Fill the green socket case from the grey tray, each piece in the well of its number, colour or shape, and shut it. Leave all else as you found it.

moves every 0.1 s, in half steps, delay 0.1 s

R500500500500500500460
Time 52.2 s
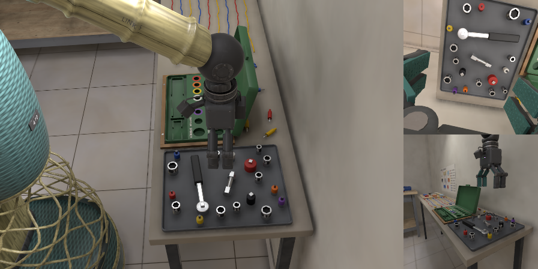C546 R500672410500600501508499600112e397552401

R496506506500490500460
R490516512500474500460
R484526518500454500460
R482532520500440500460
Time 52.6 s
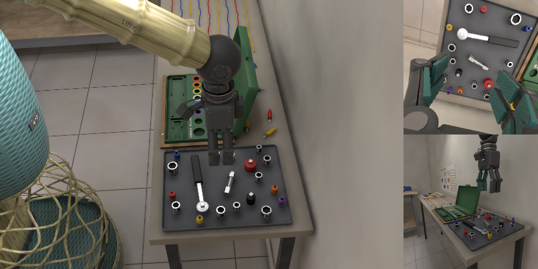C546 R498675412500600501489499599058e397553397

R480532522500434500475
R482530522500430500500
R482528522500430500500
R482528520500432500500
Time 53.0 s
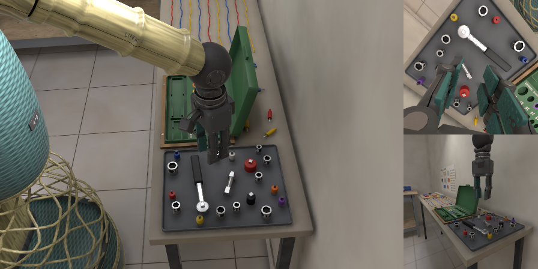C546 R495681416500600500446500584033e399555389

R482528518500432500500
R482528520502430500500
R484528520502430500500
R482530520500432502500
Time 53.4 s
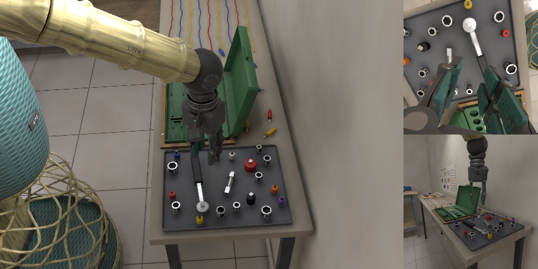C546 R490689421500600501408500539033e403560376

R480532524500432500500
R478536526500432500500e526532458
R480544524500448500500
R482556520500474500500
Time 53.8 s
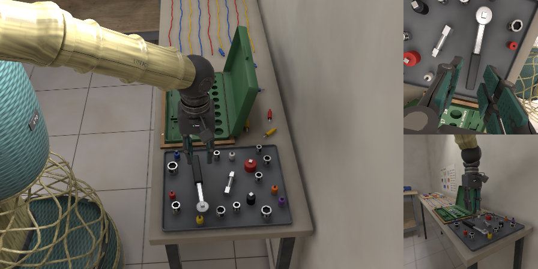C546 R486697426500600500400500492033e409566369

R486552516500490500500
R494536508
R498518500
hold
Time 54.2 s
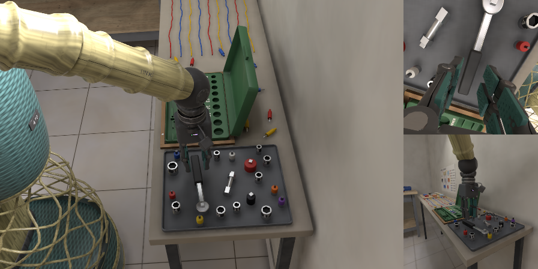C546 R484705428500600500401500487033e413569371

hold
hold
R500500500
R500504500
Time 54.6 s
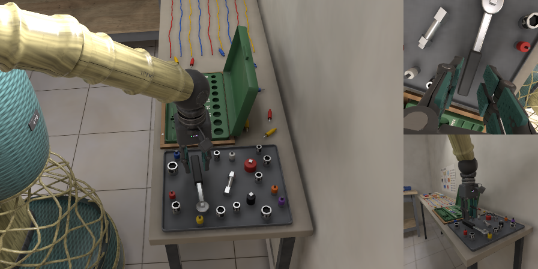C546 R484705428500600500401500488033e413569371

R500512500
R500520498
R500518498
R500512500
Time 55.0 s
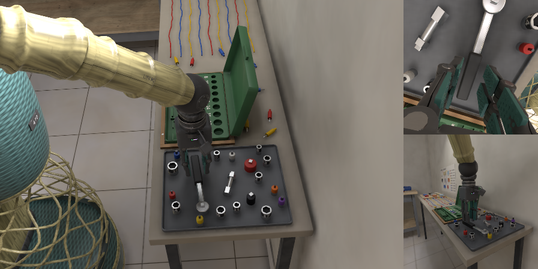C546 R484709428500600500401500488033e414570372

R500514500
R500520500
R500522500500502500500
R500518500
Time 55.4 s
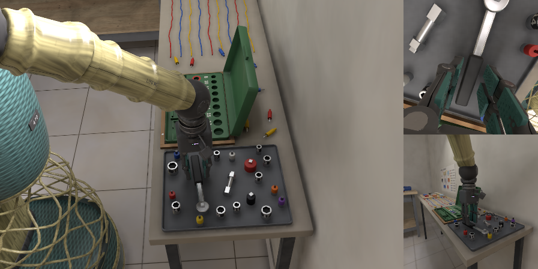C546 R484713428500600500401500488033e417571373

R500510502
R500504502
R500500500
R500500500500500500467
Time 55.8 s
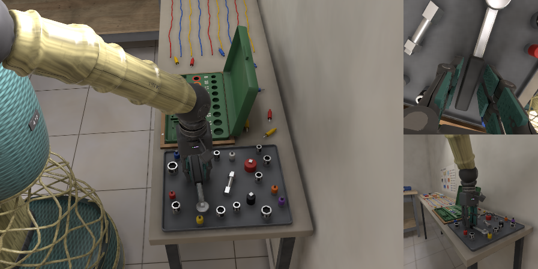C546 R484714428500600500401500489033e418572374

hold
hold
hold
hold
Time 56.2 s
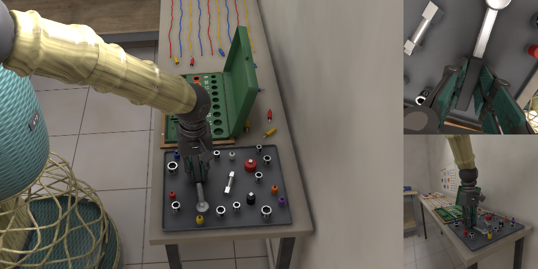C546 R484714428499600500401500489022e418572374

hold
Re500502494
Re504514470
Re508528448
Re510536438
Re510540436
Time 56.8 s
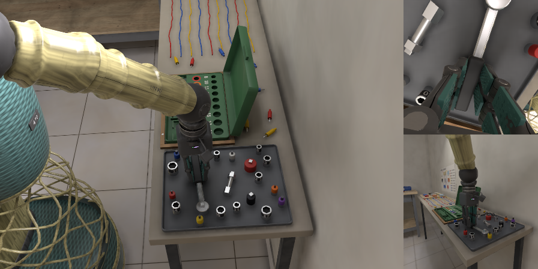C546 R484714428500600500401500489022e419575368

Re512544438
Re512548438
Re512550440
Re512554442
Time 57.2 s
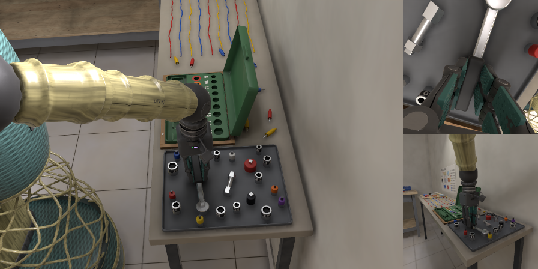C546 R484714428500600500401500489022e422585354

Re512556446
R500492502e504542458
R500476502e494512478
R498454506e484488492
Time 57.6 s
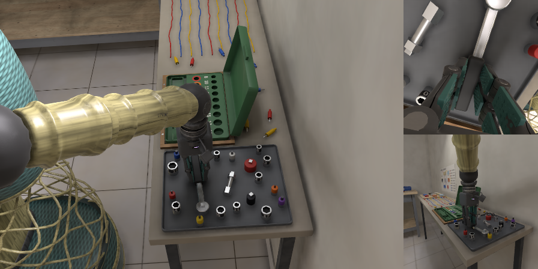C546 R484713428499600500401500489022e423596342

R496436514e478476500
R494442528498510498500e486470518
R490466548500530500500e500464544
R488486562500550500500e508458564
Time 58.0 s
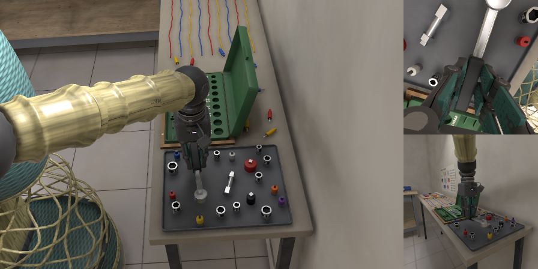C546 R483702432500600500400500495022e420589346

R486496560500564500500e508456572
R486496554500570500500e502456572
R488496550500572500500e498458572
R490498548500572500500e496458576
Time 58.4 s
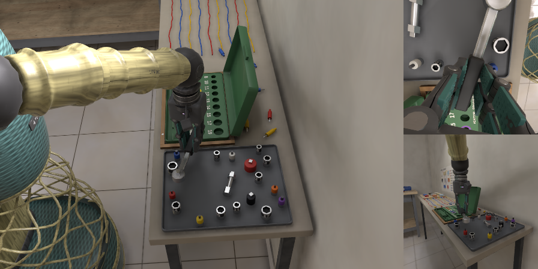C546 R480701445500600500410500543022e421580362

R490498546500572498500e492456576
R490498544500572498500
R490496542500572500500
R492496542500572500500
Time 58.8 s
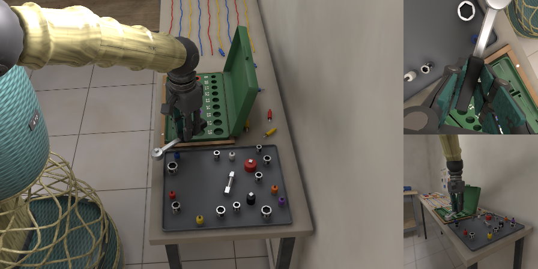C546 R478701455500600500446500584022e419570380

R490498540500572500500e484468578
R490498540500572500500e488478564
R492498540500572500500e486480566
R492498542502570500500e480478576
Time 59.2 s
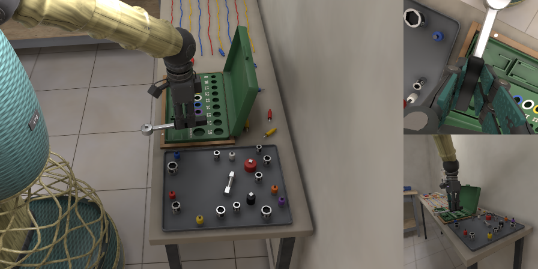C546 R477701464500600500499500600022e416565397

R490496542500570500500e477476582
R490496542500572498500e473478584
R490498542500572498500
R490498544500572500500
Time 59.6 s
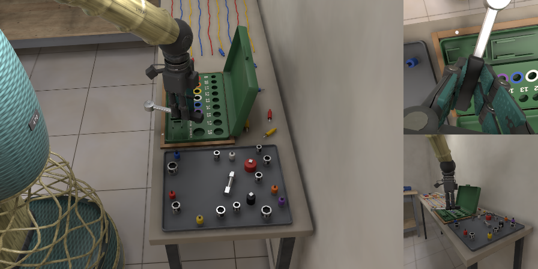C546 R475701473500600500552500586022e410560416

R490498546502572500500
R490498548502572500500
R490498548500572500500e476498568
R488498554500570500500e492504540
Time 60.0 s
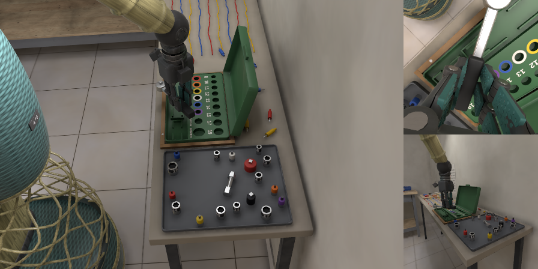C546 R473701483500600500589500545022e403558434

R488500558500568500500e502508524
R488510556502552500500e518514512
R490528546502524500500e534522504
R492538530e536522502
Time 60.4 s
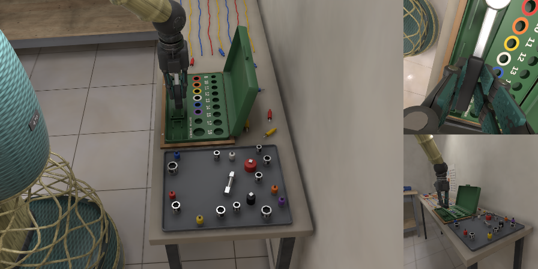C546 R470703495500600499600500503022e407562439

R498532512e528518498
R498518502e518512494
R498506500e508504494
R500500500e502500498
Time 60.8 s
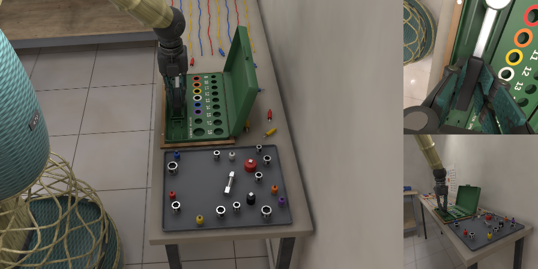C546 R469709498499600500600501503022e411564439

Re500500498
hold
R498500498
R498506494
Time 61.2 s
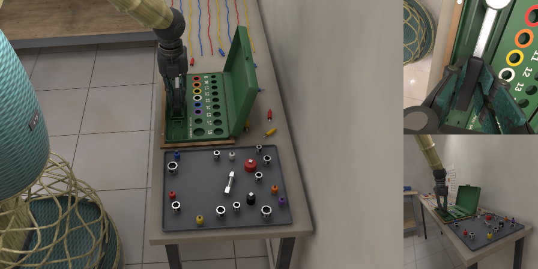C546 R469709498500600500600500503022e411564439

R498510492
R498508496
R498508498
R500508500
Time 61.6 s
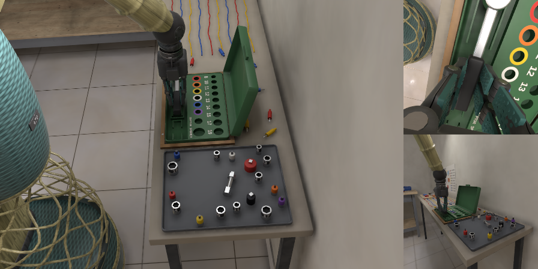C546 R469711497500600500600500503022e412565439

R500510500e508506500
R500510500e514506492
R500508500e512506492
Re506502494
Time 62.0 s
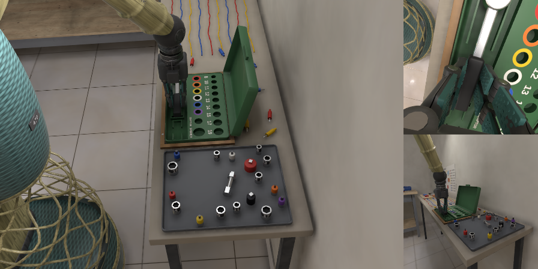C546 R469714497500600500600500503022e414566439

hold
hold
hold
R498500500500500500510
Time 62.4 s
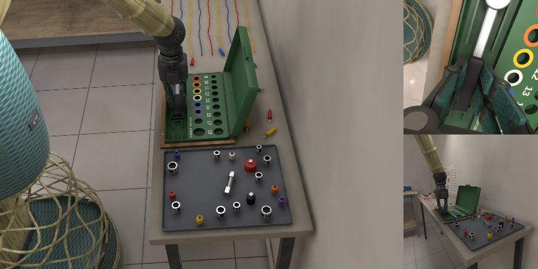C546 R469714497500600500600500503022e414567438

R498500500500500500505
hold
hold
hold
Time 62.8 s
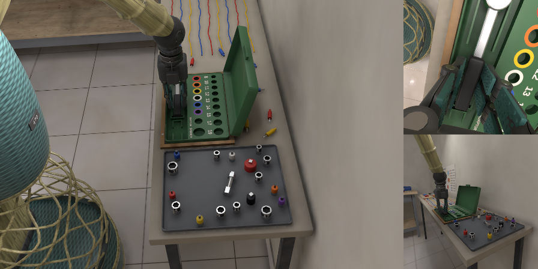C546 R469714497500600500600500503027e414566438

hold
R500486500
R502470500
R504458494e484482478
R506458482500502500505e486482468
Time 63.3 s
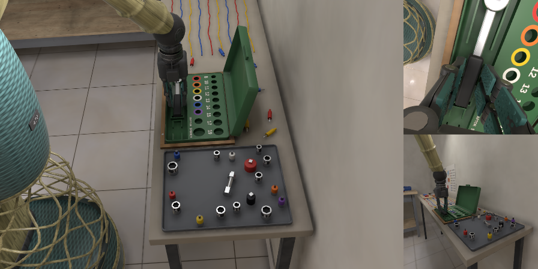C546 R469710497500600500600500503027e412564436

R518472458500504500500e494488458
R530488434500506500500e504494452
R537498420500508500500e510498448
R541500412500508500500e512500446
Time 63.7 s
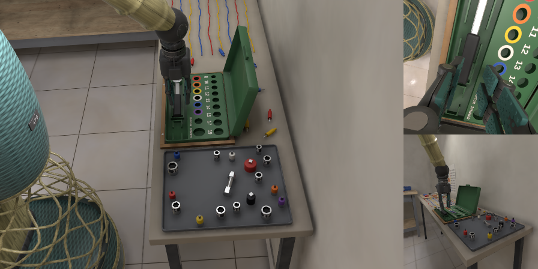C546 R473705488500600500600500500032e411562428

R541500408498510500500e512500446
R541498408498512500500e510502448
R541498410500514500500e508502450
R541500408500514500500e508504450
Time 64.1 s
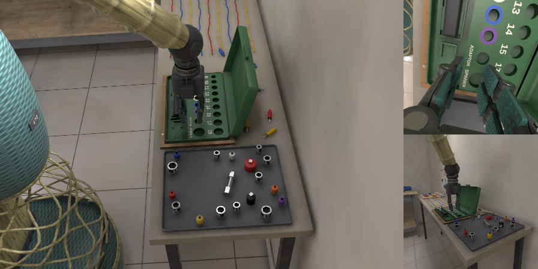C546 R482705468500600500600500492032e414563416

R543500408498512498500e508506452
R543500408498512498500
R541500410498512500500
R539498410498512500500e510510452
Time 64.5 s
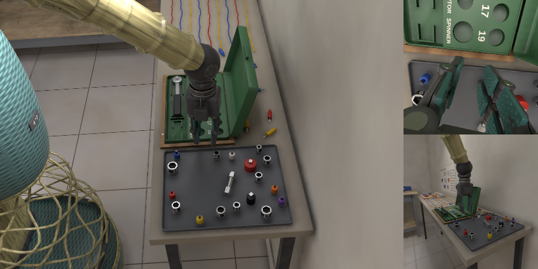C546 R493705445500600500598500481032e416565402

R539498412500512500500
R537500416500510500500
R534502430498506500500
R524502448498504498500
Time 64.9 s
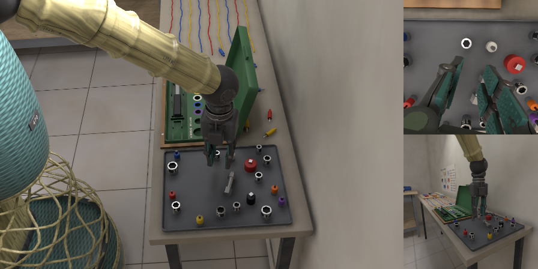C546 R501705428499600501597501474032e418567393

R514504470
R506508486
R502508498e506506496
R500504502
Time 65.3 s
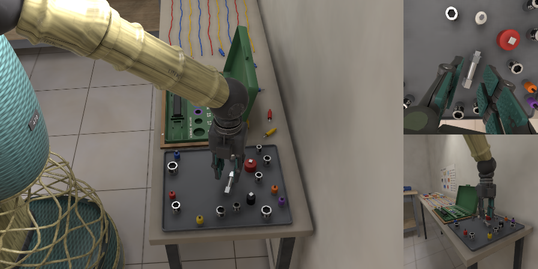C546 R504706420500600500596500472032e420569389

hold
hold
hold
hold
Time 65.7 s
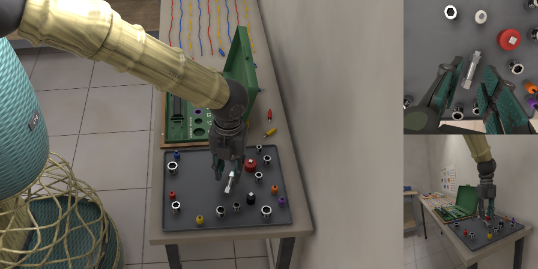C546 R504707420500600500596500472032e420569389

R502512498
R504520496
R504516498
R502506500
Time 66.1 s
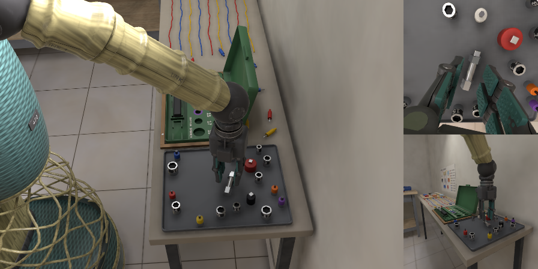C546 R505709420500600500596500472032e421570389

R498512500500502500500
R498524500
R500528502
R500524502
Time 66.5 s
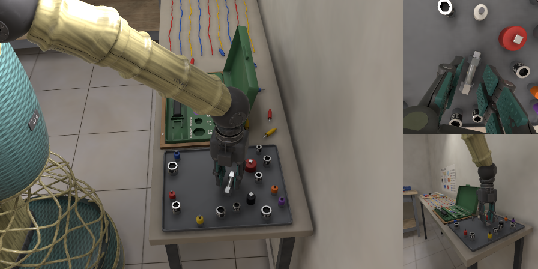C546 R505713420500600500596500472032e424572390

R500514500
hold
R500500500
R500500500500500500468
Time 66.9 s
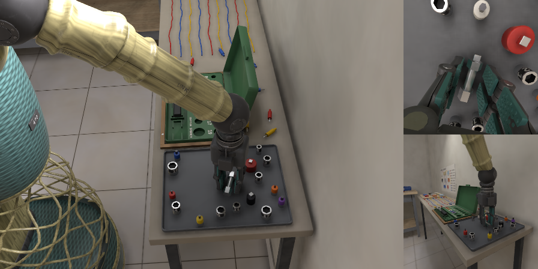C546 R505716420500600500596500472032e425573391

hold
hold
hold
hold
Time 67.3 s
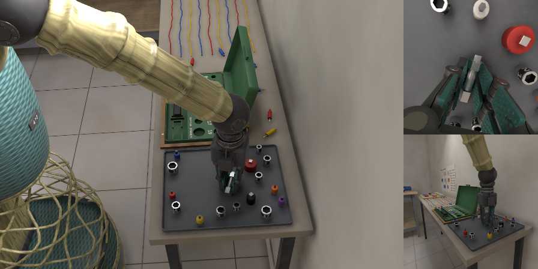C546 R505716420500600500596500472020e425573391

hold
R498484502
R498464502e482486490
R496444506e470478490
R490436514500498500500e464472498
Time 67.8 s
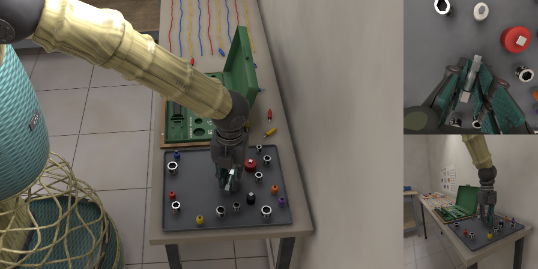C546 R505713420500600500596500472020e423571390

R472452538500496500500e466470514
R456476562500492500500e474474530
R446492578500486500500e478478538
R439498586500482502500e480480538
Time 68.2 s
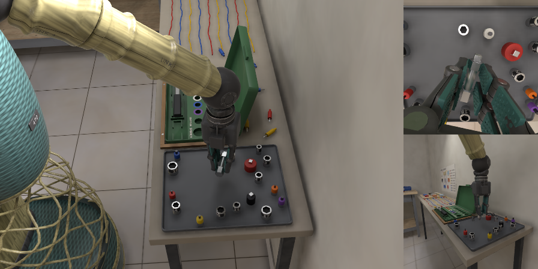C546 R498703430501600500597499476020e414564395

R437498588500480502500e482482538
R437500588500480500500e482484538
R437500590500480500500
R437500588502480502500
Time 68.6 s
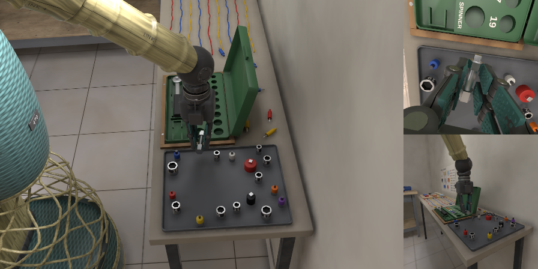C546 R484703449501600499600499491020e410560405

R441500584502484502500
R448506574502488500500e490494538
R462524554500492500500e506506534
R478542532
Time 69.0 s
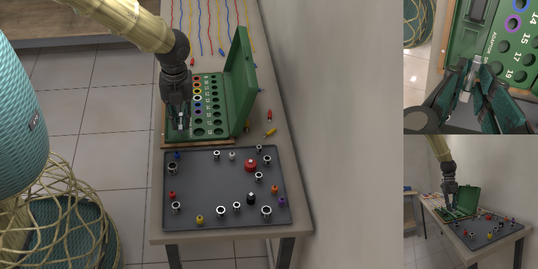C546 R471704467501600500600499502020e408558415

R490542514502500502500
R496530504
R500512500
hold
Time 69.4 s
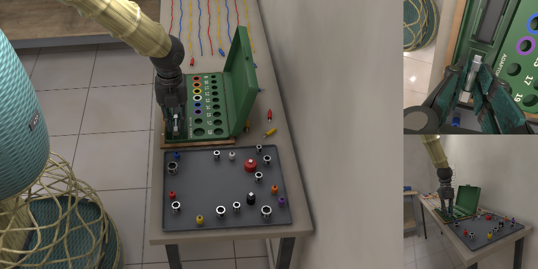C546 R469712469500600500600500503020e412561418

R500500500
hold
R500500500
R502504500
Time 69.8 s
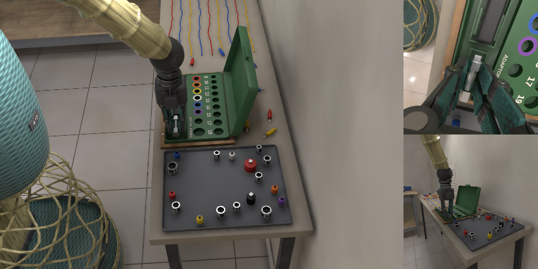C546 R469712469500600500600500503020e412561419

R504510500
R502512500
R500510500
R498506500
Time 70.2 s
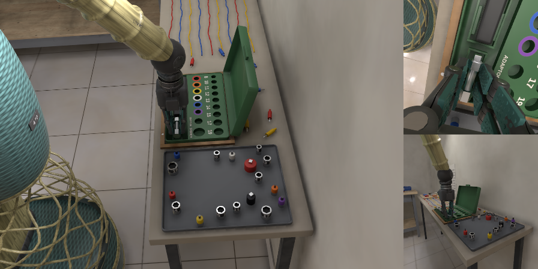C546 R470714469500600500600500503020e413562419

R500506500
hold
hold
R500500500500500500510
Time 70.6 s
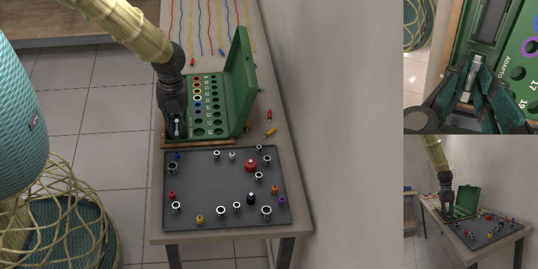C546 R470715469500600500600500503020e414563420

R500500500500500500506
hold
hold
hold
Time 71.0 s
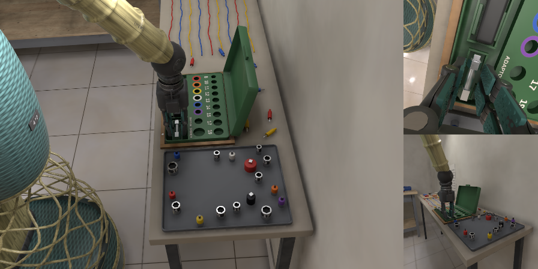C546 R470715469500600500600500503026e414563420

hold
R500486500
R500470500
R504456496e478482478
R510452486500500500503e480484468
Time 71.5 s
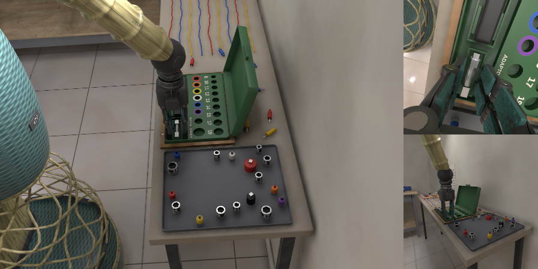C546 R470711469500600500600500503026e410560417

R530468466500500500503e496496458
R548488446e514508454
R562498430e524516448
R568500424e528520446
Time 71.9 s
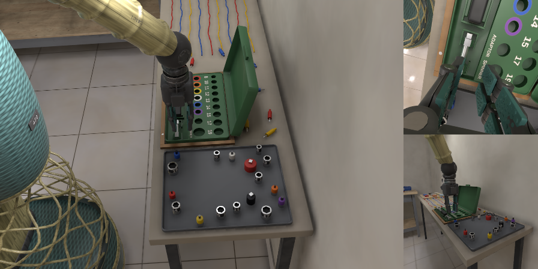C546 R478705460500600500600500503029e412561407

R568500424e528522448
R566500426e524522452
R554500438e520520460
R542500454e514516472
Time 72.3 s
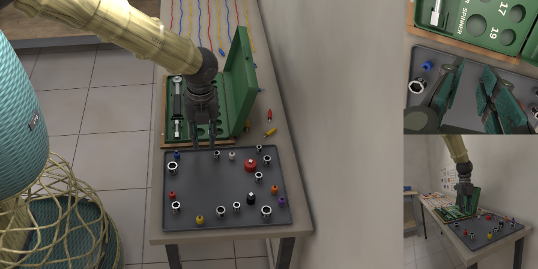C546 R491705445500600501600500503029e417565398

R524506474e512512488
R510512488e510508500
Re506502504
R500502500
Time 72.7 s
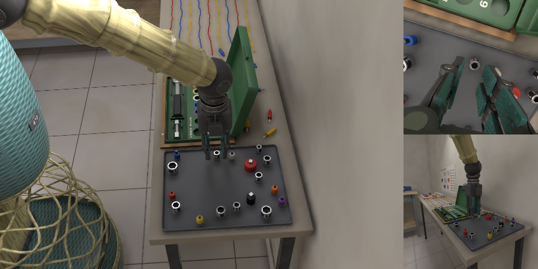C546 R497707438500600500600500503029e420568393

hold
hold
R502508502
R502516500
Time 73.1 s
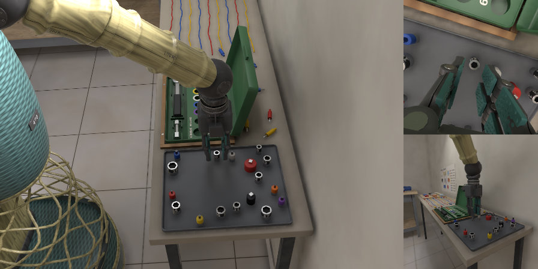C546 R497707438500600500600500503029e420568394

R502526500
R500528500
R500518500
R500506500
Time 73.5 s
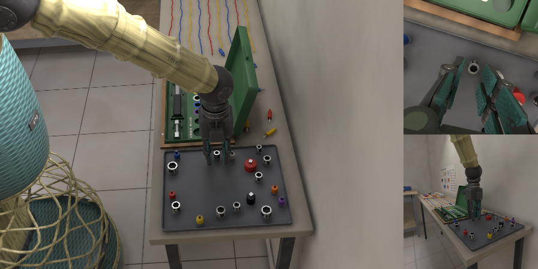C546 R497712438500600500600500503029e422570395

R500502500
R500502500500500500471
R500500500
hold
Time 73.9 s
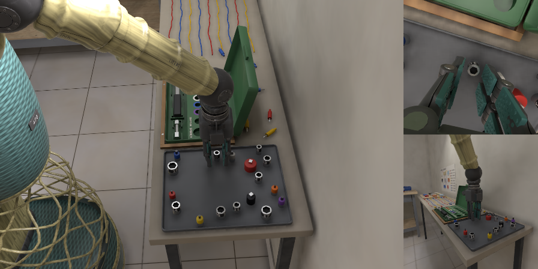C546 R498713438500600500600500503017e423570395

hold
hold
hold
R500482500e492496492
R498464502e482488490
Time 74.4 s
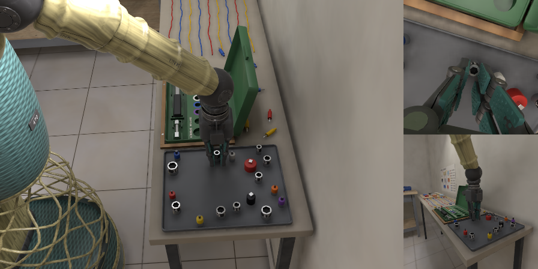C546 R497713438500600500600500503015e422570395

R496448512e476480496
R496444528e474478506
R492462558e486486530
R489484584e498494554
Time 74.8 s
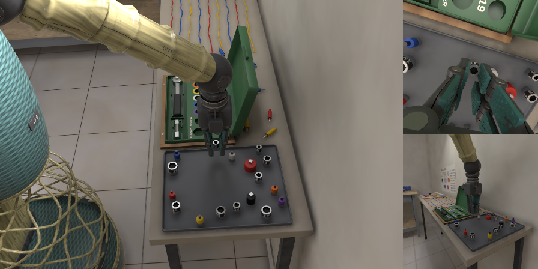C546 R497702442500600500600500503015e418566397

R489496602e506500568
R491500610e510506572
R497500610e514510574
R503500610e514514572
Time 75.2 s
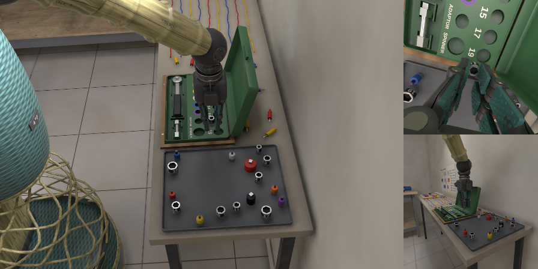C546 R495701462500600500600500503015e419566409

R507500612e514518570
R507500610e514522572
R509500610e514522572
R509500610e514526570
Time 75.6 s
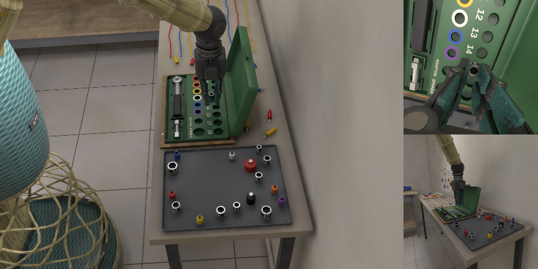C546 R496701489499600500600501503015e423571430

R509500606e510528568
R507504598e520534550
R504518572e532538526
R504534546e530534516
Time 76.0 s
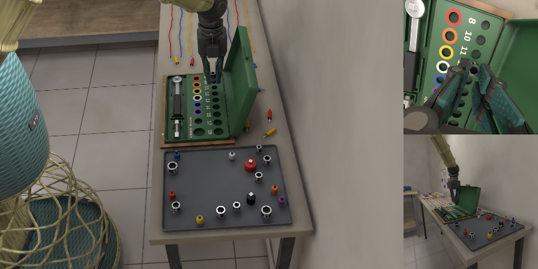C546 R497702512499600500600501503015e427578441

R502538520e524526508
R500528506500500498500e518518496
R500514500
R500504498
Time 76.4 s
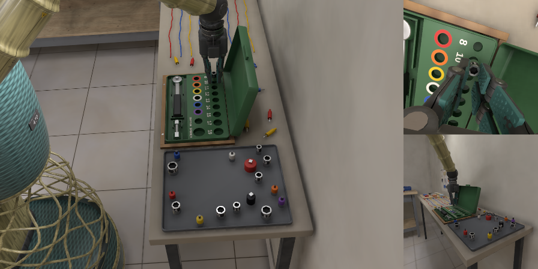C546 R498708516500600500600500503015e431583442

hold
hold
R498504500
R498508502
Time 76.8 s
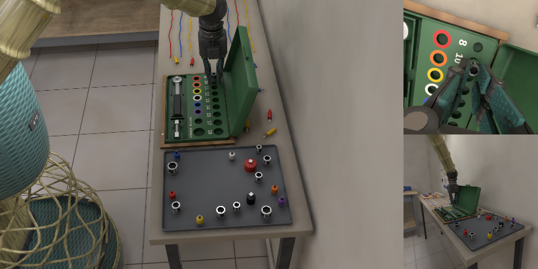C546 R498709516500600500600500503015e431583442

R498508502
R500506500
R500504498
R500504500
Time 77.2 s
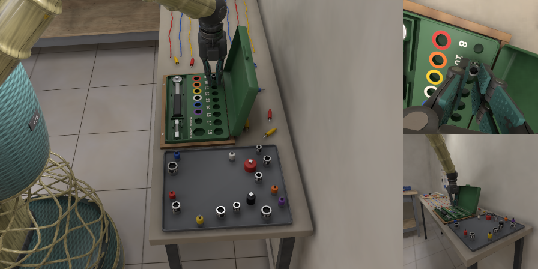C546 R497710516500600500600500503015e431583442

R500504502
hold
hold
hold
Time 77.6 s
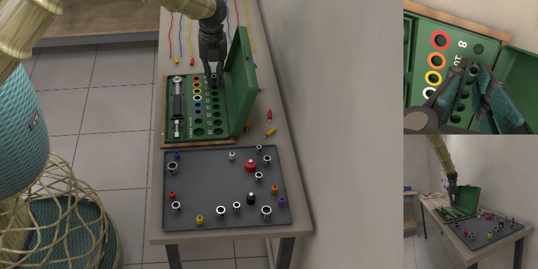C546 R498711516500600500600500503015e432584443

R500504500
R500510500
hold
R498504500500500500510
R498500500500500500506
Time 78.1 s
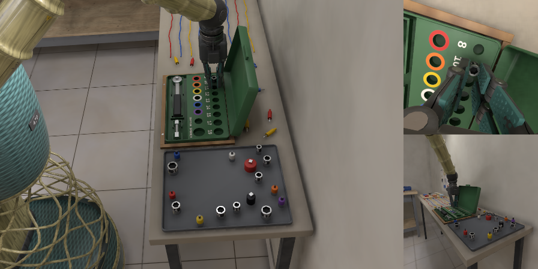C546 R498713516500600500600500503015e432585443

R500500500
hold
hold
hold
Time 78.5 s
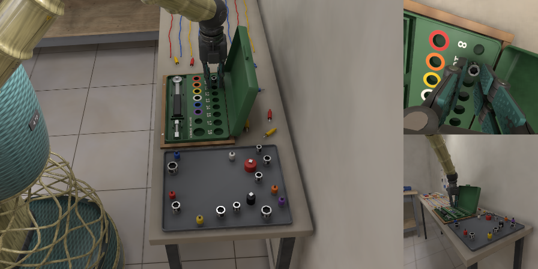C546 R498713516500600500600500503021e432585443

R500484500
R498468498500500500507
R498462482
R496468462e492476460
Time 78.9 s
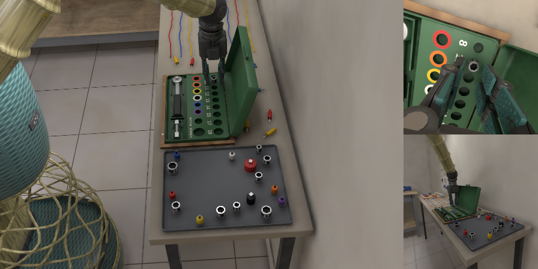C546 R497707515500600500600500503028e430581441

R496480432e494474440
R493492406e492472430
R491500394e490472426
R491500392500498500500e488474424
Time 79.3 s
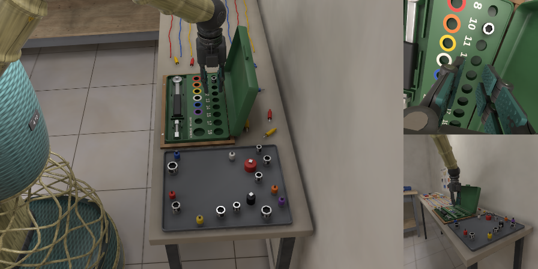C546 R496705499500600500600500503028e429577431

R491500390e486478424
R491498390500498502500e486480424
R493500390e486484424
R497500392498498500500e486488424
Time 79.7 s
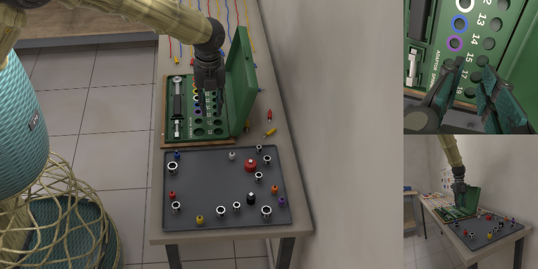C546 R495705475500600501600500504028e426572414

R503500392498498500500e488494424
R509498392e488498426
R515500392498498502500e490502428
R519500392e492506428
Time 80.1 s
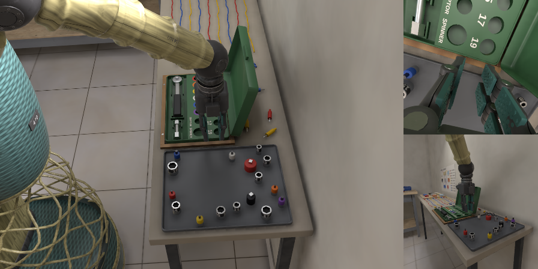C546 R496705451500600500600500505028e422570396

R523500394500498500500e492508428
R523500394e492510430
R523500394498498500500e490512432
R521500394e490514434
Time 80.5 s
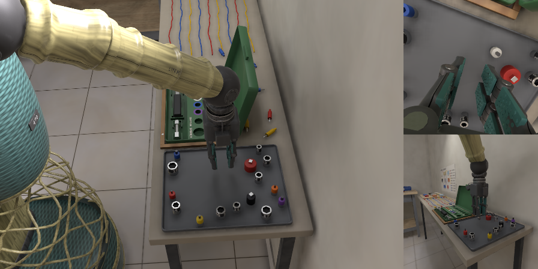C546 R502705424500600501600500507028e420573375

R521500396e488516436
R521498400e488516440
R519500414e490516450
R516500434
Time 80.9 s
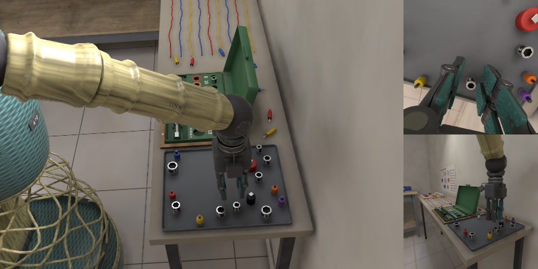C546 R506705402500600500600500507028e417577362

R510506460
R504510482
R500508496
R500502502500498500500
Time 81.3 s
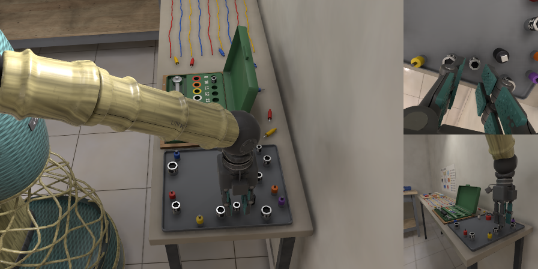C546 R508707396500600500600500507028e417578359

hold
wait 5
R500498502
hold
hold
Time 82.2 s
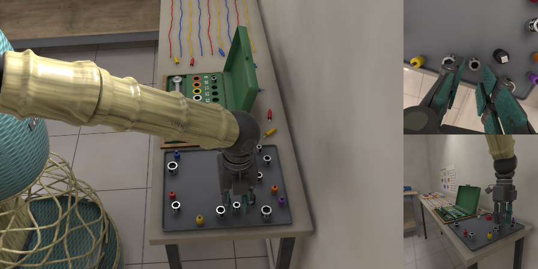C546 R508707397500600500600500508028e417578359

hold
R502508498500500500495
R504518498
R504526500
R502528500
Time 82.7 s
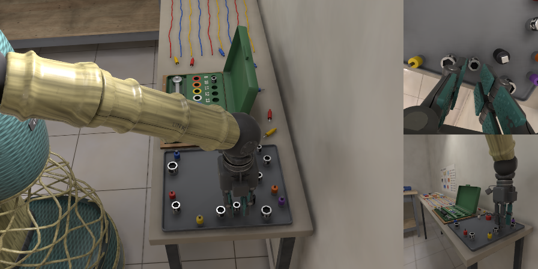C546 R508708396500600500600500508023e419579359

R500520500
hold
R498500500
R498500500500500500477
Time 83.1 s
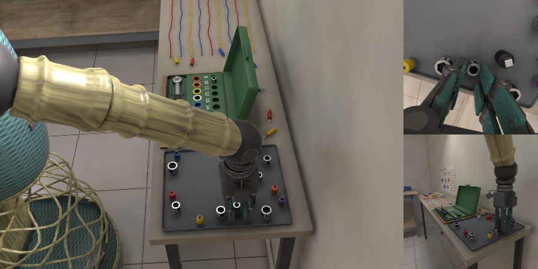C546 R508713396500600500600500508023e421580360

R500500500
hold
hold
hold
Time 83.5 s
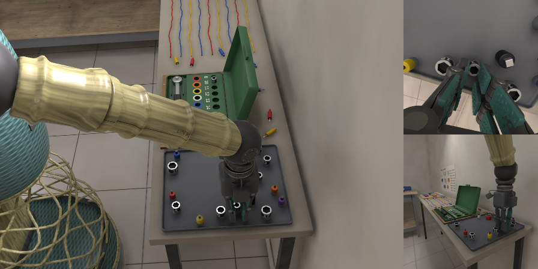C546 R508713396500600500600500508016e421581360

hold
R500482502e492494496
R500464502e484488494
R496448510e478480500
R492444526e478476510
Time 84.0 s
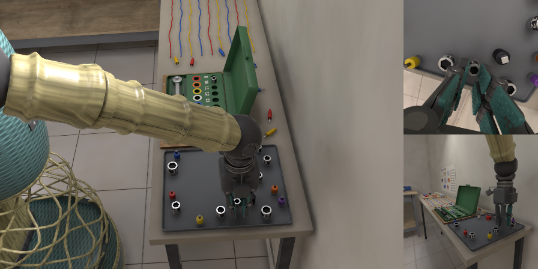C546 R508706397500600500600500508016e418578359

R488460558e488474530
R483482586498502500500e502478550
R479496602e510480562
R477498606e510482564
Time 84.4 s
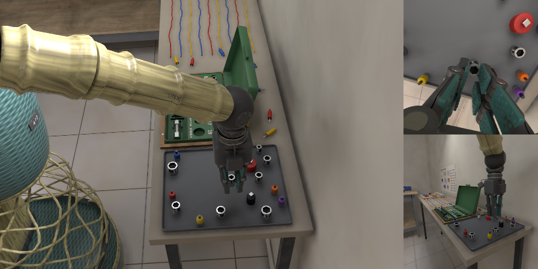C546 R505701411500600499600500507016e417574366

R475498606502502500500e510484566
R475500608e510486566
R477500610e510488568
R477500608502502500500e508492570
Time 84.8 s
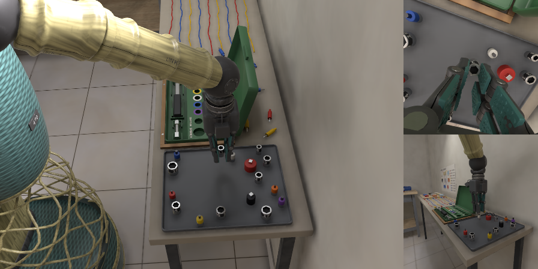C546 R499701437500600499600500506016e419569385

R479500608e508494570
R481500608e510496572
R487500610500502500500e512500574
R493500612e514506574
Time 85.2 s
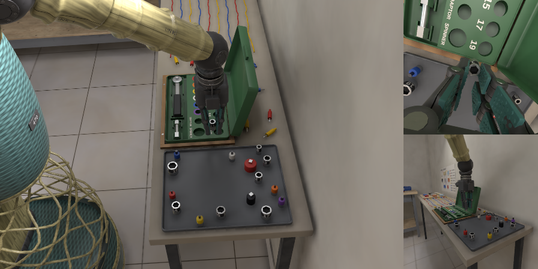C546 R495701458500600500600500505016e421568398

R501498610502502500500e516512574
R505498610502502500500e516516574
R509500610e516520574
R509502610e516524576
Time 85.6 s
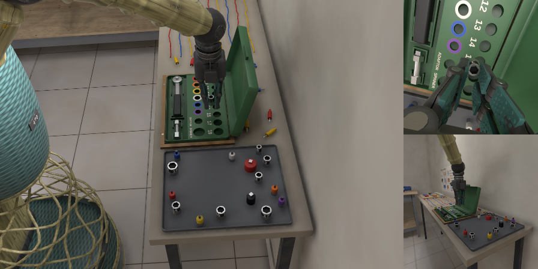C546 R495701486500600499600500504016e425572419

R511500606502502500500e514524572
R509502596e512524566
R506520572e516526552
R504536546500500498500e516528538
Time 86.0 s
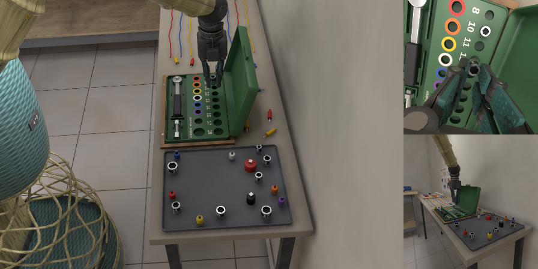C546 R497703506499600500600501503016e428578434

R502536520
R500528506
R500514500
hold
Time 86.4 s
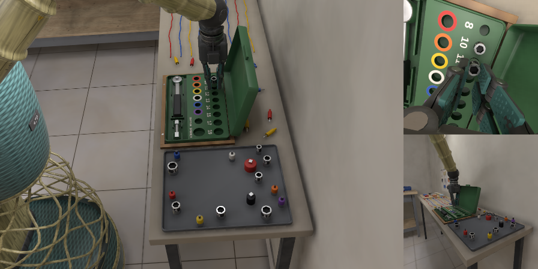C546 R497709509500600500600500503016e431581438

hold
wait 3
R500500498
hold
hold
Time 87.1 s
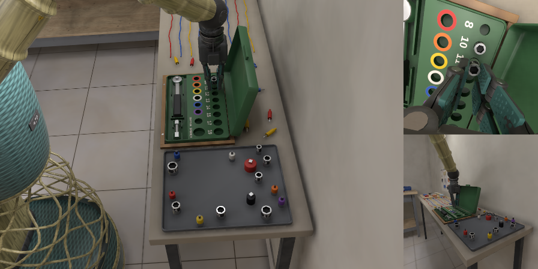C546 R498709509500600500600500503016e431581438

hold
R500502500
R502506500
R502508498
R500506498
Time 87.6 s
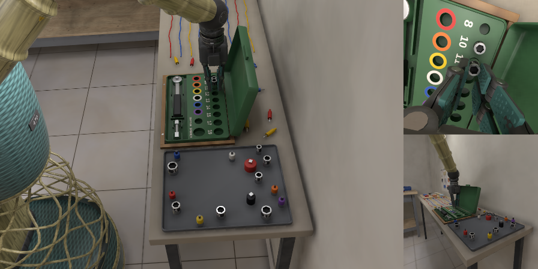C546 R498710509500600500600500503016e431582438

R498506500
R500506500
R500504500
hold
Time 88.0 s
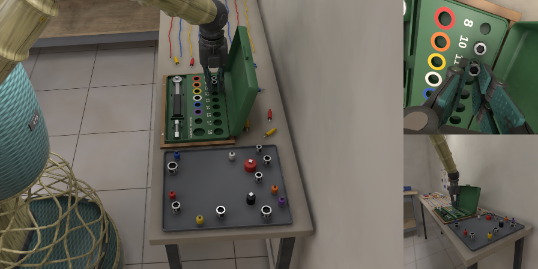C546 R498711509500600500600500503016e431582438

hold
hold
R500504500
R500510500
R500510500
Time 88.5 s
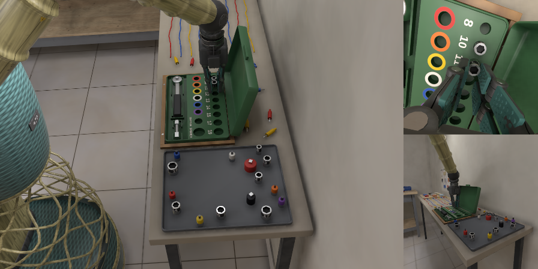C546 R498712509500600500600500503016e432582438

R500504500500500500510
R500500500500500500506
hold
hold
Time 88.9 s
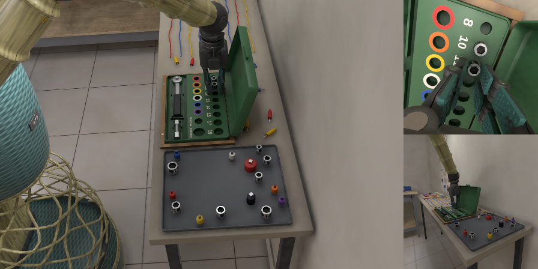C546 R498713509500600500600500503026e432583439

hold
hold
R498484500
R498470498500500500508
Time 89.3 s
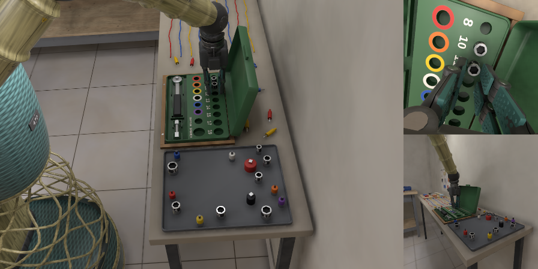C546 R498713509500600500600500503022e432583439

R496462486e490480476
R496466468
R492478440500502500500
R485492416500504500500e484472440
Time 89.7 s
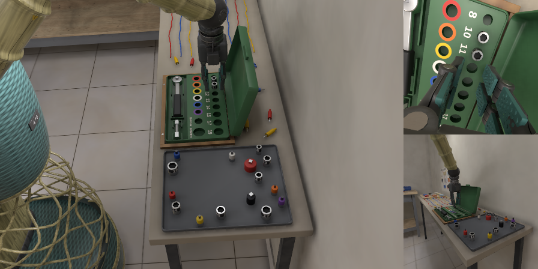C546 R497705501500600500600500502030e428577432

R483498400500504500500e484472428
R483500394500504500500e482472428
R481500396500504502500
R483498398500506502500
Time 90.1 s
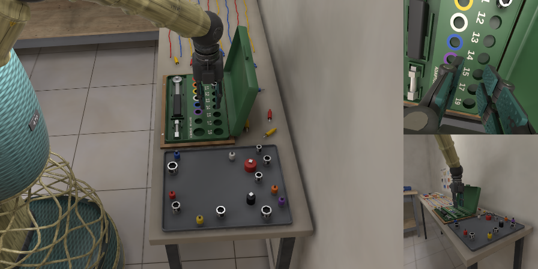C546 R493705479500600500600500499030e424571416

R485500396500506500500e480480434
R491500396498506500500e482486430
R505500396498506500500
R521500400498506502500
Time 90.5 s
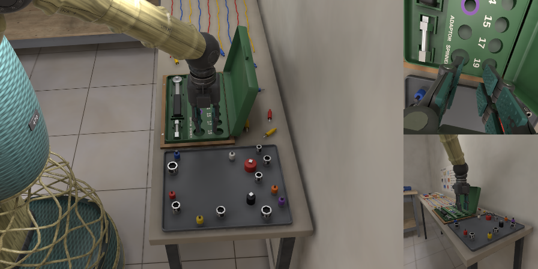C546 R492705456501600500600499494030e420567401

R541500408e508512442
R557500416500504500500e518522446
R570500422500506500500e522528456
R574498426498506500500e526530462
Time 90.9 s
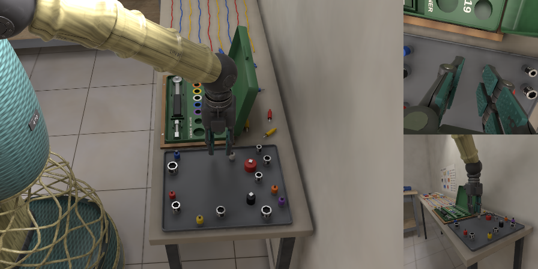C546 R504705437500600501600500491030e423572388

R574500428498506500500e528532466
R572500432e526532470
R560502442498502498500e520530476
R546500458498502498500e516522482
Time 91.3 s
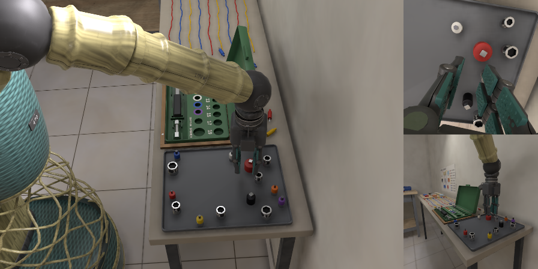C546 R519705422499600500599501488030e428579381

R526504476
R512510490
R504510498
hold
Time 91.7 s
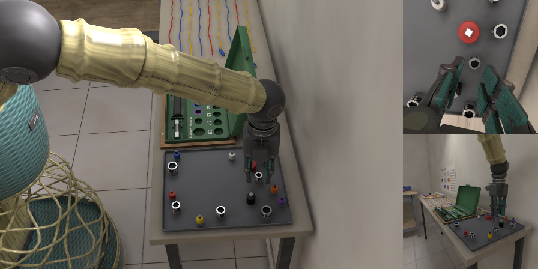C546 R522707418500600500599500487030e430581379

hold
R498498500
hold
R500500500
R500504500
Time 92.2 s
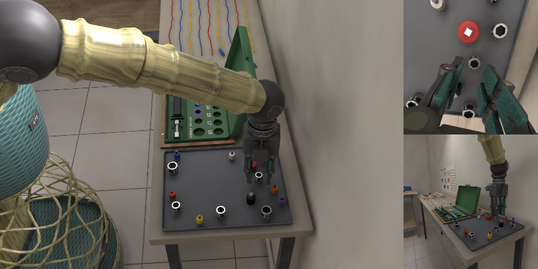C546 R522707418500600500599500487030e430581380

R500512500
R502522500
R500528502
R500524502
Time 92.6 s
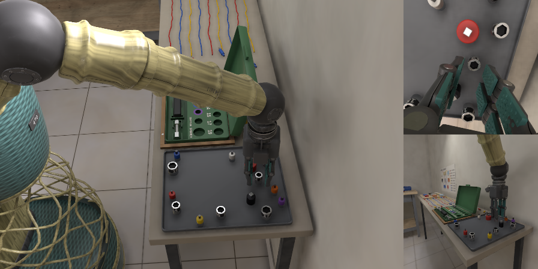C546 R523709418500600500599500487030e432582380

R500514500
hold
hold
R498498502500500500470
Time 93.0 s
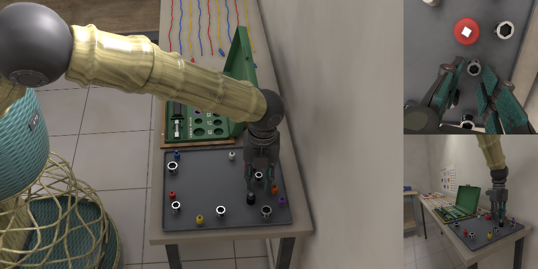C546 R523713418500600500599500487030e433584381

hold
hold
R500500500
hold
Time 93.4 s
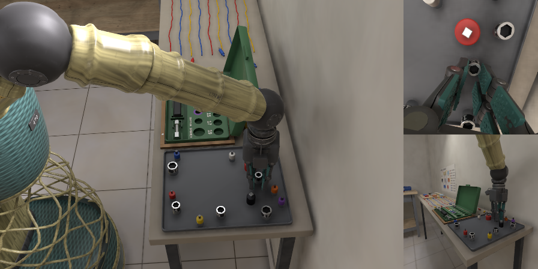C546 R523713418500600500599500487017e433583381

hold
R500486500
R500468502
R494450506e478480492
R482442514e470472494
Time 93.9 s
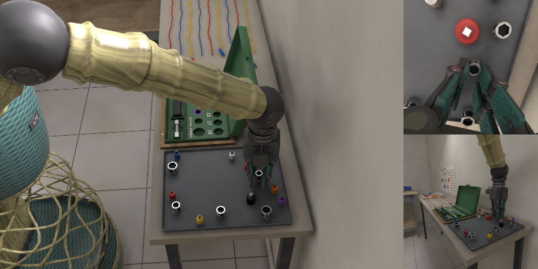C546 R522708418500600500599500487017e430581380

R462458530e468466506
R442480548500498500500
R428494562500496500500
R420496569500496502500e468464530
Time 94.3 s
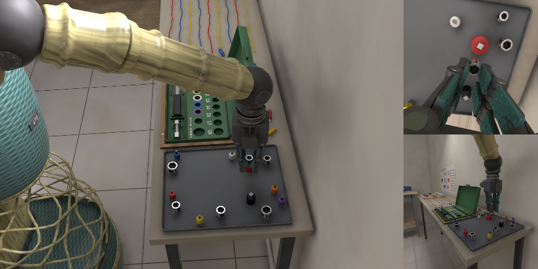C546 R513701426501600500599499488017e423573384

R424498572500494502500e474470532
R437500580502494502500e482476540
R455500592502494500500e492486550
R473500600500494500500e504496558
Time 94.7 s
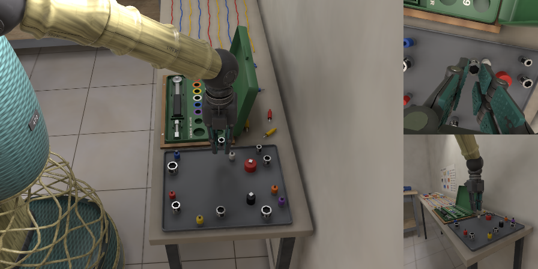C546 R499701441500600500600500492017e419568391

R489500604500494502500e514504562
R501500606502494502500e520512564
R507500606502494500500e522516564
R507500604500494500500e520516564
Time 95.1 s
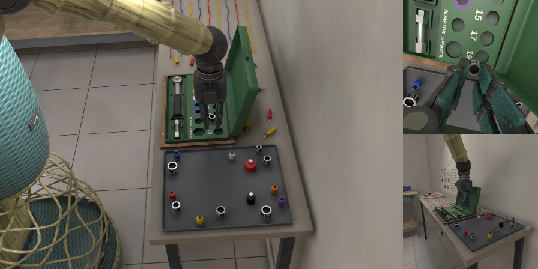C546 R495701466499600499600501497017e422569409

R509498604500494498500e518518566
R509500606502494498500
R507502600502496500500
R507504588502496500500
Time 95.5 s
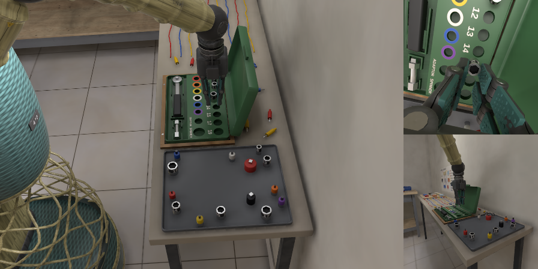C546 R497701486500600499600500501017e425572420

R504520564e518524544
R502536538e520526530
R502538516e516520518
R500526504e510512508
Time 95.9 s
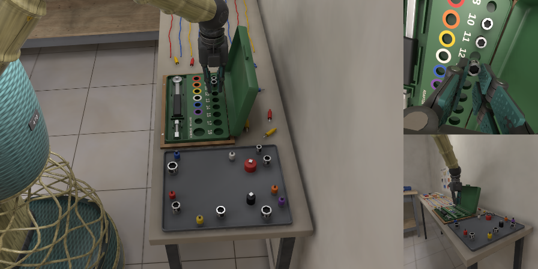C546 R498706501499600500600501503017e430578432

R498514500e506506502
Re502502500
hold
R500498500
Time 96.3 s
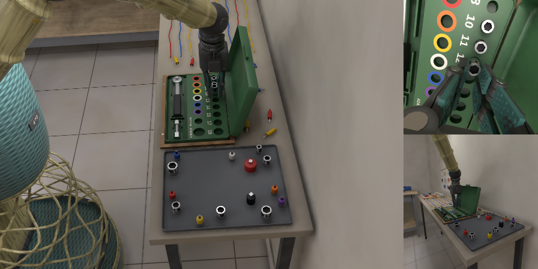C546 R498709502500600500600500503017e430579432

hold
R502502500
R502506502
R500506500
R500504498
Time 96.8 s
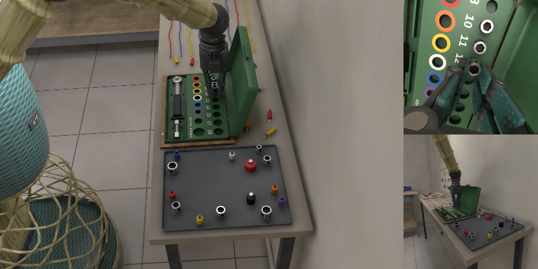C546 R498710502500600500600500503017e431580433

R500504500
R500506502
hold
hold
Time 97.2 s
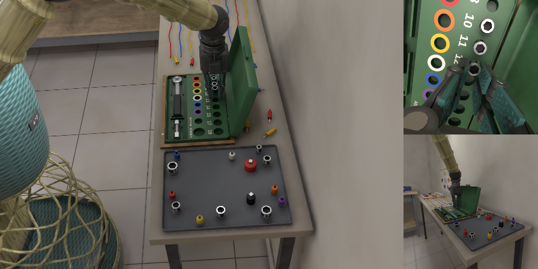C546 R498711502500600500600500503017e431580433

hold
R500504500
R500510500
R500508500
R498504500500500500510
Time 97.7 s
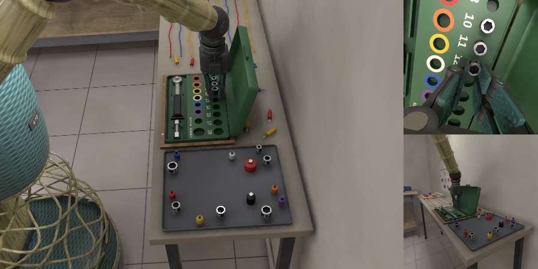C546 R498712502500600500600500503017e431580433

R498502500500500500506
hold
hold
hold
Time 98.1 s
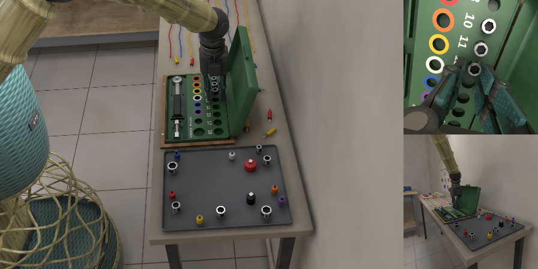C546 R498713502500600500600500503023e432581434

hold
R500484500
R500468496500500500506
R498462482e486480476
R494466464e486478464
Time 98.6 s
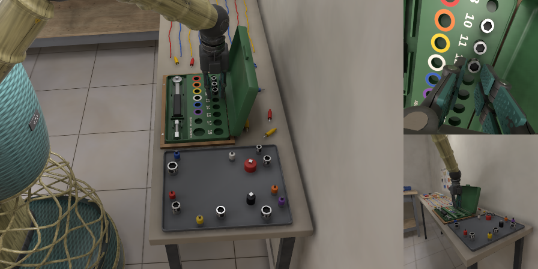C546 R498710501500600500600500503026e430579433

R492482436500498500500e486476448
R489494410e488476432
R485498396500496500500e486478424
R485500392e484480422
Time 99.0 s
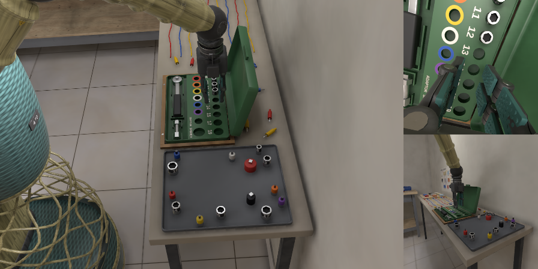C546 R496705488500600500600500504029e427574421

R485500394498494502500e484482424
R487498394498494502500e482484424
R485500394500494500500e480486422
R485500392500494500500e478490422
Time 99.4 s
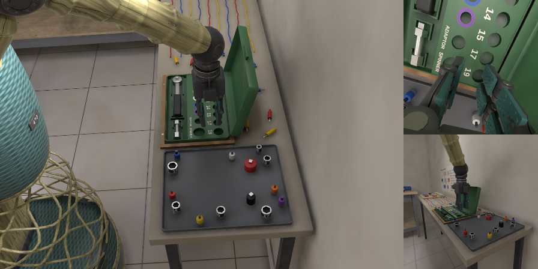C546 R493705465500600500600500508029e423570404

R491498394e478494422
R501500398498496502500e484502426
R527500414498494502500e500514440
R558500436498494500500e518526458
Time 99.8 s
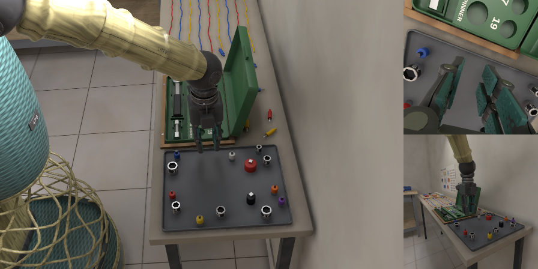C546 R493705439500600501599500512029e419569383

R584502463498496500500e538538482
R602500487498496500500e552546500
R608500497498496500500e558550512
R604500501498496498500e554550516
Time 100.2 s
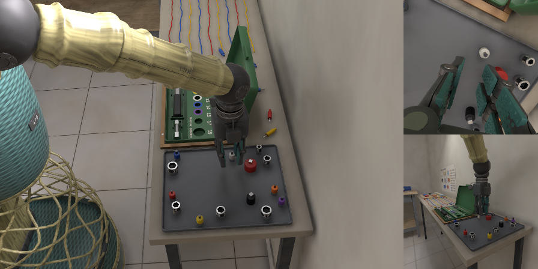C546 R509705432500600500599500515029e426576380

R588500501500496498500
R568500502
R542506504
R520512504
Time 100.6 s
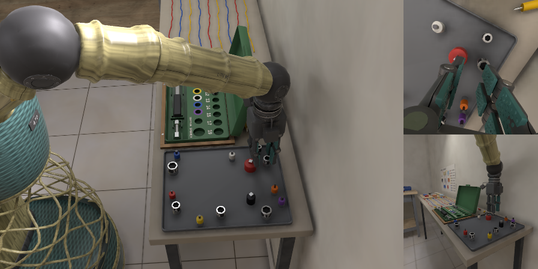C546 R529705431499600500598501518029e437588383

hold
hold
hold
hold
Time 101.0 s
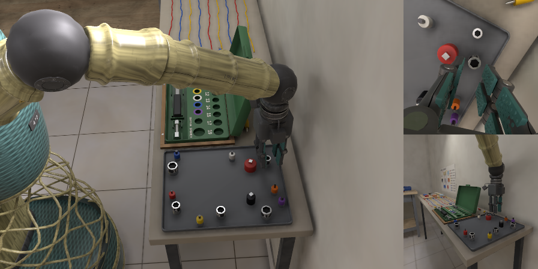C546 R530707431500600500598500518029e438588384

R500500502
R500500504
hold
hold
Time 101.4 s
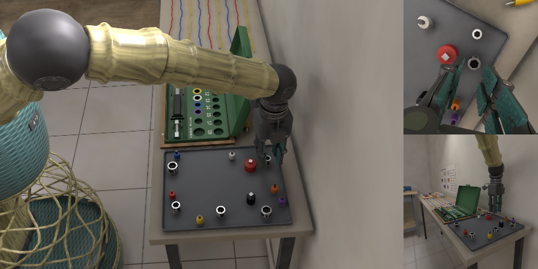C546 R530707432500600500598500518029e438588384

hold
R500508500500500500496
R502516500
R502526500
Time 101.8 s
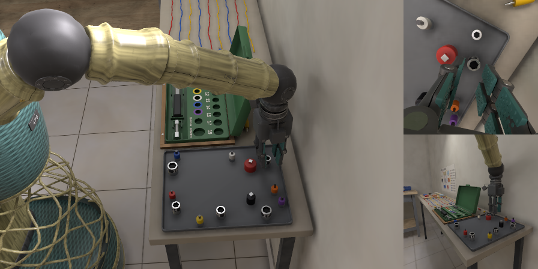C546 R531708432500600500598500518025e438589384

R500528500
R498520500
R500508500
hold
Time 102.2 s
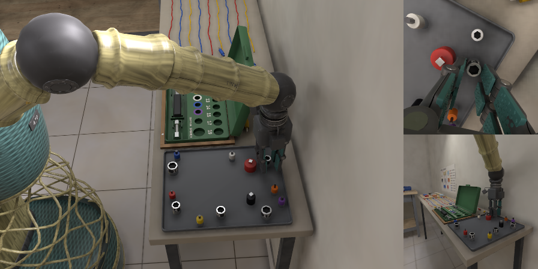C546 R531713432500600500598500518025e440591385

hold
R500498500500500500474
hold
hold
hold
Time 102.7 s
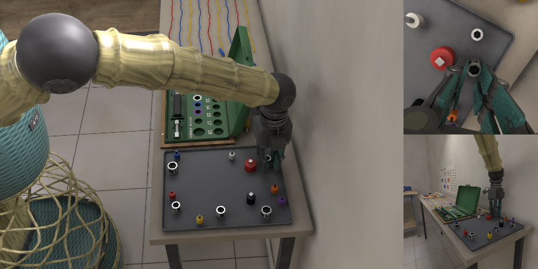C546 R531713432500600500598500518019e440591385

hold
hold
R498486500e496496494
R498468500e490488492
R492450500e480478492
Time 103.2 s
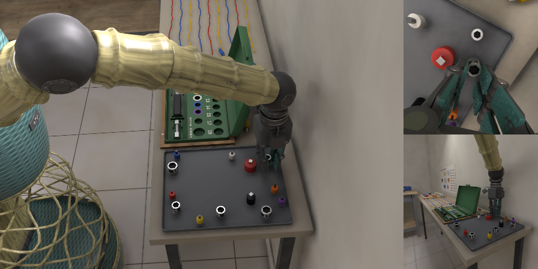C546 R531711432500600500598500518018e440590384

R478442502e470468490
R452458502e460458488
R426478500500502500500e454452486
R406494501500504500500e448450486
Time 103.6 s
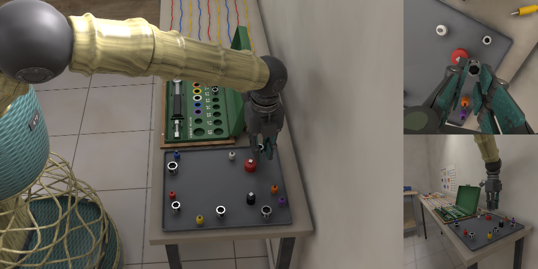C546 R521701432501600500599499517018e430580381

R398498505500504502500e446452490
R402498519500506502500e452456502
R414498537500506502500e462462518
R440500562500506502500e482474542
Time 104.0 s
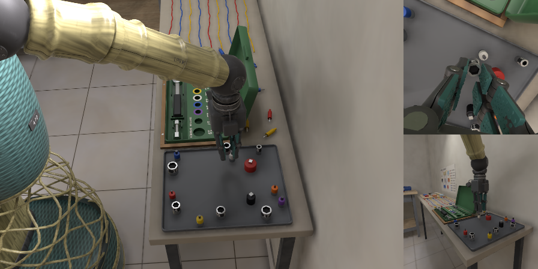C546 R500701436501600500599499513018e419570382

R467500586500506502500e500486560
R489500600500506502500e514498572
R503500606500506500500e520506576
R507500606500506500500e522510576
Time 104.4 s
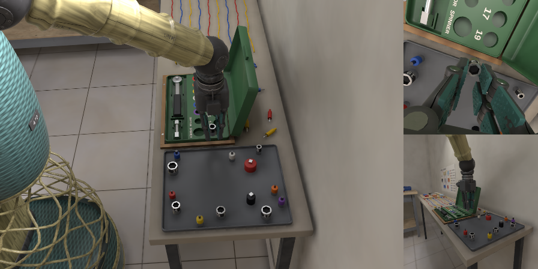C546 R496701456500600499600500509018e421569398

R509500604502506500500e518510576
R509500606502506500500e516512574
R507500604502506498500e516516572
R507502598e512516570
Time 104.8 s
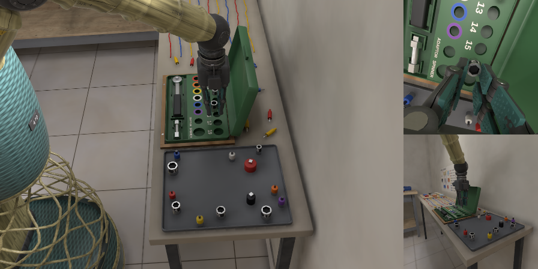C546 R497701479500600500600500504018e425571415

R507504588500502500500e512518564
R504520564500502500500e516520548
R502536538
R500538516
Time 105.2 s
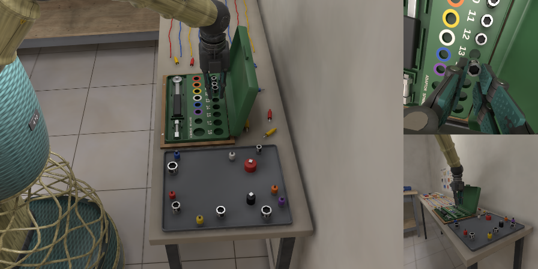C546 R498705494499600499600501503018e429576427

R500526504
R498512500
hold
hold
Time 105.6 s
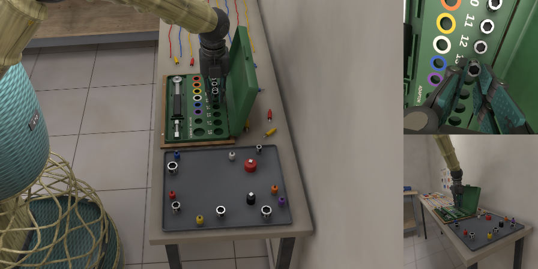C546 R498709495500600500600500503018e430577428

R500500500
hold
R500500498
R500500498
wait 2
R500504500
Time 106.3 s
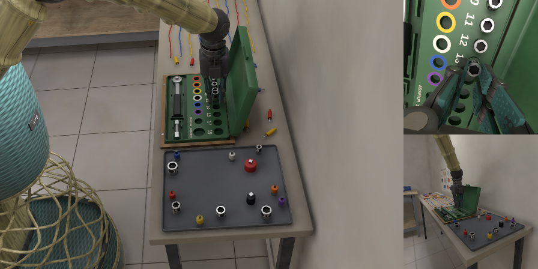C546 R498709494500600500600500503018e430577428

R500506500
R500506498
R500504498
R500504500
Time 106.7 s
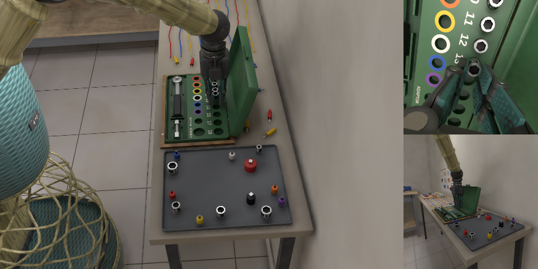C546 R498710494500600500600500503018e430578428

R500506500
hold
hold
hold
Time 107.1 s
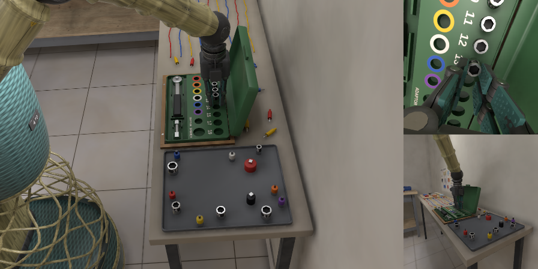C546 R498711494500600500600500503018e431578428

hold
R500504500
R500510500
R500510500
R500504500500500500510
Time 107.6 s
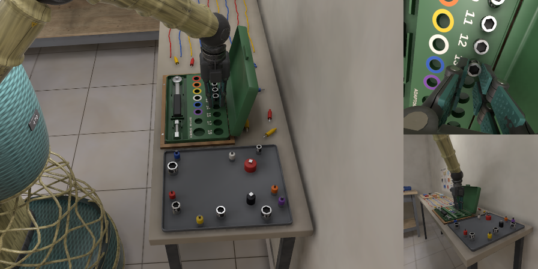C546 R498713494500600500600500503018e431579429

R500500500500500500506
hold
hold
hold
hold
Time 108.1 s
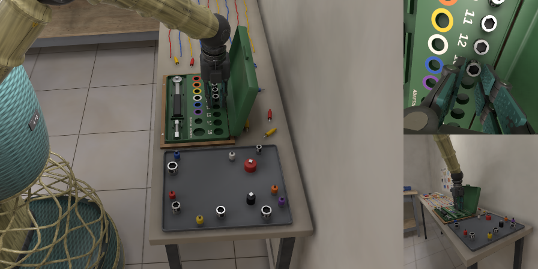C546 R498713494500600500600500503025e431579429

R498486500e496494490
R498472498500500500507e490488486
R496462486e484480480
R492466472e482476470
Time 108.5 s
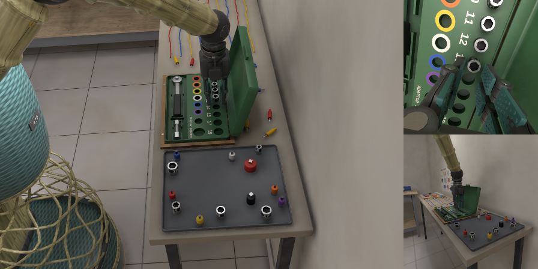C546 R498709494500600500600500503032e430578427

R484480446e480474454
R477492420e478474442
R473498406e476474434
R471500402500500500500e476474432
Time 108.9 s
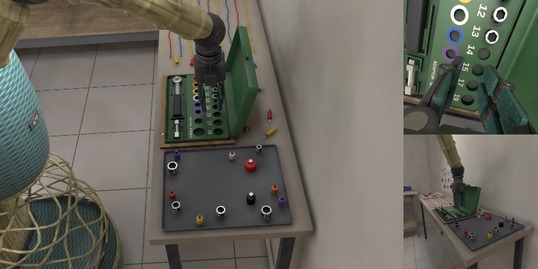C546 R494705480500600500600500503032e426572418

R471500402e474476432
R471500402e472478432
R471498400e470482432
R471500402e470484432
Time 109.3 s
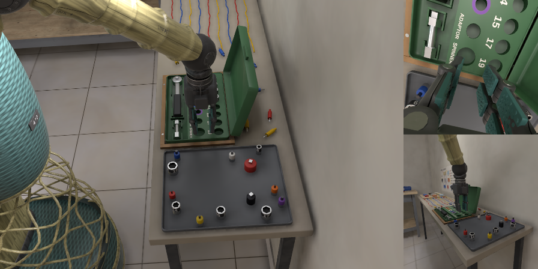C546 R488705458500600500600500503032e420567403

R471500402e468486434
R471500402e466486434
R471498402e464488434
R471498402e464490434
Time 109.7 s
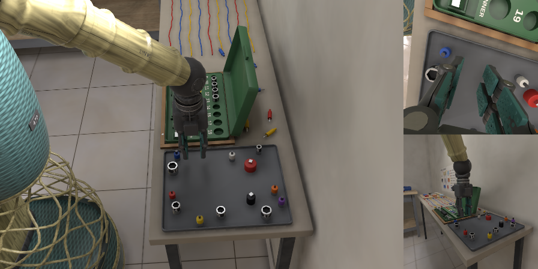C546 R481705434500600500600500503032e410563383

R471500402e462494434
R471500402e460496434
R471500404e460498436
R473498408e460498440
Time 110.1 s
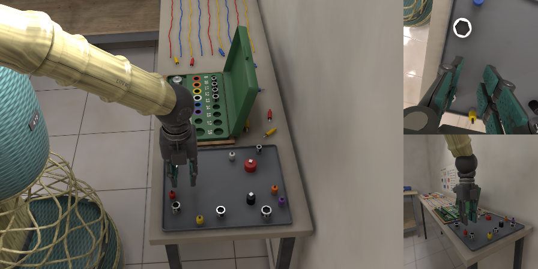C546 R475705412500600501600499503032e401562368

R480500424e466500452
R484500442
R492506466
R498510486
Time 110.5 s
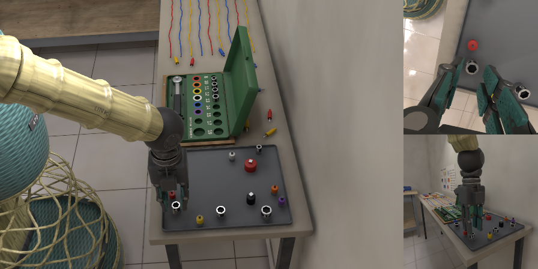C546 R471706399500600501600500503032e396563359

R500508496
hold
hold
hold
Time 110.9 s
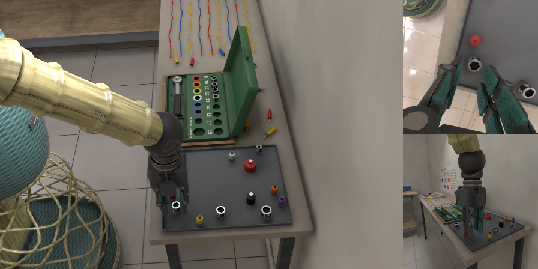C546 R471707398500600500600500503032e396563360

hold
R502508498
R504516498
R504524498
R502528500
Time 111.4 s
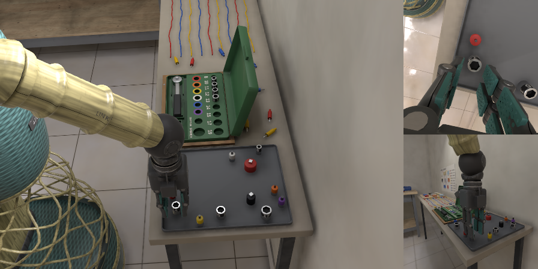C546 R471709398500600500600500503032e398563360

R500518502
R500506502
R500502500
R500500500500500500468
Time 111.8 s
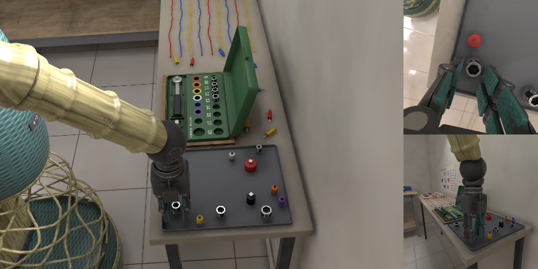C546 R472713398500600500600500503032e401565362

R500500500
hold
hold
hold
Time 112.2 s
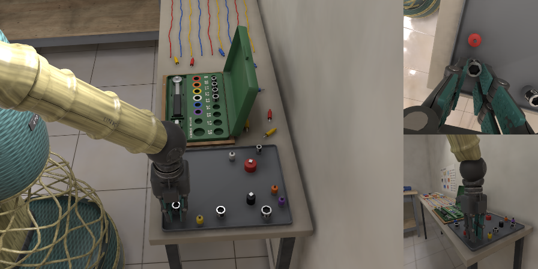C546 R472713398500600500600500503020e401565362

hold
R500486502e490500488
R500468502
R502452508
R506444520
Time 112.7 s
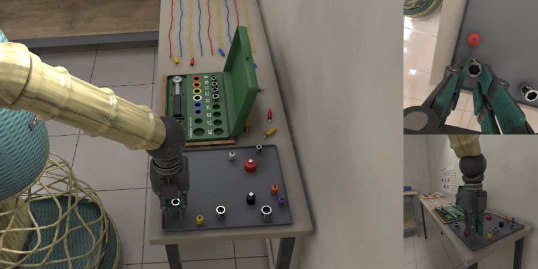C546 R472707398500600500600500503020e397563360

R514460546e496490520
R520480572e522496538
R527494588e540498556
R531498598e544500564
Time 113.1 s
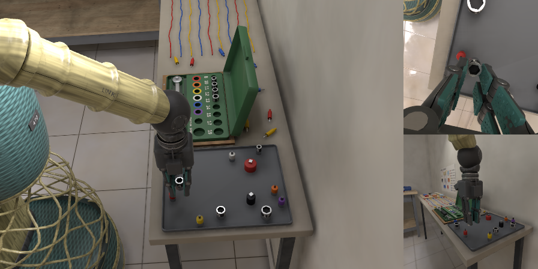C546 R476701412500600499600500502020e400561368

R529500600e544504566
R531500598e540506566
R531500598e540508564
R531500600e538510564
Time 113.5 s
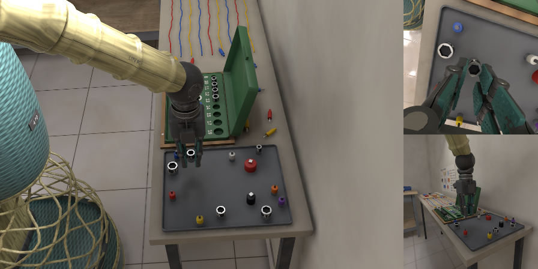C546 R483701434500600499600500502020e409562384

R531500600e536512566
R531500600e534514566
R531500600e534516566
R531500598e532518566
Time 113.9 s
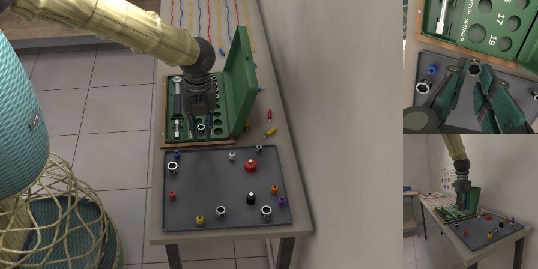C546 R489701456500600499600500503020e417565399

R531500600e530520566
R531498598e528522566
R527500592e526524562
R525506582e524524556
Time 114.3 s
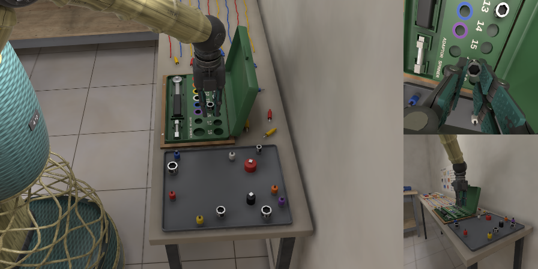C546 R496701477499600499600501503020e424570414

R518522558e524524546
R510536536e522524532
R504536516
R500526502
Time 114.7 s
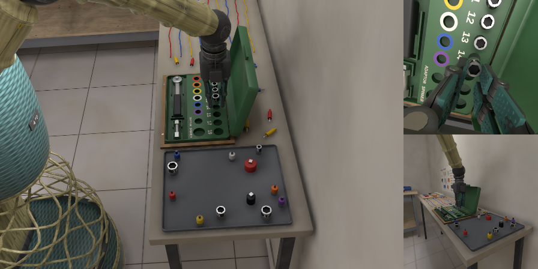C546 R498708487499600500600501503020e429576422

R500512498
hold
hold
hold
R500502502
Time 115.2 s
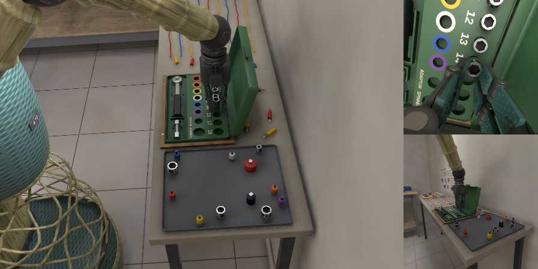C546 R498709486500600500600500503020e429576422

R500506502
R500506500
R500506498
R500506500
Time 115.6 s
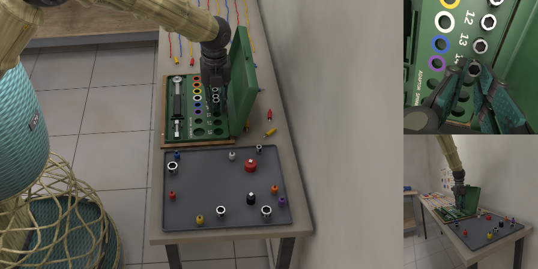C546 R499710486500600500600500503020e430577423

R500506502
hold
R498500500
hold
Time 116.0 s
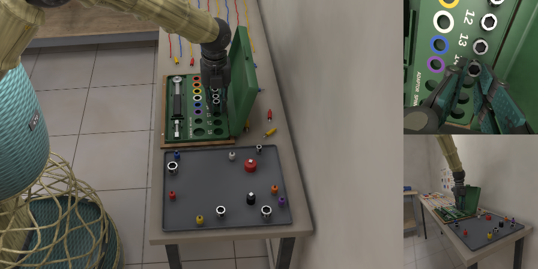C546 R499711487500600500600500503020e430577423

hold
R500506500
R500510500
R500508500
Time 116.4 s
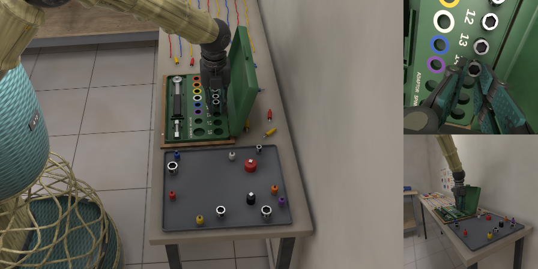C546 R498712486500600500600500503020e430577424

R500504500500500500510
R500500500500500500506
hold
hold
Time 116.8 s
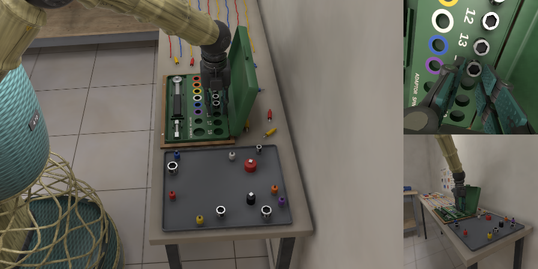C546 R499713486500600500600500503026e431578424

hold
hold
R498484500
R498470498500500500508e490486486
R498462484e486482474
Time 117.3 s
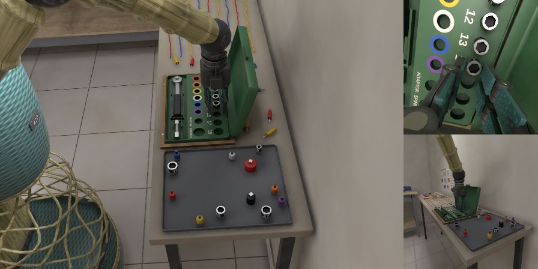C546 R498710486500600500600500503026e429576423

R496468466e482480466
R492480436e482478450
R487492412e482480436
R487498398e482482428
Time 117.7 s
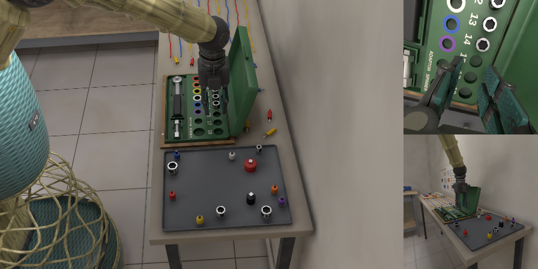C546 R497705476500600500600500503034e426573416

R487500394e480484426
R489500394e480486426
R491500394e482492428
R499500394e482494428
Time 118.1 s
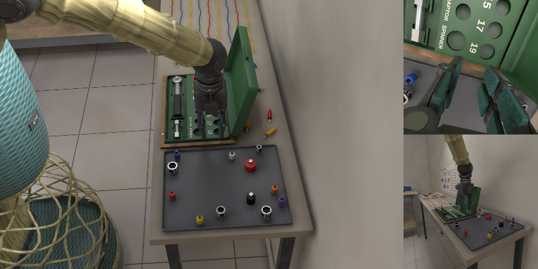C546 R495705450500600500600500503034e421569395

R503500394e482498428
R503500394e482502430
R505498394e482504430
R507498394e482506432
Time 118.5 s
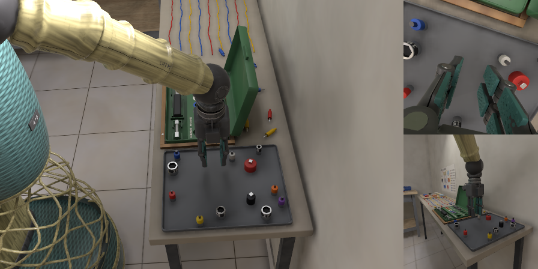C546 R495705429500600500600500503034e418569383

R507500394e480508434
R507500396e480510436
R507498400e480510438
R505498416e482510450
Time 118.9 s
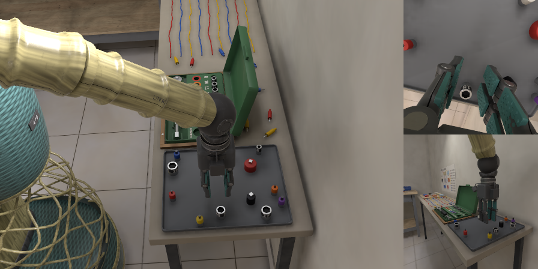C546 R497705406500600500600500503034e413571367

R504502434e486508464
R504506462
R502510484
R500510496
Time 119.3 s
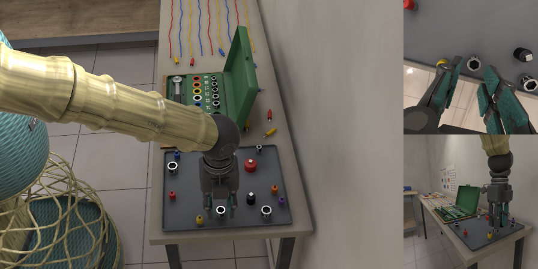C546 R498706393500600500600500503034e410573358

hold
hold
R500498502
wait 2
R500498502
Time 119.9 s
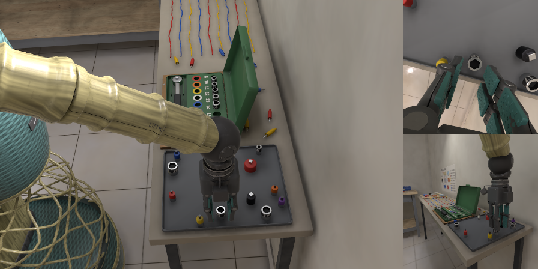C546 R498707393500600500600500503034e411573358

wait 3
R502506502
R502516502
R502526500
R502528500
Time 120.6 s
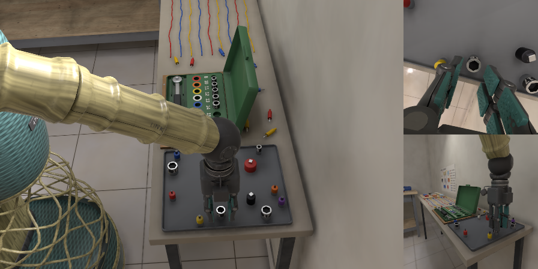C546 R498709394500600500600500503034e413574359

R500520500
hold
hold
R500500500500500500466
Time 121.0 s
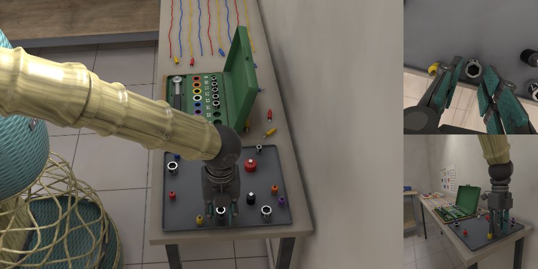C546 R499713393500600500600500503034e414575360

hold
hold
hold
hold
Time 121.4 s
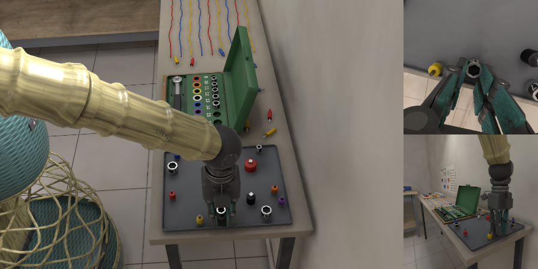C546 R499713393500600500600500503021e415575360

hold
R498484502e490496492
R498466502e482490492
R498448510e476482498
R498444524e476478508
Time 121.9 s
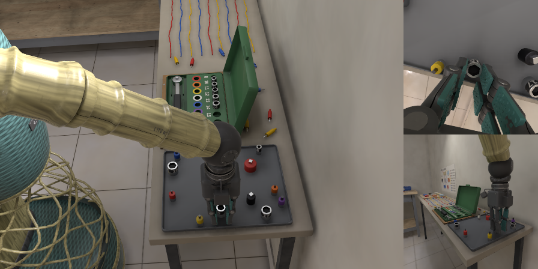C546 R498708394500600500600500503021e411573359

R496460554e490478528
R493482580e506482548
R491494598e516484560
R489498606e518488564
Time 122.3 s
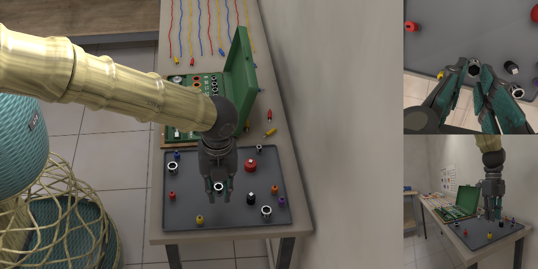C546 R497701404500600500600500503021e411570365

R491498608e518490566
R493500606e520494566
R499500606e522496568
R503500608e522500568
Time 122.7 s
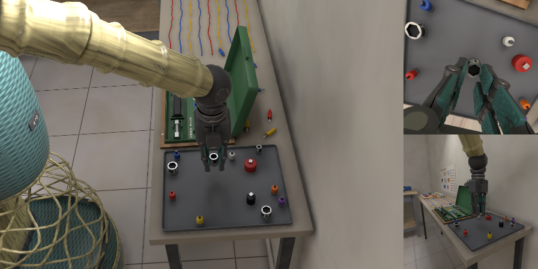C546 R495701427500600499600500503021e415567380

R505500608e522504570
R507500608e522506570
R511498606e522510570
R511500606e522512570
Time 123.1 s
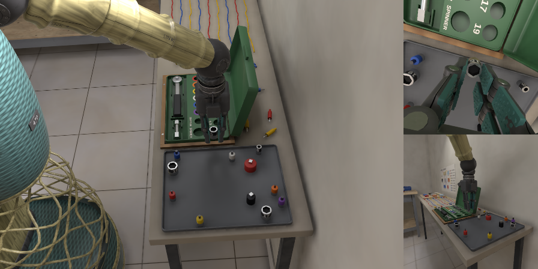C546 R496701454500600499600500503021e421568401

R511500602e520514566
R509504592e518514562
R506520568e520518548
R504536540e522520534
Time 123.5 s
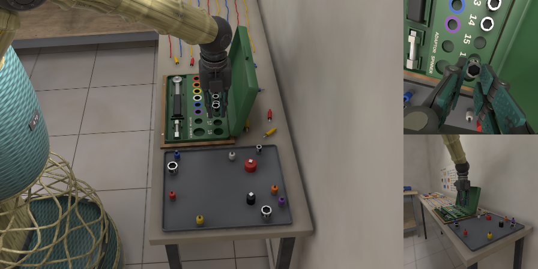C546 R498701473499600499600501503021e425571412

R502536516e516518518
R500528504e510512508
R498514500e506506502
Re502500500
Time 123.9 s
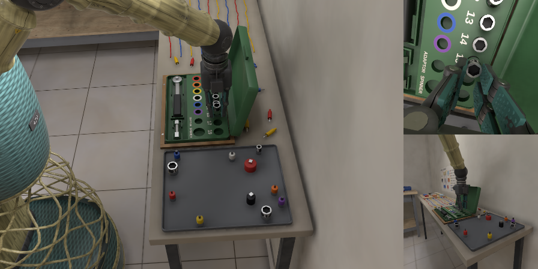C546 R499709479499600500600501503021e429575417

hold
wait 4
R500500498
hold
hold
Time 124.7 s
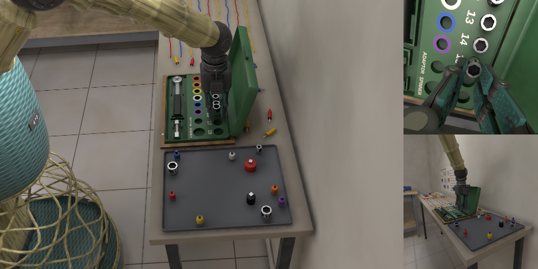C546 R499709479500600500600500503021e429575417

hold
R500502502
R500506502
R500506500
R500504498
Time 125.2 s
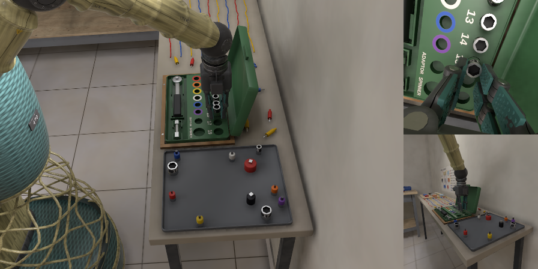C546 R499710479500600500600500503021e429575418

R500504498
R500506500
hold
hold
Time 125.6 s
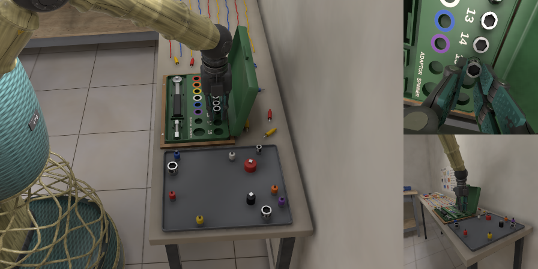C546 R499711479500600500600500503021e429576418

hold
R500506500
R500510500
R500508500
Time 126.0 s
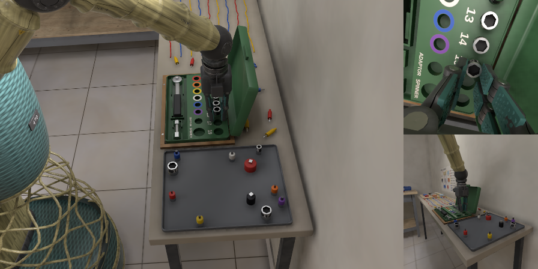C546 R499712479500600500600500503021e430576418

R498504500500500500510
R498502500500500500506
hold
hold
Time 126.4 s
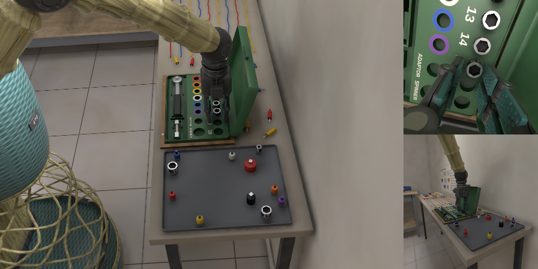C546 R499713478500600500600500503027e430576418

hold
hold
R500484500
R500468498500500498509
R496462486e482482476
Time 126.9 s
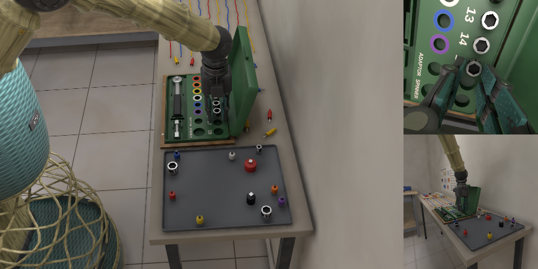C546 R499710478500600500600500503033e428575418

R492466468500500500500
R490480436
R485492412
R491498400e484488426
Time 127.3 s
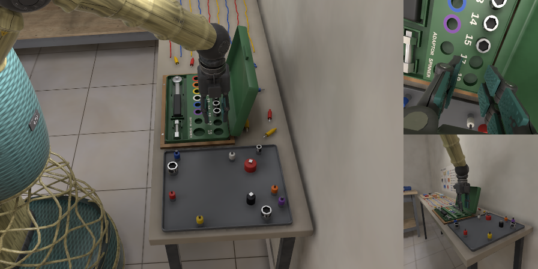C546 R497705468500600500600500503036e425571411

R499500394e490496422
R513502394e494502426
R525500398e498508432
R537498402e504514436
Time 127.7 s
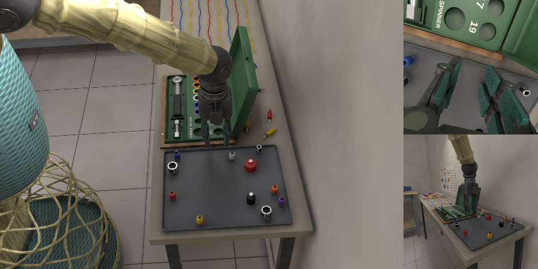C546 R498705445500600500600500503036e422570394

R545500404e506520440
R549500406e508524444
R549500406e508524446
R549498406e508524448
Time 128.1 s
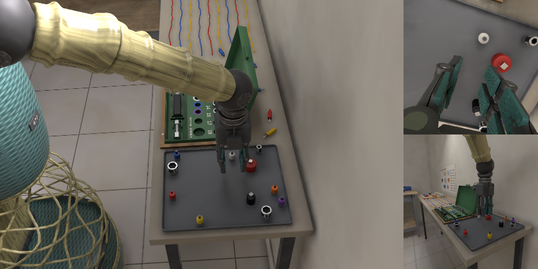C546 R508705424500600501600500503036e423574380

R547500406e508528450
R547500406e508528454
R545500410e510528458
R540500426e510526466
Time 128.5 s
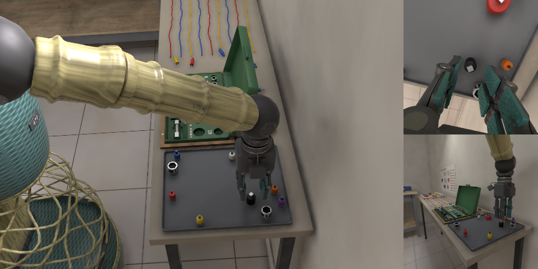C546 R520705401500600501600500503036e425582366

R530502444498500500500e508522476
R518506466
R508510484
R502506496
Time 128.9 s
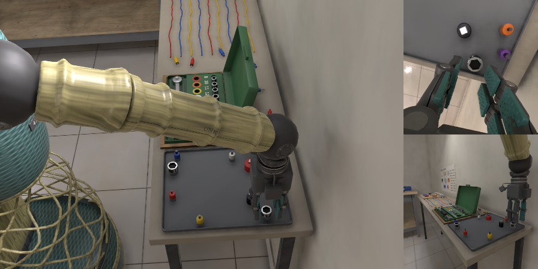C546 R525706392500600500600500503036e427586362

R500502502
hold
hold
R502508502
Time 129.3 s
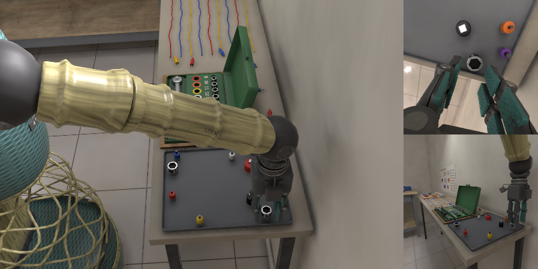C546 R525707392500600500600500503036e427585362

R504516504
R502524502
R500528502
R500520500
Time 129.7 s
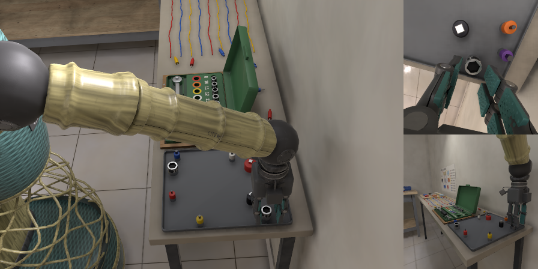C546 R525712392500600500600500503036e429587363

R500508500
hold
R498498502500500500464
hold
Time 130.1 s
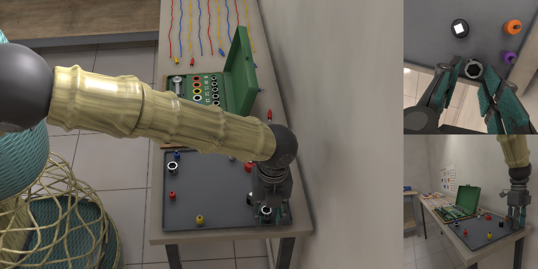C546 R525713392500600500600500503036e430588363

hold
R500500500
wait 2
R500484500
R500466502e486488494
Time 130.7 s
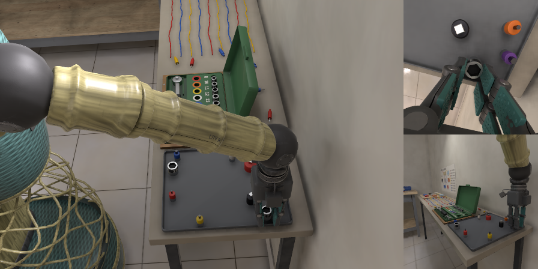C546 R525713392500600500600500503023e429588363

R496448510e480480496
R488444522
R476460550
R466480576
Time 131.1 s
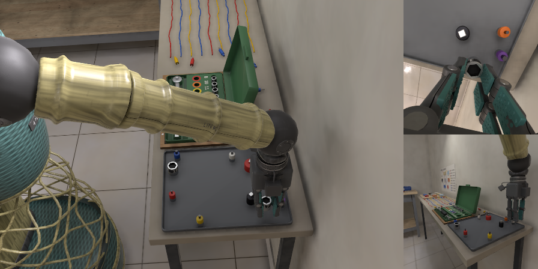C546 R524702396500600500600500503023e425582365

R461494592e492472544
R457498598e494476544
R455500600e494474550
R455498600e494474552
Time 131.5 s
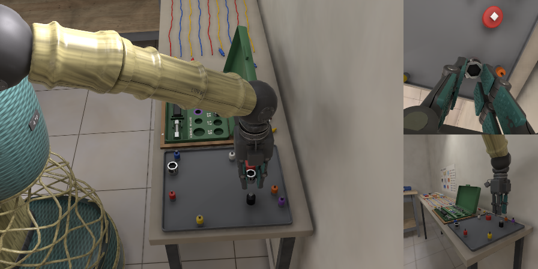C546 R516701413500600499600500503023e423577373

R455498600e494478554
R455500598e494480558
R455500600502500500500e492480560
R457498600e494482560
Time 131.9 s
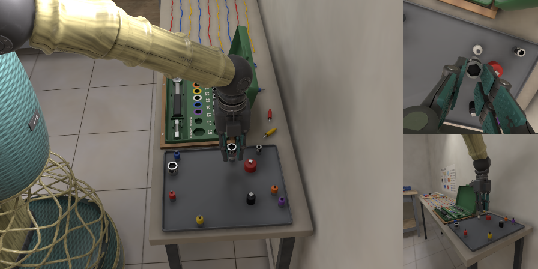C546 R505701438500600499600500502023e422570390

R457498598e494486560
R463498594e494490560
R483500588e506500556
R507504580e518512550
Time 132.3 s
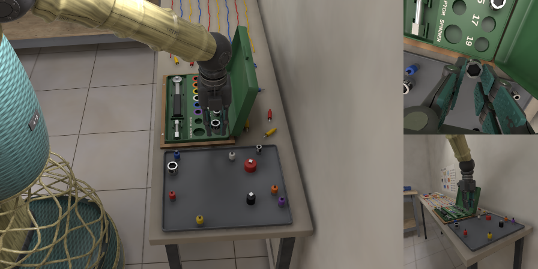C546 R496701457500600499600500502023e421568401

R518522556e528522540
R516536534e528526528
R510536516
R502526504
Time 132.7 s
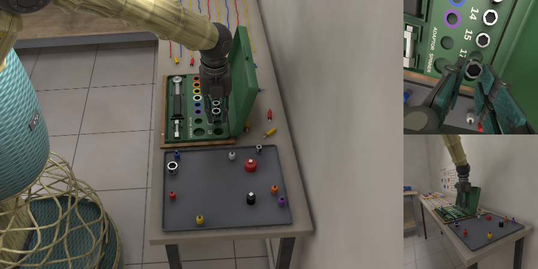C546 R499706470499600500600501503023e427573411

R500514500
hold
hold
hold
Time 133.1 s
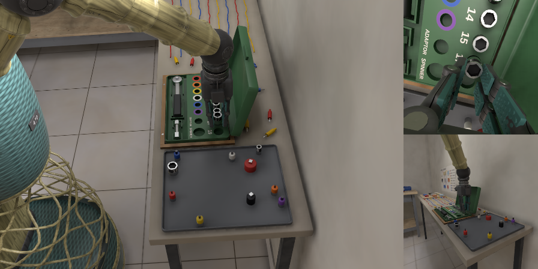C546 R499709470500600500600500503023e428574411

R498502500
R500506502
R500508500
R500506498
R500504500
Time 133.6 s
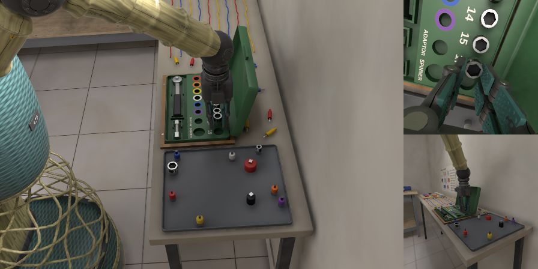C546 R499710470500600500600500503023e428574412

R500504502
R500504502
hold
hold
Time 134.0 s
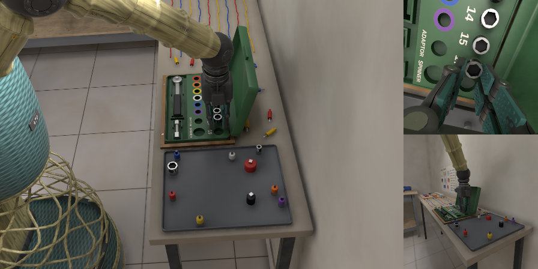C546 R499711470500600500600500503023e429575412

R500504500
R500508500
R500508500
R500504500500500500510
R500502500500500500506
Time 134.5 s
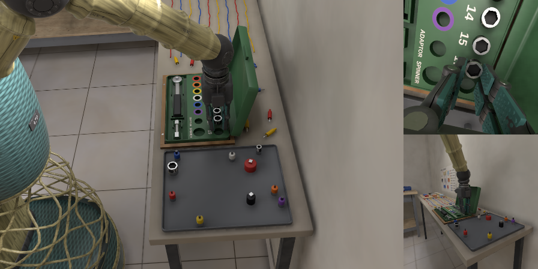C546 R499713470500600500600500503023e429575413

hold
hold
hold
hold
R498486500
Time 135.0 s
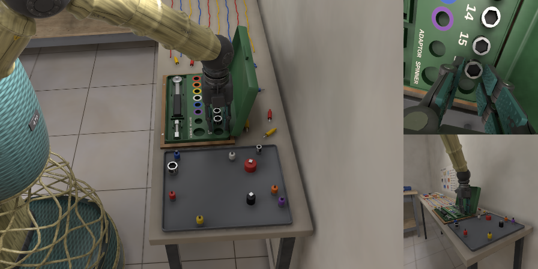C546 R499713470500600500600500503029e429575413

R498472498
R492462490e482482480
R484464480500500500508e476478470
R468478458e470474462
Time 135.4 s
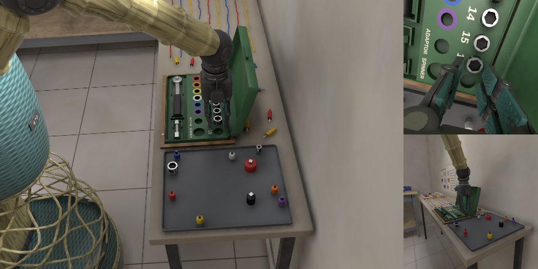C546 R498707469500600500600500502029e425572409

R454490438e464470454
R444498426e462470448
R441500420e458470444
R439500420e456472444
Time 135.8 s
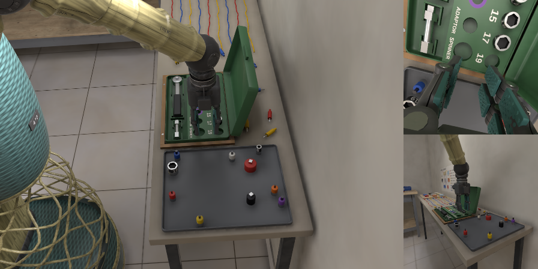C546 R489705457500600500600500502037e419566401

R439500420e454476446
R442500422e454478448
R446500426e456480450
R454498440e462484458
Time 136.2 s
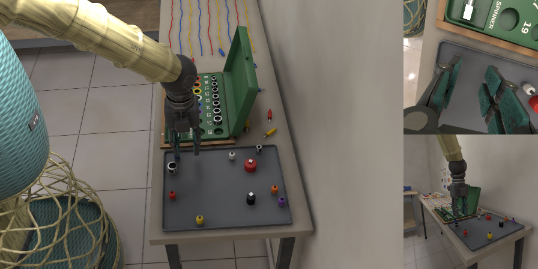C546 R476705439500600500600500503037e409561389

R466500456
R480508474
R492512488
hold
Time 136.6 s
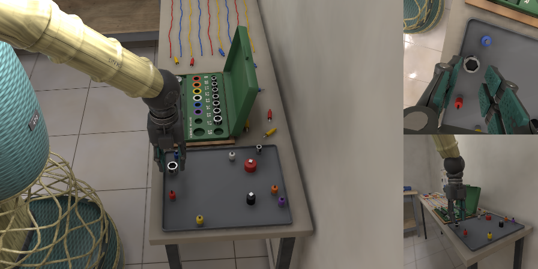C546 R468706429500600500600500503037e403559382

hold
hold
R500508500
R502518498
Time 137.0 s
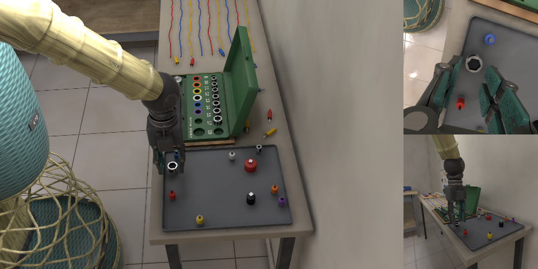C546 R468707429500600500600500502037e403559382

R502528498
R500530500
R500520502
R500508500
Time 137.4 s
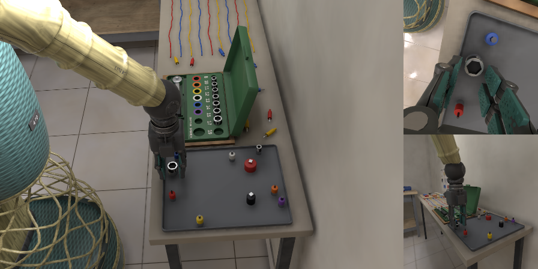C546 R468713428500600500600500502037e407561385

hold
hold
R500498502500500500463
hold
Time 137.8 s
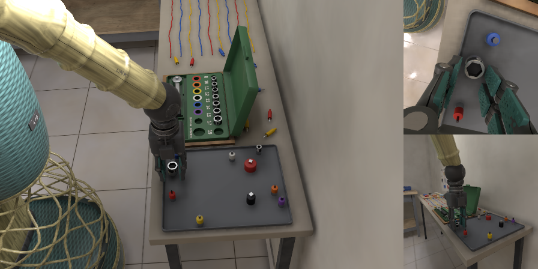C546 R468713428500600500600500502037e407561385

hold
R500500500
hold
hold
R500486500e492498486
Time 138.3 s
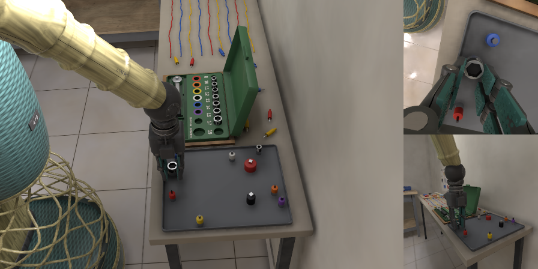C546 R468713428500600500600500502025e407561385

R500470500
R504450504
R510442514
R528456534e498498504
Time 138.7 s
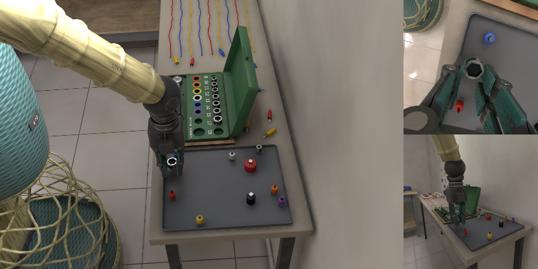C546 R469707428500600500600500502025e403559382

R548478552
R562496564
R568500572e552524548
R568498576e554528548
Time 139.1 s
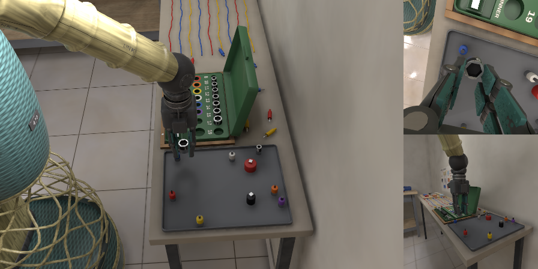C546 R480701441499600499600501503025e410562390

R568500574e552530550
R566502570e548530548
R558506562e542530544
R540522544e536528536
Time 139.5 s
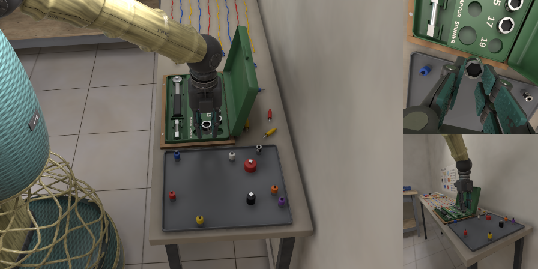C546 R493701455499600499600501502025e419567399

R524538526e532526526
R512536510e522518516
R502526502e512510506
hold
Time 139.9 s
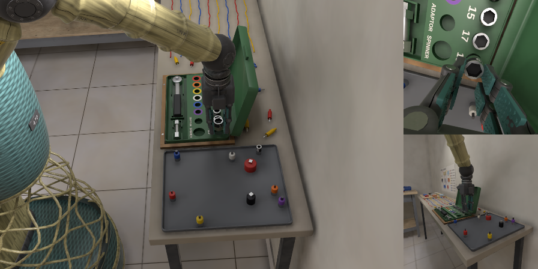C546 R500708461499600500600501502025e427573405

R498502500
hold
hold
R498504500
R498506500
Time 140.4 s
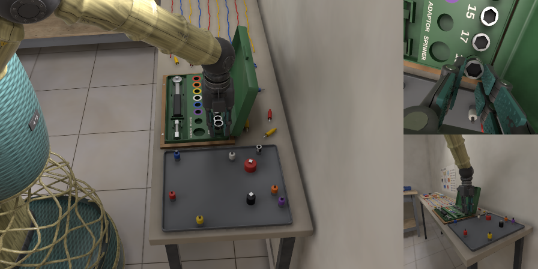C546 R499709461500600500600500503025e427573405

R498508498
R500506498
R500504500
R500504502
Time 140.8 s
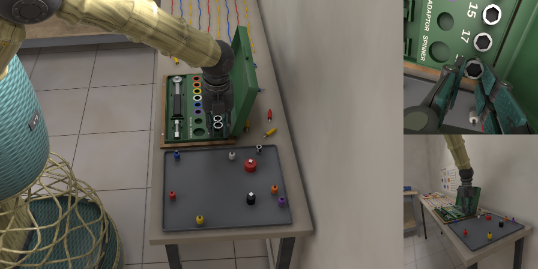C546 R499711461500600500600500502025e427573406

hold
hold
hold
R500504500
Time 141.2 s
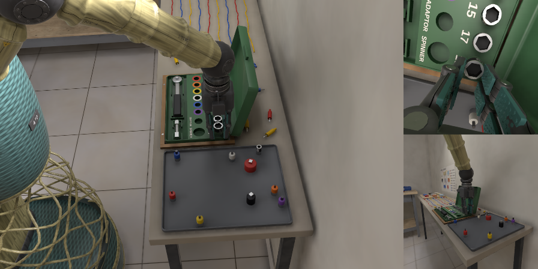C546 R499711461500600500600500502025e428574406

R500510500
R500510500
R500504500500500500510
R498500500500500500506
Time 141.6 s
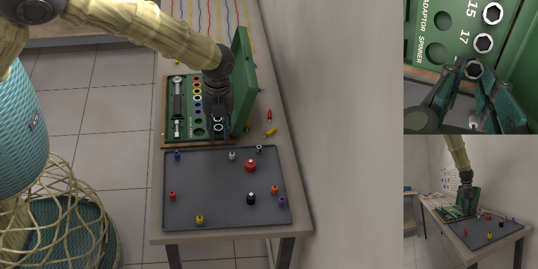C546 R499713461500600500600500502026e428574406

hold
hold
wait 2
R500486500
R500472498
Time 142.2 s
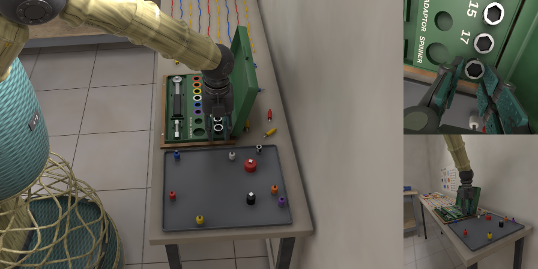C546 R499713461500600500600500502032e428574406

R494462490e480482482
R486464478500500500495e476480472
R474478454e470478460
R462492434e468476450
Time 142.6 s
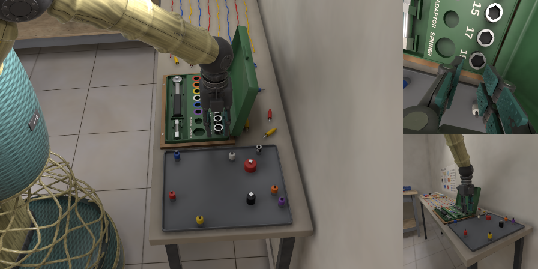C546 R498706459500600500600500502030e424571403

R455498420e464476442
R453498416e460478440
R449500414e458480440
R449500414e456480440
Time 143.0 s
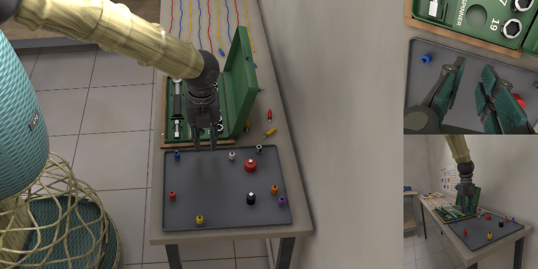C546 R489705442500600500600500503027e416566391

R449500412e454482440
R449500414e452486442
R453498416e452488444
R456500422e454490448
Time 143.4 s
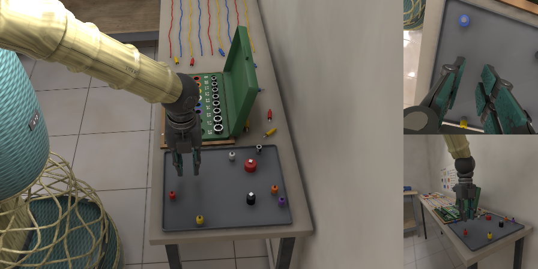C546 R476705421500600501600500502027e403561374

R462500436e462492458
R472500452e472494470
R484506472
R494512488
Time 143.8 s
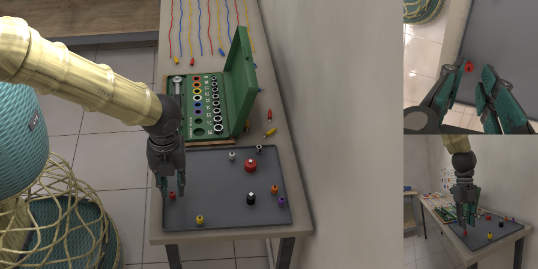C546 R469705408500600500600500502027e397560366

R500508496
R500502500
hold
hold
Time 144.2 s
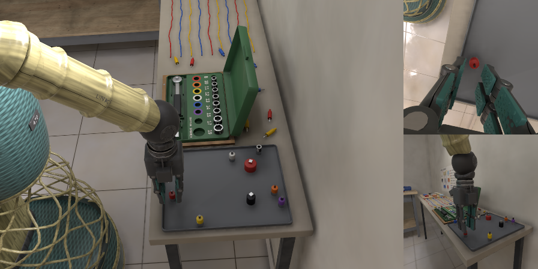C546 R468707407500600500600500502027e397560367

R502508500
R502518500
R502526500
R502528500
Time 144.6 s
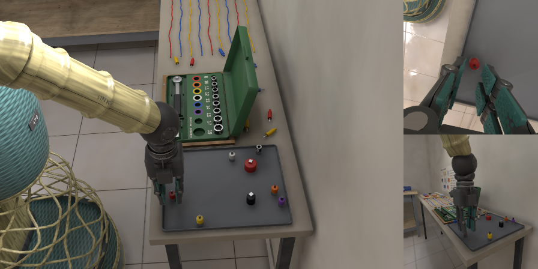C546 R469709407500600500600500502027e400561368

R500518500
R500506500
hold
R500500502500500500473
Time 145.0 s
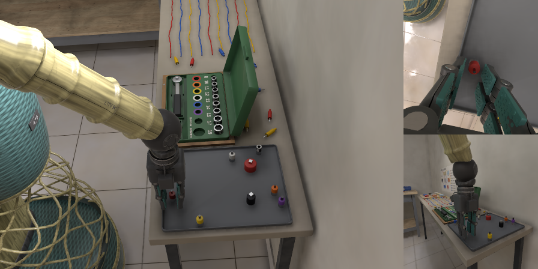C546 R469713406500600500600500502027e402562369

hold
hold
hold
hold
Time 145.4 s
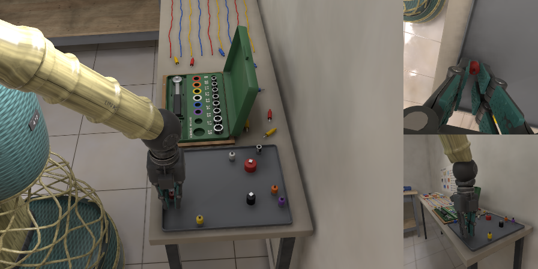C546 R469713407500600500600500502014e402562369

hold
R500486500e488498488
R500468502e476492484
R500452508e468486490
R502444520e468482498
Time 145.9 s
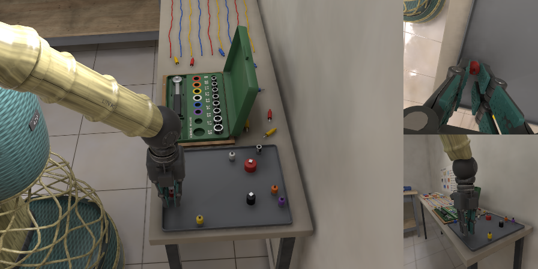C546 R469708407500600500600500502014e398561367

R506460546e490486520
R508480572e514490544
R513496592e528496560
R515498602e532498566
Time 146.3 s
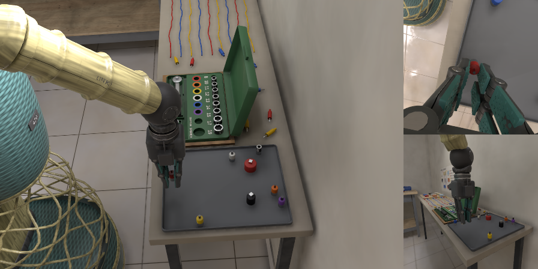C546 R470701419500600499600500502014e399558376

R515498602e532500568
R513500602e532502568
R515500604e530506566
R515500604e528508568
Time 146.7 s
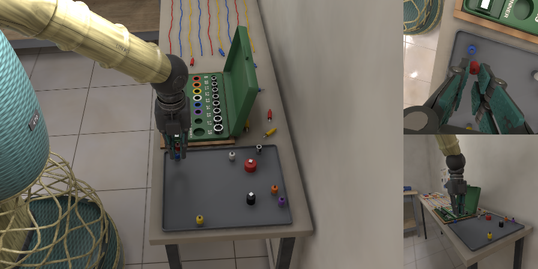C546 R473701441499600499600501502014e406559392

R515500602e526508568
R515500602502500498500e526510568
R515500604e524512566
R513500604e522516568
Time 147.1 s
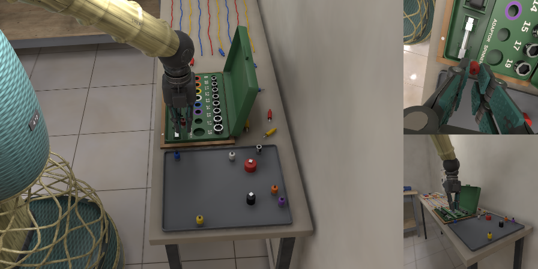C546 R476701461500600499600500502014e410560404

R515500602e520518568
R515498602e520518568
R515498602e520520568
R515500602e518524568
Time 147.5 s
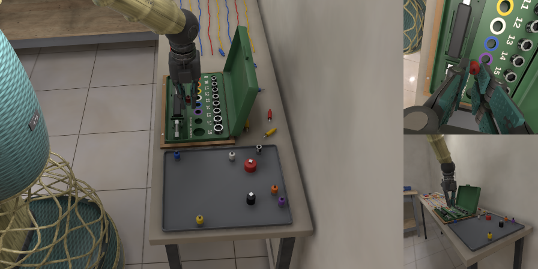C546 R479701487500600499600500502014e416565424

R513500602e516526568
R513500602e514528568
R513502596e518530560
R511506586e532536536
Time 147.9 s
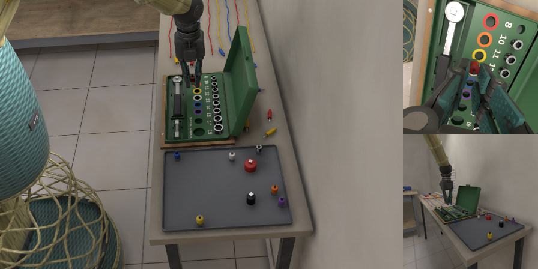C546 R482701506500600499600500502014e419569435

R508522560e536538520
R506536536e536536510
R502536516e530530498
R500526504e522520492
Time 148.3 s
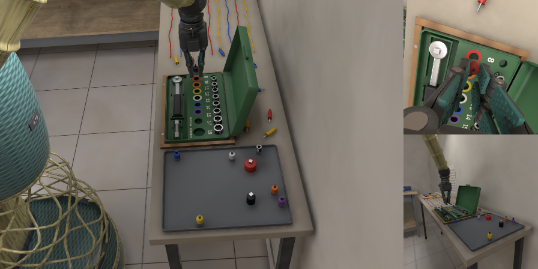C546 R484705520500600500600500502014e426577441

R500512498e512510494
Re504502498
hold
hold
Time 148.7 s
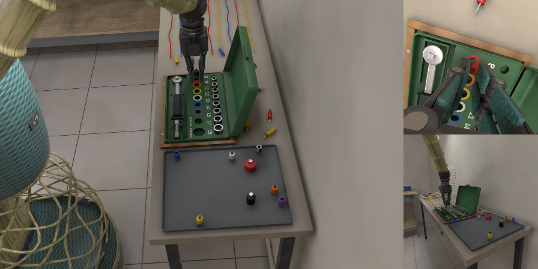C546 R484709521500600500600500502014e429580440

R498504500
R496508500
R498508498
R500506498
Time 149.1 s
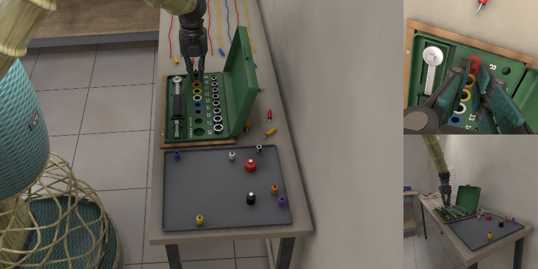C546 R484710521500600500600500502014e429580441

R500504500
R500504502
R500504502
hold
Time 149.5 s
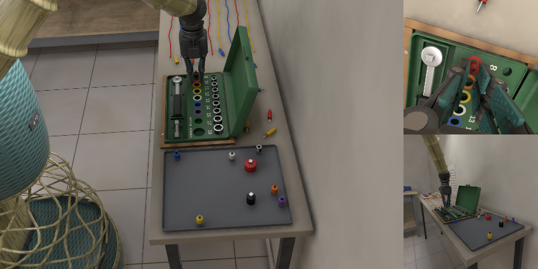C546 R484711521500600500600500502014e429581441

hold
hold
R498504500
R500508500
R500508500
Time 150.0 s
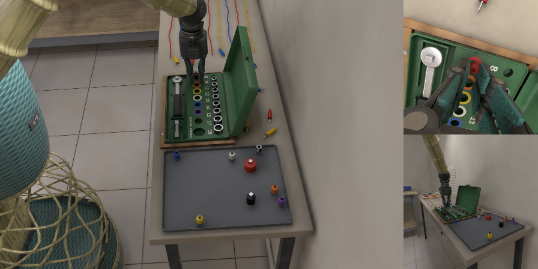C546 R483712521500600500600500502014e429581442

R500504500500500500510
R500502500500500500506
R500500500
hold
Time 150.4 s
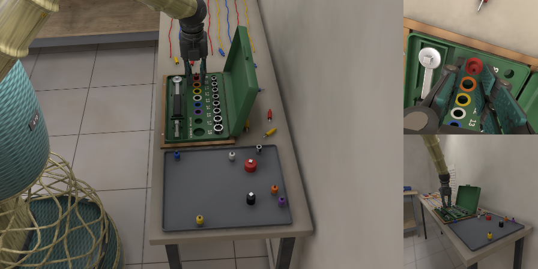C546 R484713521500600500600500502020e430582442

hold
hold
R500484500
R500470498500500500505e494488486
R500462486e492482476
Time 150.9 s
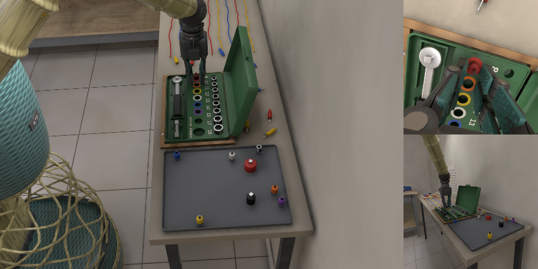C546 R484711521500600500600500502021e429580441

R502466468e490478468
R508478440500506500500e490478454
R511492414500512500500e492478442
R511498400500516500500e492478438
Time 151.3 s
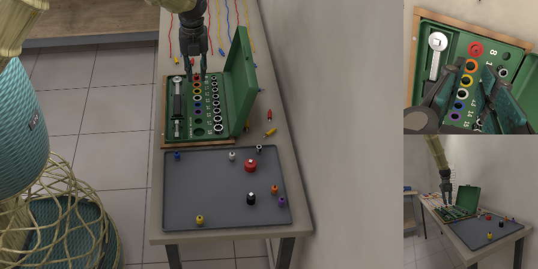C546 R485705511500600500600500499026e427575431

R513500396500518500500e490478438
R511500396500520500500e490482440
R513500396498522502500e488482442
R513498396498522500500e486484444
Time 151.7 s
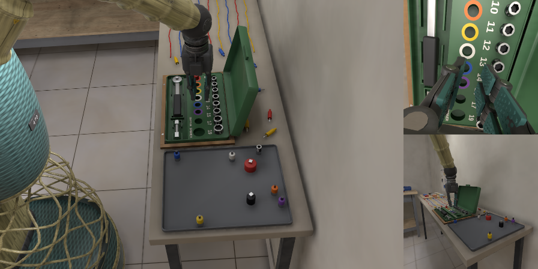C546 R488705488500600501599500485026e424571417

R513500396498522500500
R511500394500524500500
R513498396500524500500e484488446
R515498396498524500500e488492446
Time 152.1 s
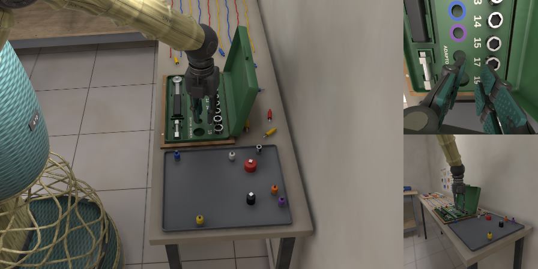C546 R491705465500600501595500468026e421568404

R519500398498524500500e490496450
R529500402498524500500e496502454
R543500406498524500500
R557500414500524500500
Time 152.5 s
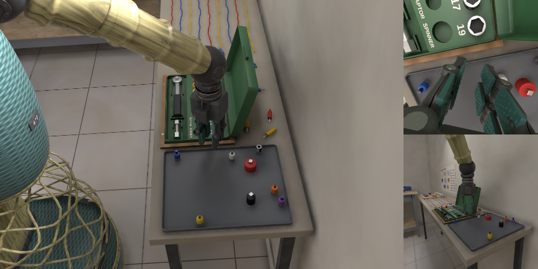C546 R496705443500600500587500451026e420568393

R568500422500522500500
R574500426498522500500e526528474
R576498428498520500500e530532474
R576500430498518500500e530532478
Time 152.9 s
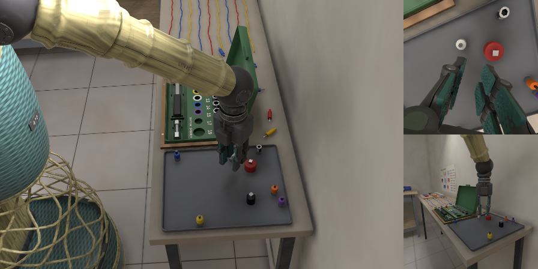C546 R512705425499600500577501437026e425574386

R574500432498516498500e530532482
R562500446500514498500e524528484
R546502458500510498500e520524488
R528506476
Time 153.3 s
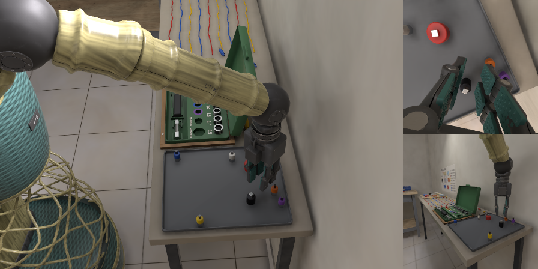C546 R526705411499600501570501428026e431581382

R512510490
R504506498
R500502500
hold
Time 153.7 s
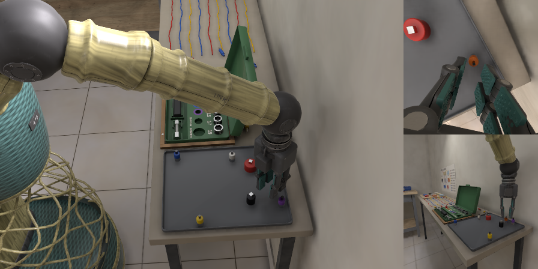C546 R529707409500600500569500428026e432582382

hold
R502508504500500500496
R502518506
R502526504
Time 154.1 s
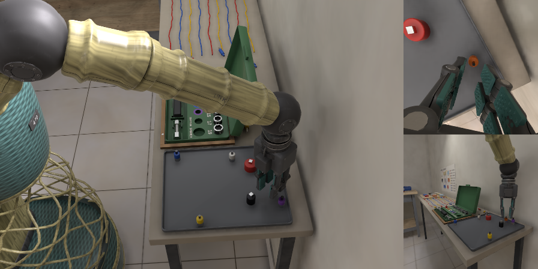C546 R529708409500600500569500428021e433583383

R500528500
R498520500
R500508500
R500500502
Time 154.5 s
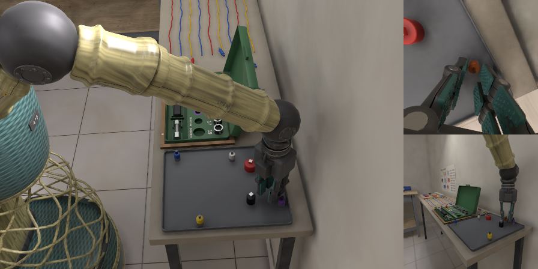C546 R529713410500600500569500428022e435585383

R500500502500500500478
hold
hold
hold
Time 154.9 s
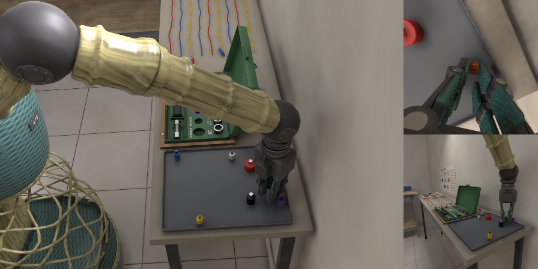C546 R529713410500600500569500428015e435585383

hold
hold
R500484500e494494494
R498466500e486486494
R492450506e478476498
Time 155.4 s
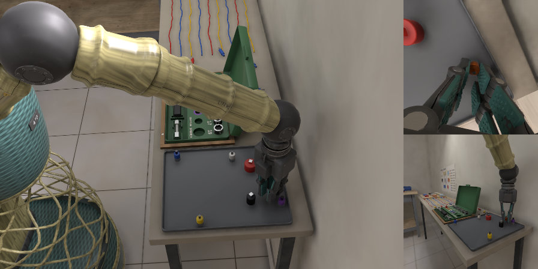C546 R529711410500600500569500428014e433583383

R482444516e472470504
R464458534500496500500e468464510
R444480552500490500500e468464516
R430494564498484502500e468464520
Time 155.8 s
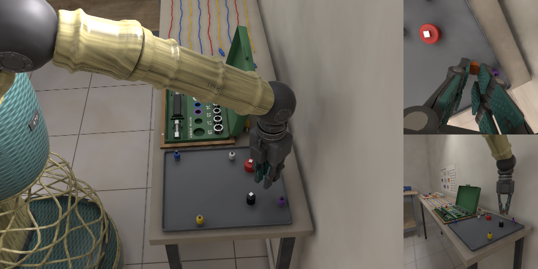C546 R525702413500600500570500428014e428578384

R422498570500480502500e468466522
R422498572500478502500e468468520
R422498572500478502500e472472520
R428500576502476500500e476476524
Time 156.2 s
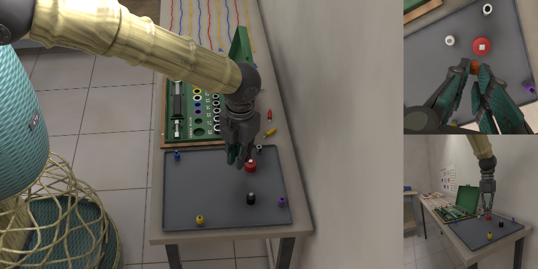C546 R509701428500600499579499439014e421570389

R437500582502474500500e484482528
R449500592500474502500e494490534
R461500598500474502500e504498540
R475500602500474502500e510504544
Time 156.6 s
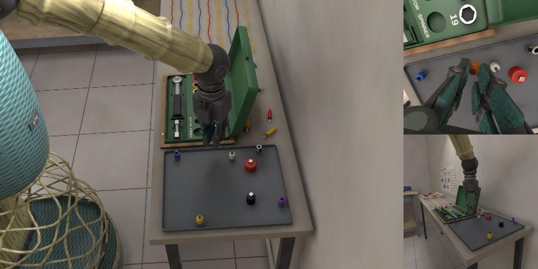C546 R494701449500600499590499457014e418566399

R483500604502472500500e516510546
R485500604502472500500e518512548
R487500604502474500500e518514550
R487500606500476500500e518516552
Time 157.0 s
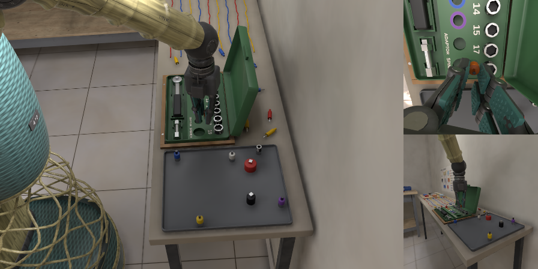C546 R489701472500600499597500477014e421568410

R487500606500476500500
R485500604502478500500
R485498604502480500500e514518556
R487500598502482500500e514520554
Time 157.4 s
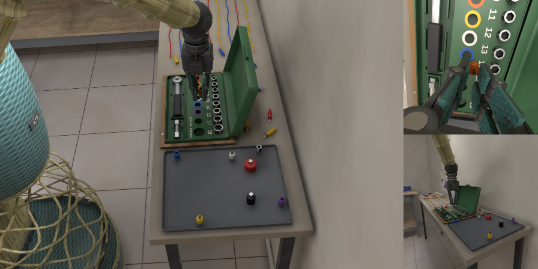C546 R486701495500600499600500494014e424571423

R489506588502486500500e512522552
R490522566e514522546
R494536540e514522536
R498536516e514518522
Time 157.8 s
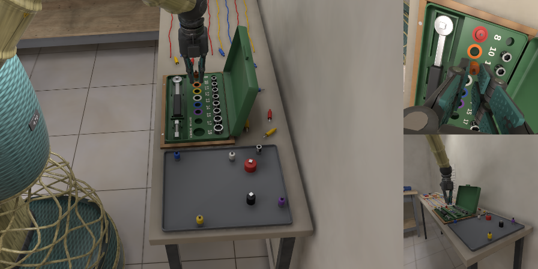C546 R484704512500600500600500503014e427576434

R500528504500500500500e510512510
R500512500
hold
hold
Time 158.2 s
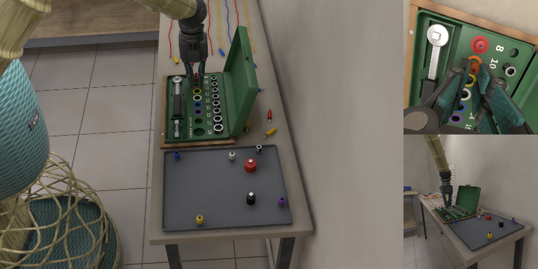C546 R484709513500600500600500503014e428578435

R500504498
R500508500
R500508500
R500504498
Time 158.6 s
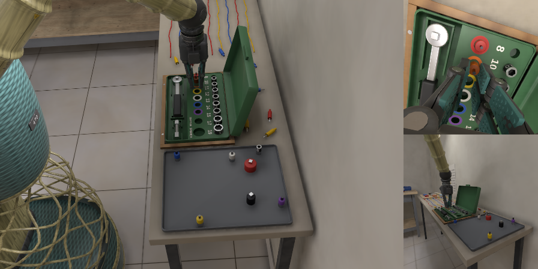C546 R484710513500600500600500502014e429578436

R500504498
R500506500
hold
hold
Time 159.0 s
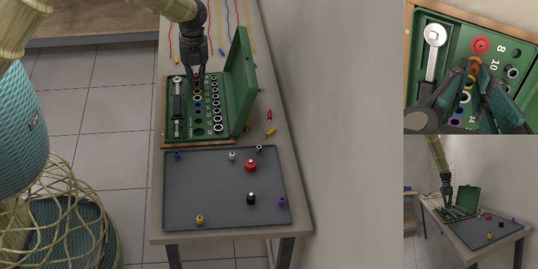C546 R484712513500600500600500502014e429579436

hold
R500504500
R500510500
R500510500
R500504500500500500510
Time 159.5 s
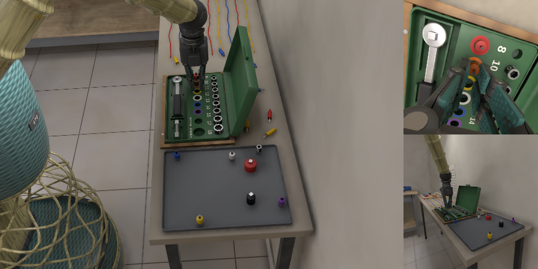C546 R484713513500600500600500502014e429579437

R498500500500500500506
hold
hold
hold
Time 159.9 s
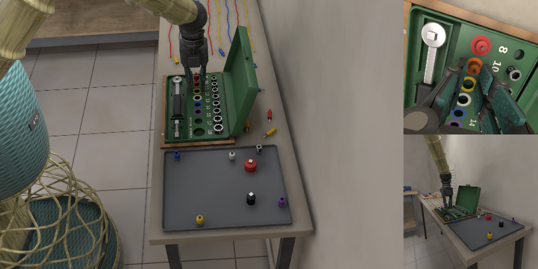C546 R484713513500600500600500502020e430579437

hold
R500486500
R500470498
R500462488e490482476
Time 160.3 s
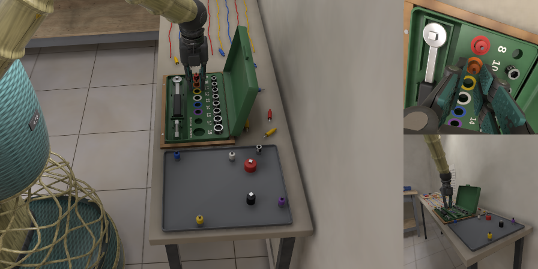C546 R484711513500600500600500503021e429579437

R500464472500500500506e490482464
R502478442e490480448
R499492416e490480436
R501498400e492480428
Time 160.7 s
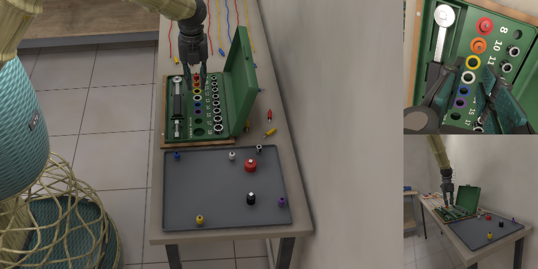C546 R484705501500600500600500502027e426573425

R501500396e490482426
R501500396e488484424
R499498396e486486424
R501498396e486486426
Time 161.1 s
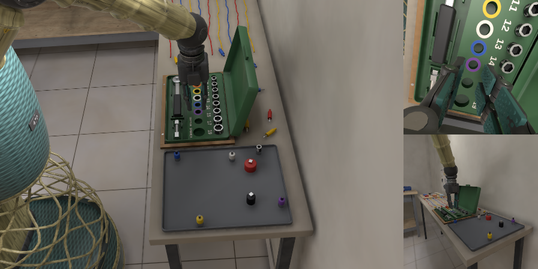C546 R484705481500600500600500503027e424571412

R501500396e484490426
R499500396e482492426
R499500396e480494426
R501498396e478496428
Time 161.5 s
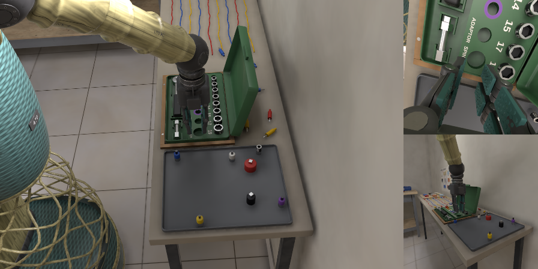C546 R484705455500600500600500503027e419568391

R501500396e478498428
R501500396e476500428
R499500396e474502428
R501498396e472504430
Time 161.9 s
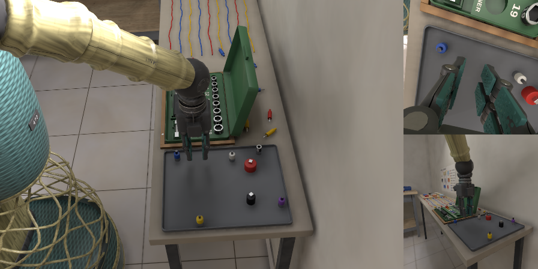C546 R485705435500600500600500503027e415568378

R501498398e472506430
R499500398e470508432
R499500396e468510434
R501500398e468512436
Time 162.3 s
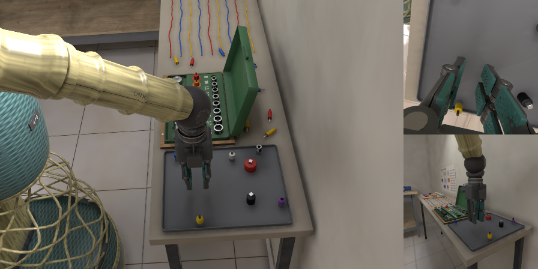C546 R485705409500600501600500503027e407570358

R501500404e470514440
R501500418
R502500438
R502504464
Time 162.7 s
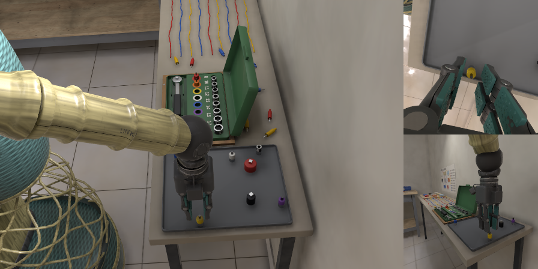C546 R485705391500600501600500503027e401573346

R500510486
R500508496
hold
hold
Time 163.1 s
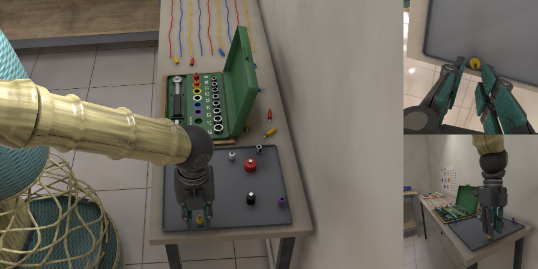C546 R485707388500600500600500502027e401574346

hold
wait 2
R502508500
R506518502e514512496
R506526502
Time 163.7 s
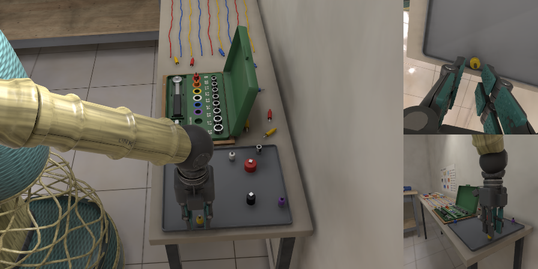C546 R485708388500600500600500503027e403575346

R502528500
R500518500
R500506502
R498502500
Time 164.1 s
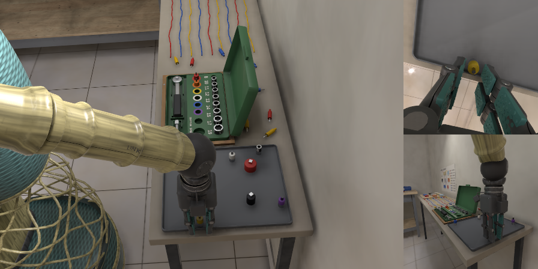C546 R486713388500600500600500502027e405576346

hold
R500500502500500500473
hold
hold
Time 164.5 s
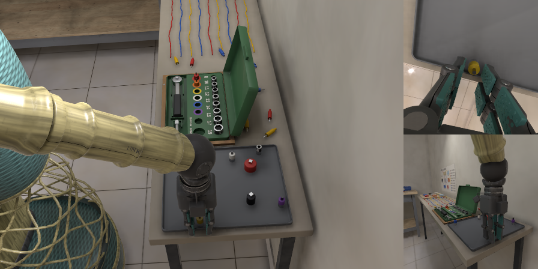C546 R486713388500600500600500502024e405576347

hold
hold
hold
R500484500
R500468502
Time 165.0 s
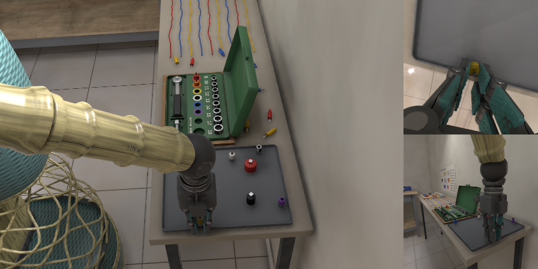C546 R486713389500600500600500502014e405576347

R498450510e476486496
R498444522e478484502
R500460548e496482524
R500480576e516484544
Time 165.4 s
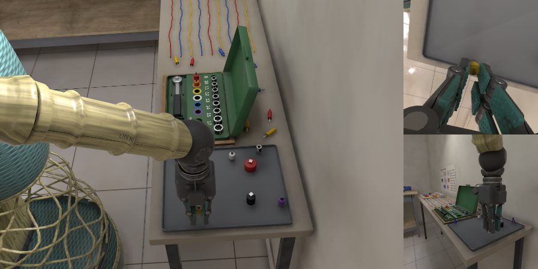C546 R486702392501600500600499502014e401572348

R499494594e528484560
R499498602e532486564
R499500604e532488566
R499500604e530490568
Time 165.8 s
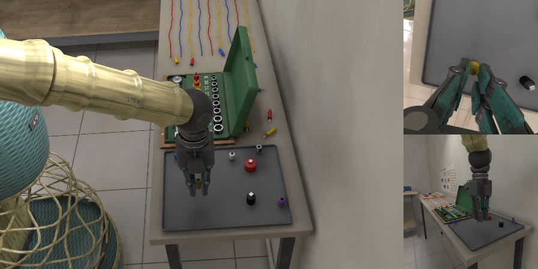C546 R486701413500600499600500502014e407568363

R499500606e528494568
R499500606e528496568
R499498604e526496570
R499498604e526496570
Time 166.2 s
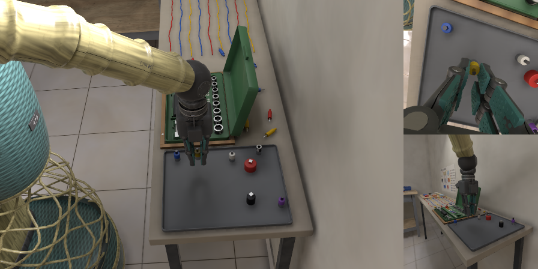C546 R485701436500600499600500502014e414567379

R499500604e524500570
R499500604e522504572
R499500606e520506572
R499498604e520506572
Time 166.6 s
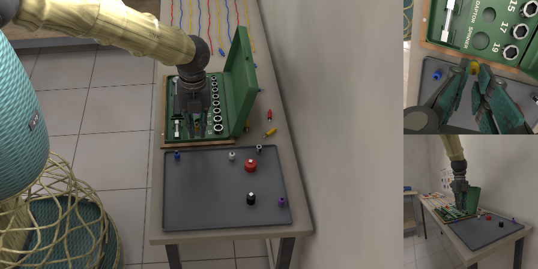C546 R485701456500600499600500502014e418567392

R499498604e518508572
R499500604e516510574
R499500604e514512574
R501500602e514514572
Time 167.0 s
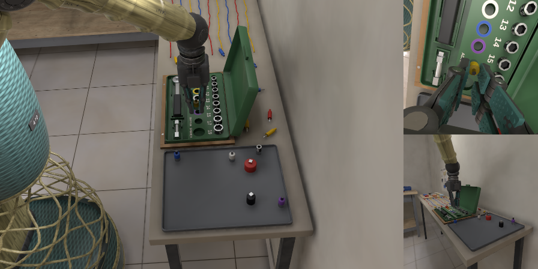C546 R484701479500600499600500503014e422568409

R499502598e512516568
R499506588e512518562
R498522562e514520550
R498536538e516520536
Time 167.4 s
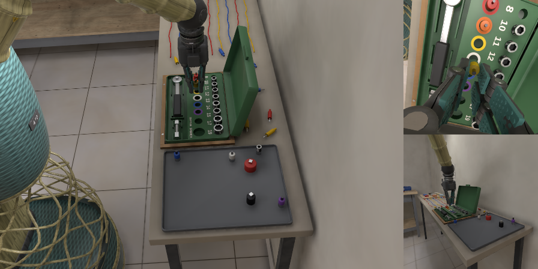C546 R484702502500600499600500503014e425573427

R500536516e514518520
R500526504
R500512498
R500502498
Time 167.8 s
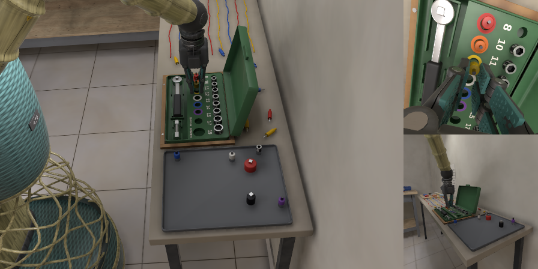C546 R484709505500600500600500502014e428576430

hold
R500500500
hold
R500502502
R500504502
R500506500
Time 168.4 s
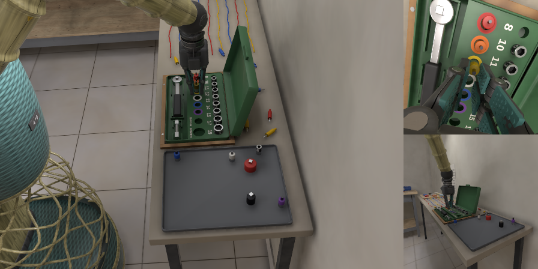C546 R484710506500600500600500503014e428576431

R500506498
R500506498
R500506502
hold
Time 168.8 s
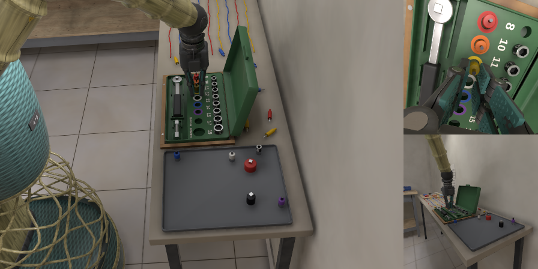C546 R484711505500600500600500503014e428577431

hold
hold
R500504500
R500510498
R500510498
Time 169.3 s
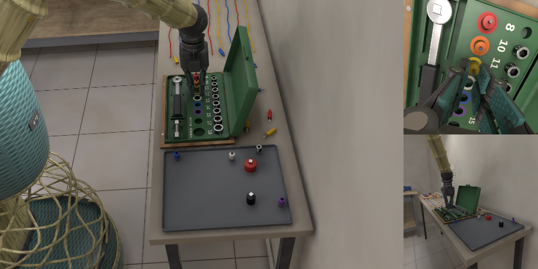C546 R484712506500600500600500502014e429577432

R500504500500500500510
R498500500500500500506
R498500500
hold
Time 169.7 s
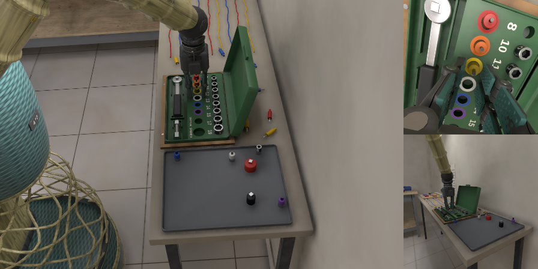C546 R484713505500600500600500502022e429577432

hold
hold
R500486500
R500472498
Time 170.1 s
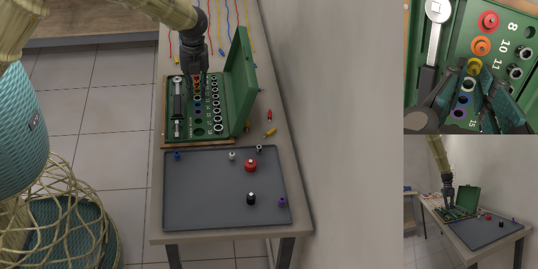C546 R484713505500600500600500502021e429577432

R502462490e490484478
R506462476500500500506e490484466
R512476448e494486454
R518492424e498490442
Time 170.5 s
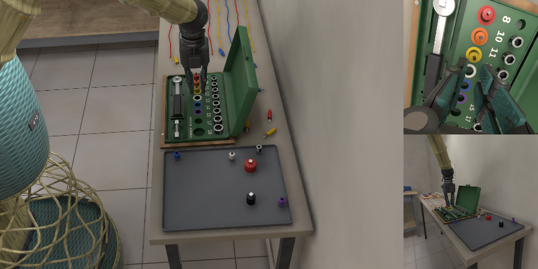C546 R485705499500600500600500503027e426573425

R521498410500502500500e500492434
R521500404e500494430
R521500402500502500500e498494430
R521500400500502500500e496496432
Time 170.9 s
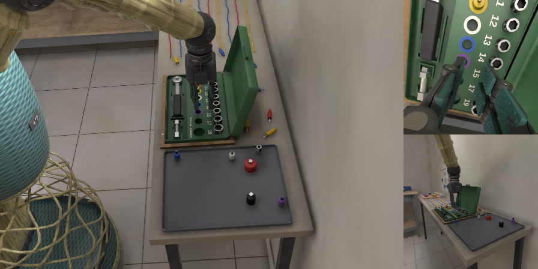C546 R490705479500600501600500501027e426572409

R523500400498504500500e494498434
R521500402e494500434
R521498404498502500500e494502434
R523498404
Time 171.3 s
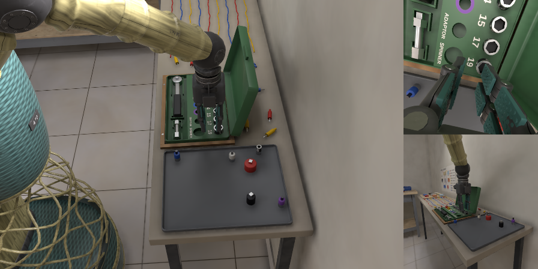C546 R495705457500600500600500499027e425572394

R529500408500502500500
R535500418e502514448
R542500440498502500500e510518464
R542502464498502500500e514520482
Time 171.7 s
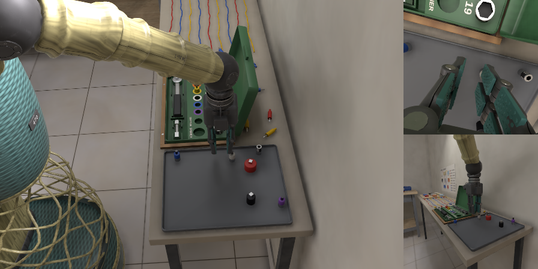C546 R502705440500600501600500498027e424574384

R528508484
R514510494
R504506498
hold
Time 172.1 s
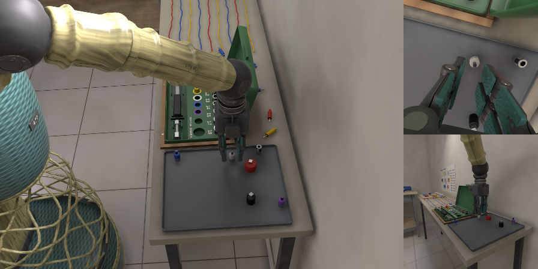C546 R507706437500600500600500497027e427577381

R500500502
hold
hold
hold
R500508502
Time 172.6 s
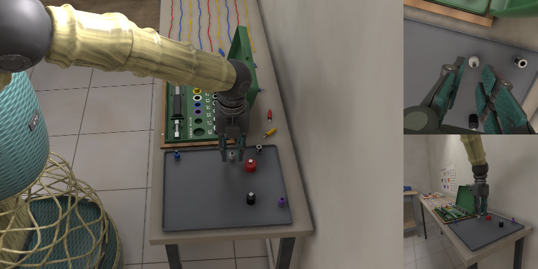C546 R507707437500600500600500497027e427577382

R502518502
R502526502
R500528502
R500518502
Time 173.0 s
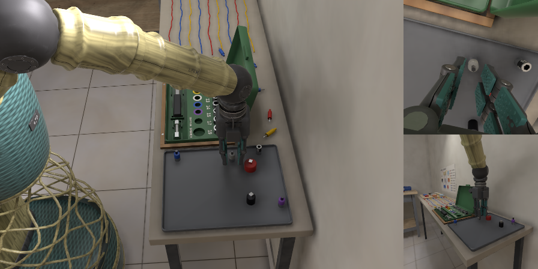C546 R507712437500600500600500497027e430579383

R500508500
hold
hold
R500500500500500500473
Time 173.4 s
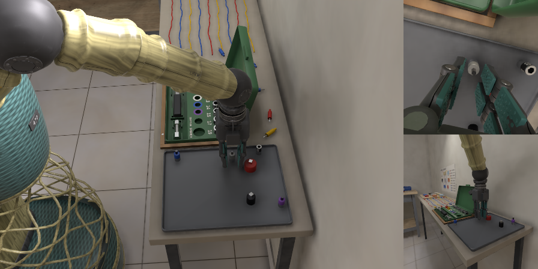C546 R507713437500600500600500497027e430580384

hold
hold
hold
hold
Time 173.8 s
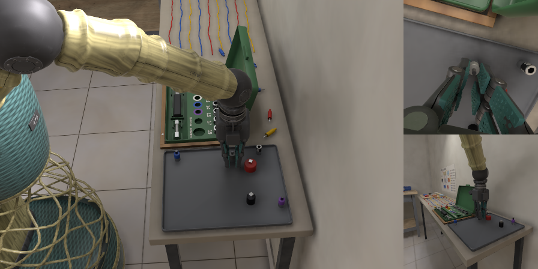C546 R507713437500600500600500497014e430580384

hold
R500484500
R498468502e488490488
R494452504
R488444508
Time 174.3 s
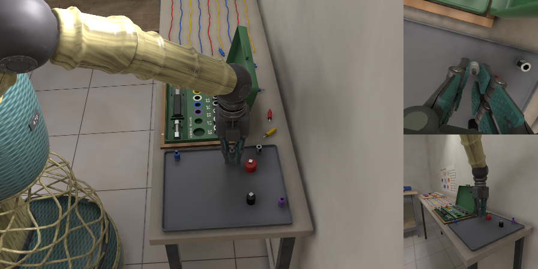C546 R507709437500600500600500497014e429579382

R470458522
R452480540e476474514
R452494564500498500500
R463498584
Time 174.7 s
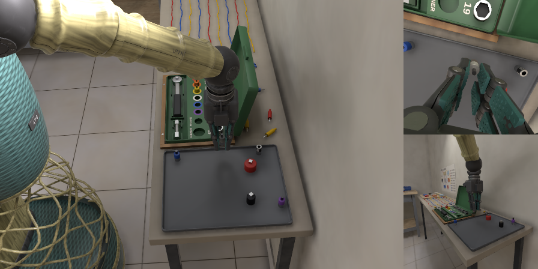C546 R499701446501600500600499498014e422571386

R469500596500498502500e504492560
R473500600500496502500e508498560
R475500598e508498562
R475500598502496500500e506500564
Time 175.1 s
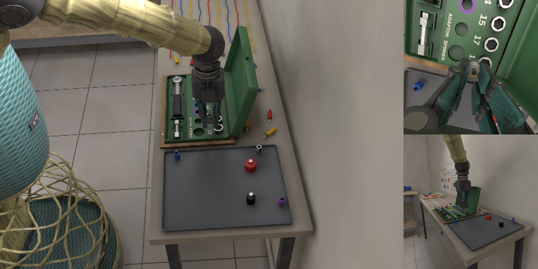C546 R492701467500600499600500500014e423570401

R475500600e504500564
R475500598e502502566
R477500592500498500500e502504564
R479504584e502508556
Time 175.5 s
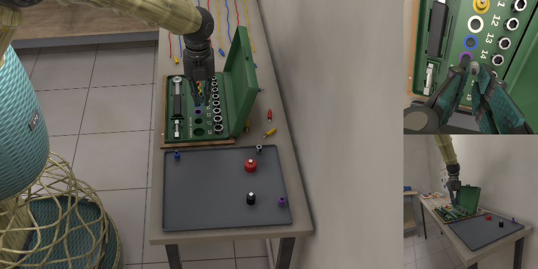C546 R487701486500600499600500502014e424570412

R484520560
R490536536
R496536514
R500526504
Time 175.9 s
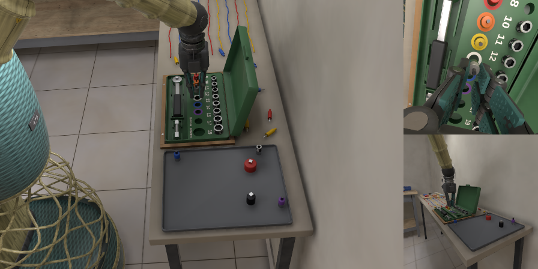C546 R484707498499600499600501502014e425573424

R500512500
hold
hold
R500504500
R500508502
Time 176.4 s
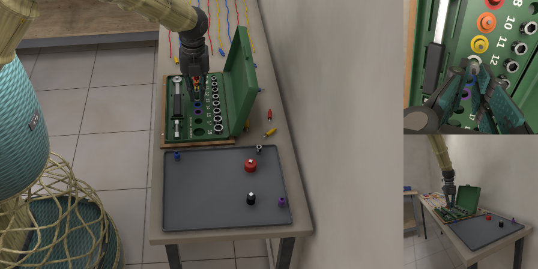C546 R484709498500600500600500502014e427574425

R500508500
R500506498
R500506498
R500506500
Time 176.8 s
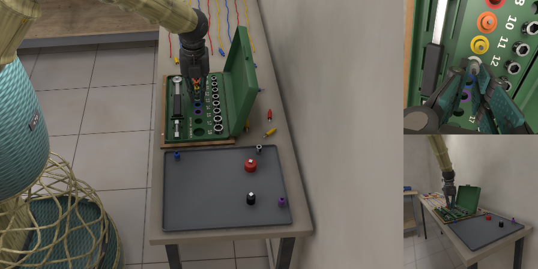C546 R484711498500600500600500502014e427575426

R500504502
hold
hold
hold
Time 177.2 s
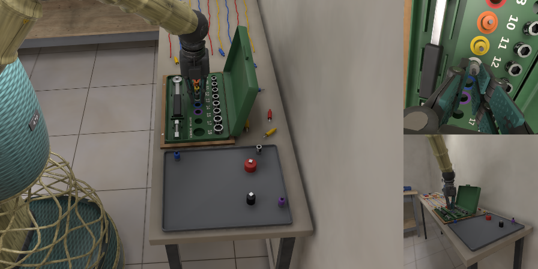C546 R484712498500600500600500502014e428575427

R500504500
R500508500e508504496
R500508500
R500504500502500500510
R498502500500500500506
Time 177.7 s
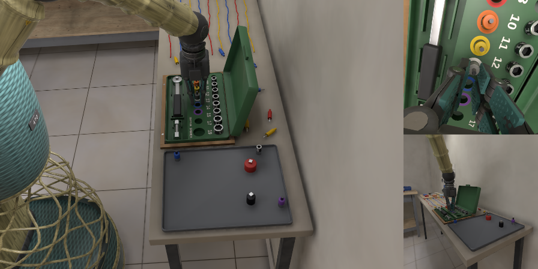C546 R484713498500600499600500502014e429576426

hold
hold
hold
hold
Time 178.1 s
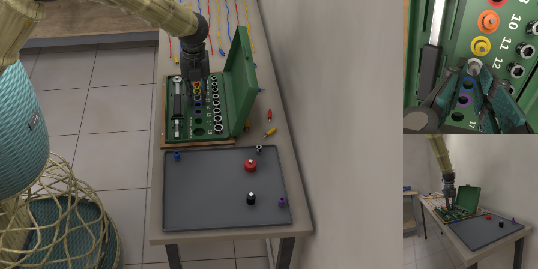C546 R484713498500600499600500502021e429576426

R500484500
R500468498500500500506
R496460484
R490464466
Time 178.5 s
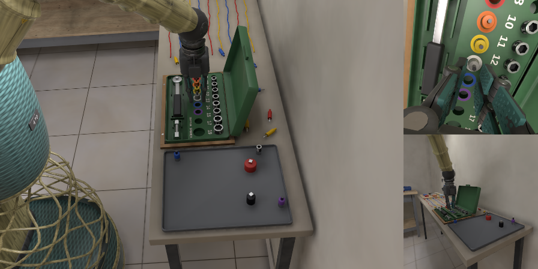C546 R484709497500600500600500502026e427574425

R484478438e480476442
R479492412e480478426
R475500396e476478422
R473500394500500500500e472476424
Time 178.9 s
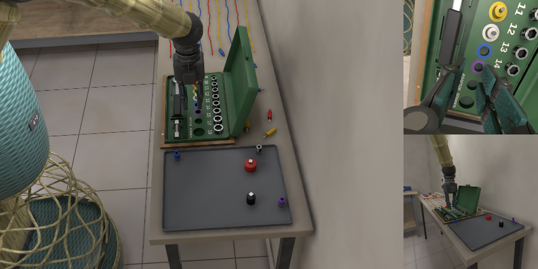C546 R481705481500600500600500502027e422569414

R473498394e470478424
R473500392e468482424
R475500394e466486424
R475500398e466488428
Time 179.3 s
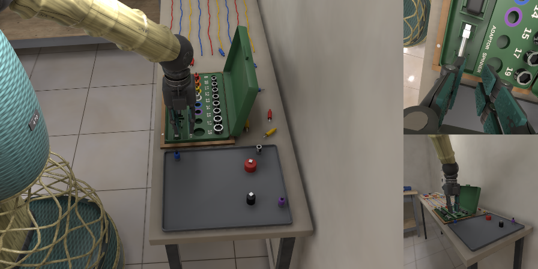C546 R474705455500600501600500502027e414564392

R477498414e470490438
R482500434
R492506460
R498512482
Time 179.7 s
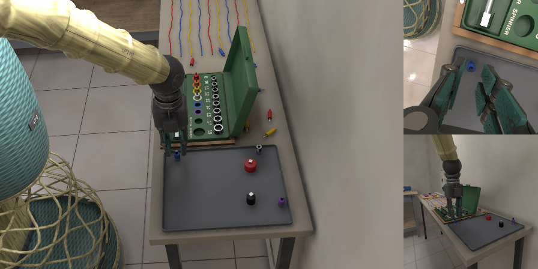C546 R471705440500600501600499502027e408562382

R498510494
hold
hold
hold
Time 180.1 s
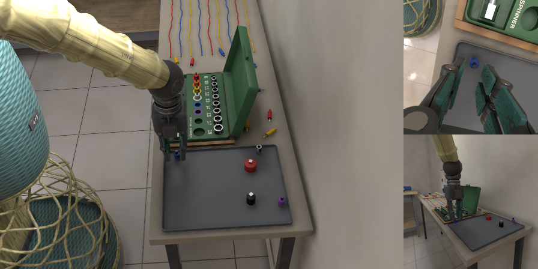C546 R470707439500600500600500502027e409562382

hold
hold
R502508500
R504518500
R504526500
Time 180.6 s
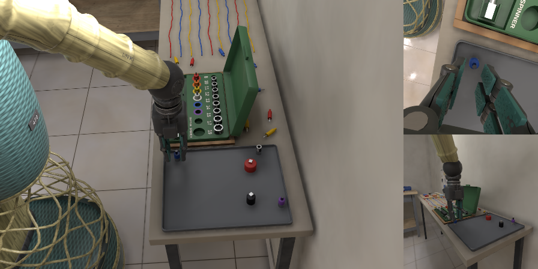C546 R471709439500600500600500502027e410563383

R502528502
R500520500
R500508500
hold
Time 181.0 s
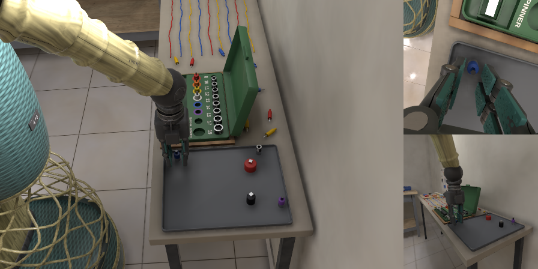C546 R471713439500600500600500502026e413564385

R498500500500500500473
hold
hold
hold
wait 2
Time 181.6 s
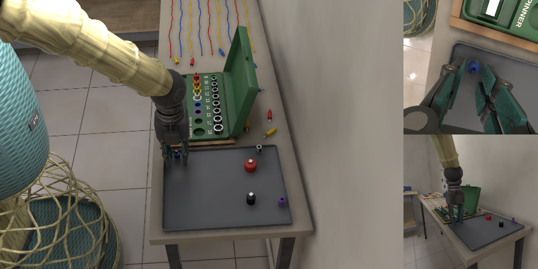C546 R471713439500600500600500502027e413564385

hold
hold
hold
hold
R500484502e492498484
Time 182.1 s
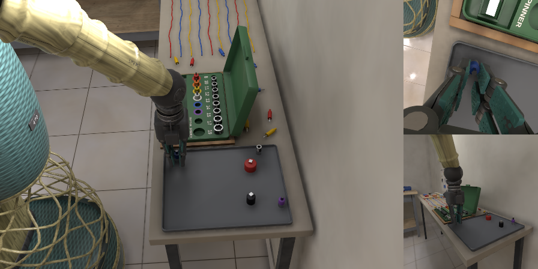C546 R471713439500600500600500502014e413564385

R500466504
R502448510
R506444524
R516460554e500496522
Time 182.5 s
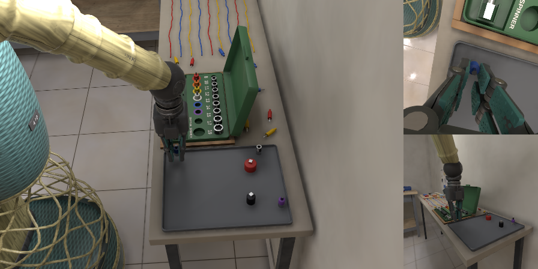C546 R471705441500600500600500502014e408561383

R525484582e526508548
R529498600e538512568
R529500608e538514576
R527500608e536516576
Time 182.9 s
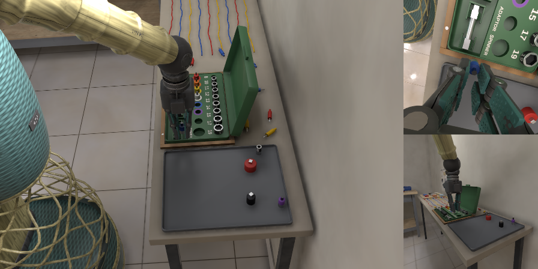C546 R476701459500600499600501502014e415564397

R529500604e532520574
R529502600e530522570
R525506594e528524566
R518520570
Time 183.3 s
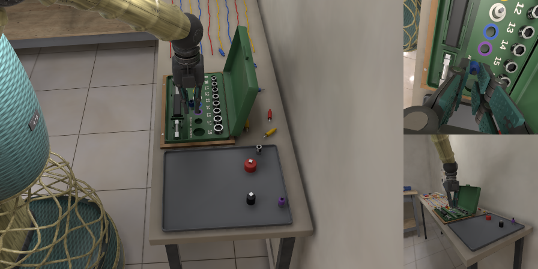C546 R482701482499600499600501502014e422569413

R512536542
R506538518
R500530504
R500514500
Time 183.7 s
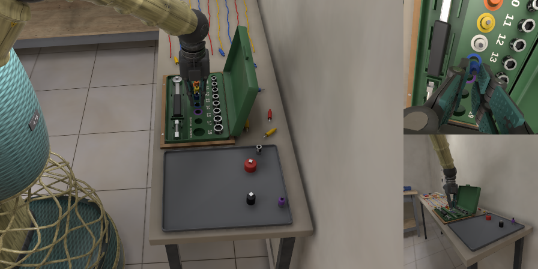C546 R485708490500600500600500502014e426573420

hold
hold
R500502500
R498506500
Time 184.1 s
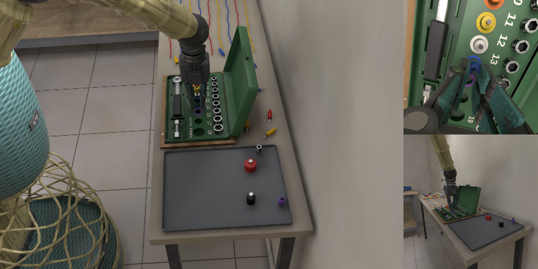C546 R485710490500600500600500502014e426573420

R500506500
R500506498
R500506498
R500506502
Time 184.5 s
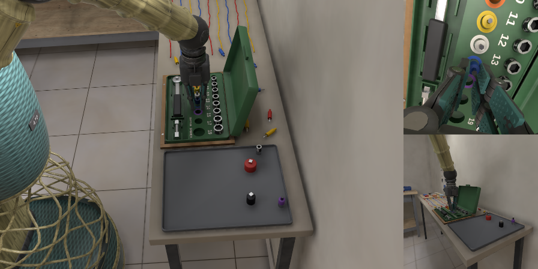C546 R485711490500600500600500502014e426573421

hold
hold
hold
R498504500e506504492
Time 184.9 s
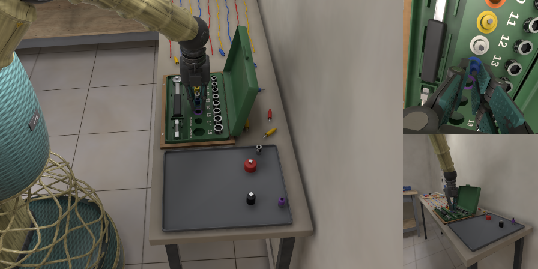C546 R485712490500600500600500502014e427574421

R498510498e508506494
R500510498
R500504500500500500510
R500502502500500500507
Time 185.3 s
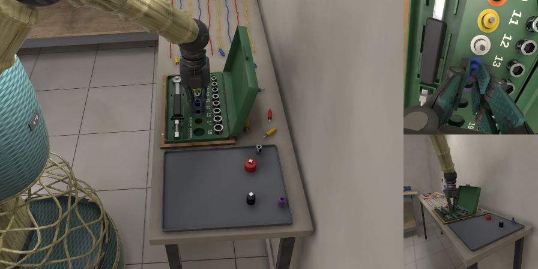C546 R485713490500600500600500502015e428575420

hold
hold
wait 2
R500484500
R500468498500500500505
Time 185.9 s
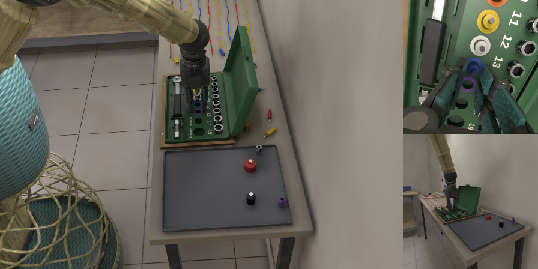C546 R485713490500600500600500502021e428574420

R502460486
R508464470
R518478442e494492446
R525492416e500498432
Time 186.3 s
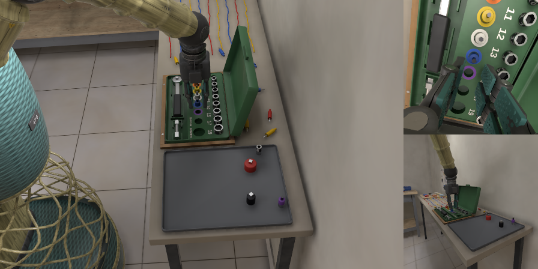C546 R486705485500600500600500502026e425571413

R529500400e502502426
R531500398e500502426
R529500398e498504428
R531500398e496506430
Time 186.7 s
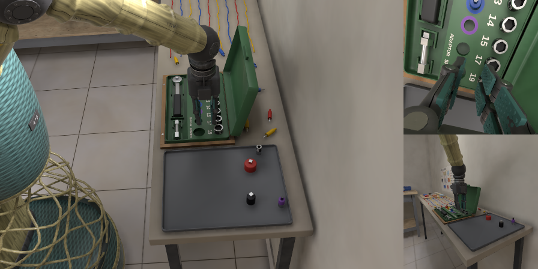C546 R493705464500600500600500502026e425572396

R535500400e498512432
R541500402e500516436
R549500406e506520440
R557500410e510524446
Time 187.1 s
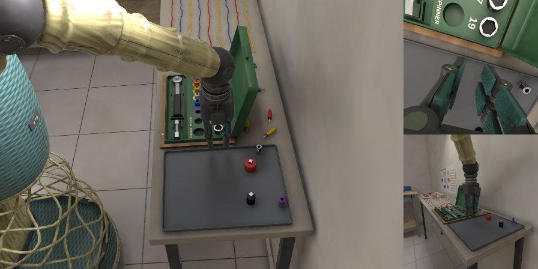C546 R501705441500600500600500502026e425575381

R563500414e514528454
R567500418e516532458
R567500420e518534460
R567500420e518534464
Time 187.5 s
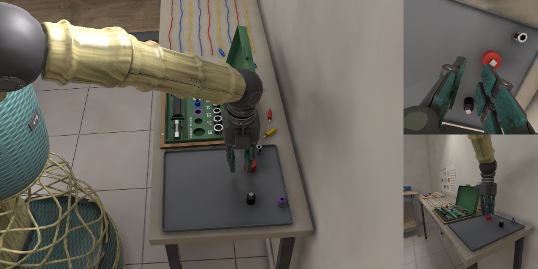C546 R514705425500600500600500502026e427581373

R567500420e518536468
R566498424e518536472
R556498436e516532478
R542500450e514524484
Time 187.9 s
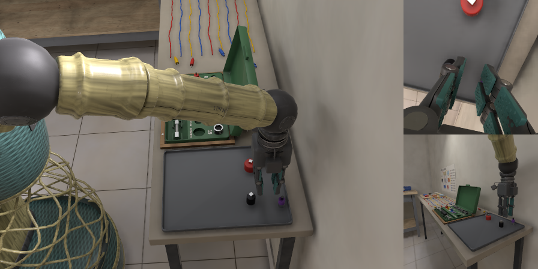C546 R530705405499600501600501502026e432591364

R524506470
R512512488
hold
hold
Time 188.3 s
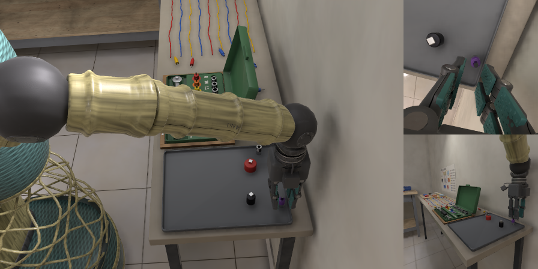C546 R535706399500600500600500502026e434593363

hold
hold
R502508502
R504518502
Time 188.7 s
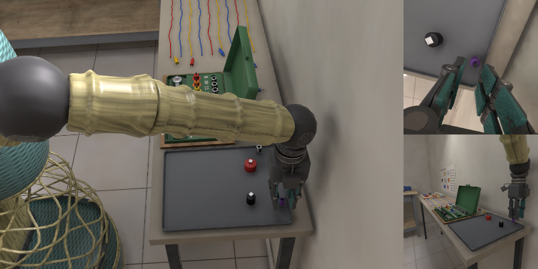C546 R535707399500600500600500502026e434593363

R502526502
R500528500
R500520500
hold
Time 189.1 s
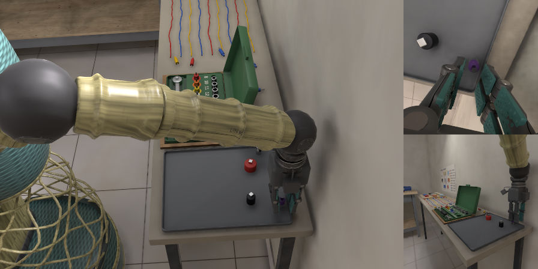C546 R535712399500600500600500502026e436595364

R500502502
R498500502500500500474
hold
R500498500
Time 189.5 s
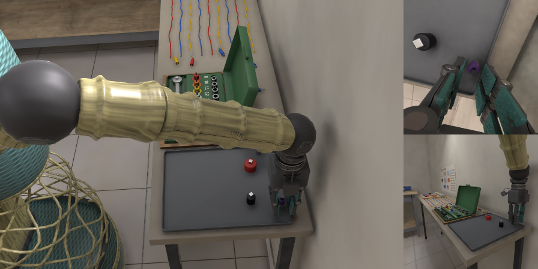C546 R535713400500600500600500502023e437596364

hold
hold
hold
R500484500e494498494
R498466502e488490494
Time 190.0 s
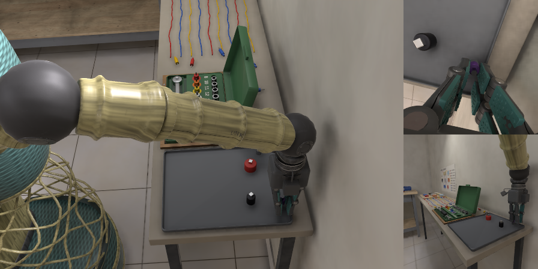C546 R535713400500600500600500502014e436596363

R492450508e482476500
R484444520e478468506
R468458542e478464514
R450482564e480464522
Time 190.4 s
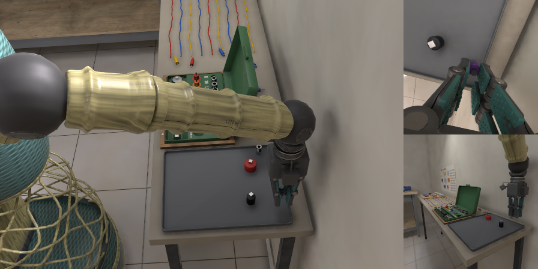C546 R534703401500600500600500502014e433591364

R440494578e480462530
R435498584e480464534
R433500584e482464536
R433500584e482466538
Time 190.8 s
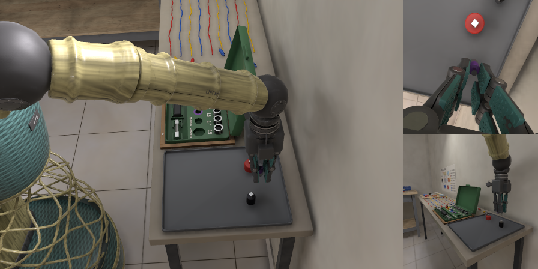C546 R521701417500600500600500502014e428583370

R433500584e484468540
R435498586e484470544
R435498586e484472548
R437500586e486474550
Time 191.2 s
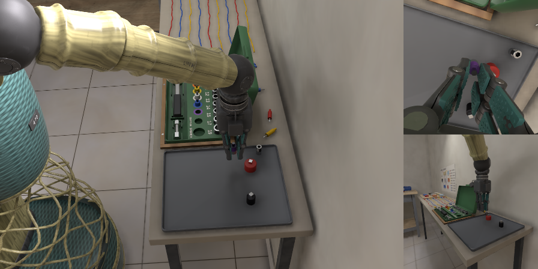C546 R506701436500600500600500502014e424575380

R443500590e490478554
R451498594e494482560
R457500600e498488564
R463500600e500492566
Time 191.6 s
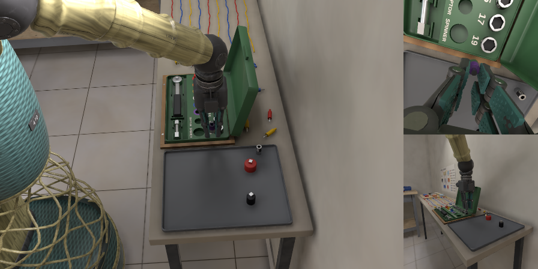C546 R494701456500600500600500502014e422570393

R471500596e502496564
R475504588e504500560
R482520566e510508550
R488536540e516514536
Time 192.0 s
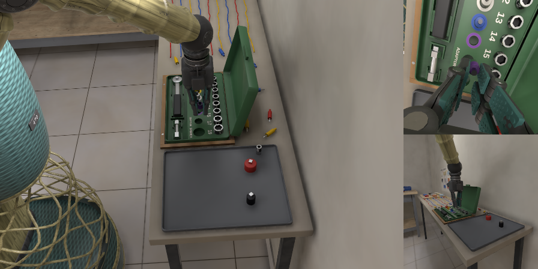C546 R486702479500600499600500502014e423569411

R496538518e516514520
R498528504e512510510
R500514500e506504502
hold
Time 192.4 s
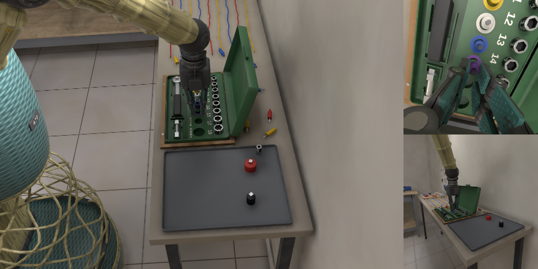C546 R485709482499600500600501502014e425572414

hold
hold
R498502500
R500504500
R500504498
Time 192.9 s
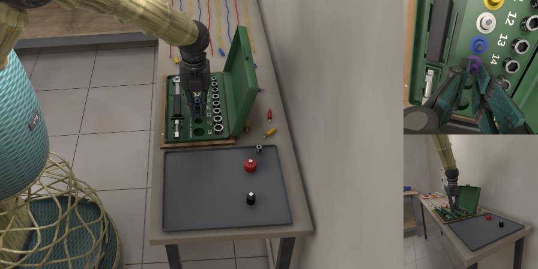C546 R485710482500600500600500502014e426572414

R500504498
R500506500
R500506502
hold
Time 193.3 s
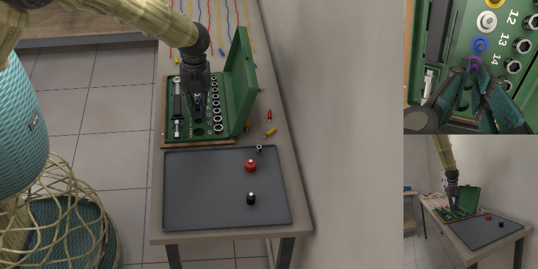C546 R485711482500600500600500502014e426572415

hold
R498500500
hold
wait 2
R500504500
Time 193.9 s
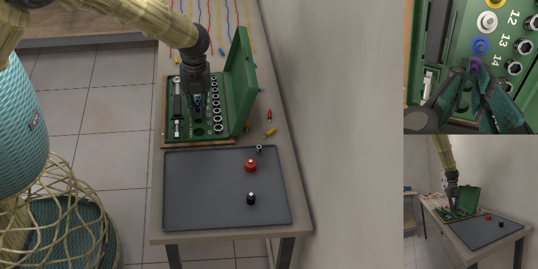C546 R485711482500600500600500502014e426572415

R500510500
R500510500
R500504500500500500510
R500500500500500498507
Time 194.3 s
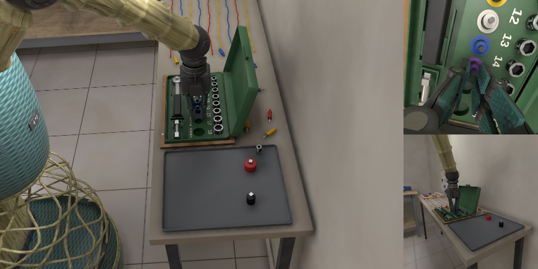C546 R485713482500600500600500502019e427573415

hold
hold
hold
hold
R498484500
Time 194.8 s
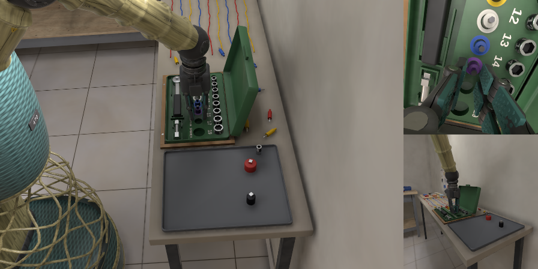C546 R485713482500600500600500502021e427573416

R500468498500500500512e490490480
R506460486e488490468
R512466466
R522480436
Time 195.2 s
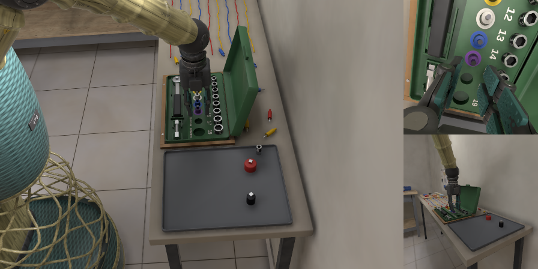C546 R486706478501600500600499502033e424570410

R529492412500500502500e502502432
R535500398e504508424
R537502394e502510426
R537500398e500510428
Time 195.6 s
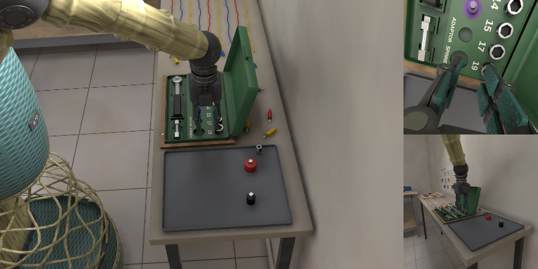C546 R493705460500600500600500502033e424571398

R537498398e498512430
R539500396e498514434
R541500398e498518436
R543498400e500520438
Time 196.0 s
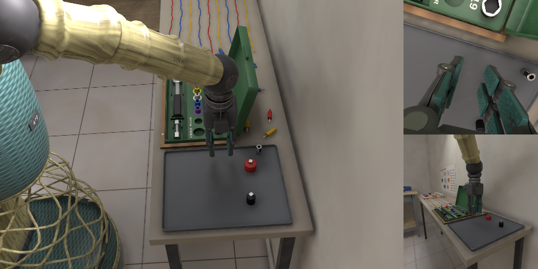C546 R501705437500600501600500502033e424574382

R543500400e500522440
R545500402e500524444
R541500404e500524448
R535500418e500520458
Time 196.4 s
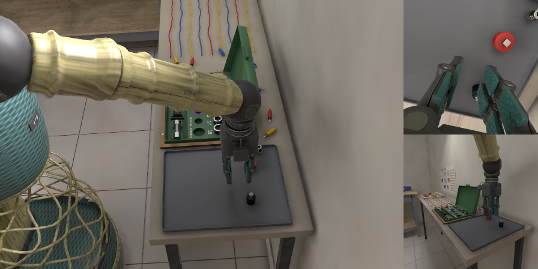C546 R511705415500600501600500502033e424579368

R528500436e502516470
R518506464e504512484
R510510484e506508496
Re504504502
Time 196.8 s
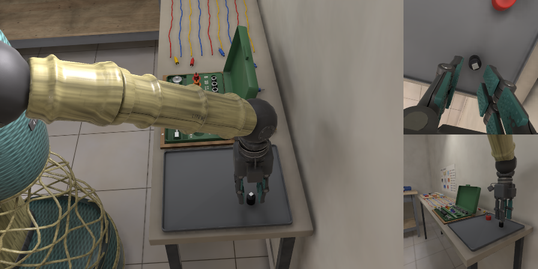C546 R517706403500600500600500502033e424584360

R500502500
hold
hold
R502508502
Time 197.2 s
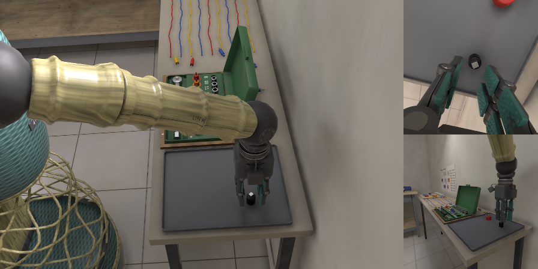C546 R517707403500600500600500502033e424584360

R504518502
R502528502
R500530500
R500518500
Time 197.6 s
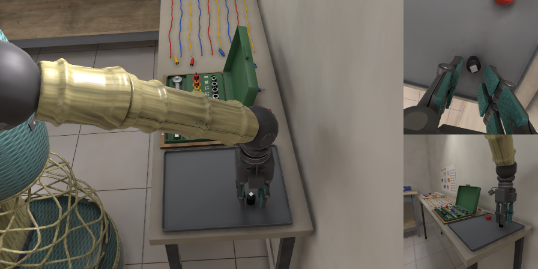C546 R517711403500600500600500502033e426585361

R500506502
hold
hold
R500500500500500500467
hold
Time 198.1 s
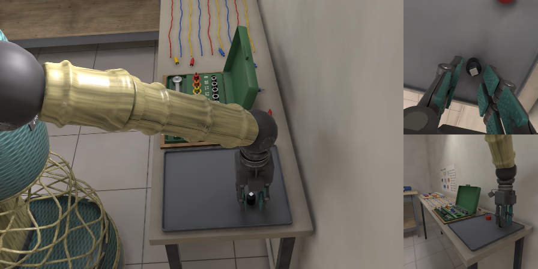C546 R517713403500600500600500502033e427586362

hold
hold
hold
hold
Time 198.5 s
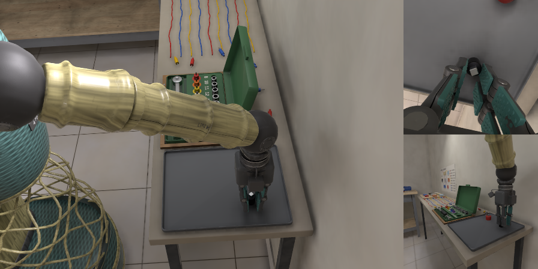C546 R517713403500600500600500502020e427586362

R498484502e494496494
R498466502e486490494
R496448510e480480500
R490442524e478472508
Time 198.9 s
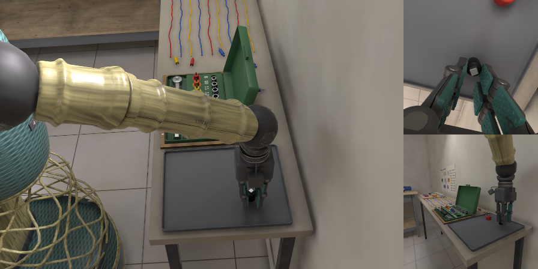C546 R517707404500600500600500502020e425584361

R476460550e484470524
R464482578e492472540
R459496594e498474550
R457498598e498476554
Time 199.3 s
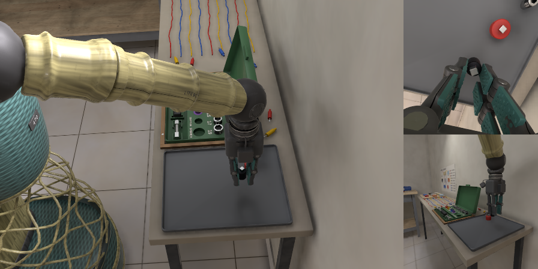C546 R511701416500600500600500502020e422579366

R455498598e498478556
R455498600e498478558
R455500600e498480560
R455500600e498482562
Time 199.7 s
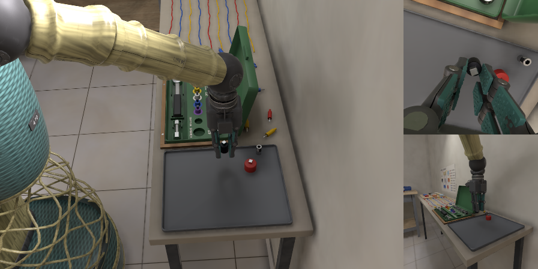C546 R500701441500600499600500502020e422572383

R455500600e498484562
R455498598e498486562
R457500594e496488562
R461502586e498492558
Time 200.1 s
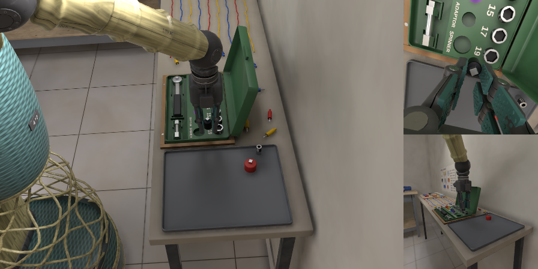C546 R490701462500600500600500502020e421569398

R470518564e506500548
R480536540e514510536
R492538518e516514520
R498528506e512510510
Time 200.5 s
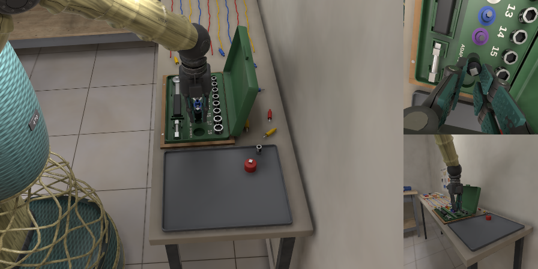C546 R485707472500600500600500502020e423570407

R500514500e508506502
Re502502500
hold
hold
R500502500
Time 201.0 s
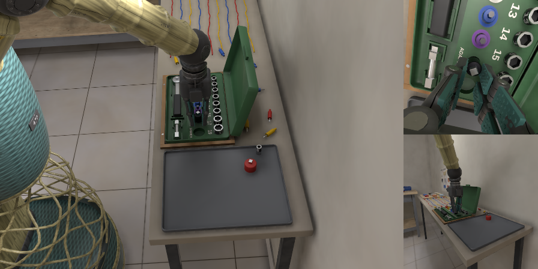C546 R485709472500600500600500502020e424571407

R500508498502500498500
R500508498
R500504498
R500504500
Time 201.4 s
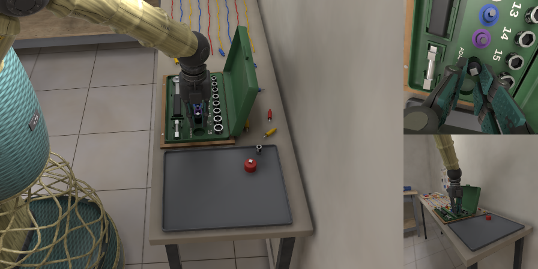C546 R485711472501600501600499502020e424571407

R500506500
R500504500
hold
hold
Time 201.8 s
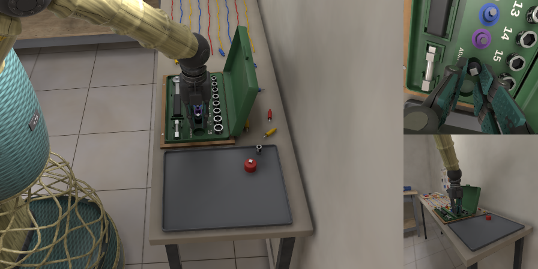C546 R485712472501600501600499502020e425571407

R500504500
R500510500
R500510500
R500504500500500500510
R500502500500500500506
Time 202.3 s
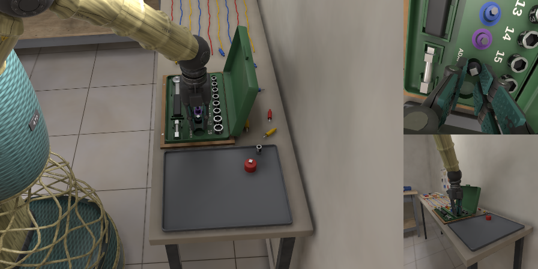C546 R485713472500600501600500502020e426572408

hold
hold
hold
hold
R498484500
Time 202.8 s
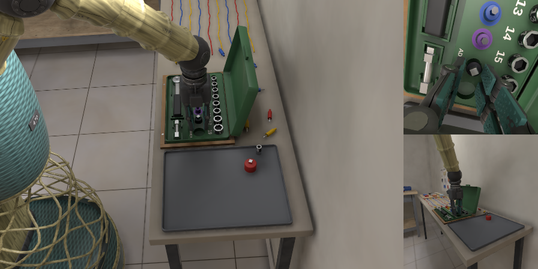C546 R485713472500600501600500502026e426572408

R500466498500500500517e486488484
R504458486e486486472
R510464468e486490462
R522480440e492498448
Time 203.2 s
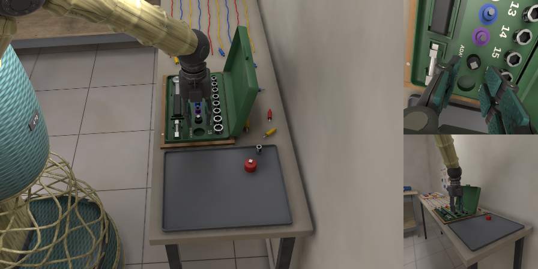C546 R486706470501600501600499502043e422569402

R529494414e498506436
R535500400e500510428
R537500396498500500500e500512428
R541500398e500516432
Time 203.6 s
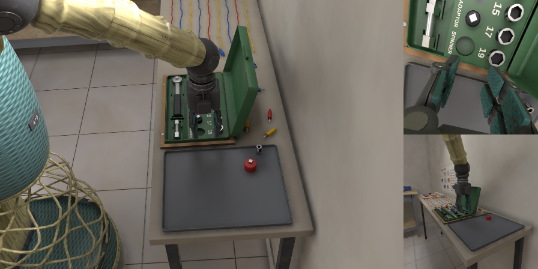C546 R492705454500600501600500502043e422570391

R547500406e504520440
R568500426e520530460
R586500447498500500500e534536480
R582502473e538538498
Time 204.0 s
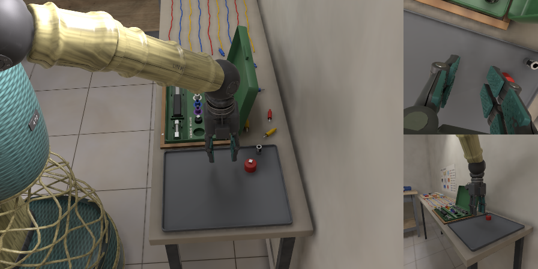C546 R506705432500600501600500502043e426578377

R568502490498500500500e534532508
R542504498
R520510500
R506508500
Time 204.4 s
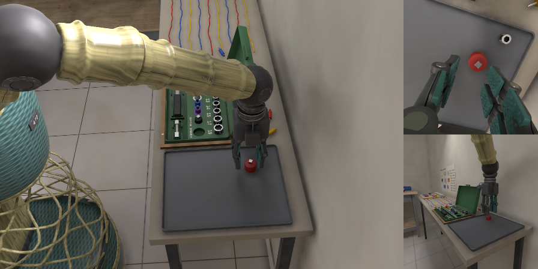C546 R518706429499600500600501502043e431583378

hold
R500500502
hold
hold
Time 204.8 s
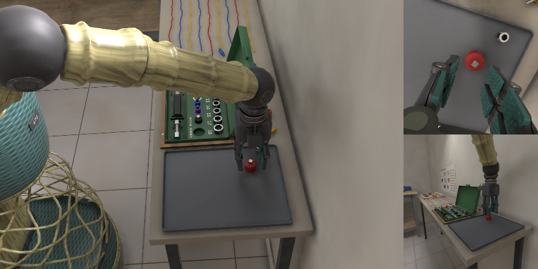C546 R519707429500600500600500502043e432583378

hold
R500508502
R502518504
R502526504
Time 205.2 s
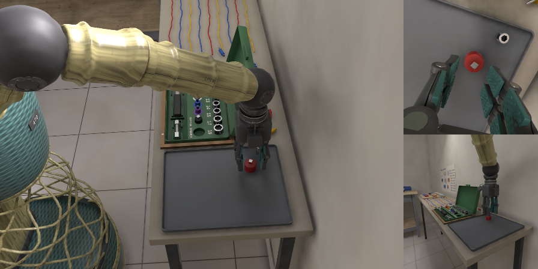C546 R519709430500600500600500502043e433584379

R502528500
R500520500
R500508500
hold
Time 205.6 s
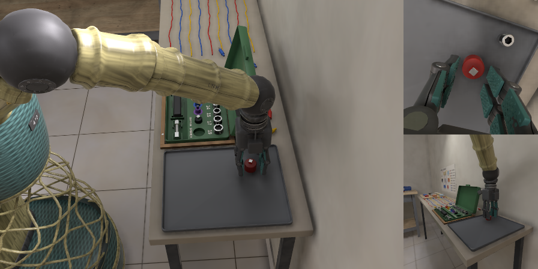C546 R519713430500600500600500502043e434585380

R500500500500500500460
R500500500500500500460
R500500500500500500460
R498500500500500500469
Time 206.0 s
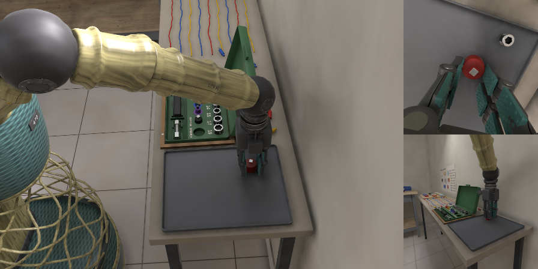C546 R519713430500600500600500502030e434586380

hold
hold
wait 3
R500484500e494498492
R498466500e488490490
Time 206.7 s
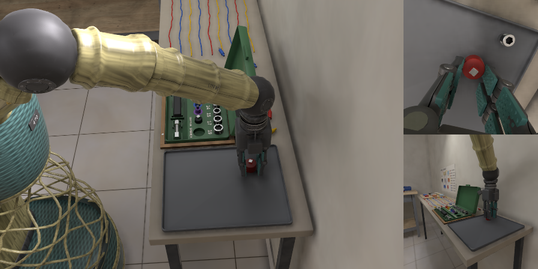C546 R519713430500600500600500502030e434585379

R490450502e476476492
R478442506e468468492
R448460510e460462492
R422482516e456458498
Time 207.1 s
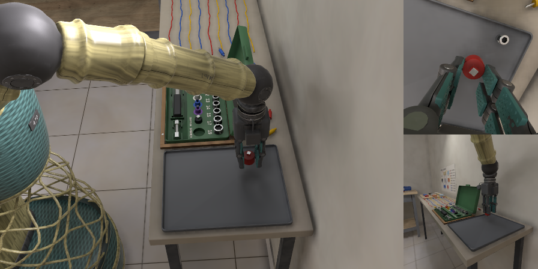C546 R515702430500600500600500502030e427579377

R412494535e460458510
R416496557e468462526
R428500576e480470544
R443500588e490478556
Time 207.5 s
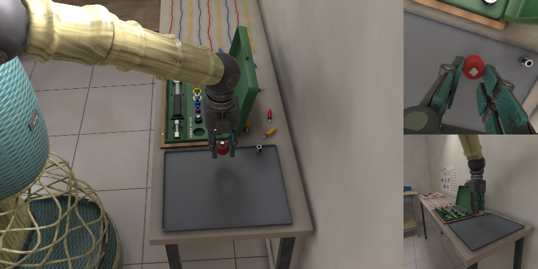C546 R497701439501600500600499503030e420570383

R453500590e496484558
R461504582e500490556
R472520562e508500546
R482536540e516510534
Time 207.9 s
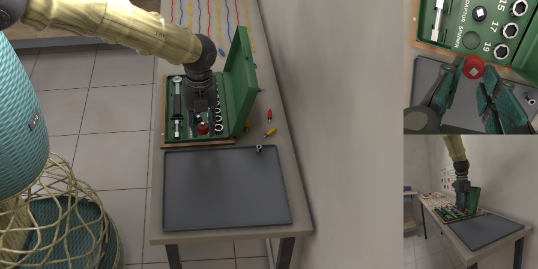C546 R488701456500600499600500503030e419567393

R492538518e518512518
R498528504
R500512500
hold
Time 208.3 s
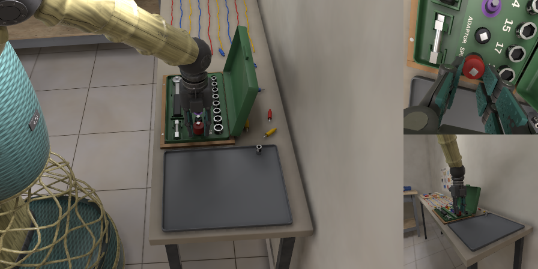C546 R485709461500600500600500502030e423570399

hold
R500502502
R500506504
R500508502
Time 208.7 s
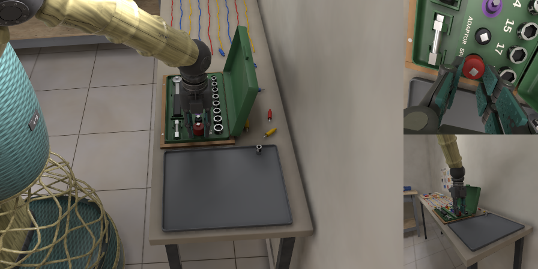C546 R485710461500600500600500502030e423570399

R500506500
R500504500
R500504500
R500504502
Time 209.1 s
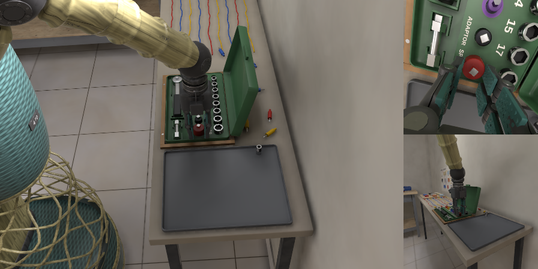C546 R486711462500600500600500502030e423570400

hold
hold
hold
R500504500
R500510498
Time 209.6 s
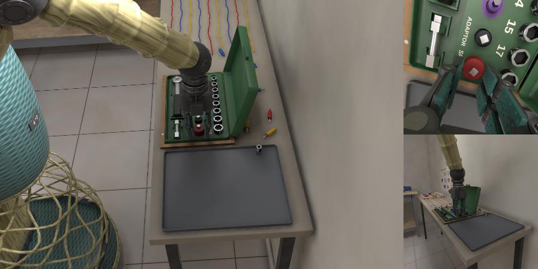C546 R486712462500600500600500502030e424571400

hold
R500504500500500500510
R498500502500500500507
hold
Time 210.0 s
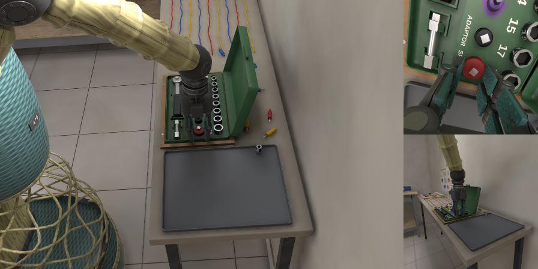C546 R485713462500600500600500502039e424571401

R500500500
hold
hold
hold
R500484500
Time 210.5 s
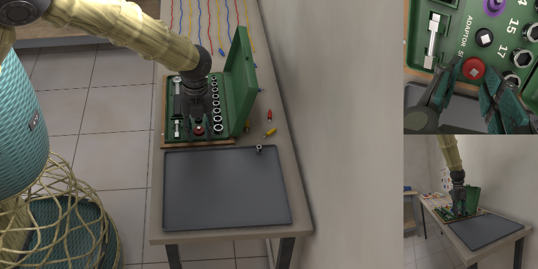C546 R485713462500600500600500502037e424571401

R500470498500500500488e486490484
R504462490500496500500e486490472
R510464478500490500500e488494462
R516478466500468500500e500508442
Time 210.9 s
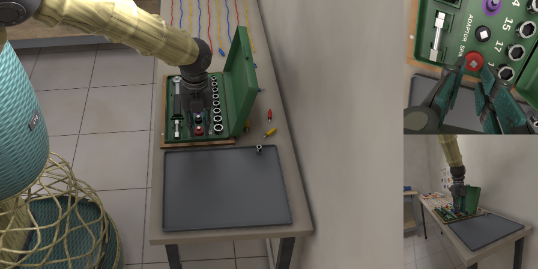C546 R487706459500600500600500506025e421569395

R520492458500444500500e514526426
R520500456500432500500e519536420
R518502460500432500500e518538424
R516500466500432500500e516538432
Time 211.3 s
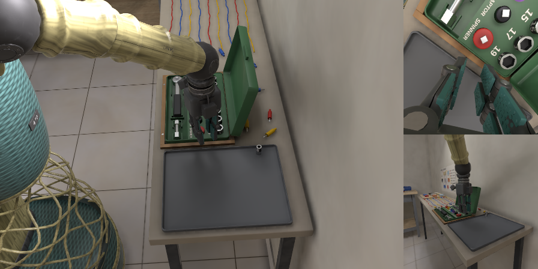C546 R490705451500600500589500545025e424574383

R516500466498432500500e514538436
R516500468498432500500e514540438
R518500468500432500500e512540442
R518500470500432500500e510540448
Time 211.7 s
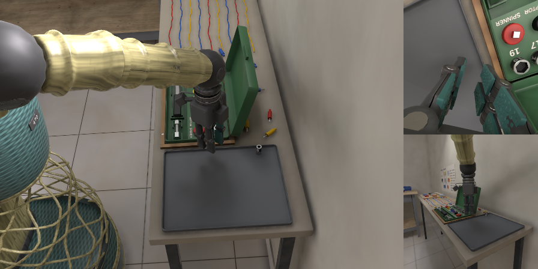C546 R494705443500600500549500587025e427584364

R520500474498432500500e512542452
R522502478498432500500e514542458
R526502480500432500500e514540464
R530500484500432500500e514540470
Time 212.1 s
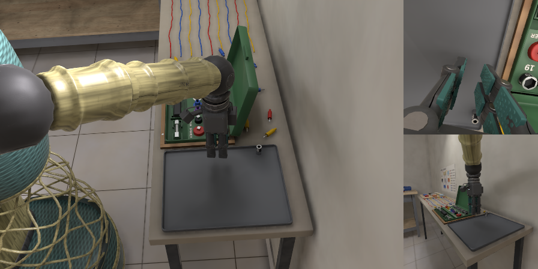C546 R500705437500600500499500600025e430593354

R530500488498432500500e516540478
R532500494498432500500e520540484
R534500500500432500500e522538490
R534500504500432500500e522536496
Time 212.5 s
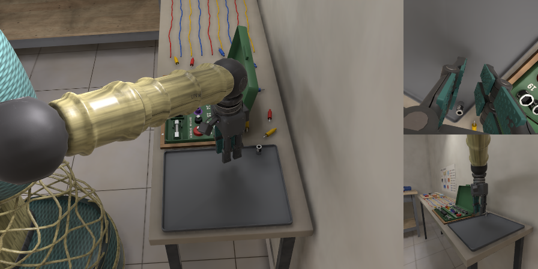C546 R507705436500600500449500586025e434602350

R534500508500432500500e522536500
R536500512500432500500e524534504
R536500514500432500500e526534508
R538500516500432500500e526534512
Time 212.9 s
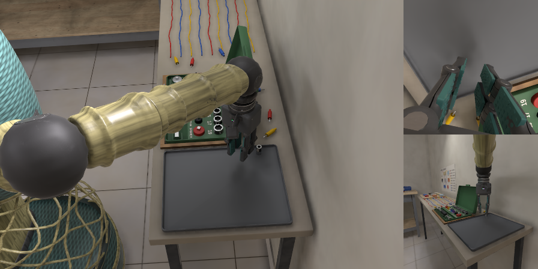C546 R515705438500600500413500549025e439610351

R538500516500432500500e526532514
R540500518500434500500e526532518
R540502518500442498500e526528522
R528508512498466498500e518522516
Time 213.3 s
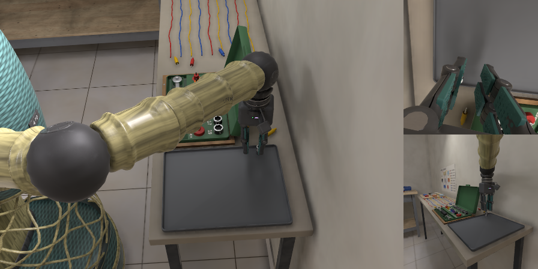C546 R523705441499600500400499502025e445617355

R514510506e510512508
R504508502e504504502
hold
R500500500500500500500
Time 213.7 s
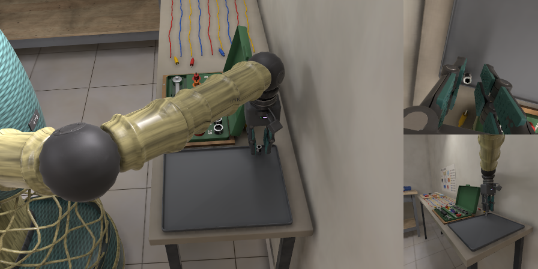C546 R525707442500600500400500498025e446619356

hold
hold
R500508502
R502516502
R502524500
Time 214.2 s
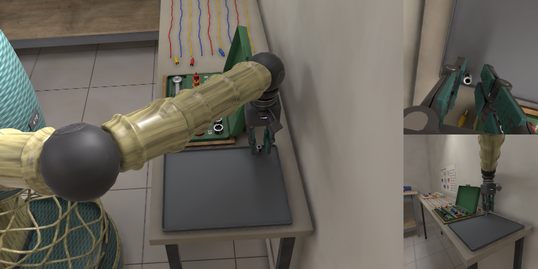C546 R525708442500600500400500498025e447619356

R500528500
R498520500
R500508500
hold
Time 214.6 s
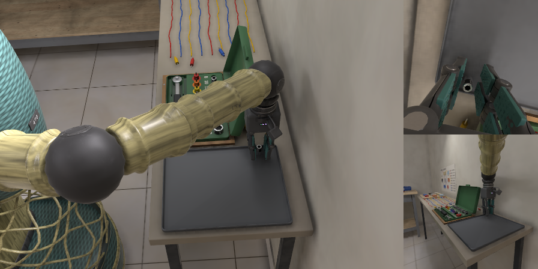C546 R526713442500600500400500498025e448621357

R500500500500500500475
hold
hold
hold
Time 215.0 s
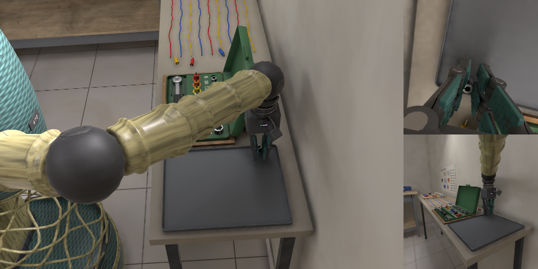C546 R526713442500600500400500498013e448621357

hold
hold
R498484502
R498466502
R490450498e486482490
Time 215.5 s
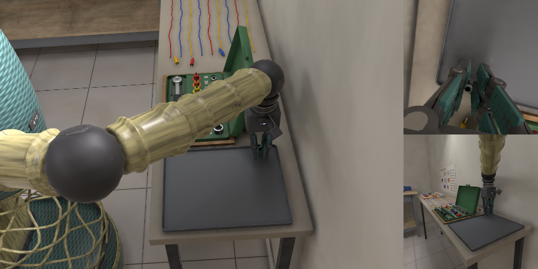C546 R526709442500600500400500498013e447619357

R478446494500502500500
R452460488500516500500
R426480482500532500500e460464460
R408492477502548500500e452464450
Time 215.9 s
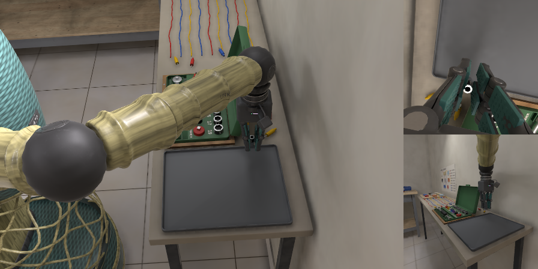C546 R518701440501600500400501506013e443614353

R400498475502560502500e448460454
R400500481500568502500e448458464
R406500491500568502500e452458476
R422500512500564502500e470458500
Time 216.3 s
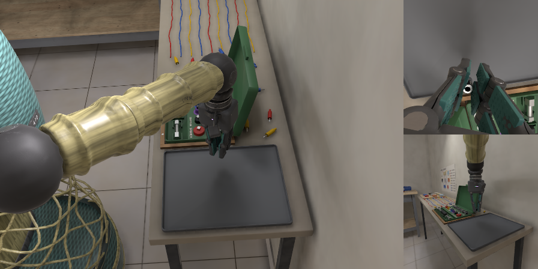C546 R497701435501600500413501550013e431605343

R442500536500562502500e490458526
R470502562500564502500e510460558
R493500580500568502500e521462580
R505500584500568500500e525464590
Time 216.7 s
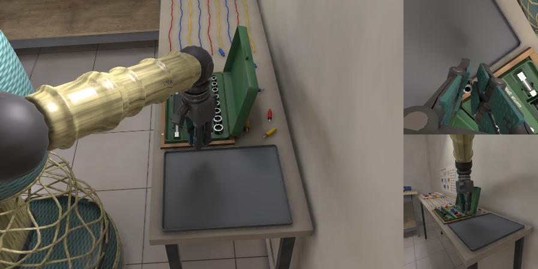C546 R487701447500600500453500588013e430594354

R509498582500568498500e521464592
R511498582502570498500e517466592
R511500582502570498500e513470594
R513500580502568498500
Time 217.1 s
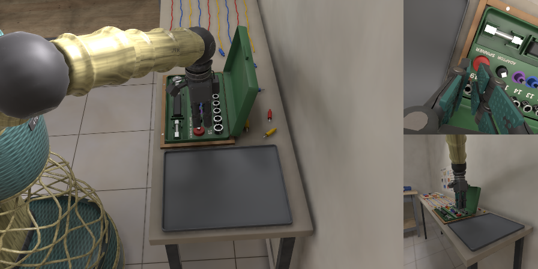C546 R489701465500600499504501600013e433586375

R513498582502568500500
R511498582500568500500e505476600
R511500584500568498500e501480600
R513500586502568498500e497482602
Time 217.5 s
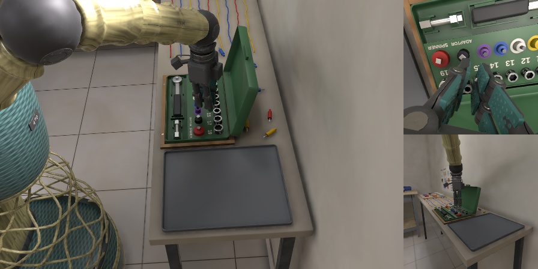C546 R491701484500600499553501585013e435581397

R511498586502570498500e493486604
R513498590500570498500e491492606
R513500594500568498500e491498610
R513500600502566498500e489502612
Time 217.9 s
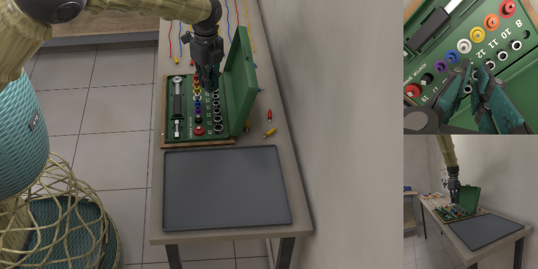C546 R494701503500600499589501546013e433580421

R513500602502564498500e487508610
R513500598500554498500e489518602
R513504588500542498500e500528576
R508520564502524500500e520538538
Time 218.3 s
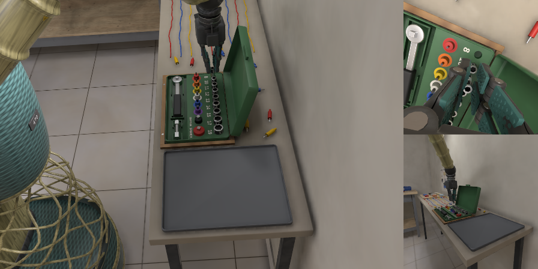C546 R497701525500600499600500506013e432584443

R506536538e526538518
R502538516e522528504
R500526504e516518494
R500512498e510508492
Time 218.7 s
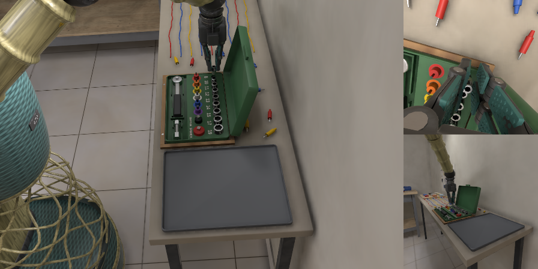C546 R497708530499600500600501503013e436591445

Re504502496
R500500500
hold
hold
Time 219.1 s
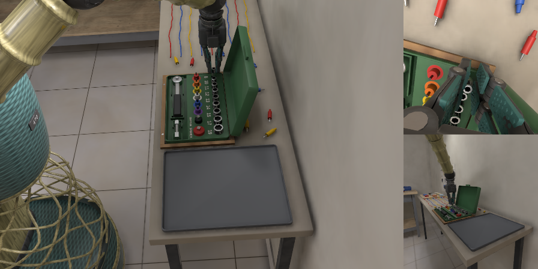C546 R497709530500600500600500503013e437591445

hold
R498502500
R496506500
R496508498
R498506498
R500506500
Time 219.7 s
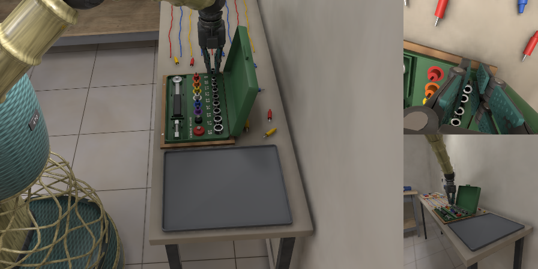C546 R497710530500600500600500503013e437591445

R500506502
hold
hold
hold
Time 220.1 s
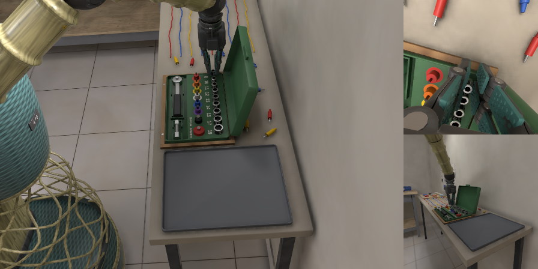C546 R497711530500600500600500503013e437592446

R500506500
R500510500
R500508500
R500504500500500498510
R498502500500500498507
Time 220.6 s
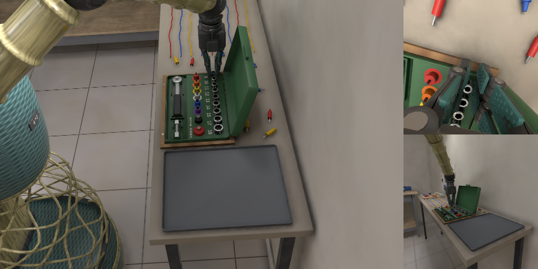C546 R497713530500600500600500503013e437592446

R498500500
hold
hold
hold
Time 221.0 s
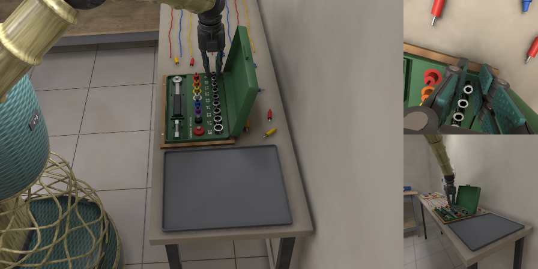C546 R497713530500600500600500503020e437592446

R500486500
R500468498e496490486
R502442488
R504424476500500500508
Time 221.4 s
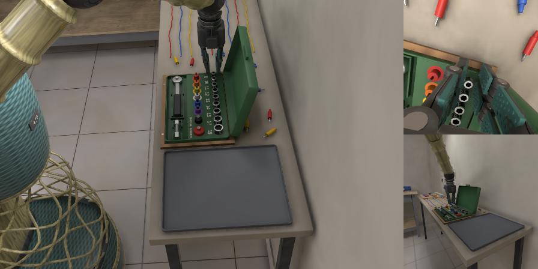C546 R497706529500600500600500503020e436589443

R506416462e482460454
R510418446500500502512
R516420436
R516420436500502500506e480464442
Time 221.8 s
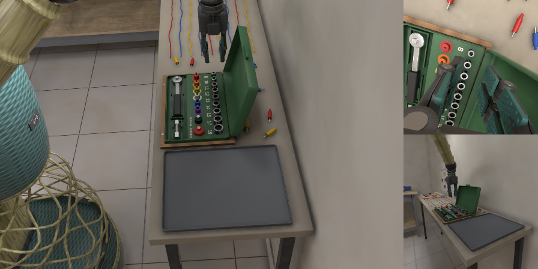C546 R500688518500600500600500503033e431580432

R512420440e480468442
R512422438498500502507e480472446
R518426438e484476450
R528432444e490484456
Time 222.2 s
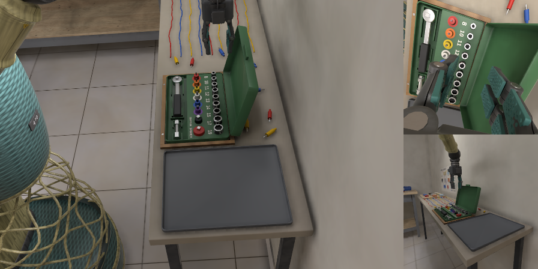C546 R503671504500600500600500503046e427573419

R550452454e506504472
R570476464e524524490
R572502476e532532502
R560520486e532534508
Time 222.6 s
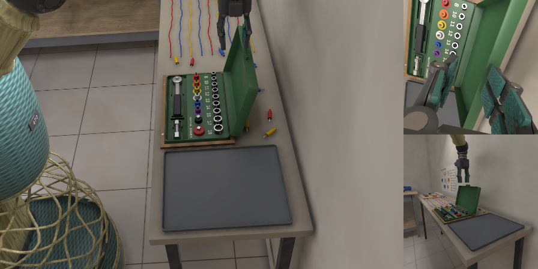C546 R516664496499600500600501503046e431577416

R534540494e526528508
R514554498e518520504
R504546500e512512502
R500530500e506508500
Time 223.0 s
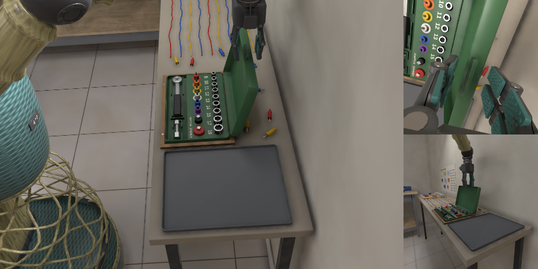C546 R521674495499600500600501503046e436582417

hold
hold
hold
R500500500
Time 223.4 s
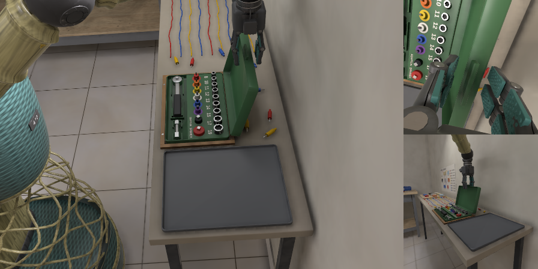C546 R521675495500600500600500503046e436582417

R498500500
R486500500
R468498500
R444492500
R424488498e460458478
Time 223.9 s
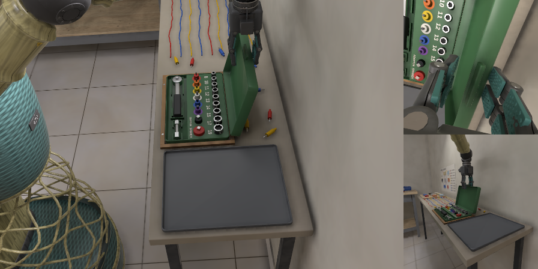C546 R516675495500600500600500503047e432578416

R410490499e456456472
R408498499e454456476
R408512499500500500500e456462482
R412524499500500498512e458466488
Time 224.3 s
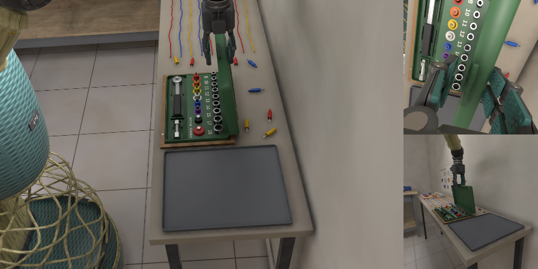C546 R497674494501600500600499503046e422568411

R420536499500500492500e454464500
R430548498502500484531e450462518
R442564500502500480500e450466536
R452574500500500478533e456474556
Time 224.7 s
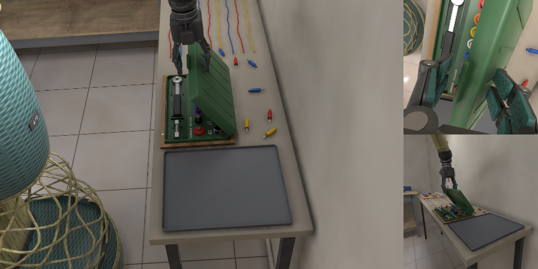C546 R481682494508600500600492502070e413562412

R466580498500500480500
R478574500500500482500
R488546500e490502542
R496514500500498496500e516508488
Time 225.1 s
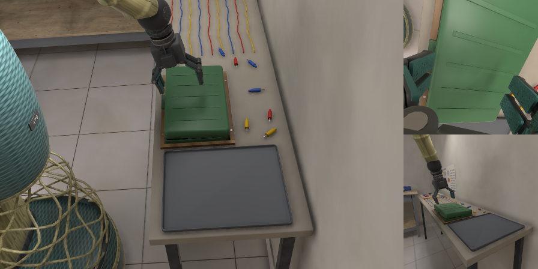C546 R473700494524597500597476502103e405558429

R502502496502500500507e526510464
R498514498502500496500
R492538504500500490500
R490546504498500490500
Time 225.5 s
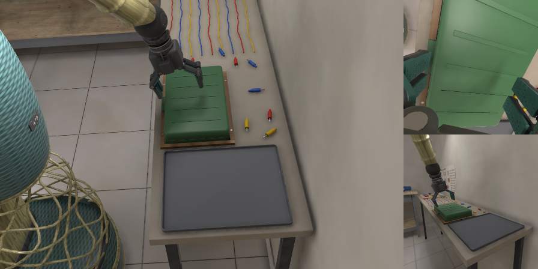C546 R473703493527596501596473502110e406559431

R492540500500500494500
R494528496
R494520498
R492514500e502504510
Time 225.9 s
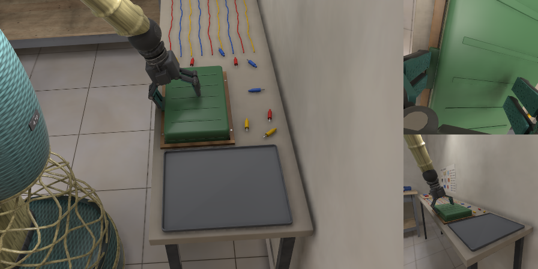C546 R471711494531595501595469502110e403560440

R492514500e506504504
Re504504504
hold
hold
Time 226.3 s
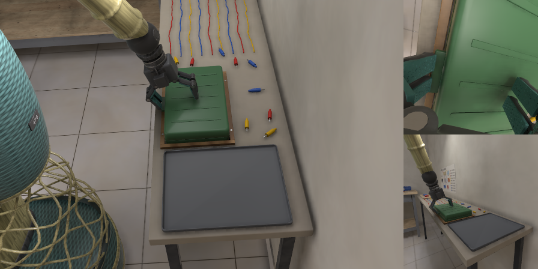C546 R470713493530595501595470502110e405560439

hold
R500498502
R494486500
R490468500
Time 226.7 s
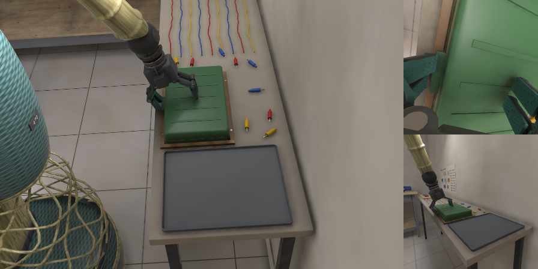C546 R470713494530595501595470502109e405560440

R492438500498500508500e492480442
R498416500498500516500e511486400
R506412500500500520500e525498388
R508422498500500520500e529508404
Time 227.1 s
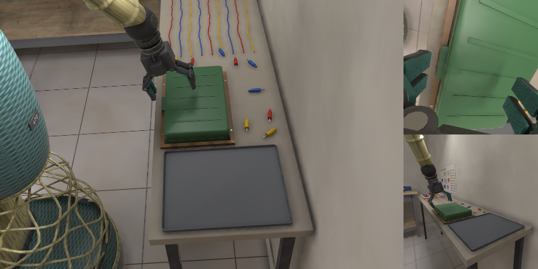C546 R468700494525597500597475503110e403557428

R506444500500500516500e524508436
R504466502500500510500e514506466
R502484502e508504486
Re504502496
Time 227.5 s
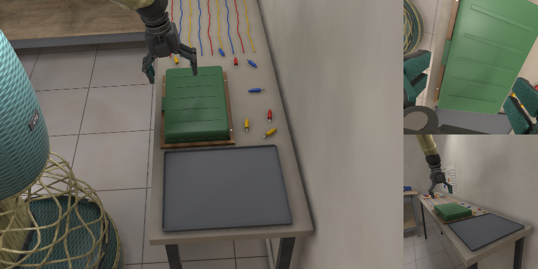C546 R469687494514599501599486503110e407558413

hold
hold
hold
hold
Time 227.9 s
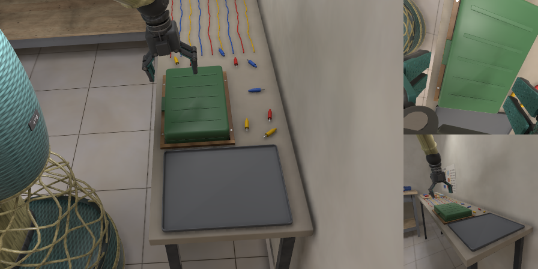C546 R469687494514599501599486503110e408558413

hold
hold
hold
hold
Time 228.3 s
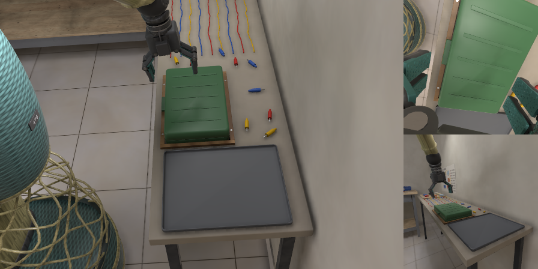C546 R470687494514599501599486503110e408558413

done
